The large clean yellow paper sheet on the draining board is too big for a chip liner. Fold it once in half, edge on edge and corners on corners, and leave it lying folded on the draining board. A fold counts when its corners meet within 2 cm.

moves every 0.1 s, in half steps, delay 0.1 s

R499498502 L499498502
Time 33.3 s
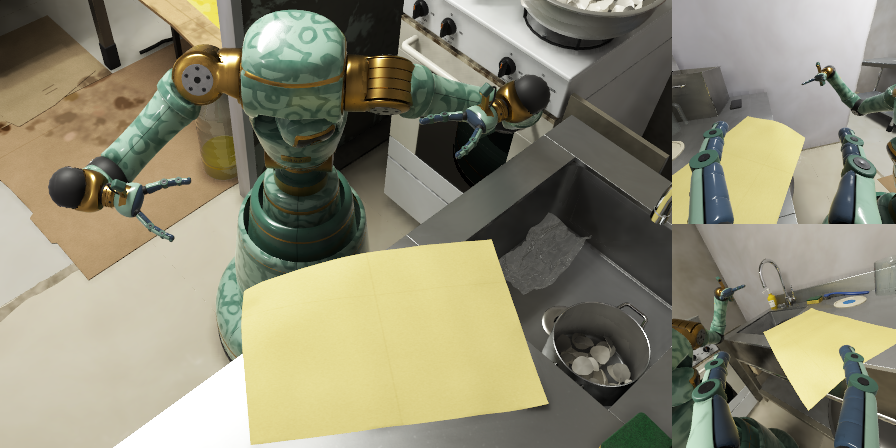C553 R442745442598507482481527406083t500451596i500549597e396787494 L546729467413507450451513586083t500550596i500451597e588774529

R499492502 L498494504e498504486
R500480504e502482501 L500480504e494508466
R500464504e501466503 L500464504498500499500e490500455
R498452504498500499500e502454501 L500452504e492486452
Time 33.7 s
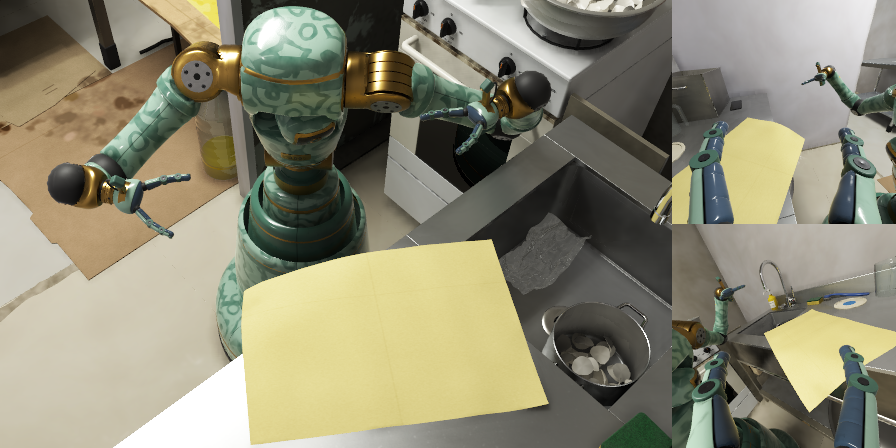C553 R442741442598507482481527406083t500451596i500549597e396782494 L546725467413507450451513586083t500550596i500451597e587775523

R499444502e500448496 L498444504e494472451
R499450502e501452498 L499450502e493470463
R499456502e502454501 L499456502e491470472
R499460502e504456502 L499458502e490472475
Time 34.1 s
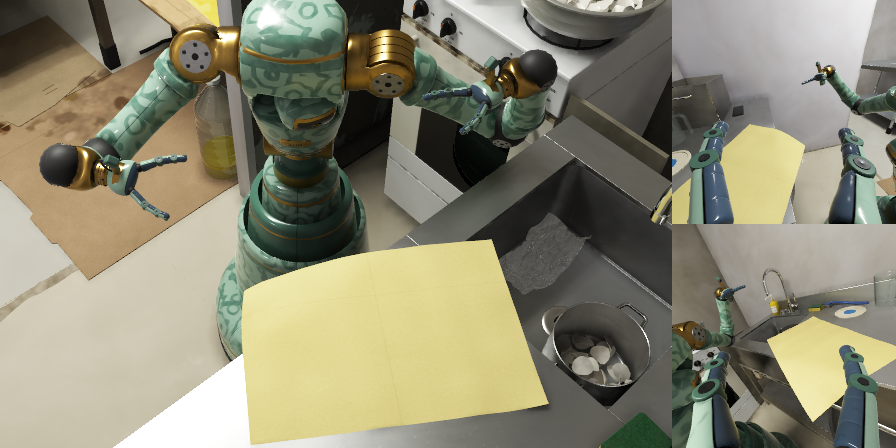C553 R442730442598507482481526405083t500450596i500549597e397772494 L546714467413507450452514586083t500550596i500451597e585768515

R499460502e504456502 L500458500e489470473
R499464502e503458504 L500464500e485474471
R500476500e504466506 L499476502e478486472
R500492500502500501500 Le482498476
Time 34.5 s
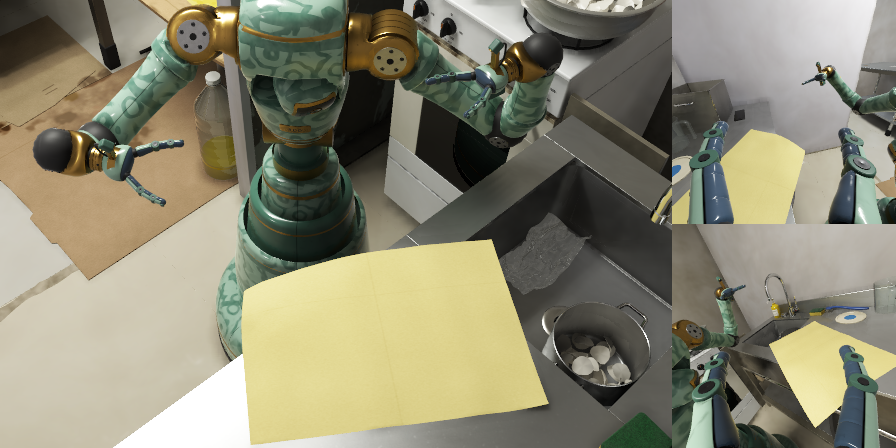C553 R442723442598507482481526405083t500450596i500549597e397763496 L546707467413507450452513586083t500550596i500451597e582763509

L499498502
hold
hold
hold
R498490504508498493500t500506500i500491500 L501502498503500499500
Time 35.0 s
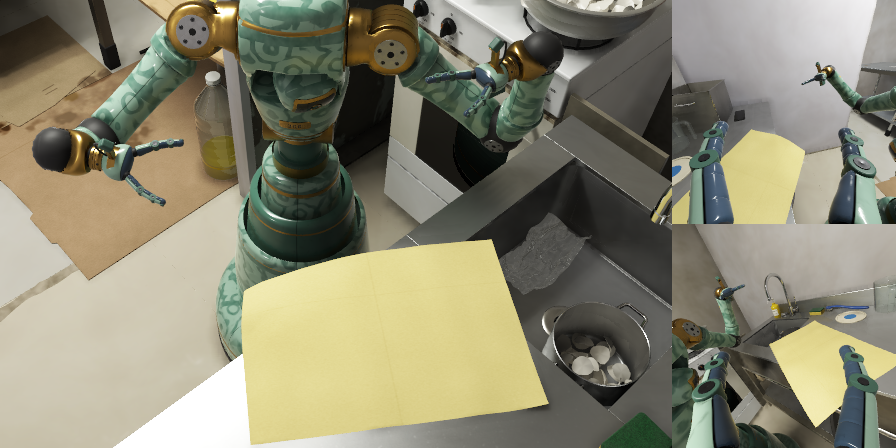C553 R442723442598507482481527406083t500450596i500549597e397763496 L546707467413507450452514586083t500550596i500451597e581764507

R496482503521494483500t500512500i500488500 L501504494504500497500
R497478501531490477500t500511500i500489500 L502508490504500495500
R496474500535488472500t500510499i500490499 L504510486503498495500
R496474500538488471500t500507500i500491500 L502512486503498493500
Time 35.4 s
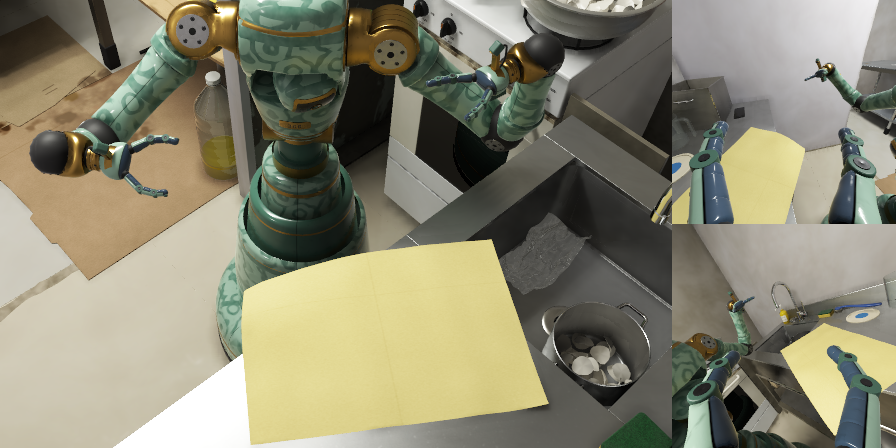C553 R441719442599497488490545411064t500462597i500537597e398763494 L546709465414510451452512587083t500550596i500451597e581763507

R495474502539488470500t500505500i500496500 L502512487505500494500
R493476501539488470500t500504500 L503512488505500494500
R492478498541488470500t500504500i500484498 L504510486505500494500
R492480498541488470500t500499500i500498500 L502510486505500494500
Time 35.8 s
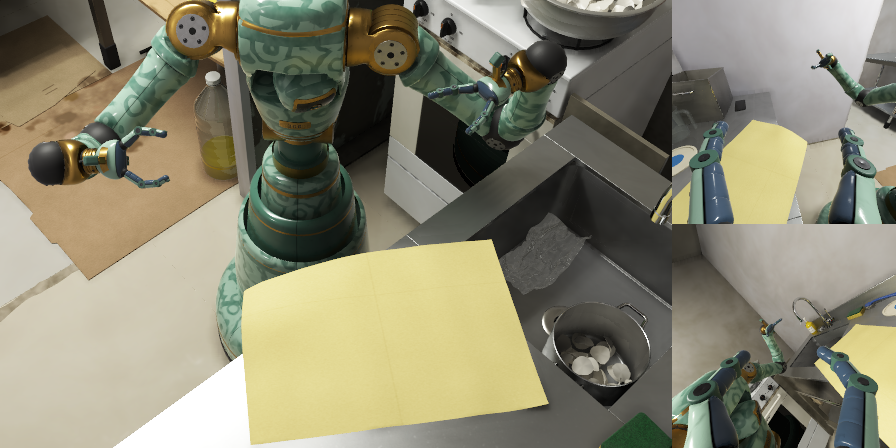C553 R440714441597477493511568428052t500469597i500531597e400764493 L547712461415516450452512587083t500550596i500451597e582762508

R493482501539488470500t500501500i500498500 L502512486505498494500
R491484500539488470500i500506500 L503512488503498493500
R491484500538488471500 L503512488503500493500
R492486498538488471500 L503512488505500494500
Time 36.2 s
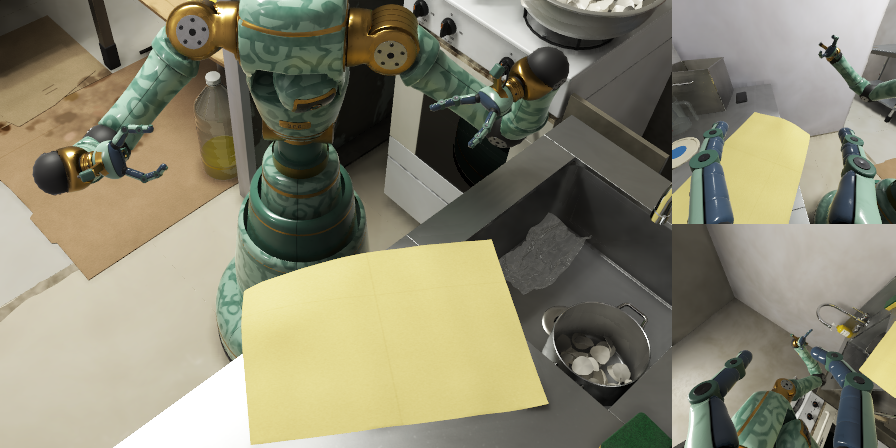C553 R438710441590458492534581453047t500470597i500528597e401767495 L548714458416522451452511587083t500550596i500451597e583761508

R490488498539488470500 L502512487504498495500
R489492499539488470500 L502512486504498495500
R489492499541488470500 L504512486505500494500
R489494499541488470500 L503512488503500493500
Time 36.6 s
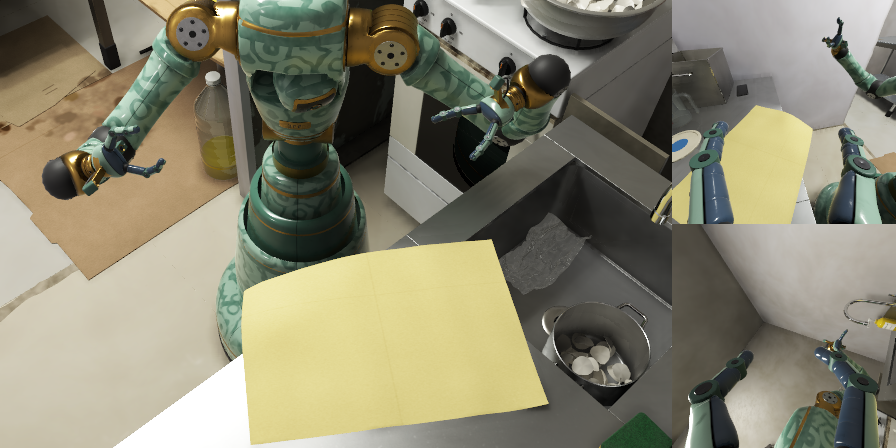C553 R436708440580442485555581481048t500470597i500529597e402770498 L549718455417528451452510587083t500550596i500451597e584759508

R490496498538488471500 L502512487503500493500
R490500498534482470500 L502514487505498494500
R486502496531476468500 L503514488505498494500
R483502494529474467500 L503512488505500494500
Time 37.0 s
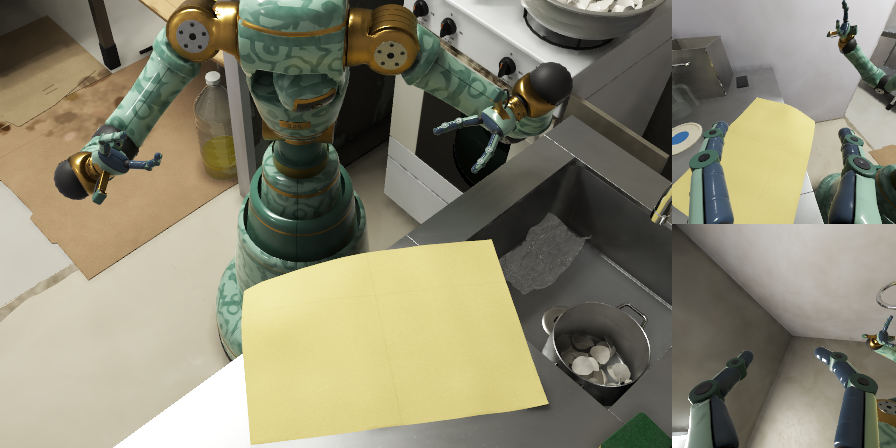C553 R433707439568431476573568510048t500470597i500529597e403773501 L549721451419534452452509587083t500550596i500451597e585758508

R482504491527474466500 L503512488505500494500
R480506491527474466500 L501514489503500493500
R478508490528474469500 L501514489503500495500
R476508486528474469500 L502514487504498495500
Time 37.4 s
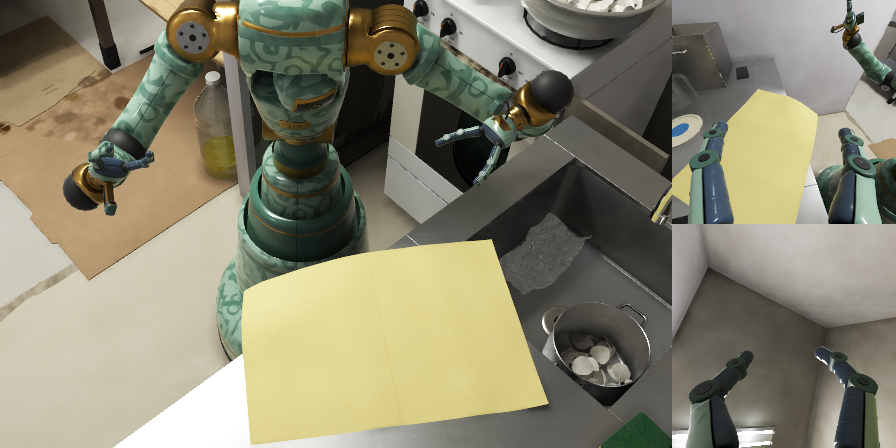C553 R429708436554421472582543538048t500470597i500529597e406775502 L550724448421539453452509588083t500550596i500451597e585757508

R474510485527474466500 L503514488505498494500
R474510485527474466500 L502514490505500494500
R476510486529472467500 L502512490505500494500
R476512484529472467500 L501512489503498493500
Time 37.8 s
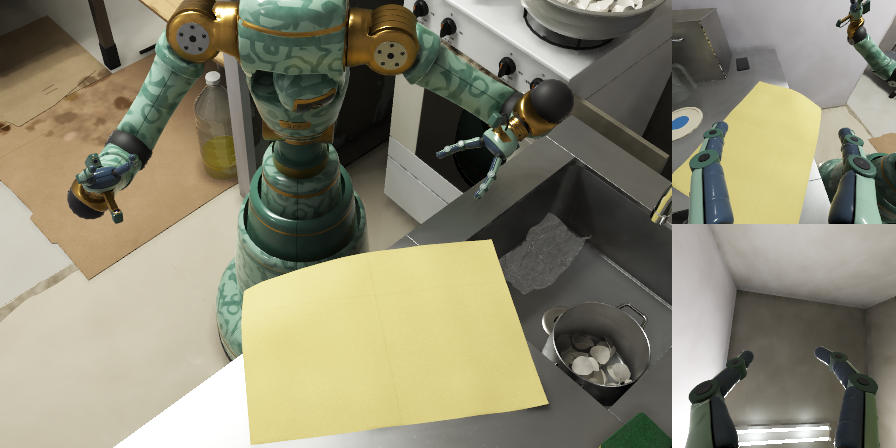C553 R424710432540415465579512560048t500470597i500529597e407777504 L551728445423544454452507588083t500550596i500451597e586755507

R476514484528474469500 L501514489503498493500
R476514484526474468500 L501514489505500494500
R478514485527474466500 L503514488505500494500
R482514487529474467500 L503514488505500494500
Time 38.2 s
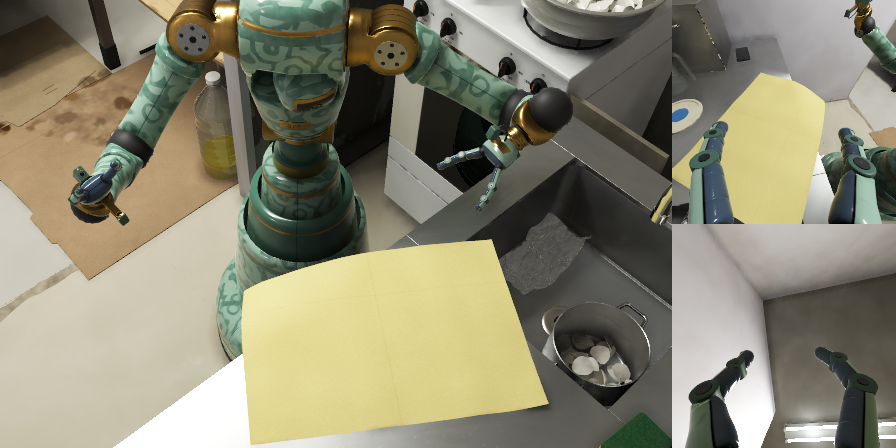C553 R418714428528416454564481574048t500470597i500529597e408778505 L551731442426550455452506587083t500550596i500451597e587753507

R484514488529474467500 L502514490505500494500
R486514487529474467500 L502514490503498495500
R490516489527474466500 L501516489503498495500
R494516490525474465500 L501516489505500494500
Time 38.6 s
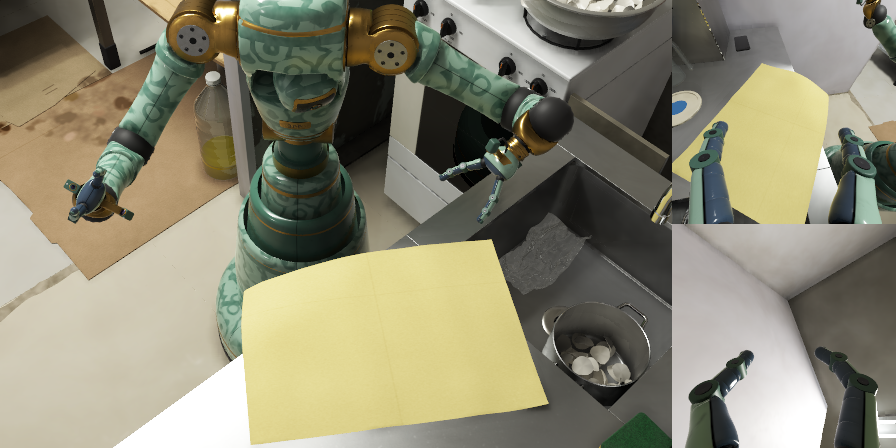C553 R415717425518422440540450577048t500470597i500529597e407778508 L552735439428554456451506587083t500550596i500451597e588752506

R497516492522476464500 L502514490505500494500
R500520491519476460500 L502514490505498494500
R500524491518478458500 L502516492505498494500
R500526491518478458500 L502516492503500493500
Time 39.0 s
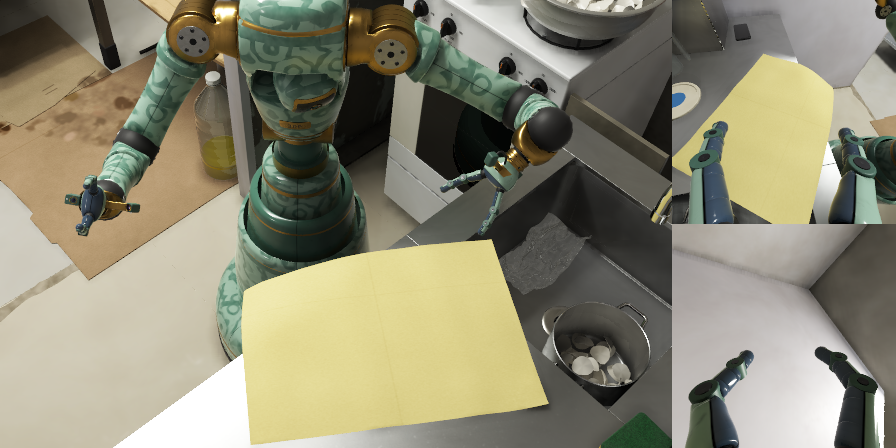C553 R415722422508428431509431572048t500470597i500529597e412781509 L553739437431559458451504587083t500550596i500451597e589750506

R499528493517478459500 L501514489503500493500
R499532493517478459500 L501514489505500494500
R499534493518478458500 L502516492505500494500
R500536491518478458500 L502516492505498494500
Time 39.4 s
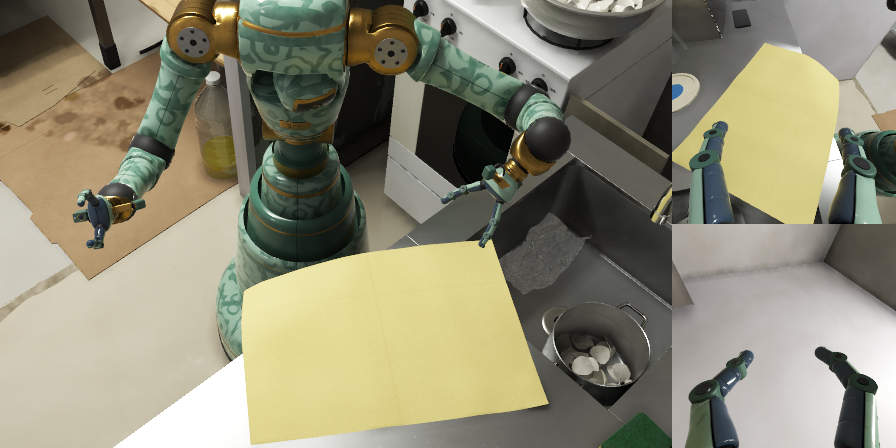C553 R415729420499437422474425561048t500470597i500529597e419785510 L553742434434564461452504587083t500550596i500451597e589748504

R500538491518480458500 L500516491505498494500
R497540492518480458500 L500516491503500495500
R498536495516480461500 L502514492502500496500
R499522497509486476500 L500508496
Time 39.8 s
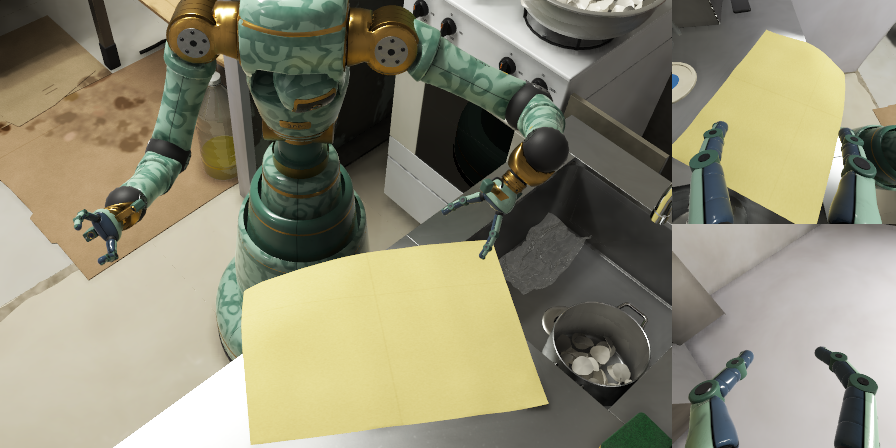C553 R415738417493449414443431545048t500470597i500529597e425787511 L554746432437568462451503587083t500550596i500451597e589747503

L498500499501500498500
hold
L498498504
hold
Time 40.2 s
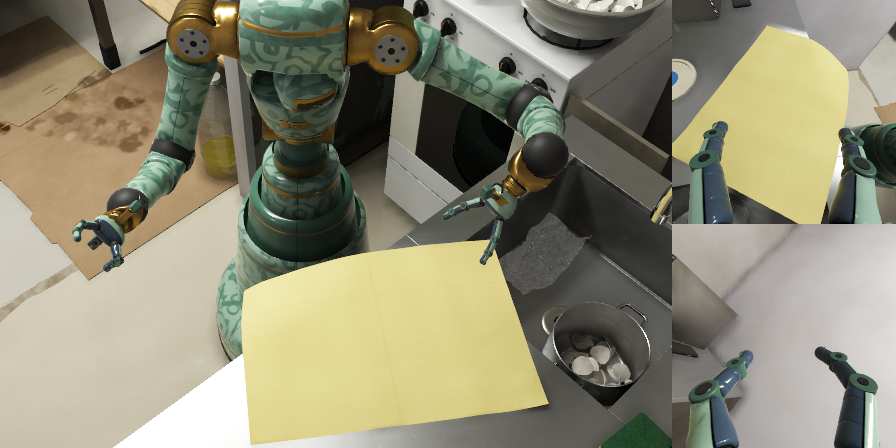C553 R415740417494452413436435541048t500470597i500529597e425788511 L554747431438569463451503587083t500550596i500451597e589746503

hold
R496498503 L497498505
R496498505
L496496505
hold
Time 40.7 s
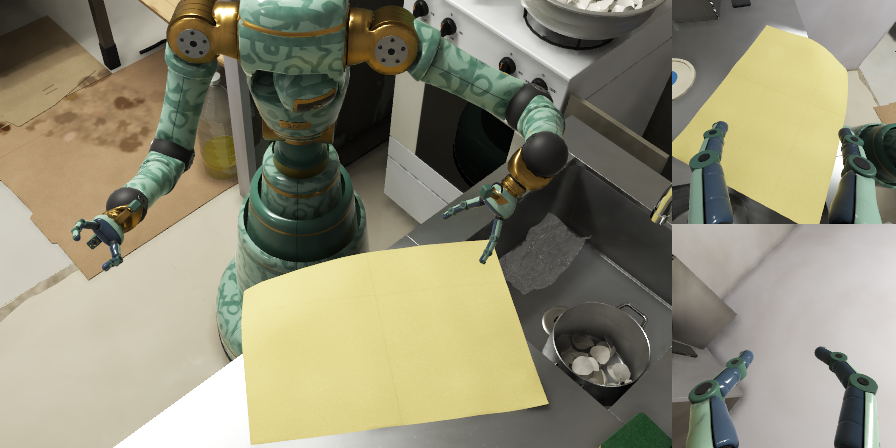C553 R414739417494452413436435541048t500470597i500529597e425788511 L554747431438569463451503587083t500550596i500451597e589746503

hold
hold
R498516499509492482500 L501506498501500498500
R497532496517482464500 L501514494
R500540496518478458500 L502518492502500496500
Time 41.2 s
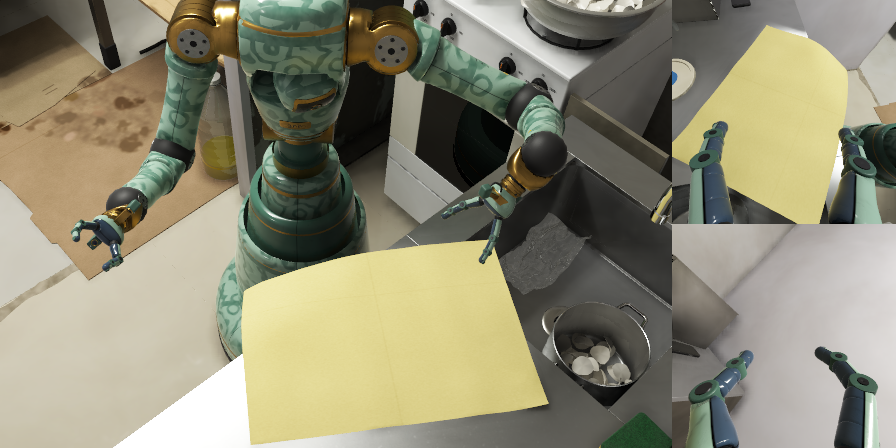C553 R414742417493456410429439535048t500470597i500529597e427788512 L554748431438570463451503587083t500550596i500451597e589747502

R500540496518478458500 L502518492
R499540497518478458500 L500516491502498496500
R498538499518478458500 L500516491504500495500
R498534499518478458500e514502498 L502516492504500495500
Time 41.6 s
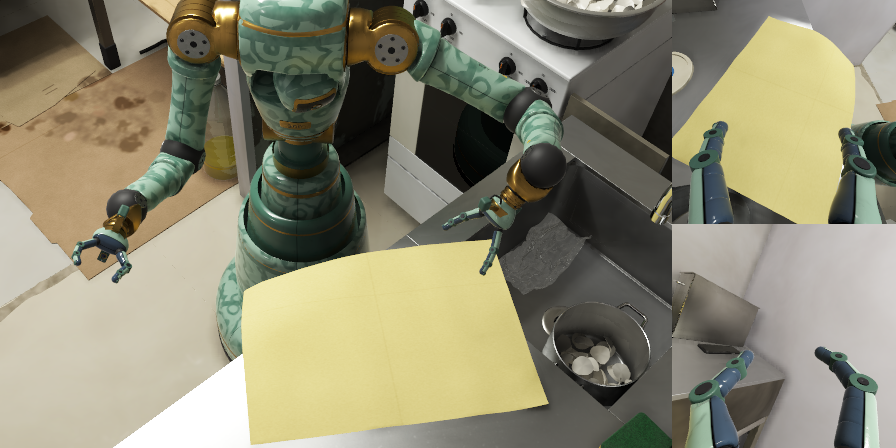C553 R415751415497470405409462515048t500470597i500529597e430789513 L554752428440572464451503587083t500550596i500451597e588747501

R498532499518480458500e518502495 L502518492
R499532502518484458500e526502492 L501518494502498496500
R503530504519488456500 L499518493
R505530504521490455500 L500518491502500496500
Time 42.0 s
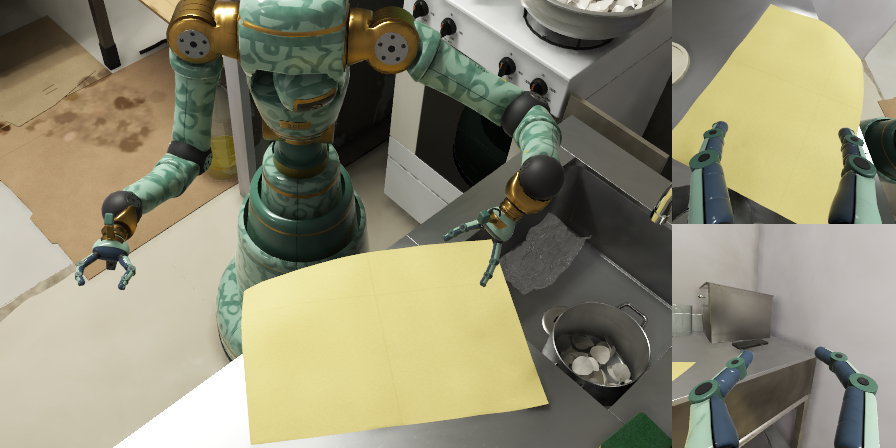C553 R415759415503484401400493498048t500470597i500529597e436790512 L555756426442574465450502587083t500550596i500451597e587748499

R508530506523490456500 L502518492502500496500
R511530510521490455500 L501518494503500495500
R513528510521490455500 L501518494
R517528510523490456500 L501518494504500497500
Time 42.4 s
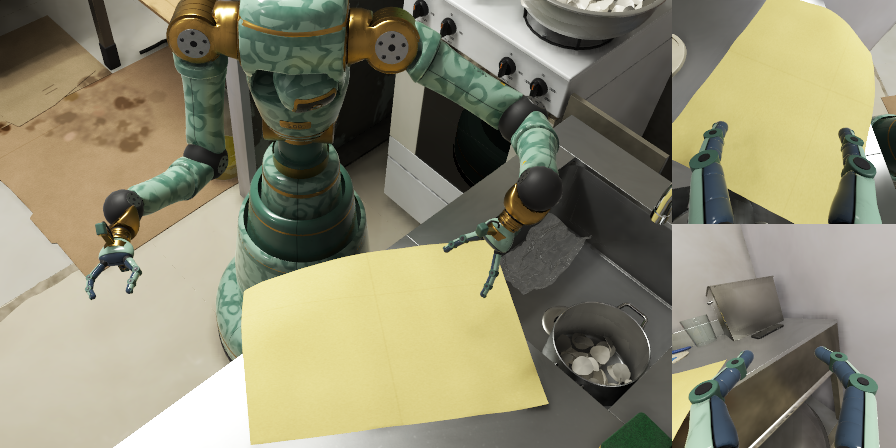C553 R417766416507498400404527492048t500470597i500529597e443790510 L555761424444576467451502587083t500550596i500451597e586749497

R519528511521490455500 L499518493504500497500
R520528514521490457500 L499518493502500496500
R522528515521490457500 L501518494502498496500
R525526516523490456500 L501518494502498496500
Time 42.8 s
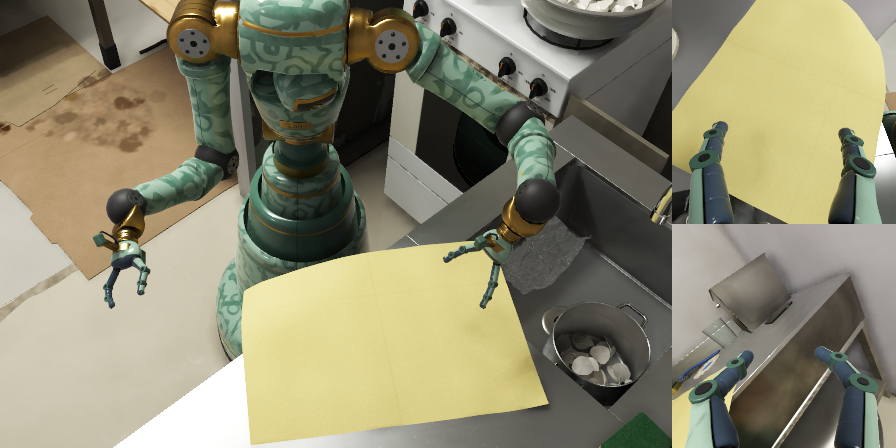C553 R422772419516510402419559493048t500470597i500529597e448790510 L556765422446578468450501587083t500550596i500451597e585751496

R527528517523490456500 L502520492502500496500
R529528518521490455500 L502520492503500495500
R530526521521490455500e508502511 L499518493
R530526521521490455500e497504516 L498518495504500497500
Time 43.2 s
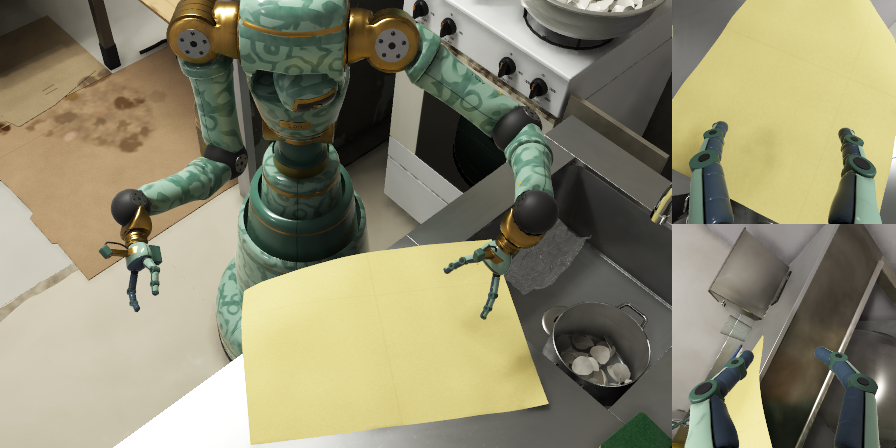C553 R429779422529518406444583499048t500470597i500529597e451790512 L557770420449580470450501587083t500550596i500451597e583752494

R532526522521490455500e499504517 L500518496504500497500
R532526522522490457500e495504520 L501520494502500496500
R532526522521490459500e495504520 L501520494502500496500
R526522521517492464500 L500516496502498496500
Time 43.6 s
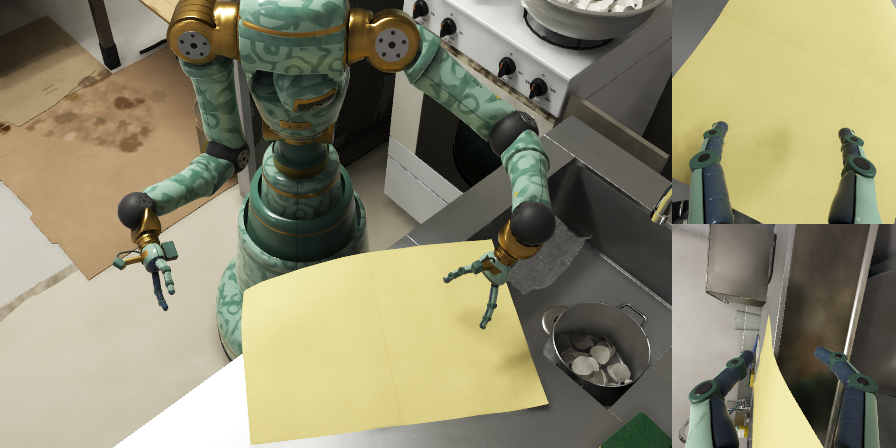C553 R436785426542522412474596511048t500470597i500529597e451791517 L557775418450582471450500587083t500550596i500451597e582753492

R519514516513494473500 L499510497
R509506509 L498504499501500498500
R503500504502498496500
R499498502
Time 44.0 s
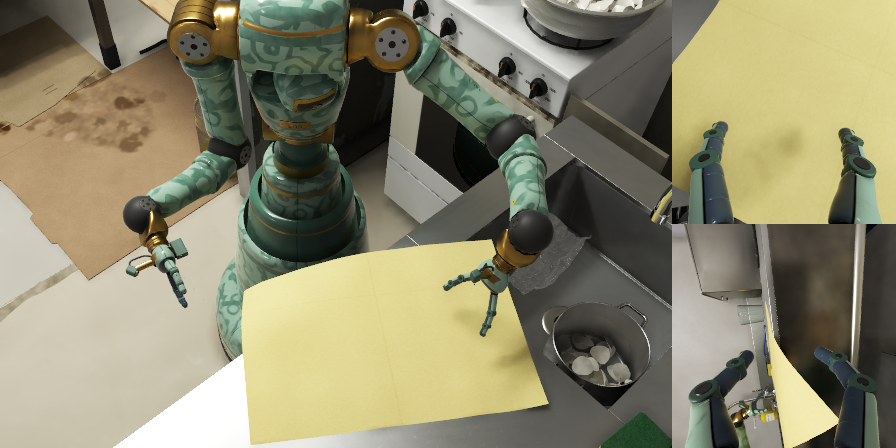C553 R440788429549521415489598518048t500470597i500529597e452791518 L557777417452583472450500586083t500550596i500451597e581754491

hold
L499500502
L497516501
L496534500
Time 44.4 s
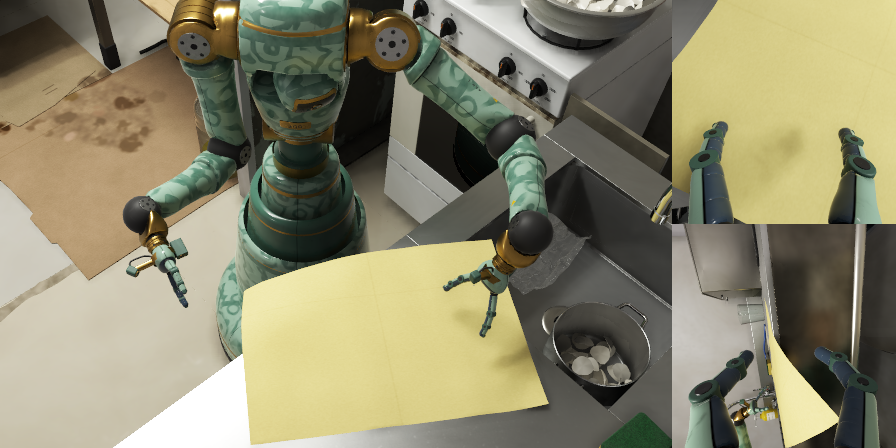C553 R440787429549521416489598518048t500470597i500529597e452791518 L557779417452583472450500586083t500550596i500451597e581754491

L496542498
L496538498
L497522501
hold
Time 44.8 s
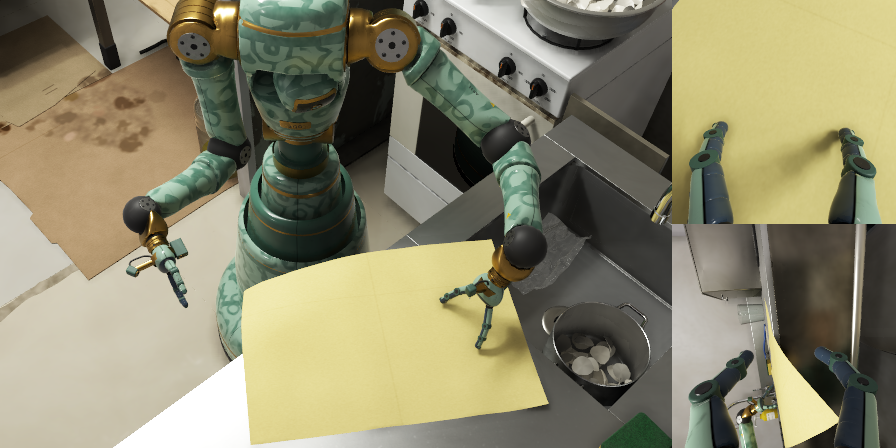C553 R440787429549521416489598518048t500470597i500529597e452791518 L557786416452583472450500586083t500550596i500451597e579757492

hold
L497498501
hold
L497502501
L497506501498500499500
L497508501
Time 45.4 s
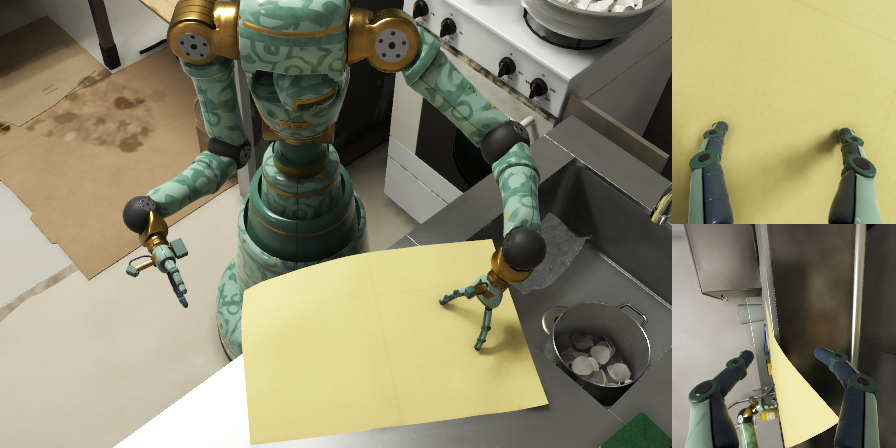C553 R440787429549521416489598518048t500470597i500529597e452791518 L556787416452583472450500586083t500550596i500451597e579757491

L499510502
hold
L495508502t500498501
L481508493501492498500
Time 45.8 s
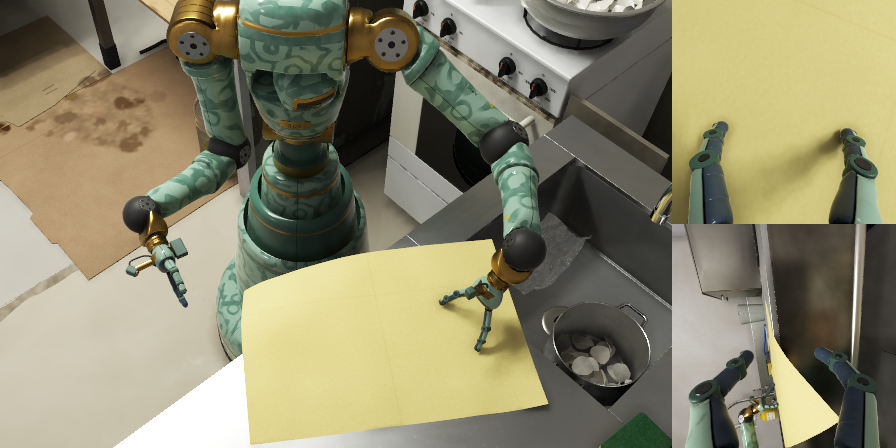C553 R440787429549521416489598518048t500470597i500529597e452791517 L556787416452583471450501586083t500551596i500451597e579757491

L463508485500484500500
L452508484500476500500
L449508487501470498500t500497501
L452508495499466497500
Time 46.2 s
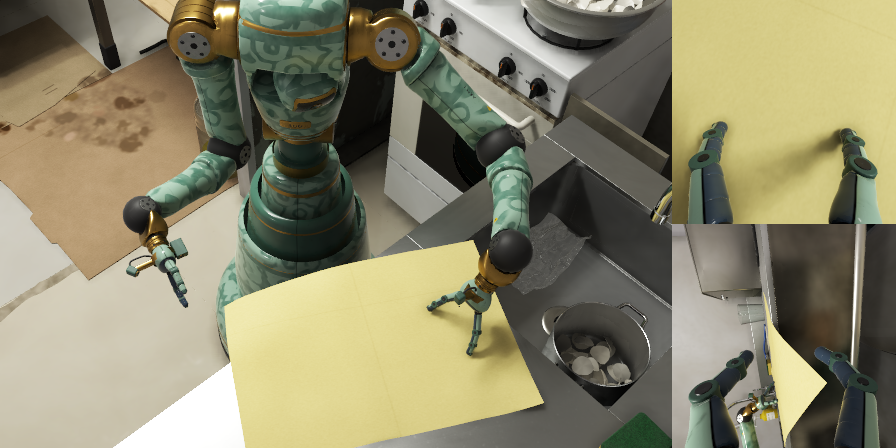C553 R440787429549521416489598518048t500470597i500529597e452791517 L550787413456583465438500579083t500551596i500450596e576760490

L457508502498466499500
L468508502500474500500
L479508503501482498500t500497502
L488508503499488497500t500497502
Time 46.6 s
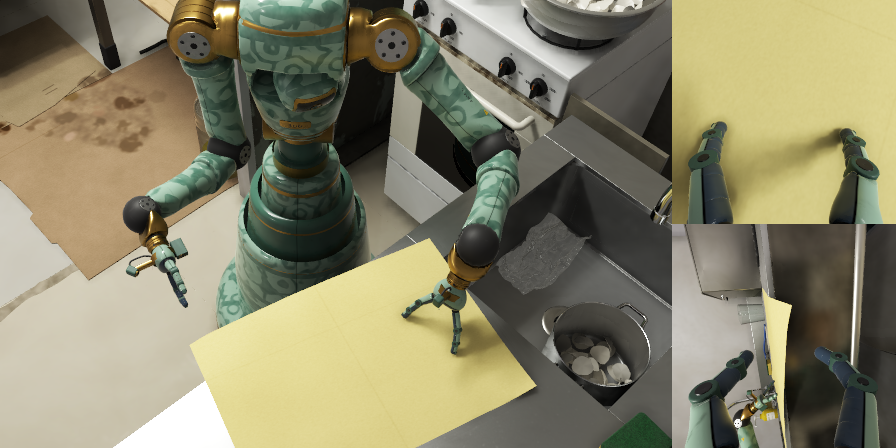C553 R440787429549521416489598518048t500470597i500529597e452791517 L542787412464583457423500564083t500550596i500450596e575762491

Li500502501
hold
L496508503501500498500t500496501
hold
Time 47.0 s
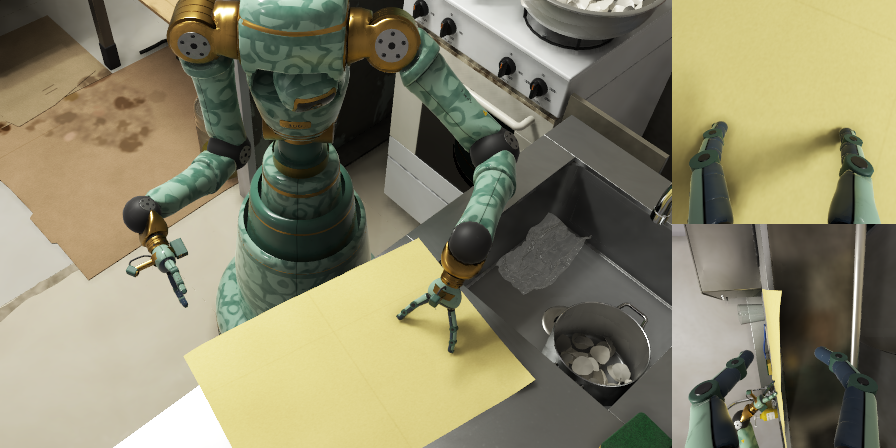C553 R440787429549521416489598518048t500470597i500529597e452791517 L542787412465582455421500561083t500550596i500450596e575762491

hold
L499476502499502497500
L504456506499506497500i500503501
L529450523498518499500t500500501i500501500
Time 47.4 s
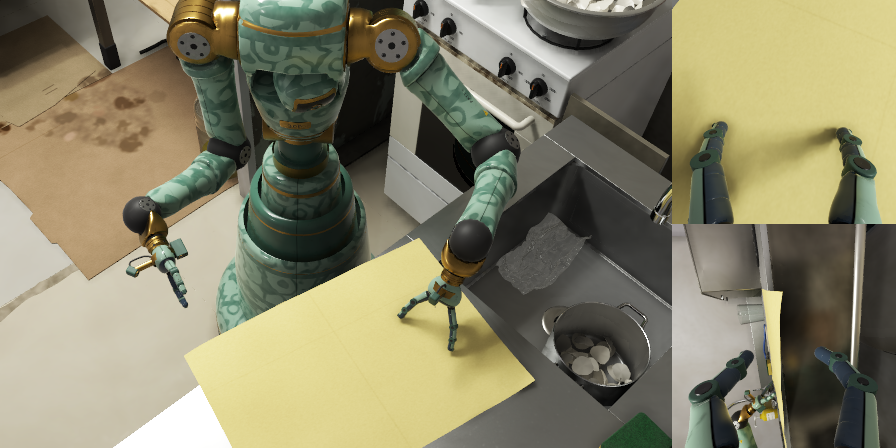C553 R440788429549521416489598518048t500470597i500529597e452791517 L542783412465583456422501563083t500547597i500451597e576760490

L556460540497532501500t500502500
L566478547497538501500t500502499i500499500
L564496543497538501500i500499500
L550506535499530502500t500501499
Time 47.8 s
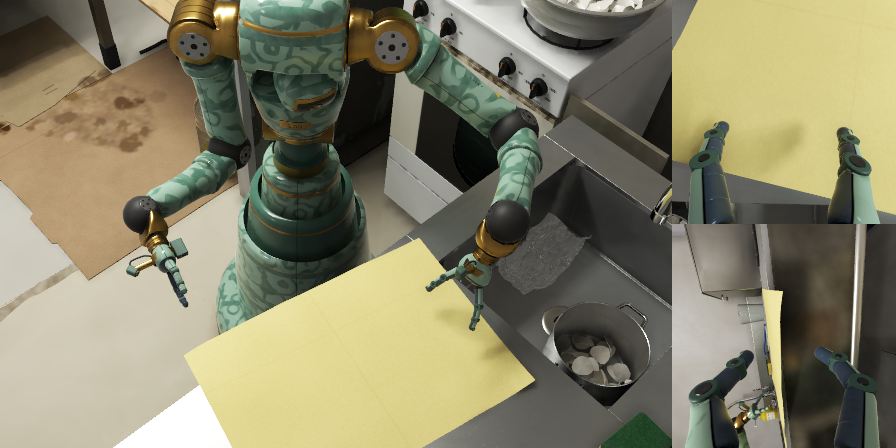C553 R440787429549521416489598518048t500470597i500529597e452791518 L555778421454582465441501581083t500549597i500451597e585753498

L535510525499522502500
L517508515
L504502506500504500500
hold
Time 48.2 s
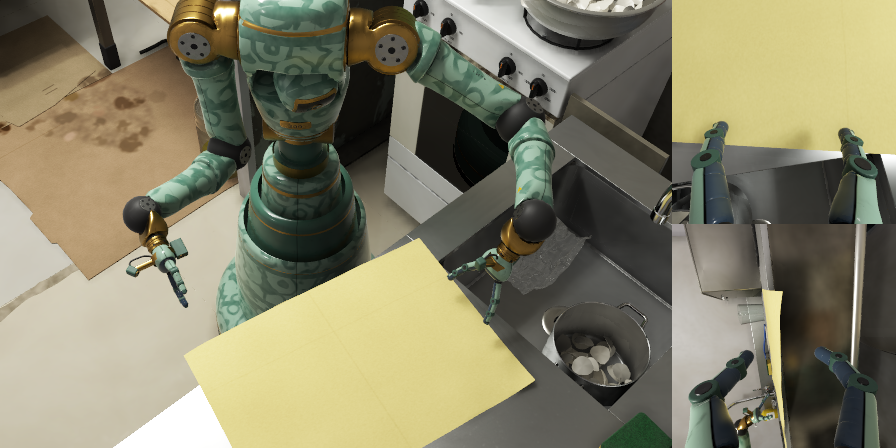C553 R440787429549521416489598518048t500470597i500529597e452791517 L560780424450581470450501586083t500549596i500451597e586752500

hold
R504502491 L499500502
R512504479
R520504467e498498481 L499502502
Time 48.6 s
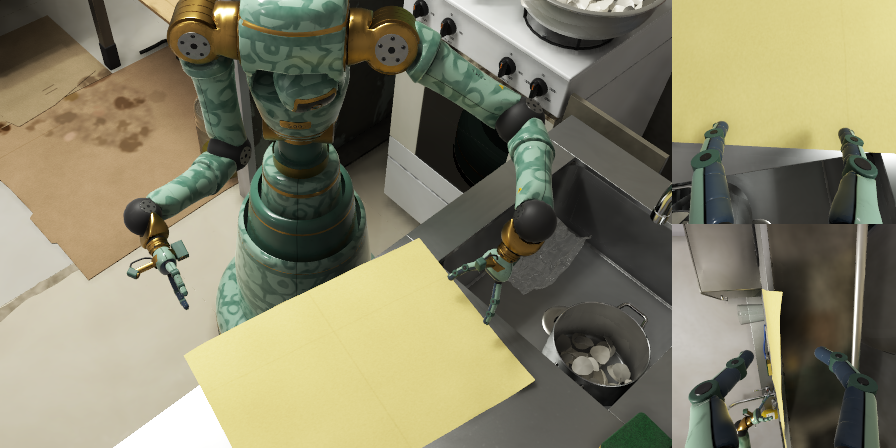C553 R441788426549521416489598518048t500470597i500529597e452791516 L560780424450581470450501586083t500549596i500451597e586752500

R522504462498502499500e490498480 L501504503
R521504459e494496475
R521504461 L499502502
R514502476
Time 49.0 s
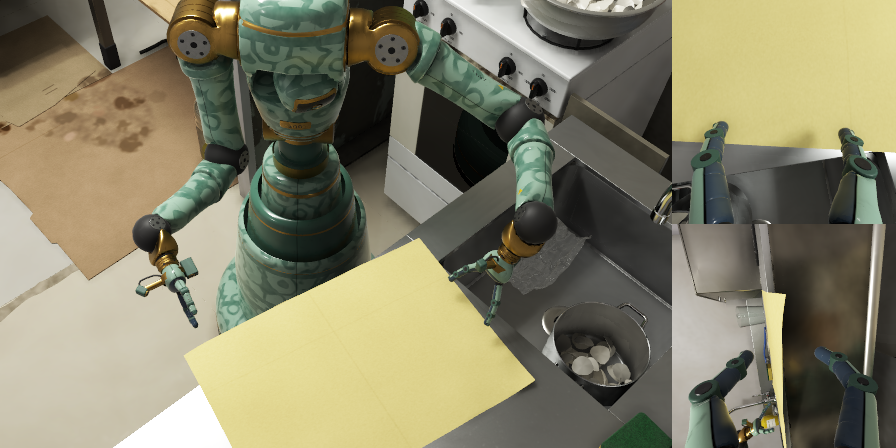C553 R446789417549520415489598518048t500470597i500529597e451790511 L560781424450581470450501586083t500549596i500451597e586752500

hold
R499498502
hold
R501498498t500505500i500495500
R510498485 L498500504499502502500
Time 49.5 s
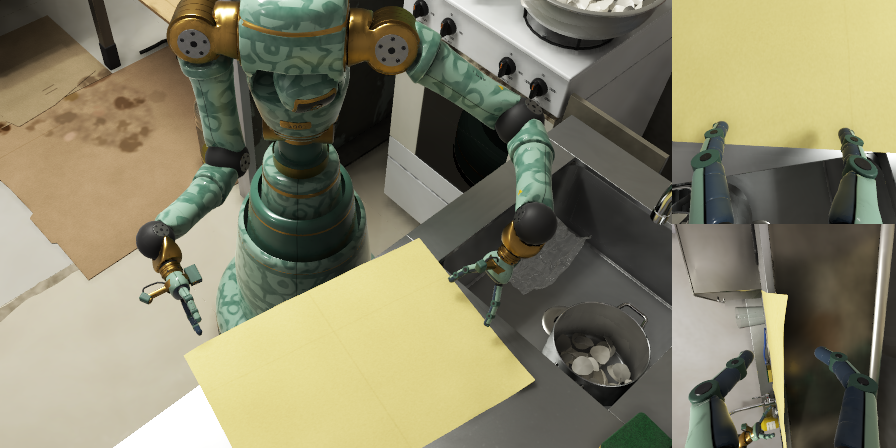C553 R447789416549520415489598517048t500470597i500529597e452790510 L560781424450581470450501586083t500549596i500451597e586752500

R520498467503500499500t500505500i500495500 L500502504
R524498458t500505500i500495500 L501504503
R524498458t500505500i500495500
R520498467t500505500i500495500 L499502502
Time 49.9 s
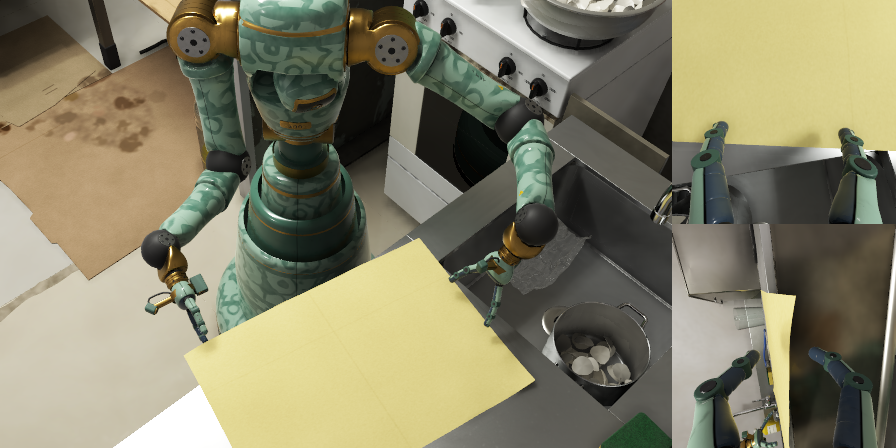C553 R451789409549521415490598519035t500477597i500523597e453787503 L561782424449581470450501587083t500549596i500451597e586753500

R513498477t500505500i500495500e492494483
R505498489t500505500i500495500e484498492 L499502502
R499496497t500505500i500495500e486500498 L498502504
R499494502t500505500i500495500 L498504504
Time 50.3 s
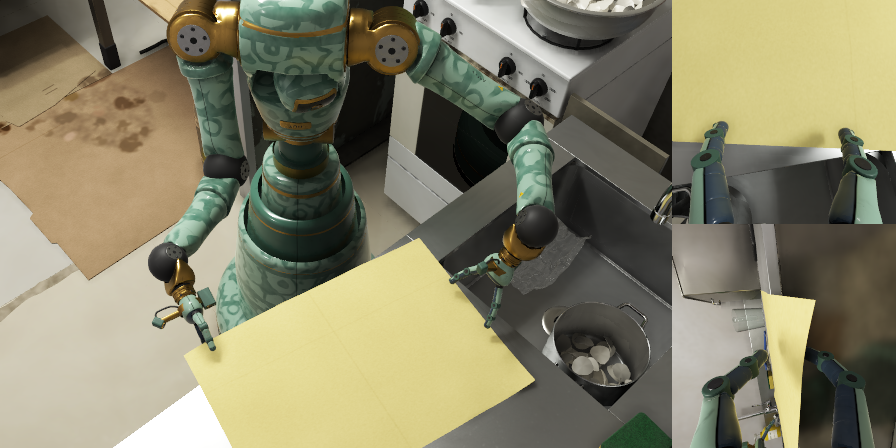C553 R454789404549521415490598519024t500483597i500518597e451787501 L561783424449581470450501587083t500549596i500451597e585753500

R498492504t500505500i500495500 L499504502
R498492504t500505500i500495500 L499504502
R497494501t500505500i500495500 L499504502
R499494502t500505500i500495500 L498506504
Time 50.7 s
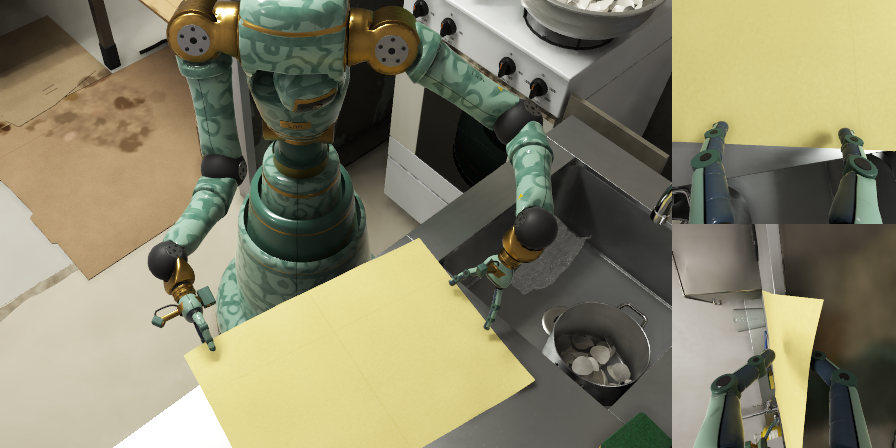C553 R454788404549521415490598519012t500489597i500512597e451787501 L561784424449581470450501587083t500549596i500451597e585753500

R499492502t500505500i500495500 L496506503
R499492502t500505500i500495500 L497504501
R499492502t500505500i500495500 L499504502
R499494502t500505500i500495500 L498504504
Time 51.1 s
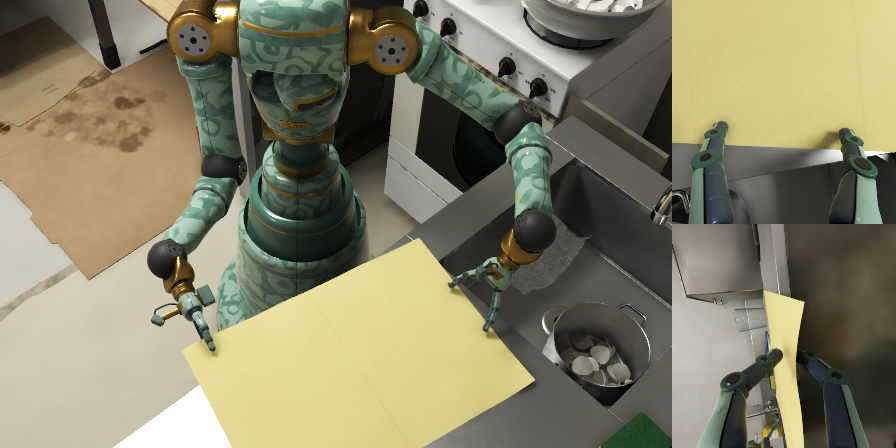C553 R454787404549521415490598519000t500495597i500507597e451787501 L561786424449581470450501587083t500549596i500451597e585754500

Rt500506500i500495500 L498502504
R499496502t500506499i500493499
Ri500492499
Rt500506497i500493497
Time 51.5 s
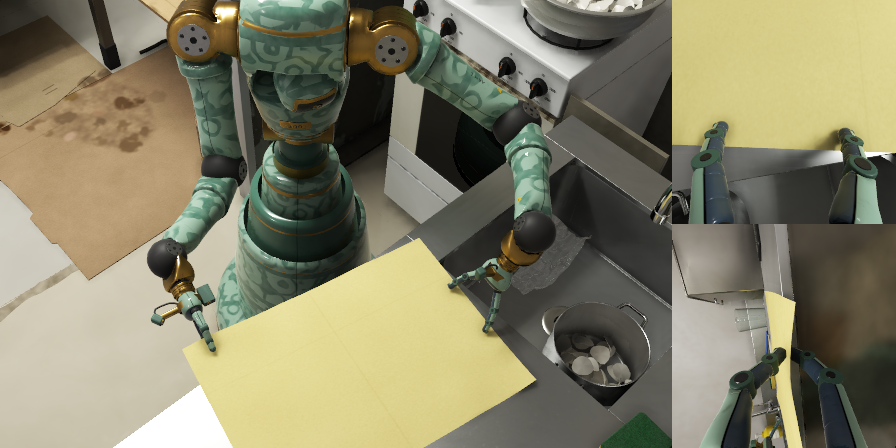C553 R454786404549521415490598519000t500497598i500507599e451786501 L561787424449581470450501587083t500549596i500451597e585754501

Rt500520488i500474483
Rt500530474i500463462
Rt500534463i500461446 L499500502
Rt500534464i500461447 L497506501
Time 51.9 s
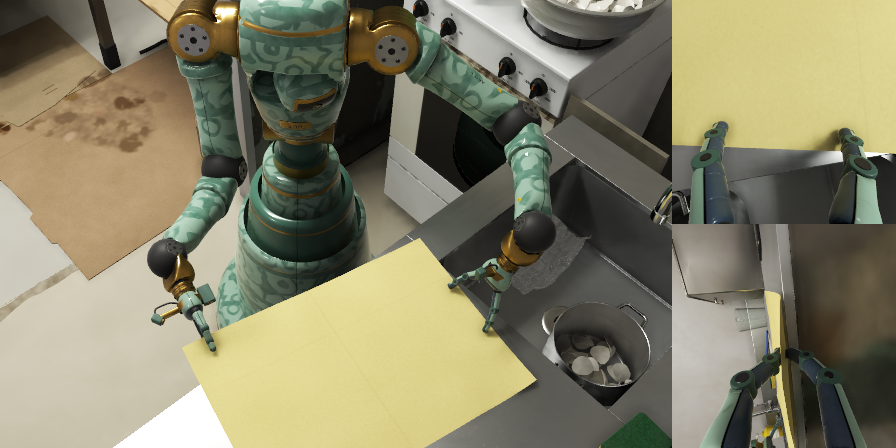C553 R454786404549521415490598519000t500498598i500505598e451786501 L561787424449581470450501587083t500549596i500451597e585754501

Ri500461448 L497510501502500501500
L499512502
L496514503501500498500
hold
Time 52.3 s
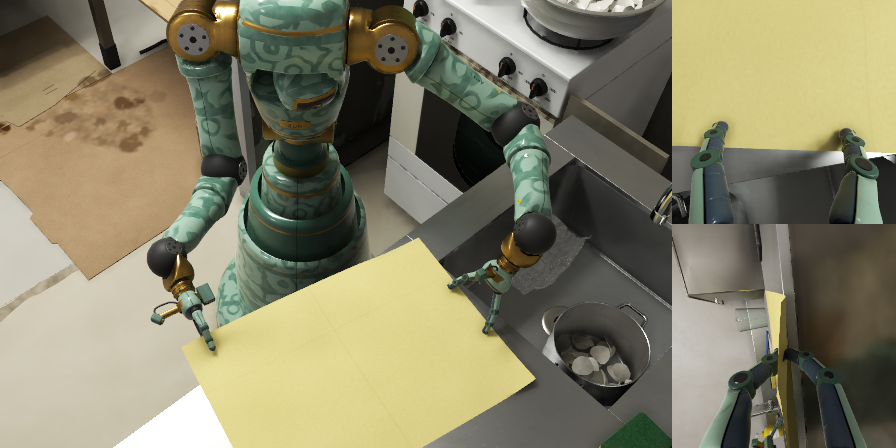C553 R454786404549521415490598519000t500497598i500505597e451786501 L561787424449580470450500587083t500550596i500451597e584755500

L498512504
Lt500498501
hold
hold
R499488502494500508500
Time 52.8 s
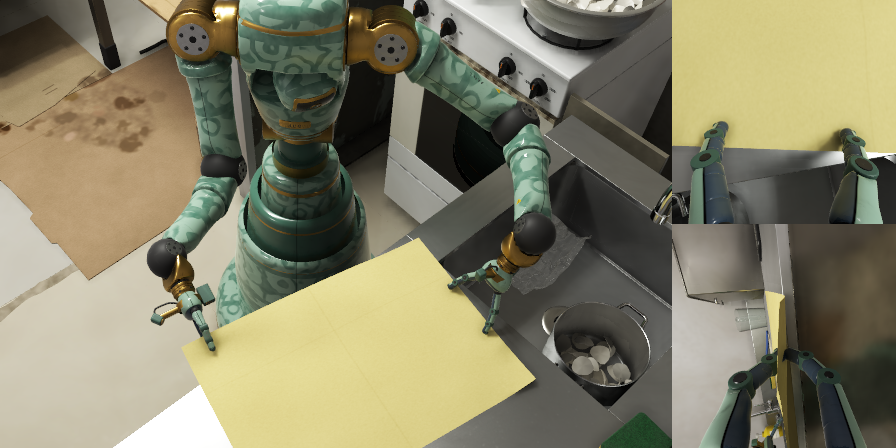C553 R454786404549521415490598519000t500497598i500505597e451786500 L561787424449581470450500587083t500551596i500451597e584755500

R501476503487500518500
R504466506481500526500i500462449
R507460508478500532500 Lt500497502
R512458508477498534500
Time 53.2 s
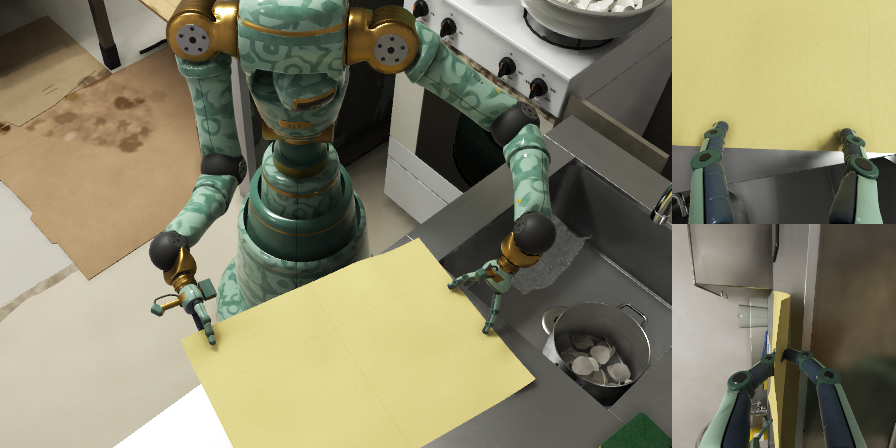C553 R455780405545519413472596507000t500496598i500504597e451787502 L561787424449581470450500587083t500550596i500451597e584755500

R514458509476498533500
R518458513475500535500 L496512503i500500499
R523460517475500535500 Lt500497501
R527460517474498532500
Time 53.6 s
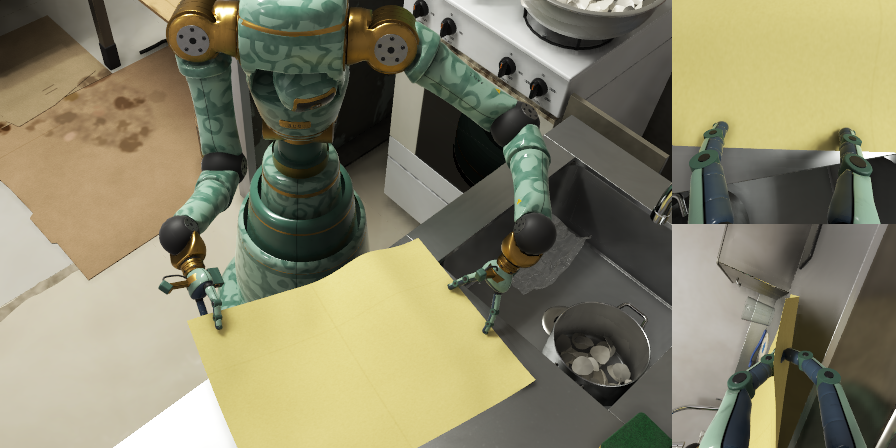C553 R459771407541514410448585490000t500497598i500504597e451788504 L561787424449581471451500587083t500551596i500451596e584755500

R529462518474496532500 Li500499500
R530464521474496532500 Lt500496501
R534468523474498532500
R537470524472496531500
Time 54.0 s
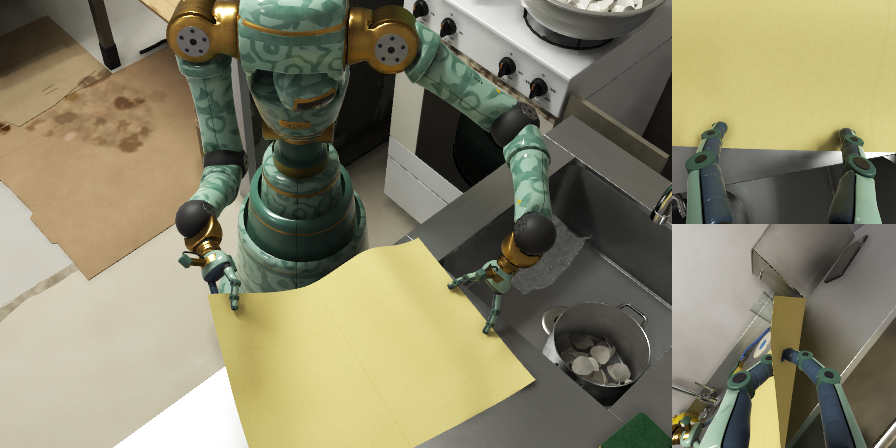C553 R466763411541507409430566474000t500497598i500504597e452789507 L561787424449581471451500587083t500550596i500450596e584755500

R539470525472494531500i500462450 Li500500501
R541474526475494530500 Lt500496502
R543478527475494530500
R544478528474492532500
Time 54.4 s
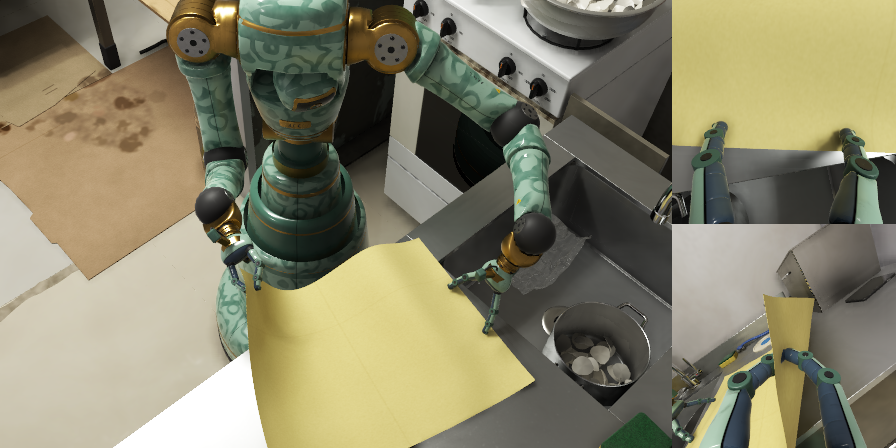C553 R475758417544498410419542460000t500497598i500504597e451789510 L561787424449581470450500587083t500550596i500450597e584755500

R546480529474492532500
R546484529475490530500 Lt500496502
R547488531475490530500 Lt500495502
R547490531476490533500
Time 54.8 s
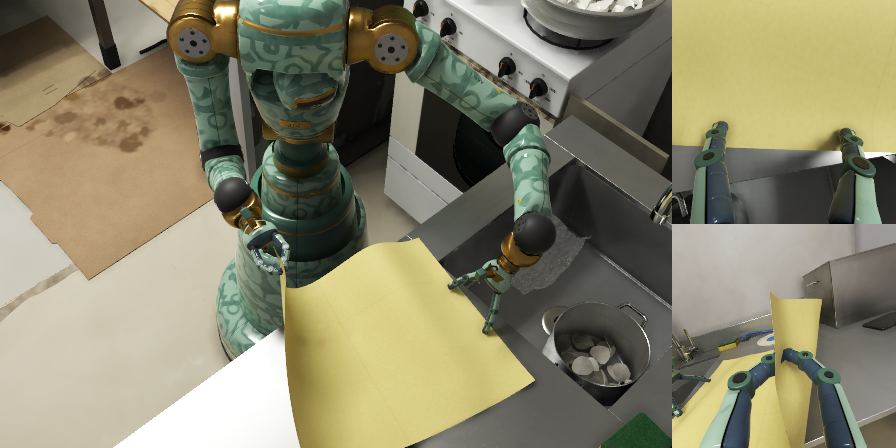C553 R485754423551493414415513448000t500497597i500504597e448790511 L561787424449581470450500587083t500550596i500451597e584755500

R547490531476490533500 Li500500499
R550492530477490534500t500534466
R550498530477490534500t500533467
R549500532477488534500
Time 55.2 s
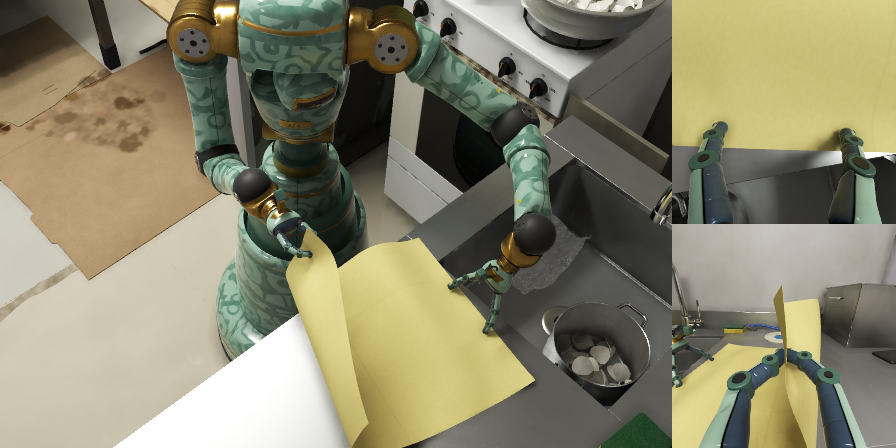C553 R497753429559493420420482443000t500498596i500503597e446790511 L561787424449581471451500587083t500550596i500451596e584755500

R547500531480488533500e486498487
R547502531479490534500e492496485
R548506529481490535500e496496485
R546508529481490535500e499496484 Li500501501
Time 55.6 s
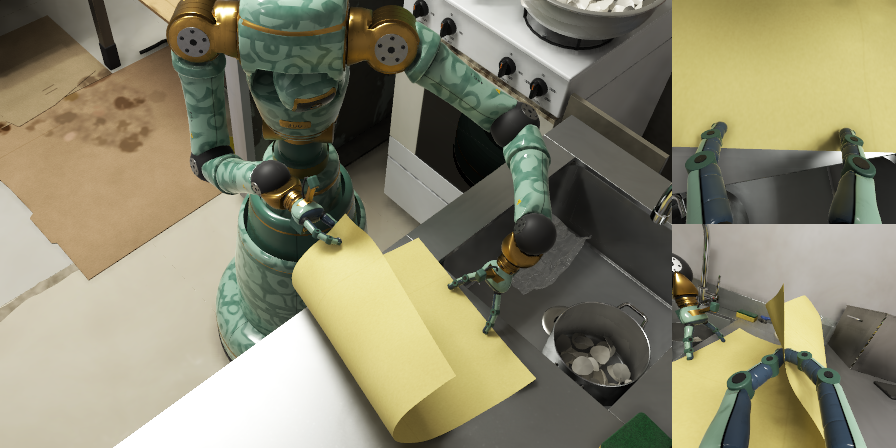C553 R507754436567497426433454442000t500498596i500503597e444789508 L561787424449581471451500587083t500550596i500450596e584755500

R544512528481490535500e501496485 Lt500494502
R542514529481492535500e503496484 Lt500494501
R543514527483492536500e506494483
R539518525483492536500i500463451
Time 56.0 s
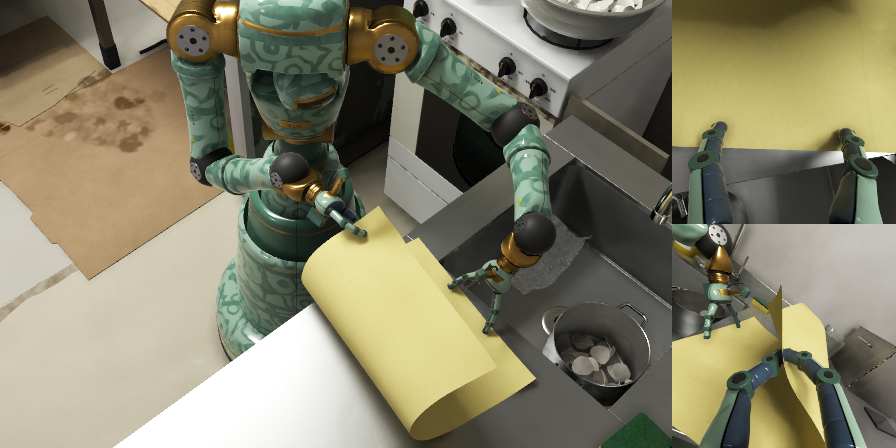C553 R517757441571506430453431446000t500498596i500503597e445788505 L561787424449581471450500587083t500550596i500450596e584755500

R537520524483492536500 Lt500494502i500502501
R535522523484494539500
R534524521484494539500 Lt500494503
R533526520483494536500 Lt500493503
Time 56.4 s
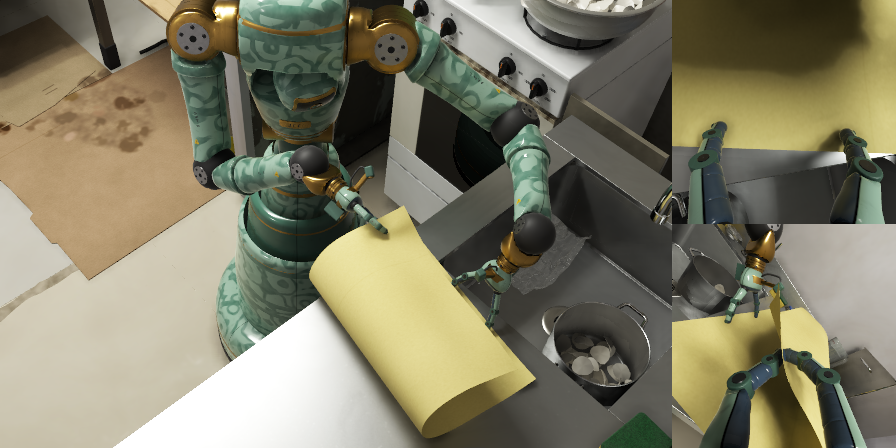C553 R525763446571518432478414454000t500498596i500503597e448787501 L561787424449581470450500587083t500550595i500450596e584755500

R528528520483496536500 Li500502501
R525530518482498538500 Lt500493503
R522530515482498538500
R518532513482498538500
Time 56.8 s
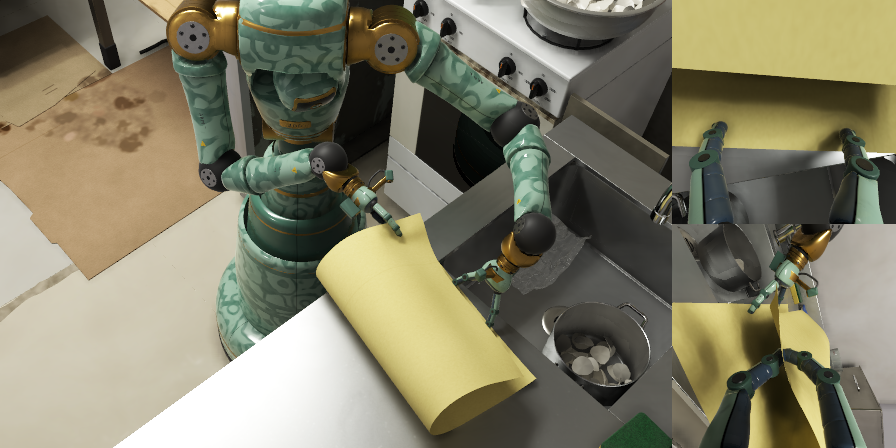C553 R531769449566529431504406465000t500498596i500503597e451786500 L561787424449581471450500587083t500550596i500450597e584755500

R515534511482498538500 Li500502501
R512534508481498535500e507494486
R508532506482500533500e504494486 Lt500493503
R505528504485500528500
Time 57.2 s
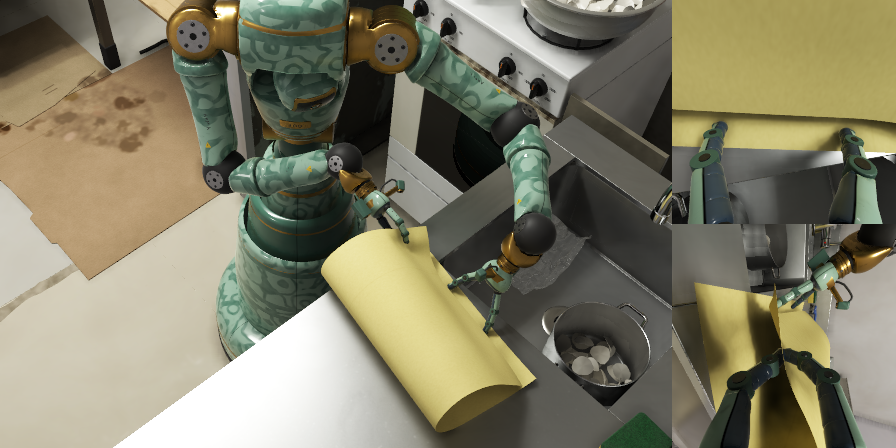C553 R534777451558536427530407478000t500498596i500503597e452785497 L561787424449581471450500587083t500550596i500450597e584755500

R503520504488500521500 Lt500492503
R499510502495500511500
R499502502498500504500
Li500503501
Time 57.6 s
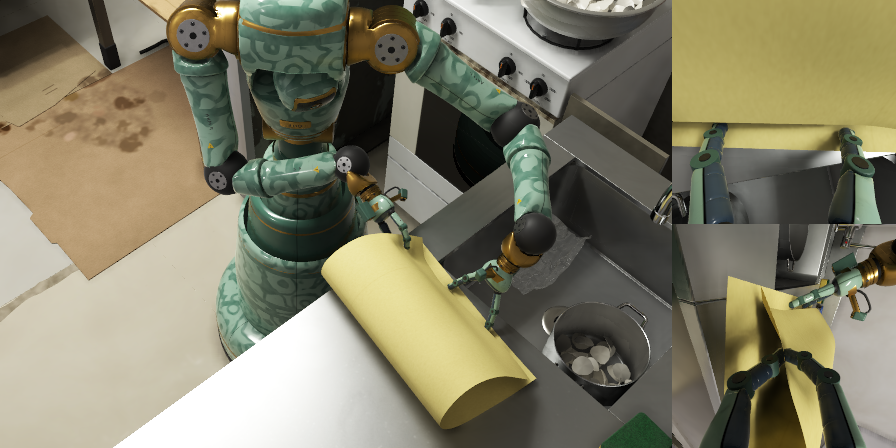C553 R534780451554537425539410483000t500498596i500503597e453784497 L561787424449581471450500587083t500550597i500450597e584755500

hold
Lt500493502
L503492504
L515478510
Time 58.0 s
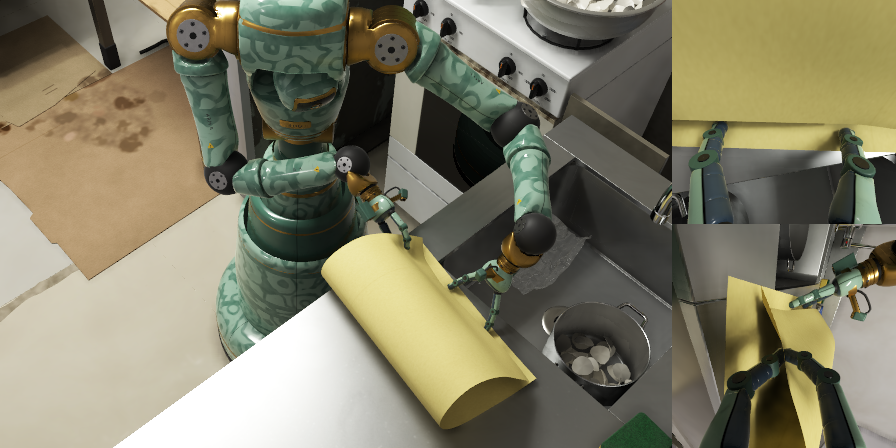C553 R534780451554538425539410483000t500498596i500503597e453785497 L561787424449581471451499587083t500547597i500451597e585754500

L525464512t500496501i500502501
L532454511t500504499i500499500
L539454507500498500500t500506498i500498499
L547460503
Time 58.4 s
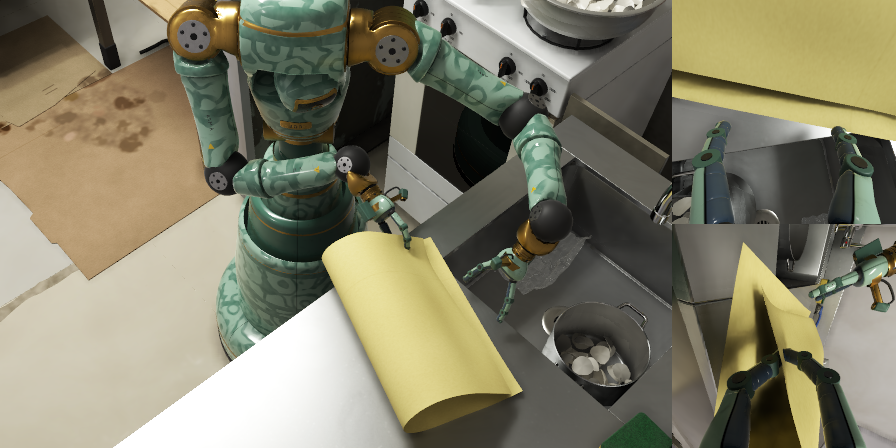C553 R534780451554537425539410483000t500498596i500503597e453785497 L568778426449581471450500587083t500547597i500452597e588749502

L544470501499498497500
L522484501
L505494503500500500500
L498498504
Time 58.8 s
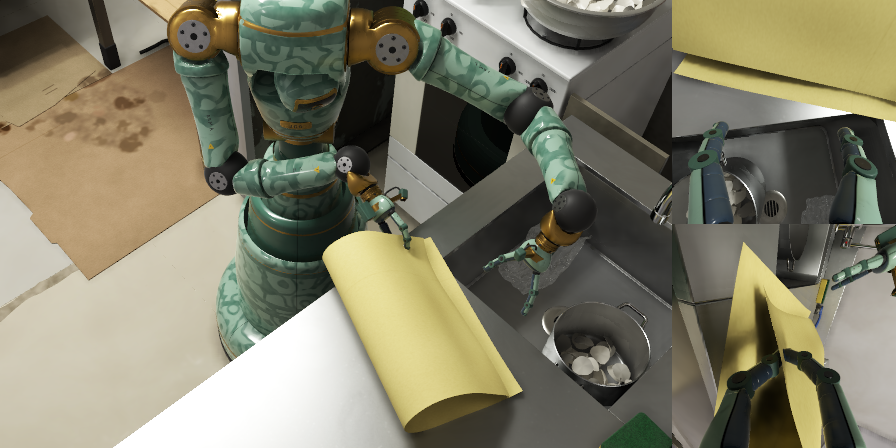C553 R534780451554537425539410483000t500498596i500503597e453785497 L575775425450581470449500586083t500549596i500451597e588747501

hold
hold
hold
hold
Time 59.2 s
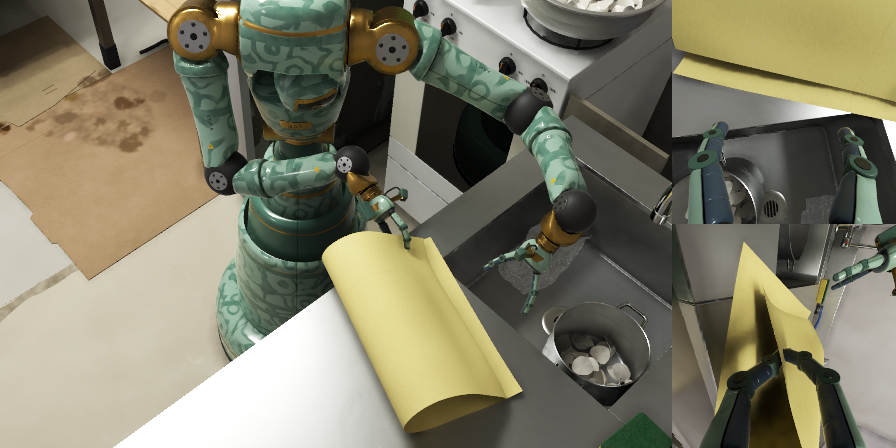C553 R534780451554537425539410483000t500498596i500503597e453785497 L574775426450581470449500586083t500549596i500451597e588747501

hold
hold
hold
hold
R500500504 L492496498500502500500
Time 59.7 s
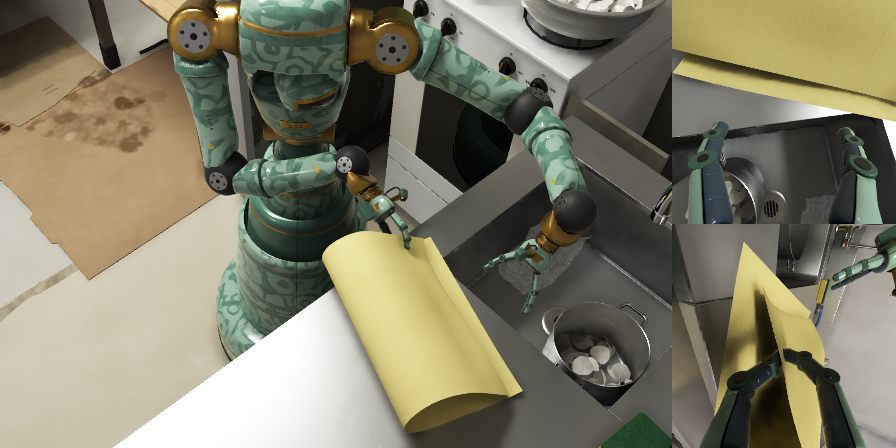C553 R534780451554537425539410483000t500498596i500503597e453785497 L574775426450581470449500586083t500549596i500451597e588747501

R506500507502500501500 L484496492500506500500
R509500509504500502500 L477494487500508500500
R511500510504500502500 L475494484498510499500
R513500510504500502500 L475494484498510499500
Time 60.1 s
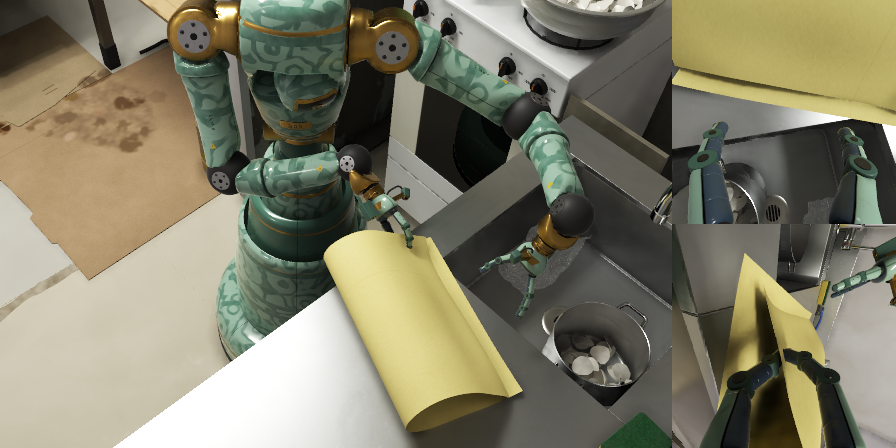C553 R536780452554539425540410482000t500498596i500503597e455784497 L571774423448581473453500588083t500549596i500451597e586748497

R514500509504500502500 L472494485500510500500
R514502509504500502500 L472492485500510500500
R511502510504500502500 L474492485500510500500
R509500509504500502500 L477494487500508500500
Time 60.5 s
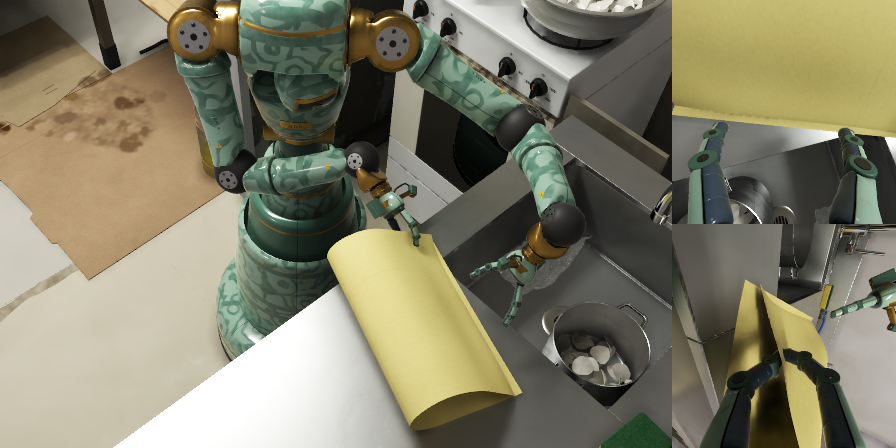C553 R539781454553542427541411479000t500498596i500503597e458784498 L566773419446581477460500592083t500549596i500451597e583749491

R506500507 L484496492
R503498504 L490498498500502500500
R501498503
hold
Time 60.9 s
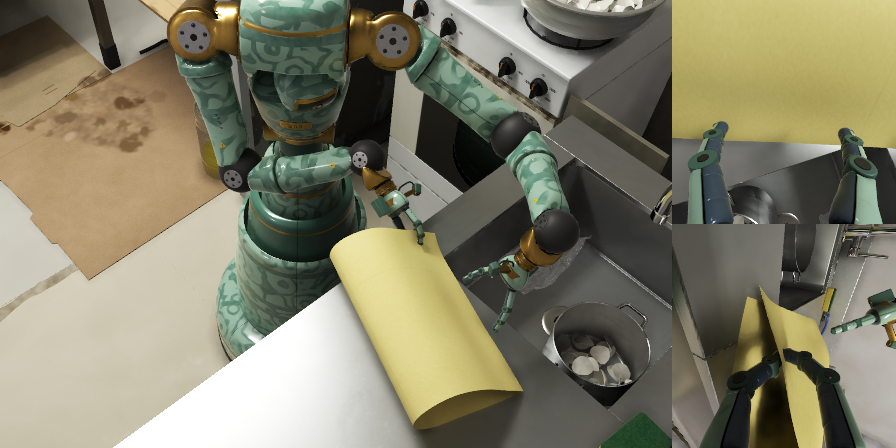C553 R541781455553543427542412478000t500498596i500503597e460784498 L563773417446581478463500593083t500549596i500451597e582750489

hold
hold
R496498500 L491506500
R494498499 L484516497
R493498501 L482526496
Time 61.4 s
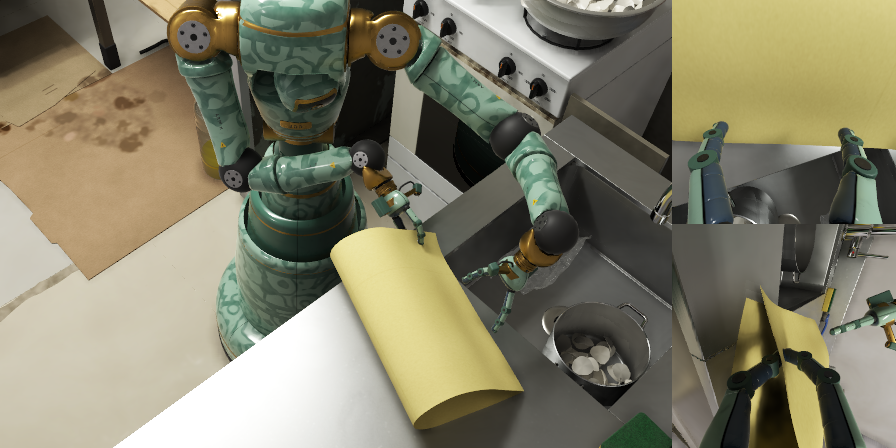C553 R540781454553543427542412478000t500498596i500503597e459784498 L562774417446581478463500593083t500549596i500451597e581751488

R495498502 L487534498497500501500
L493540501
L496540503500500500500
L497534501
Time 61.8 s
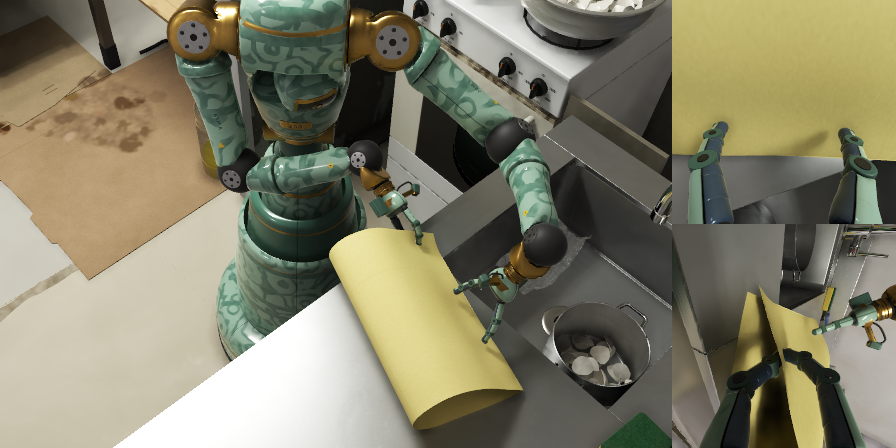C553 R540781454553543427542412478000t500498596i500503597e459784498 L560782416445581478463501593083t500549596i500451597e579754489

L497524501
hold
L498502504
hold
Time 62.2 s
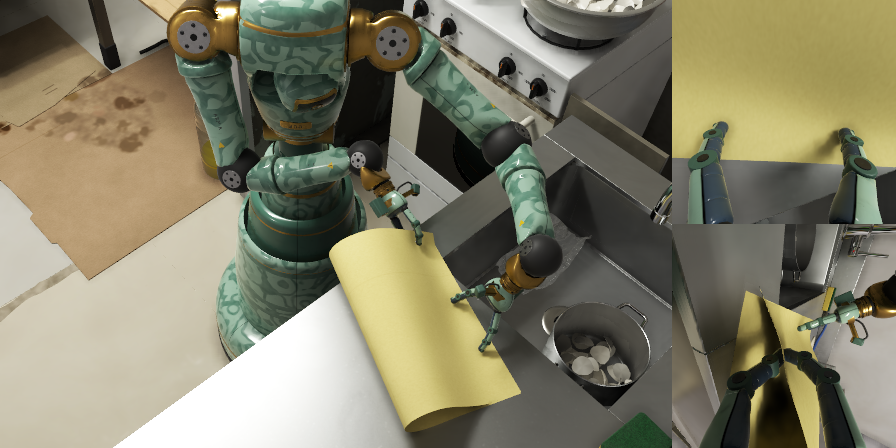C553 R540781454553543427542412478000t500498596i500503597e459784498 L560787416445581478463501593083t500550596i500451597e579755489

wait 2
R497498501 L499500502
L499504502
L499510502
L499512502
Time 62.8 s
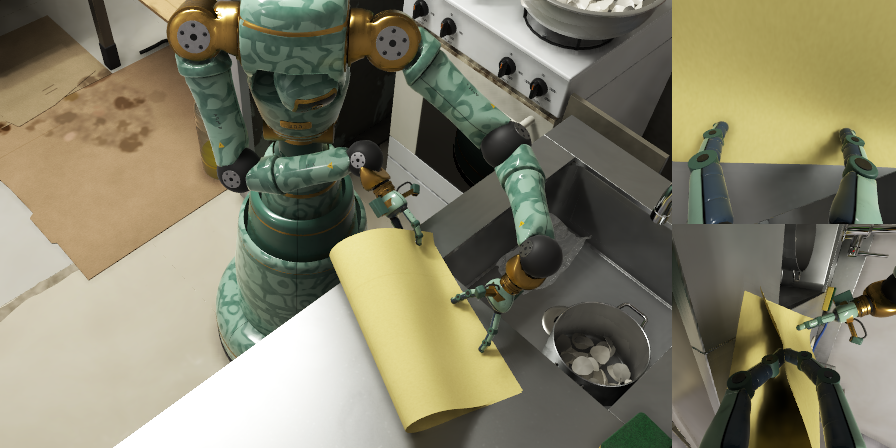C553 R540781454553543427542412478000t500498596i500503597e459784498 L560787416445581478463501593083t500551596i500451597e579755489

L499514502
Li500499500
L498514504t500498501
hold
Lt500497502
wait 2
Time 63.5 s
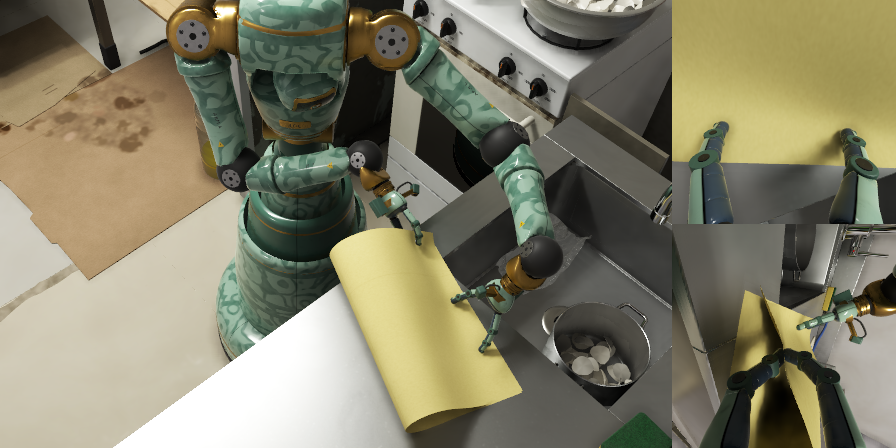C553 R540781454553543427542412478000t500498596i500503597e459784498 L560787416445580478463501593083t500551596i500452597e578755488

Rt500531471i500463454 L498516504i500498500
Rt500521484i500472475 Lt500497501
Rt500500497i500494495 Lt500496501
Rt500487500i500511500 L496514503
Rt500485500i500513500 Li500498499
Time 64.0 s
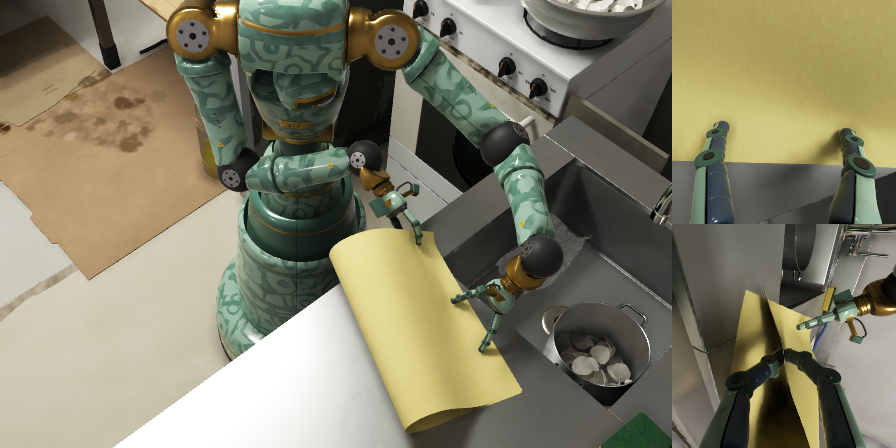C553 R540781454553543427542412478000t500494596i500505596e459784498 L560787416445580477463501593083t500550596i500451597e578755488

Rt500486500i500515500
Rt500495500i500507500 Li500498499
Ri500502500 Lt500496502
Rt500502501i500499501
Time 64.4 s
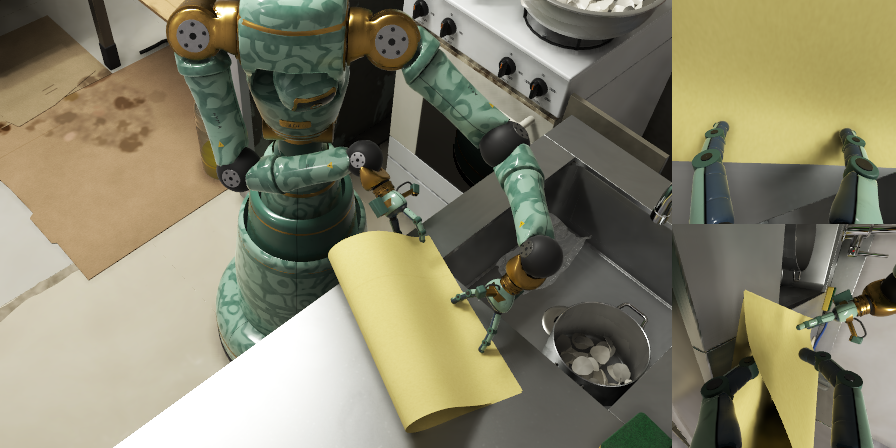C553 R540781454553543427542412478023t500483596i500517596e459784498 L560787416445580478463501593083t500551596i500451597e578755488

Rt500502500 Lt500495502i500497499
R497498505t500501500
R494498517i500499500
R489500528 Li500497498
R485500531 Lt500495502
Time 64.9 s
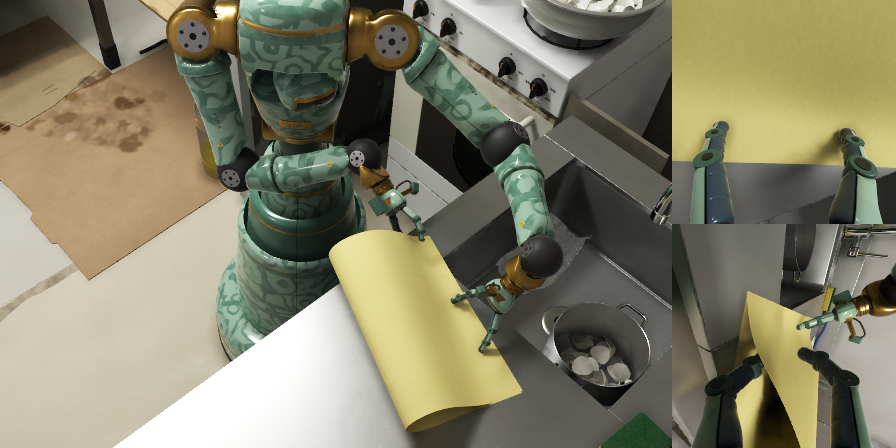C553 R539781457553543427542412478021t500484596i500516597e458785500 L560787416445580478463501593083t500550596i500451597e578755488

R485498531
R487498532
R490500526
R493500514
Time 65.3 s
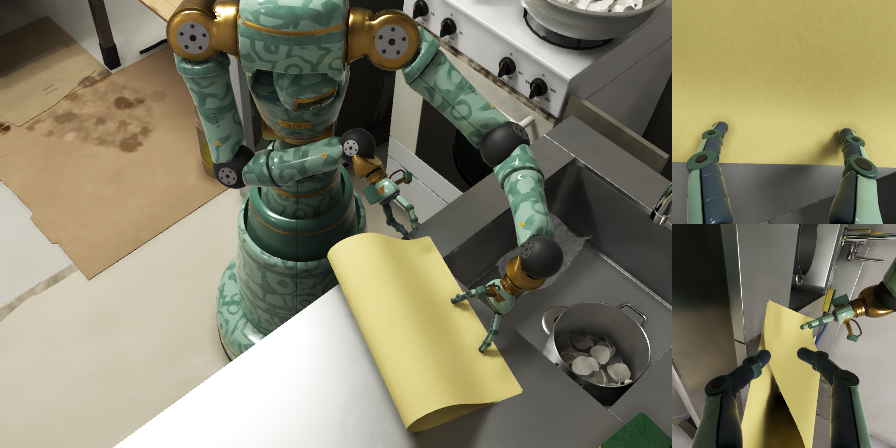C553 R536781463553543427542412478020t500484596i500515597e456787503 L560787416445580478463500593083t500550596i500451596e578755488

Lt500494502
hold
Lt500494503
hold
Lt500493503i500497500
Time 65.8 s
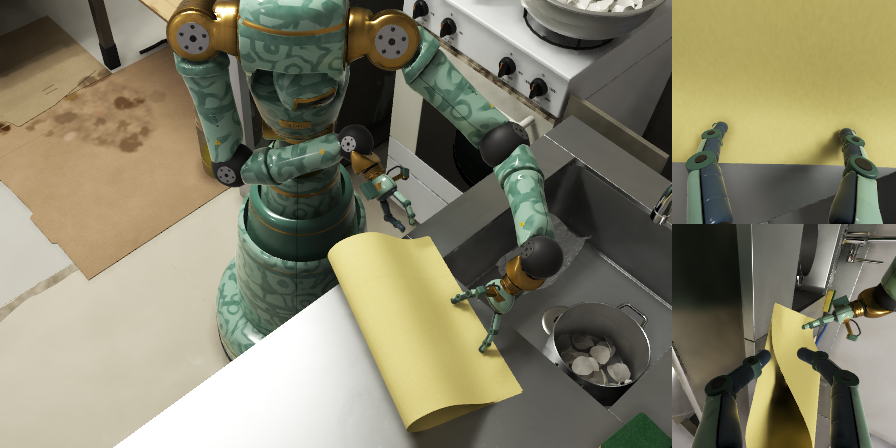C553 R536781464553543427542412478020t500484596i500515597e455787504 L560787416445580478463500593083t500550596i500451596e578755488

R500498500
hold
R500500500
hold
Lt500494502i500497498
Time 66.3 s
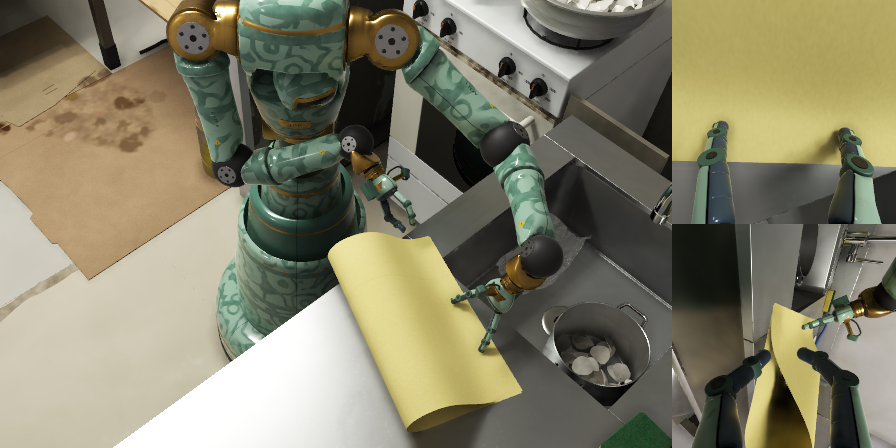C553 R536781464553543427542412478020t500484596i500515597e456787503 L560787416445580478463500593083t500550597i500451598e578755488

hold
Re498496486
Re491482454 Lt500494502
R501498503e488468428
Re490456418
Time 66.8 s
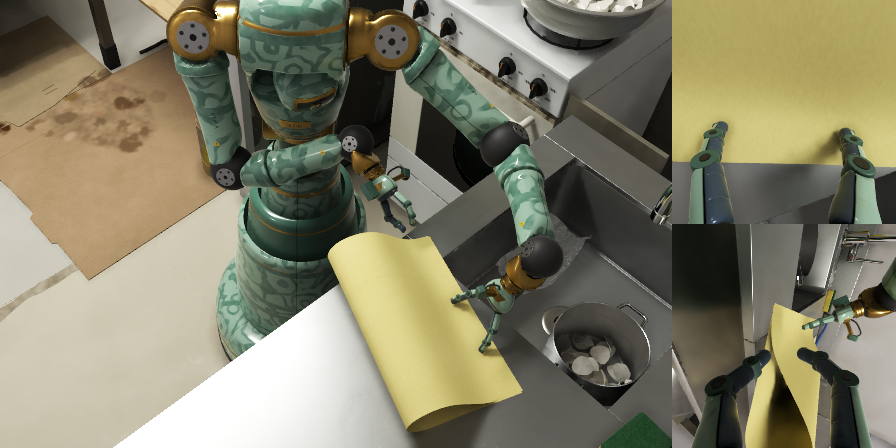C553 R536781464553543427542412478020t500484596i500515597e454783495 L560787416445580478463500593083t500550596i500451597e578755488

Re494448420
Re498442424
Re505436429
Re510432436
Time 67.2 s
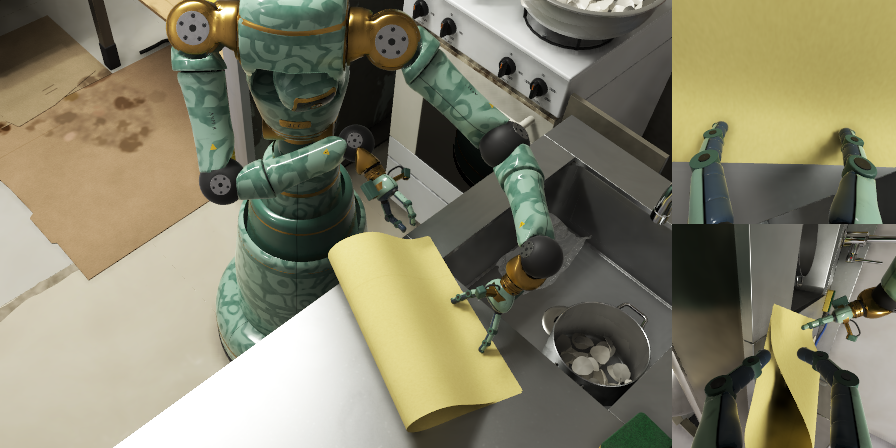C553 R536781464553543427542412478020t500484596i500515597e453771478 L560787416445580478463500593083t500550596i500451597e578755488

Re516426443 Li500498498
Re519422449
Re525420457
Re530416465
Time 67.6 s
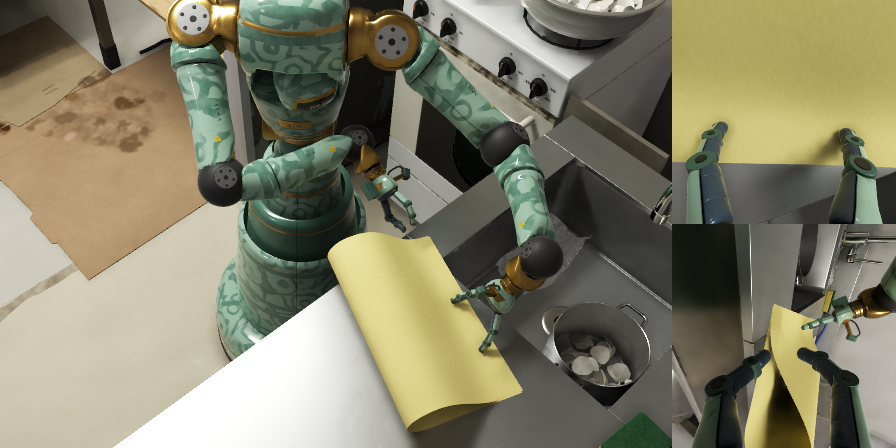C553 R536781464553543427542412478020t500484596i500515597e458754467 L560787416445580478463500593083t500550596i500451596e578755488

Re534414474 Li500497500
R496494500504504497500t500505500i500495500e532424484
R487486500511512492500e513454491
R479474501517522484500t500505500i500495500e494486495 L499514502t500493503i500498500
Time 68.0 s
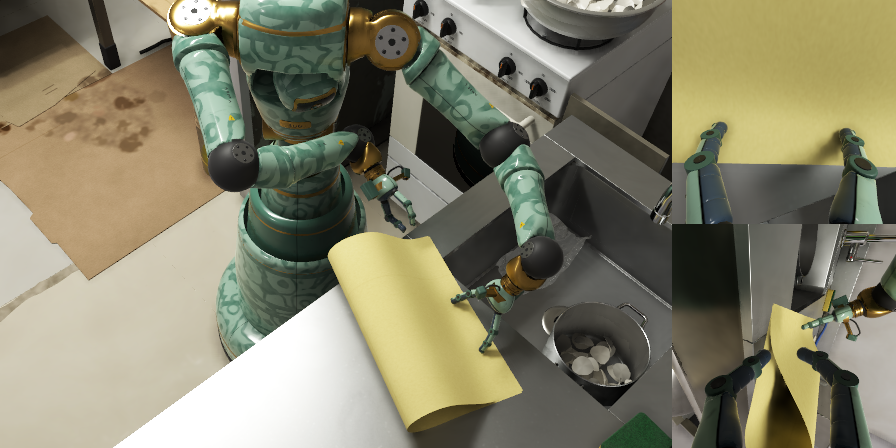C553 R535781464552544427540412476016t500487596i500513597e463739463 L560787416445580478463500593083t500550596i500450596e578755488

R473464501522530477500t500505500i500494500
R470462499525534474500t500505500i500495500
R470462497526534473500t500505500i500494500
R471462495526536473500t500505500i500494500 Lt500493502
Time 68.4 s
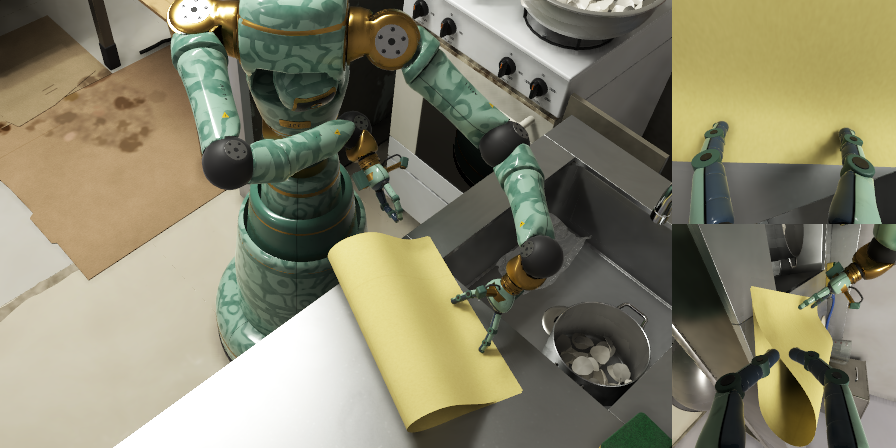C553 R530773463543548424516413454004t500493596i500507597e458742463 L560787416445580478463500593083t500550596i500451597e578755488

R474466494526536473500t500505500i500495500e482516500
R476470491526536473500t500508496i500488494
R476472489526536473500t500519487i500472478
R476474489526536473500t500517489i500474481
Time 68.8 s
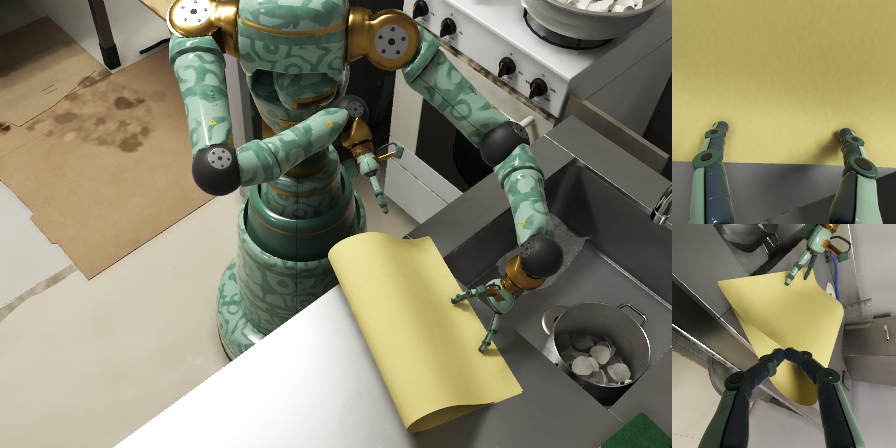C553 R524767462533556424484424437000t500497596i500503597e455747463 L560787416445580478463500593083t500550596i500451597e578755488

R477476487525534474500t500509496i500485492
R478478481525534474500t500502499i500493497
R478478476526536473500i500494497e487516505 Lt500493503
R478478472526536473500t500502498e488514503 Li500497498
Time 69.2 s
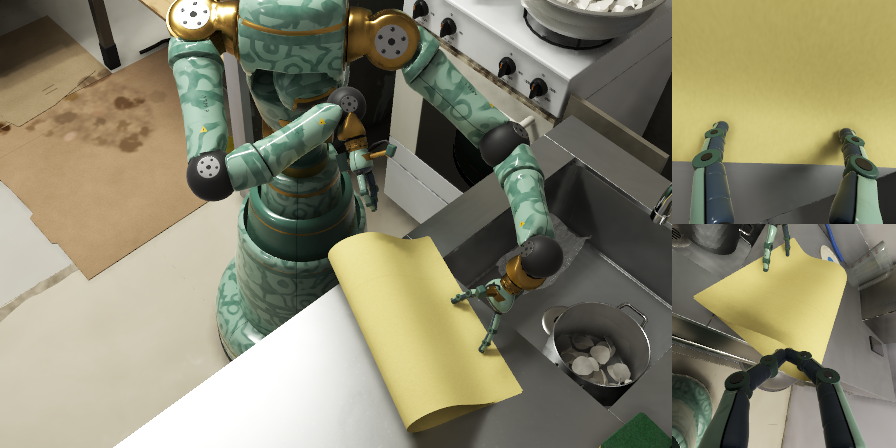C553 R519762458526565428453444432000t500497596i500504597e452751465 L560787416445580478463500593083t500550596i500451597e578755488

R480480468526536473500e488516506
R481484465526536473500e490516506
R484486459526534473500e494516508
R488494450525534474500e501524512
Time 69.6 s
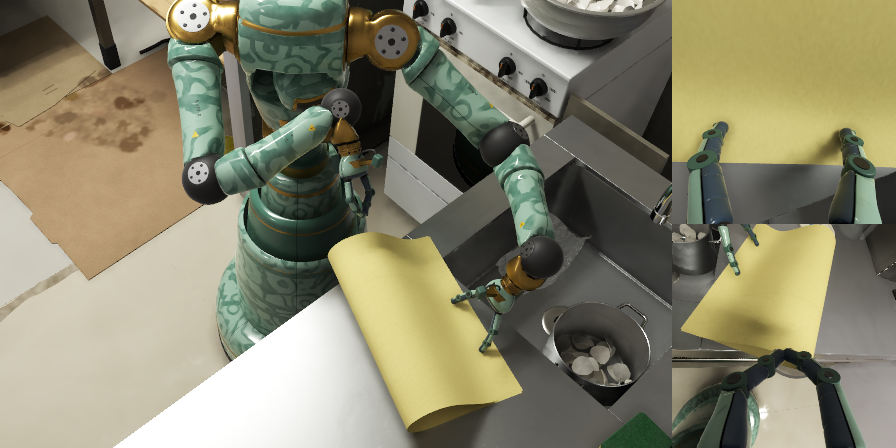C553 R514758450522573436426470440000t500496596i500503597e450755466 L560787416445580478463500593083t500550596i500451596e578755488

R494506442525536474500
R499520436525534476500i500495497 Li500497499
R503530437518526480500
R503538451513516486500
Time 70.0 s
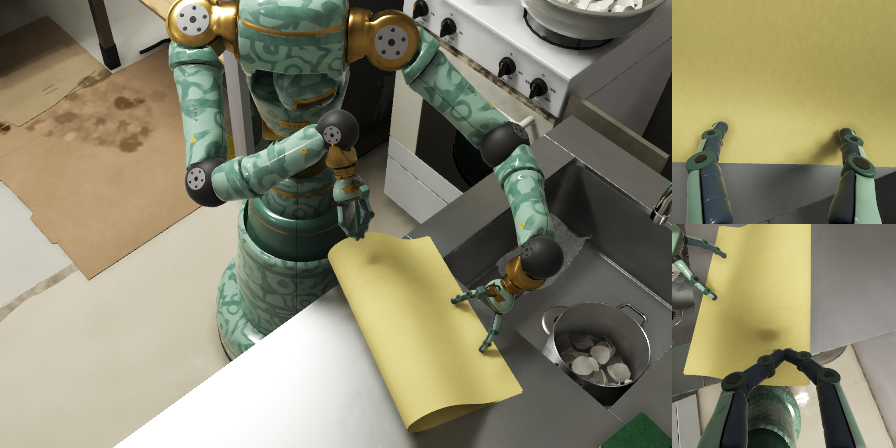C553 R513761437521581445410495458000t500496596i500503597e451759469 L560787416445580478463500593083t500550596i500451596e578755488

R501542474505508494500
R499542493
R496540500
R496538500t500506497i500490495
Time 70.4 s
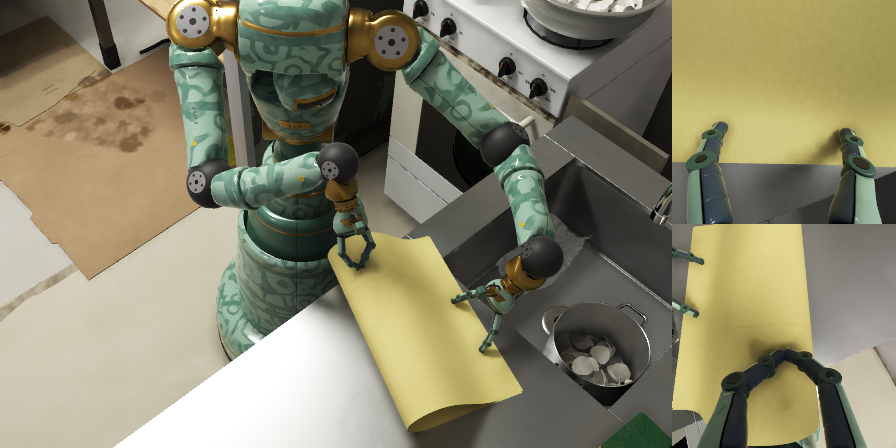C553 R513770432522582447407500463000t500496595i500504596e450763471 L560787416445580478463500593083t500550596i500451596e578755488

R494534499t500518487i500473478e486510507 Li500497500
R492530498t500527475i500465458
R490526498t500528473i500465453
R485524495t500525476
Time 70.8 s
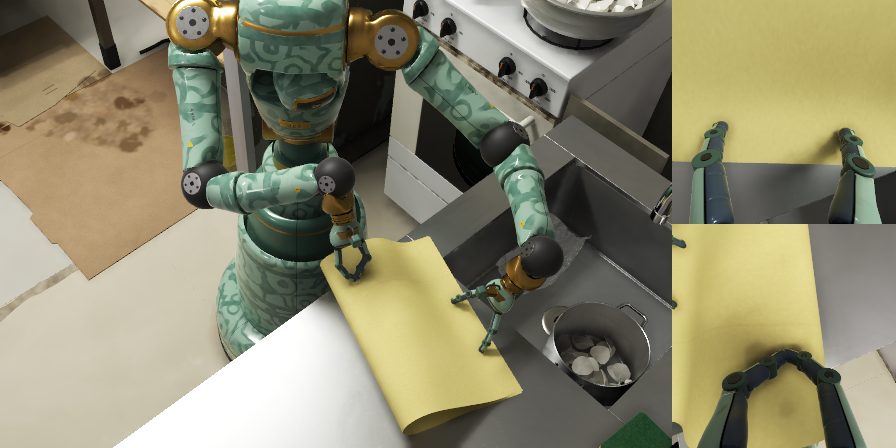C553 R512777432522582447407500463000t500501592i500503596e447766473 L560787416445580478463500593083t500550597i500451597e578755488

R476520491i500464453 Li500497498
R470518488t500523478
R467516486t500524478i500463453
R468518489
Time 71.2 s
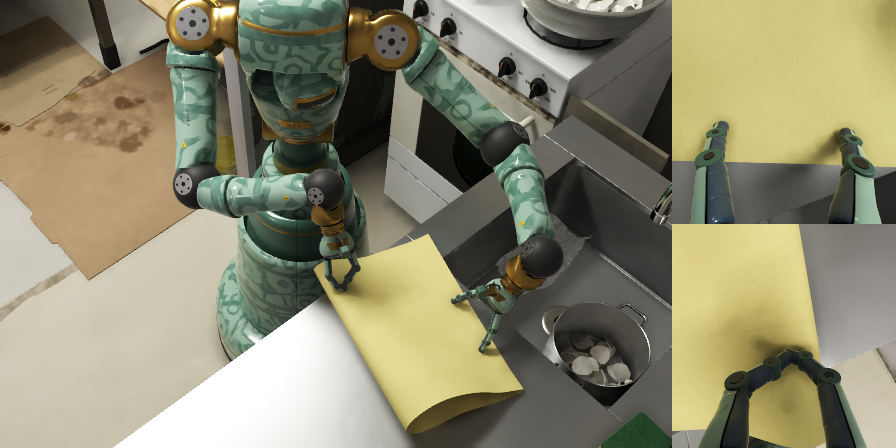C553 R507782429522582447407500463000t500502592i500503596e441768474 L560787416445580478463500593083t500550596i500451597e578755488

R475524492
R485524495t500524477i500463452
R492514498
hold
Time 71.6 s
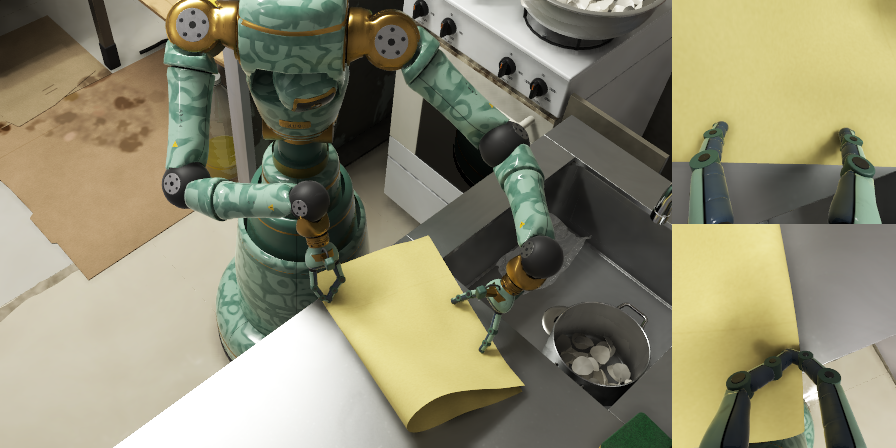C553 R502786428522582447407500463000t500502592i500504596e438769476 L560787416445580478463500593083t500550596i500451597e578755488

Lt500494502
hold
hold
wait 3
R500486500
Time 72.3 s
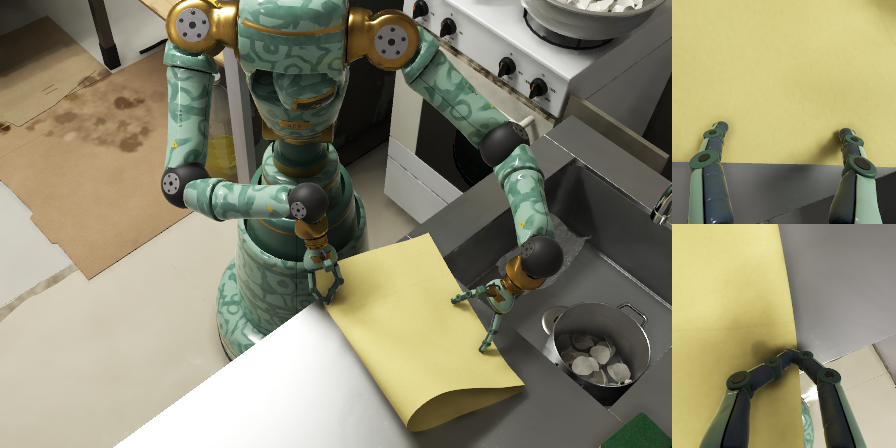C553 R502787428522582447407500463000t500502593i500504596e438769476 L560787416445580478463500593083t500550596i500451597e578755488

R500472500
R501464503e501482485
R503460499 L496514503
R513454477496500498500 L490514511
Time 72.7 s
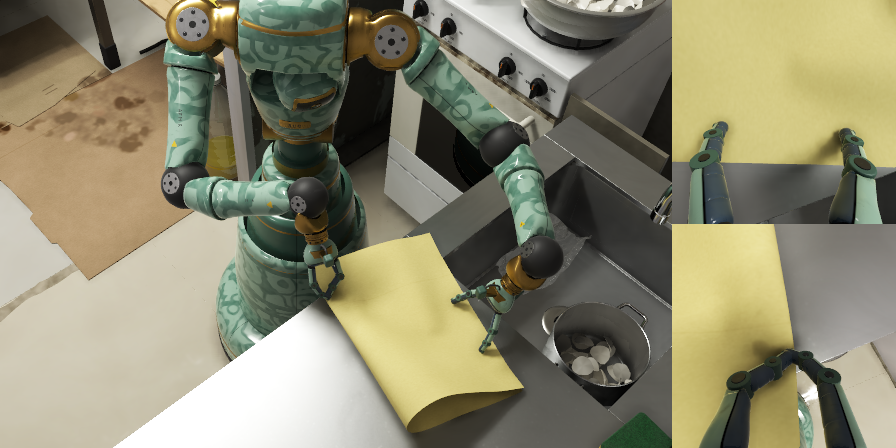C553 R502781428522582447407500462000t500502593i500504597e438766473 L560787416445580478463500593083t500550596i500451597e578755488

R526448455491500496500 L482514520
R532450447489500495500 L473516529i500498499
R533454445489500495500t500521480i500464457 L465516537
R534464443489500495500t500516486i500468470 L463516540t500497501
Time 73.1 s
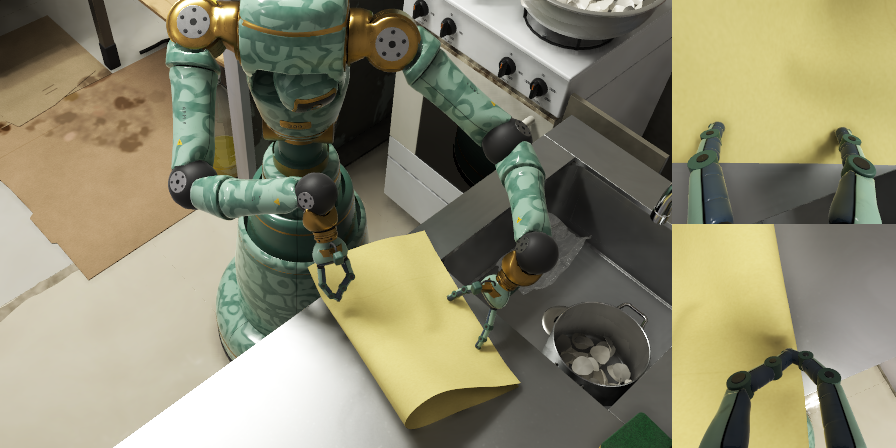C553 R508771418524578442407501463000t500502593i500504597e446759468 L557787420444580479463499593083t500547597i500448596e581756493

R533476440488500497500t500510492i500475482 L463516540t500498501i500501500
R534488438488500497500t500502497i500485492 L462516538i500501501
R536496437487500494500t500496500i500495498 L464516538t500499501i500502501
R537498436487500494500 L469514532i500502501
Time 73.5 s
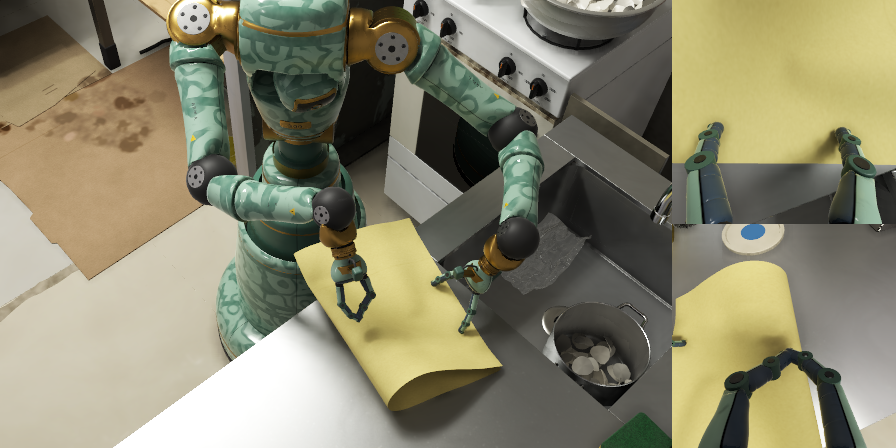C553 R516766404526572436407500463000t500500593i500504597e456752466 L550787427444580479463499593083t500547597i500448596e584755500

R535500439489498495500 L475516526i500503501
R520516463493500497500 Lt500499500
R503532488 L491514509t500499500i500503501
R496538500t500494502i500501502e501508503 Li500503502
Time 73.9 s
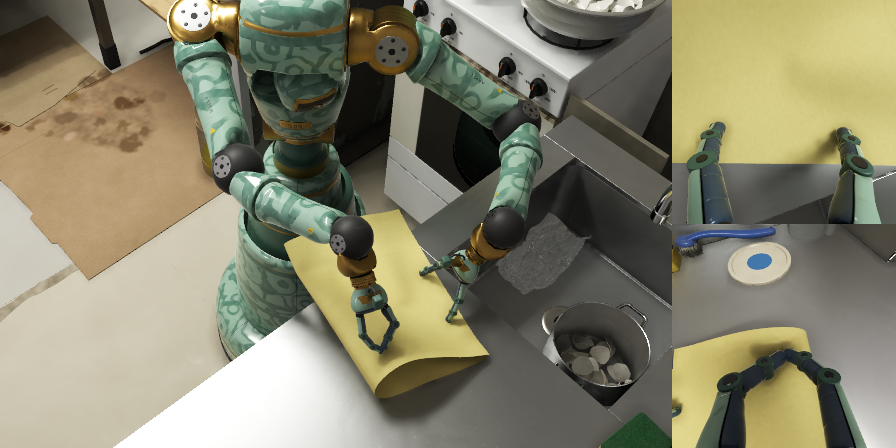C553 R522769393528567432407500462000t500497593i500504597e464748466 L547787431444580479463499593083t500548597i500449596e585755502

R495534502t500495502
R493532501i500497501 Li500504502
R491530500t500498501i500495499
R489524499 Li500505502
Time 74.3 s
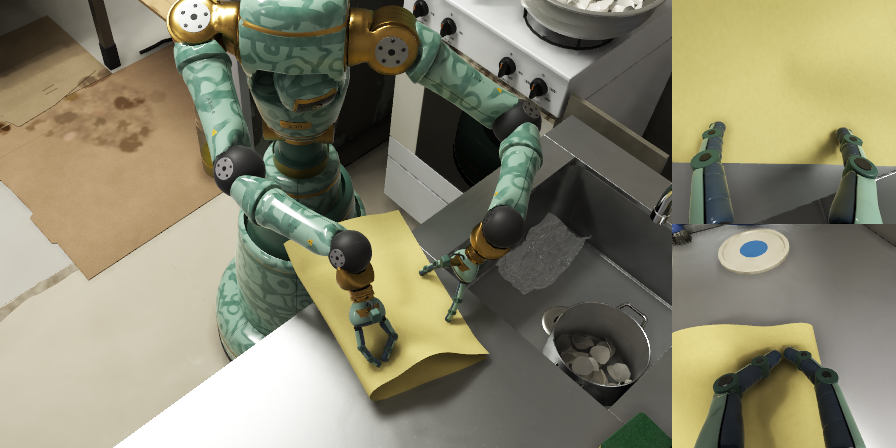C553 R521777393528567431407500462000t500492595i500503599e464750467 L547787431445580478463500593083t500548597i500449596e585755502

R486520498t500500501i500496499 Lt500499501
R478518494t500503498i500488493
R470516493t500517490i500472475 Lt500498501i500505502
R467514491t500527478i500466453 Li500505502
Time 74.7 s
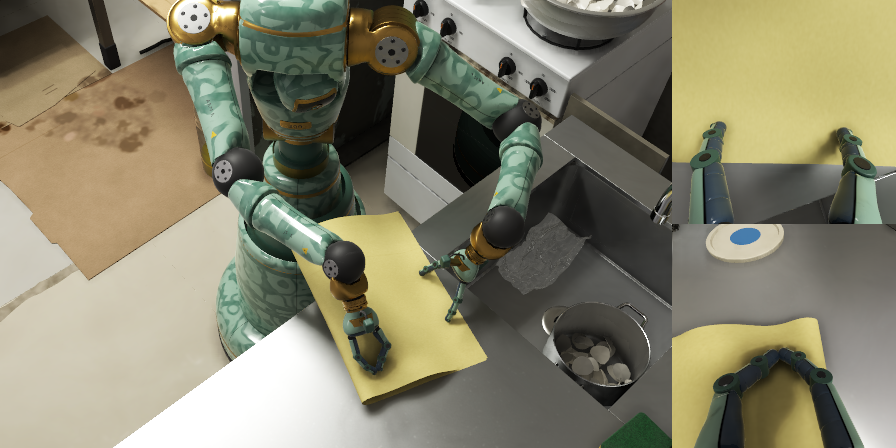C553 R517781391528567431407500462000t500491595i500498597e461752467 L547787431445580478463500593083t500548597i500450596e585755502

R468514489t500528475i500467449
R475520492t500527477i500466449 Li500506502
R482524496t500524480
R489514499t500523481
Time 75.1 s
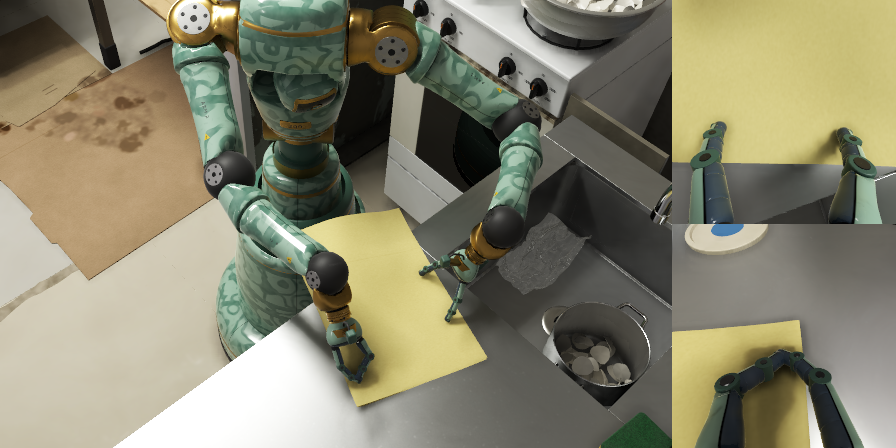C553 R512786389528567431407500462000t500496592i500498596e459754467 L547787431445580478463500593083t500548597i500450596e585755502

R495504502 Li500506502
hold
hold
Li500507502
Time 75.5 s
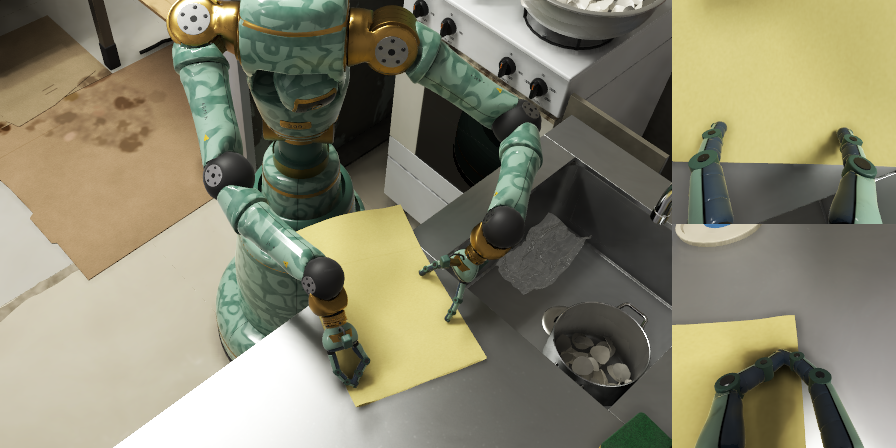C553 R511787389528567431407500462000t500496592i500498596e459754467 L547787431445580478463500593083t500549597i500450596e585755502

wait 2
Lt500497502
R497490501 Li500507503
R497474501
R498460504 Lt500496501
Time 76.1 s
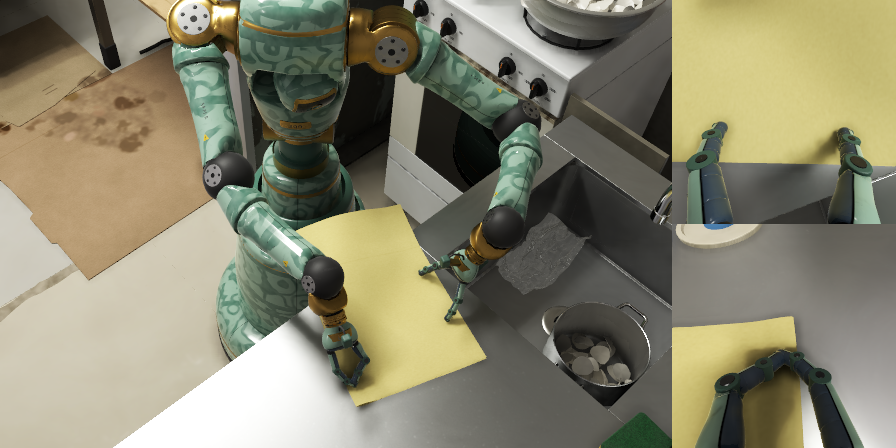C553 R511785389528567431407500463000t500496592i500498596e458754467 L547787431445580478463500593083t500549597i500451596e585755502

R500456504
R504464506500496500500 L500516500499498497500t500497501
R511478510500492500500 L507516490499496497500
R516486512500490500500 L517514477499492497500
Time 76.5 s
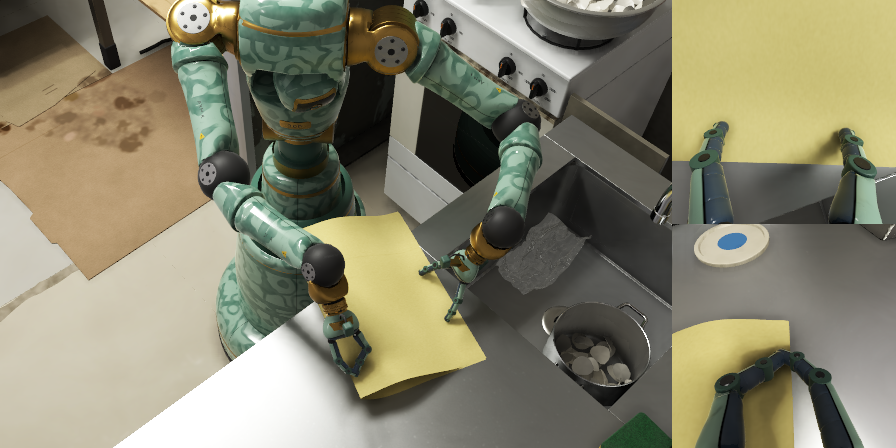C553 R512777390530567432408500460000t500496592i500498596e457752466 L548787430445580477462501592083t500551596i500453597e585755501

R521490512500488500500 L527514466501488498500t500495502
R521490512499488502500i500467451 L530516461503486499500
R521490512500490500500t500518486i500471464e504490497 L531514462503486499500t500493503i500502501
R520490514502490501500t500512492i500477476 L531514462504486500500i500501501
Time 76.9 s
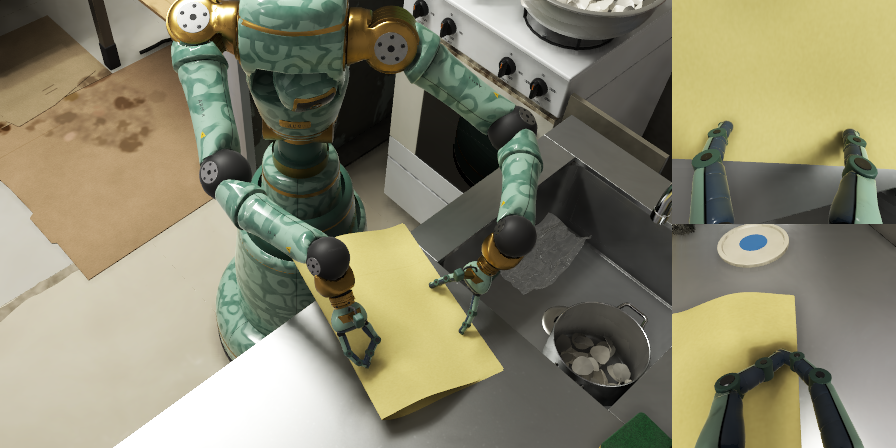C553 R517775392535567435412500452000t500496592i500498596e458751466 L554787422448580471454502589083t500553595i500454598e582756497

R520490514502488501500t500505497i500485488 L531514462504486500500t500492503i500500501
R520488514500488500500t500496501i500496497 L527516466503488499500
R518488513500490500500t500494501i500499499 L521516474503490499500i500501500
R515500510500492500500t500495501i500499499 L511514485t500492503i500500499
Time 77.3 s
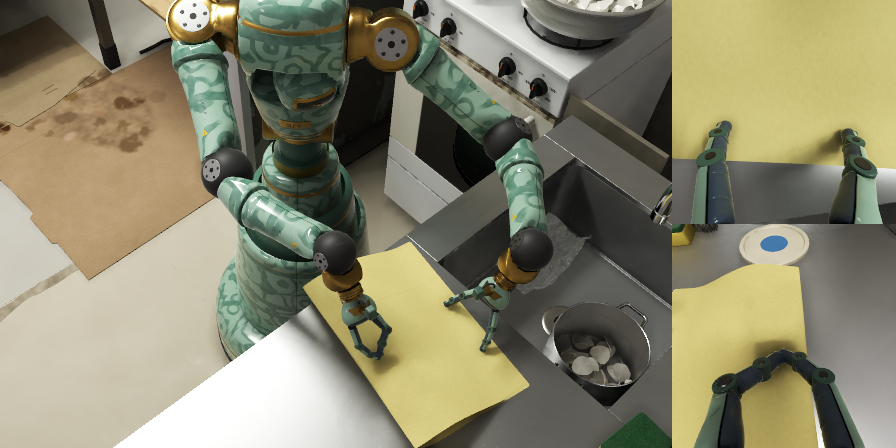C553 R521773395540568439416500445000t500492593i500500596e459750466 L560787414450580467446502584083t500552596i500453598e580756491

R506522505 L504514495503496499500i500499499
R499534502t500505498i500491494
R496534500t500517489i500476477 L499514502i500499500
R495528497t500526479i500468455 Lt500491504i500498500
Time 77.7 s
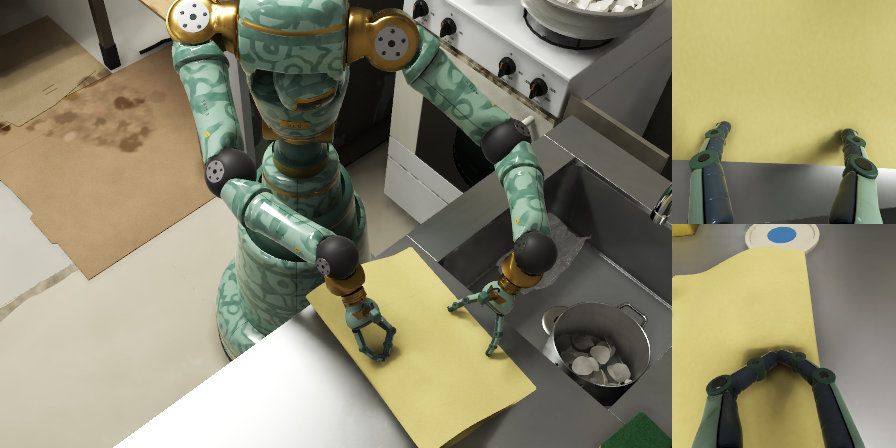C553 R522779395541568439417500444000t500492592i500498594e460752467 L561787413451580466445501584083t500552595i500453597e579756490

R493520497t500525479i500468454 L499514502503500499500
R486514493t500522483i500467454
R476510486 Lt500491503i500497499
R475512484t500522483i500466454
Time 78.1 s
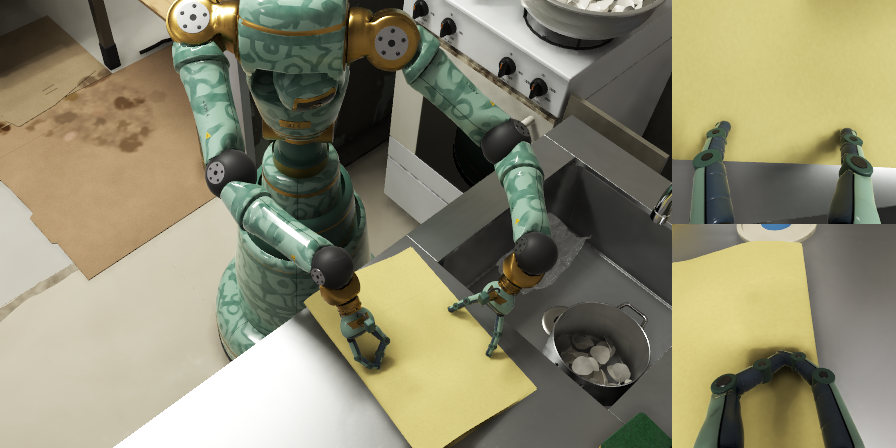C553 R519783393541568439417500444000t500496590i500498595e460753467 L561787413451580467445501584083t500551596i500452598e579756490

R478518485t500522483 Li500497499
R485516490i500466453 Li500497499
R492508498t500523482i500466452
Rt500523483i500465452 Li500497499
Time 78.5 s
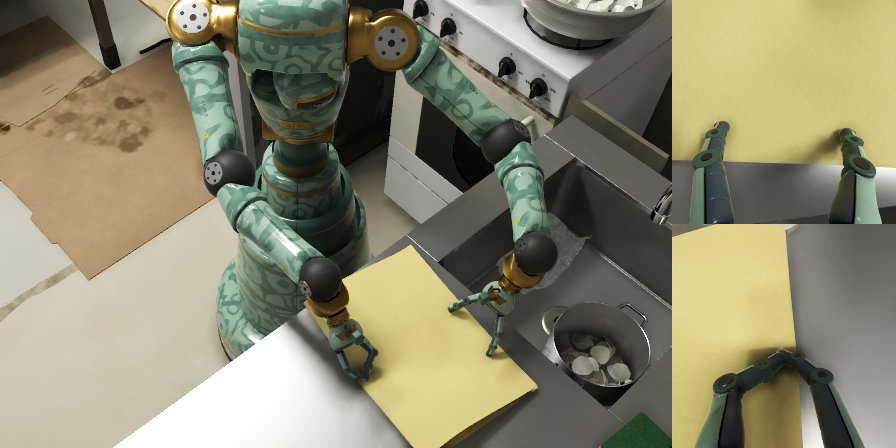C553 R515786391541568439417500444000t500496591i500498595e459753467 L561787413450580467445501584083t500550596i500452597e579756490

Rt500523482i500465451
Li500497498
hold
Li500496498
R501492503t500521484i500465454 Lt500491503
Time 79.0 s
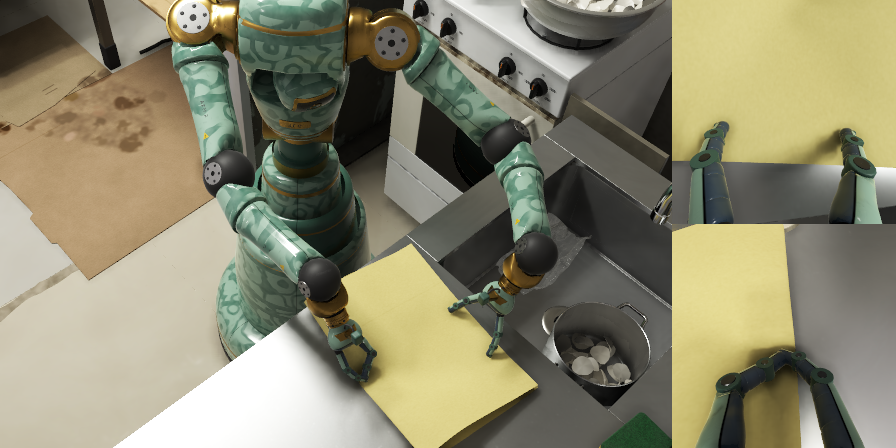C553 R515786391541568439417500444000t500497592i500499596e459753467 L561787413450580467445500584083t500551596i500451597e579756490

R501474503t500506500i500475480
R499458502t500476509i500502502 L499512502
R499452502t500457505i500539504 L499506502
R496454505502500501500t500460501i500550499 L499494502
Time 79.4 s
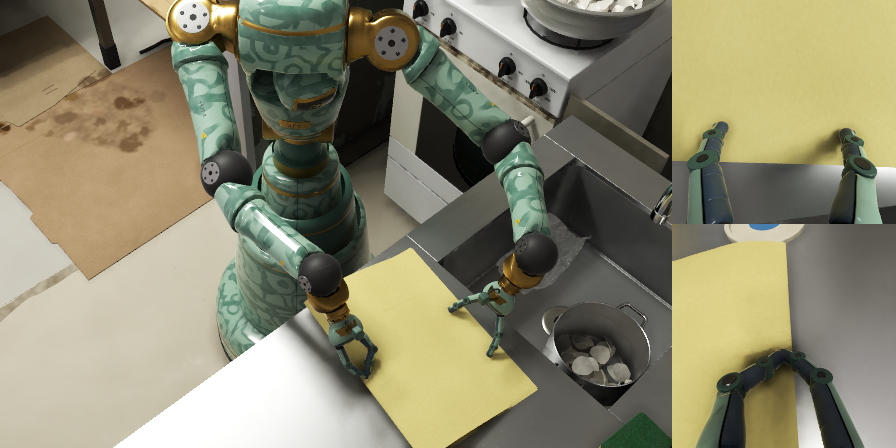C553 R515780391541568439417500444002t500486599i500499597e458751466 L561787413450580467445500584083t500550596i500451596e579755490

R482462514504500502500t500474496i500545498e471494491 L499474502
R466468526503500504500e452504493 L496454503498498499500i500500501
R453468538505500504500i500510497 L496440505498496499500t500504499i500502501
R446464543506500505500 L500436509501492498500t500507498i500503501
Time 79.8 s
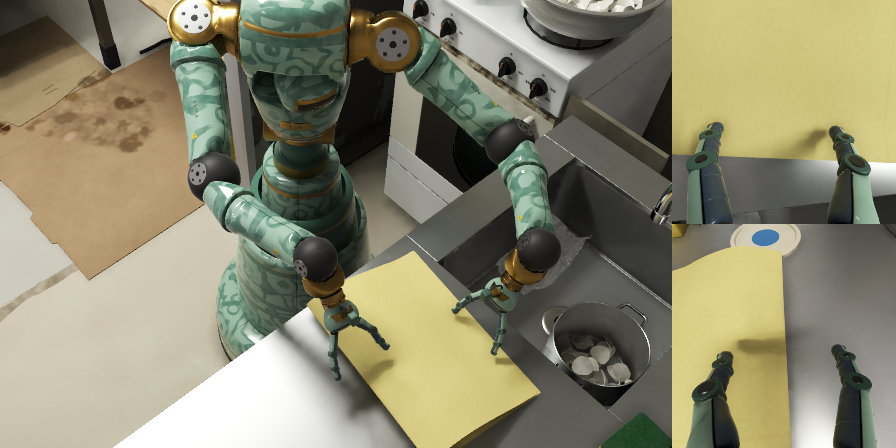C553 R511773394540570441417499444083t500451597i500547598e448752465 L561781413451581467444500583083t500542599i500447596e581753490

R445462542509498504500 L508438517501486498500
R446464543509500504500 L513442524500482500500
R446464543506500505500 L521446534500480500500
R445462542506500505500 L528448544503480499500t500501499e529470542
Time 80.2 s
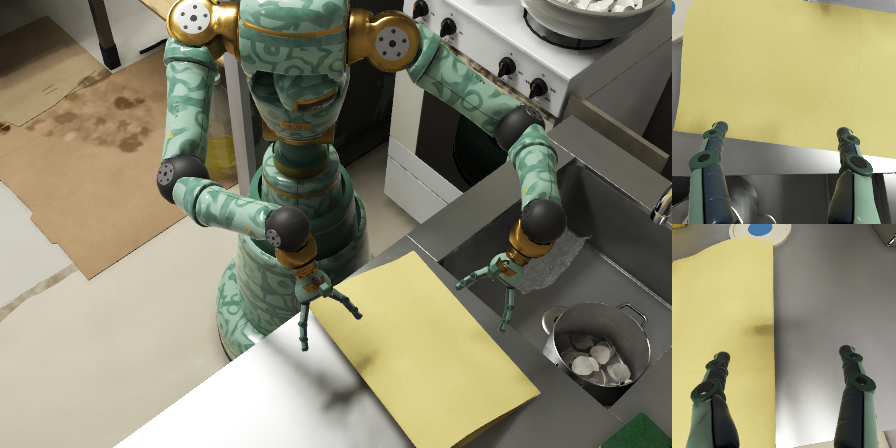C553 R500765403537575445417500444083t500451596i500549597e436753466 L563768416455581462436500576083t500549597i500451597e587746496

R445462542509500504500 L536452555503480499500e532460555
R447464541508500506500 L541458559500482500500e533448566
R453468538506500505500 L534466558501486498500e520472556
R459472531505500503500 L532474555501488498500e503520541
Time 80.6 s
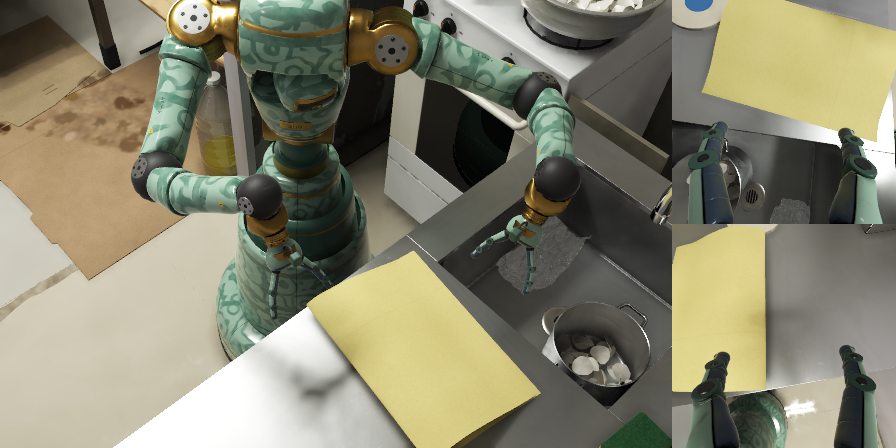C553 R488757412534579449417499444083t500451596i500549597e426752467 L571758427462582457425500567083t500550596i500451597e593738508

R461476526505500503500 L534478554500486500500e494544532
R467478524505500503500 L535482552500488500500
R475482521504500502500 L527488541501492498500
L514494522
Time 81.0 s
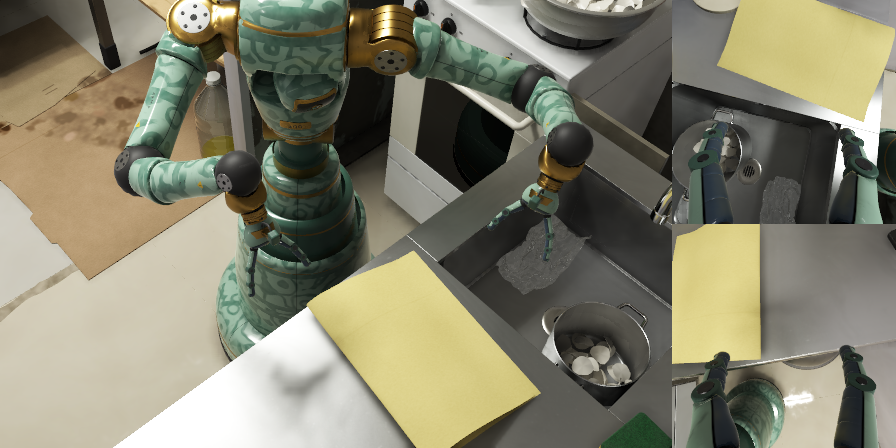C553 R481752418532582452417500444083t500451596i500549597e421750468 L579754438466582454420500560083t500550596i500451597e591747515

L503496508500498500500
hold
hold
hold
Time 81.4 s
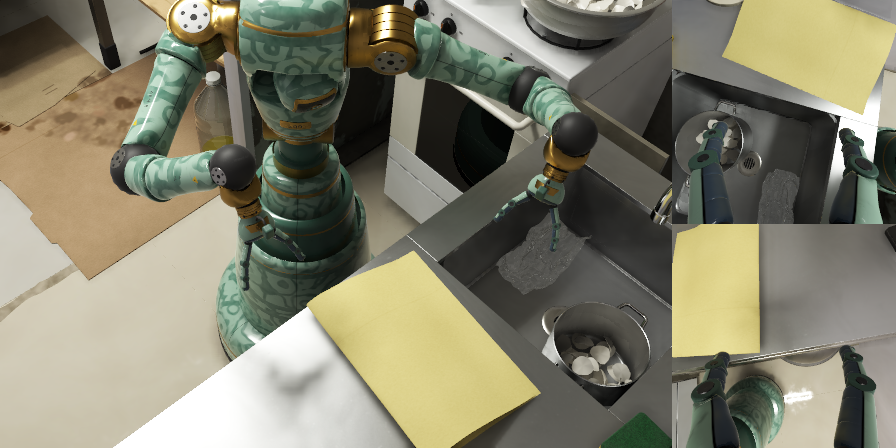C553 R480752418532582453417500444083t500451596i500549597e421750468 L580754439467582454419500559083t500550596i500451597e591747515

hold
hold
hold
hold
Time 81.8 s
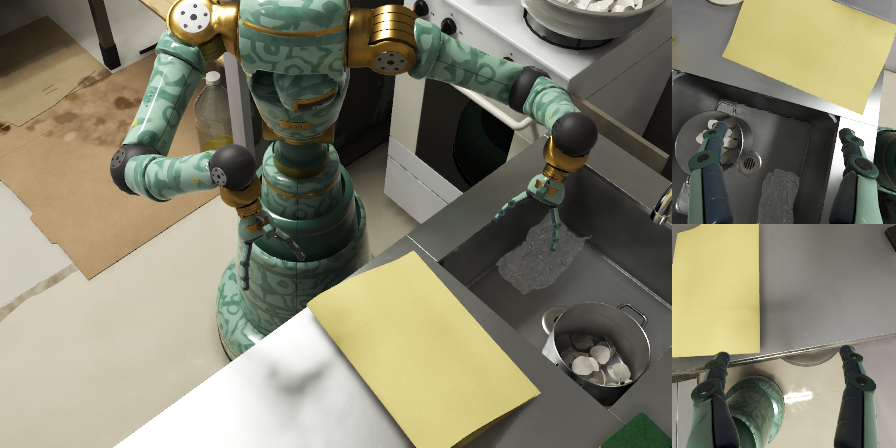C553 R480752418532582453417500444083t500451596i500549597e421750468 L580754439467582454419500559083t500550596i500451597e591747515

hold
hold
hold
hold
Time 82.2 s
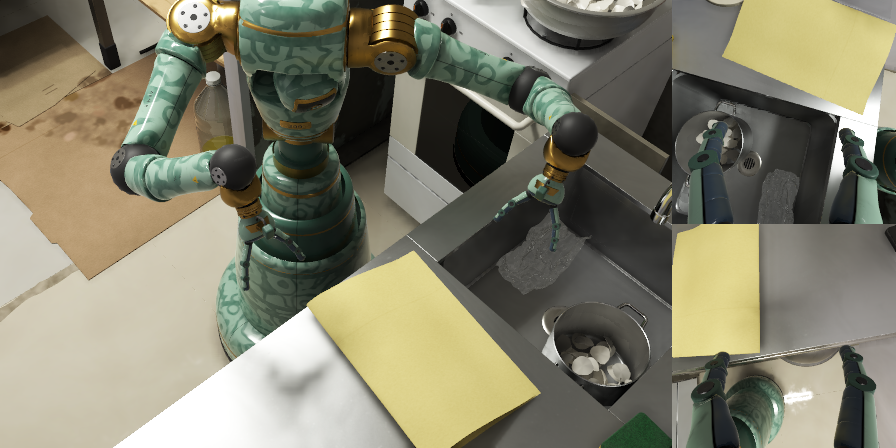C553 R480752418532582453417500444083t500451596i500549597e421750468 L580754439467582454419500559083t500550596i500451597e591747515

done
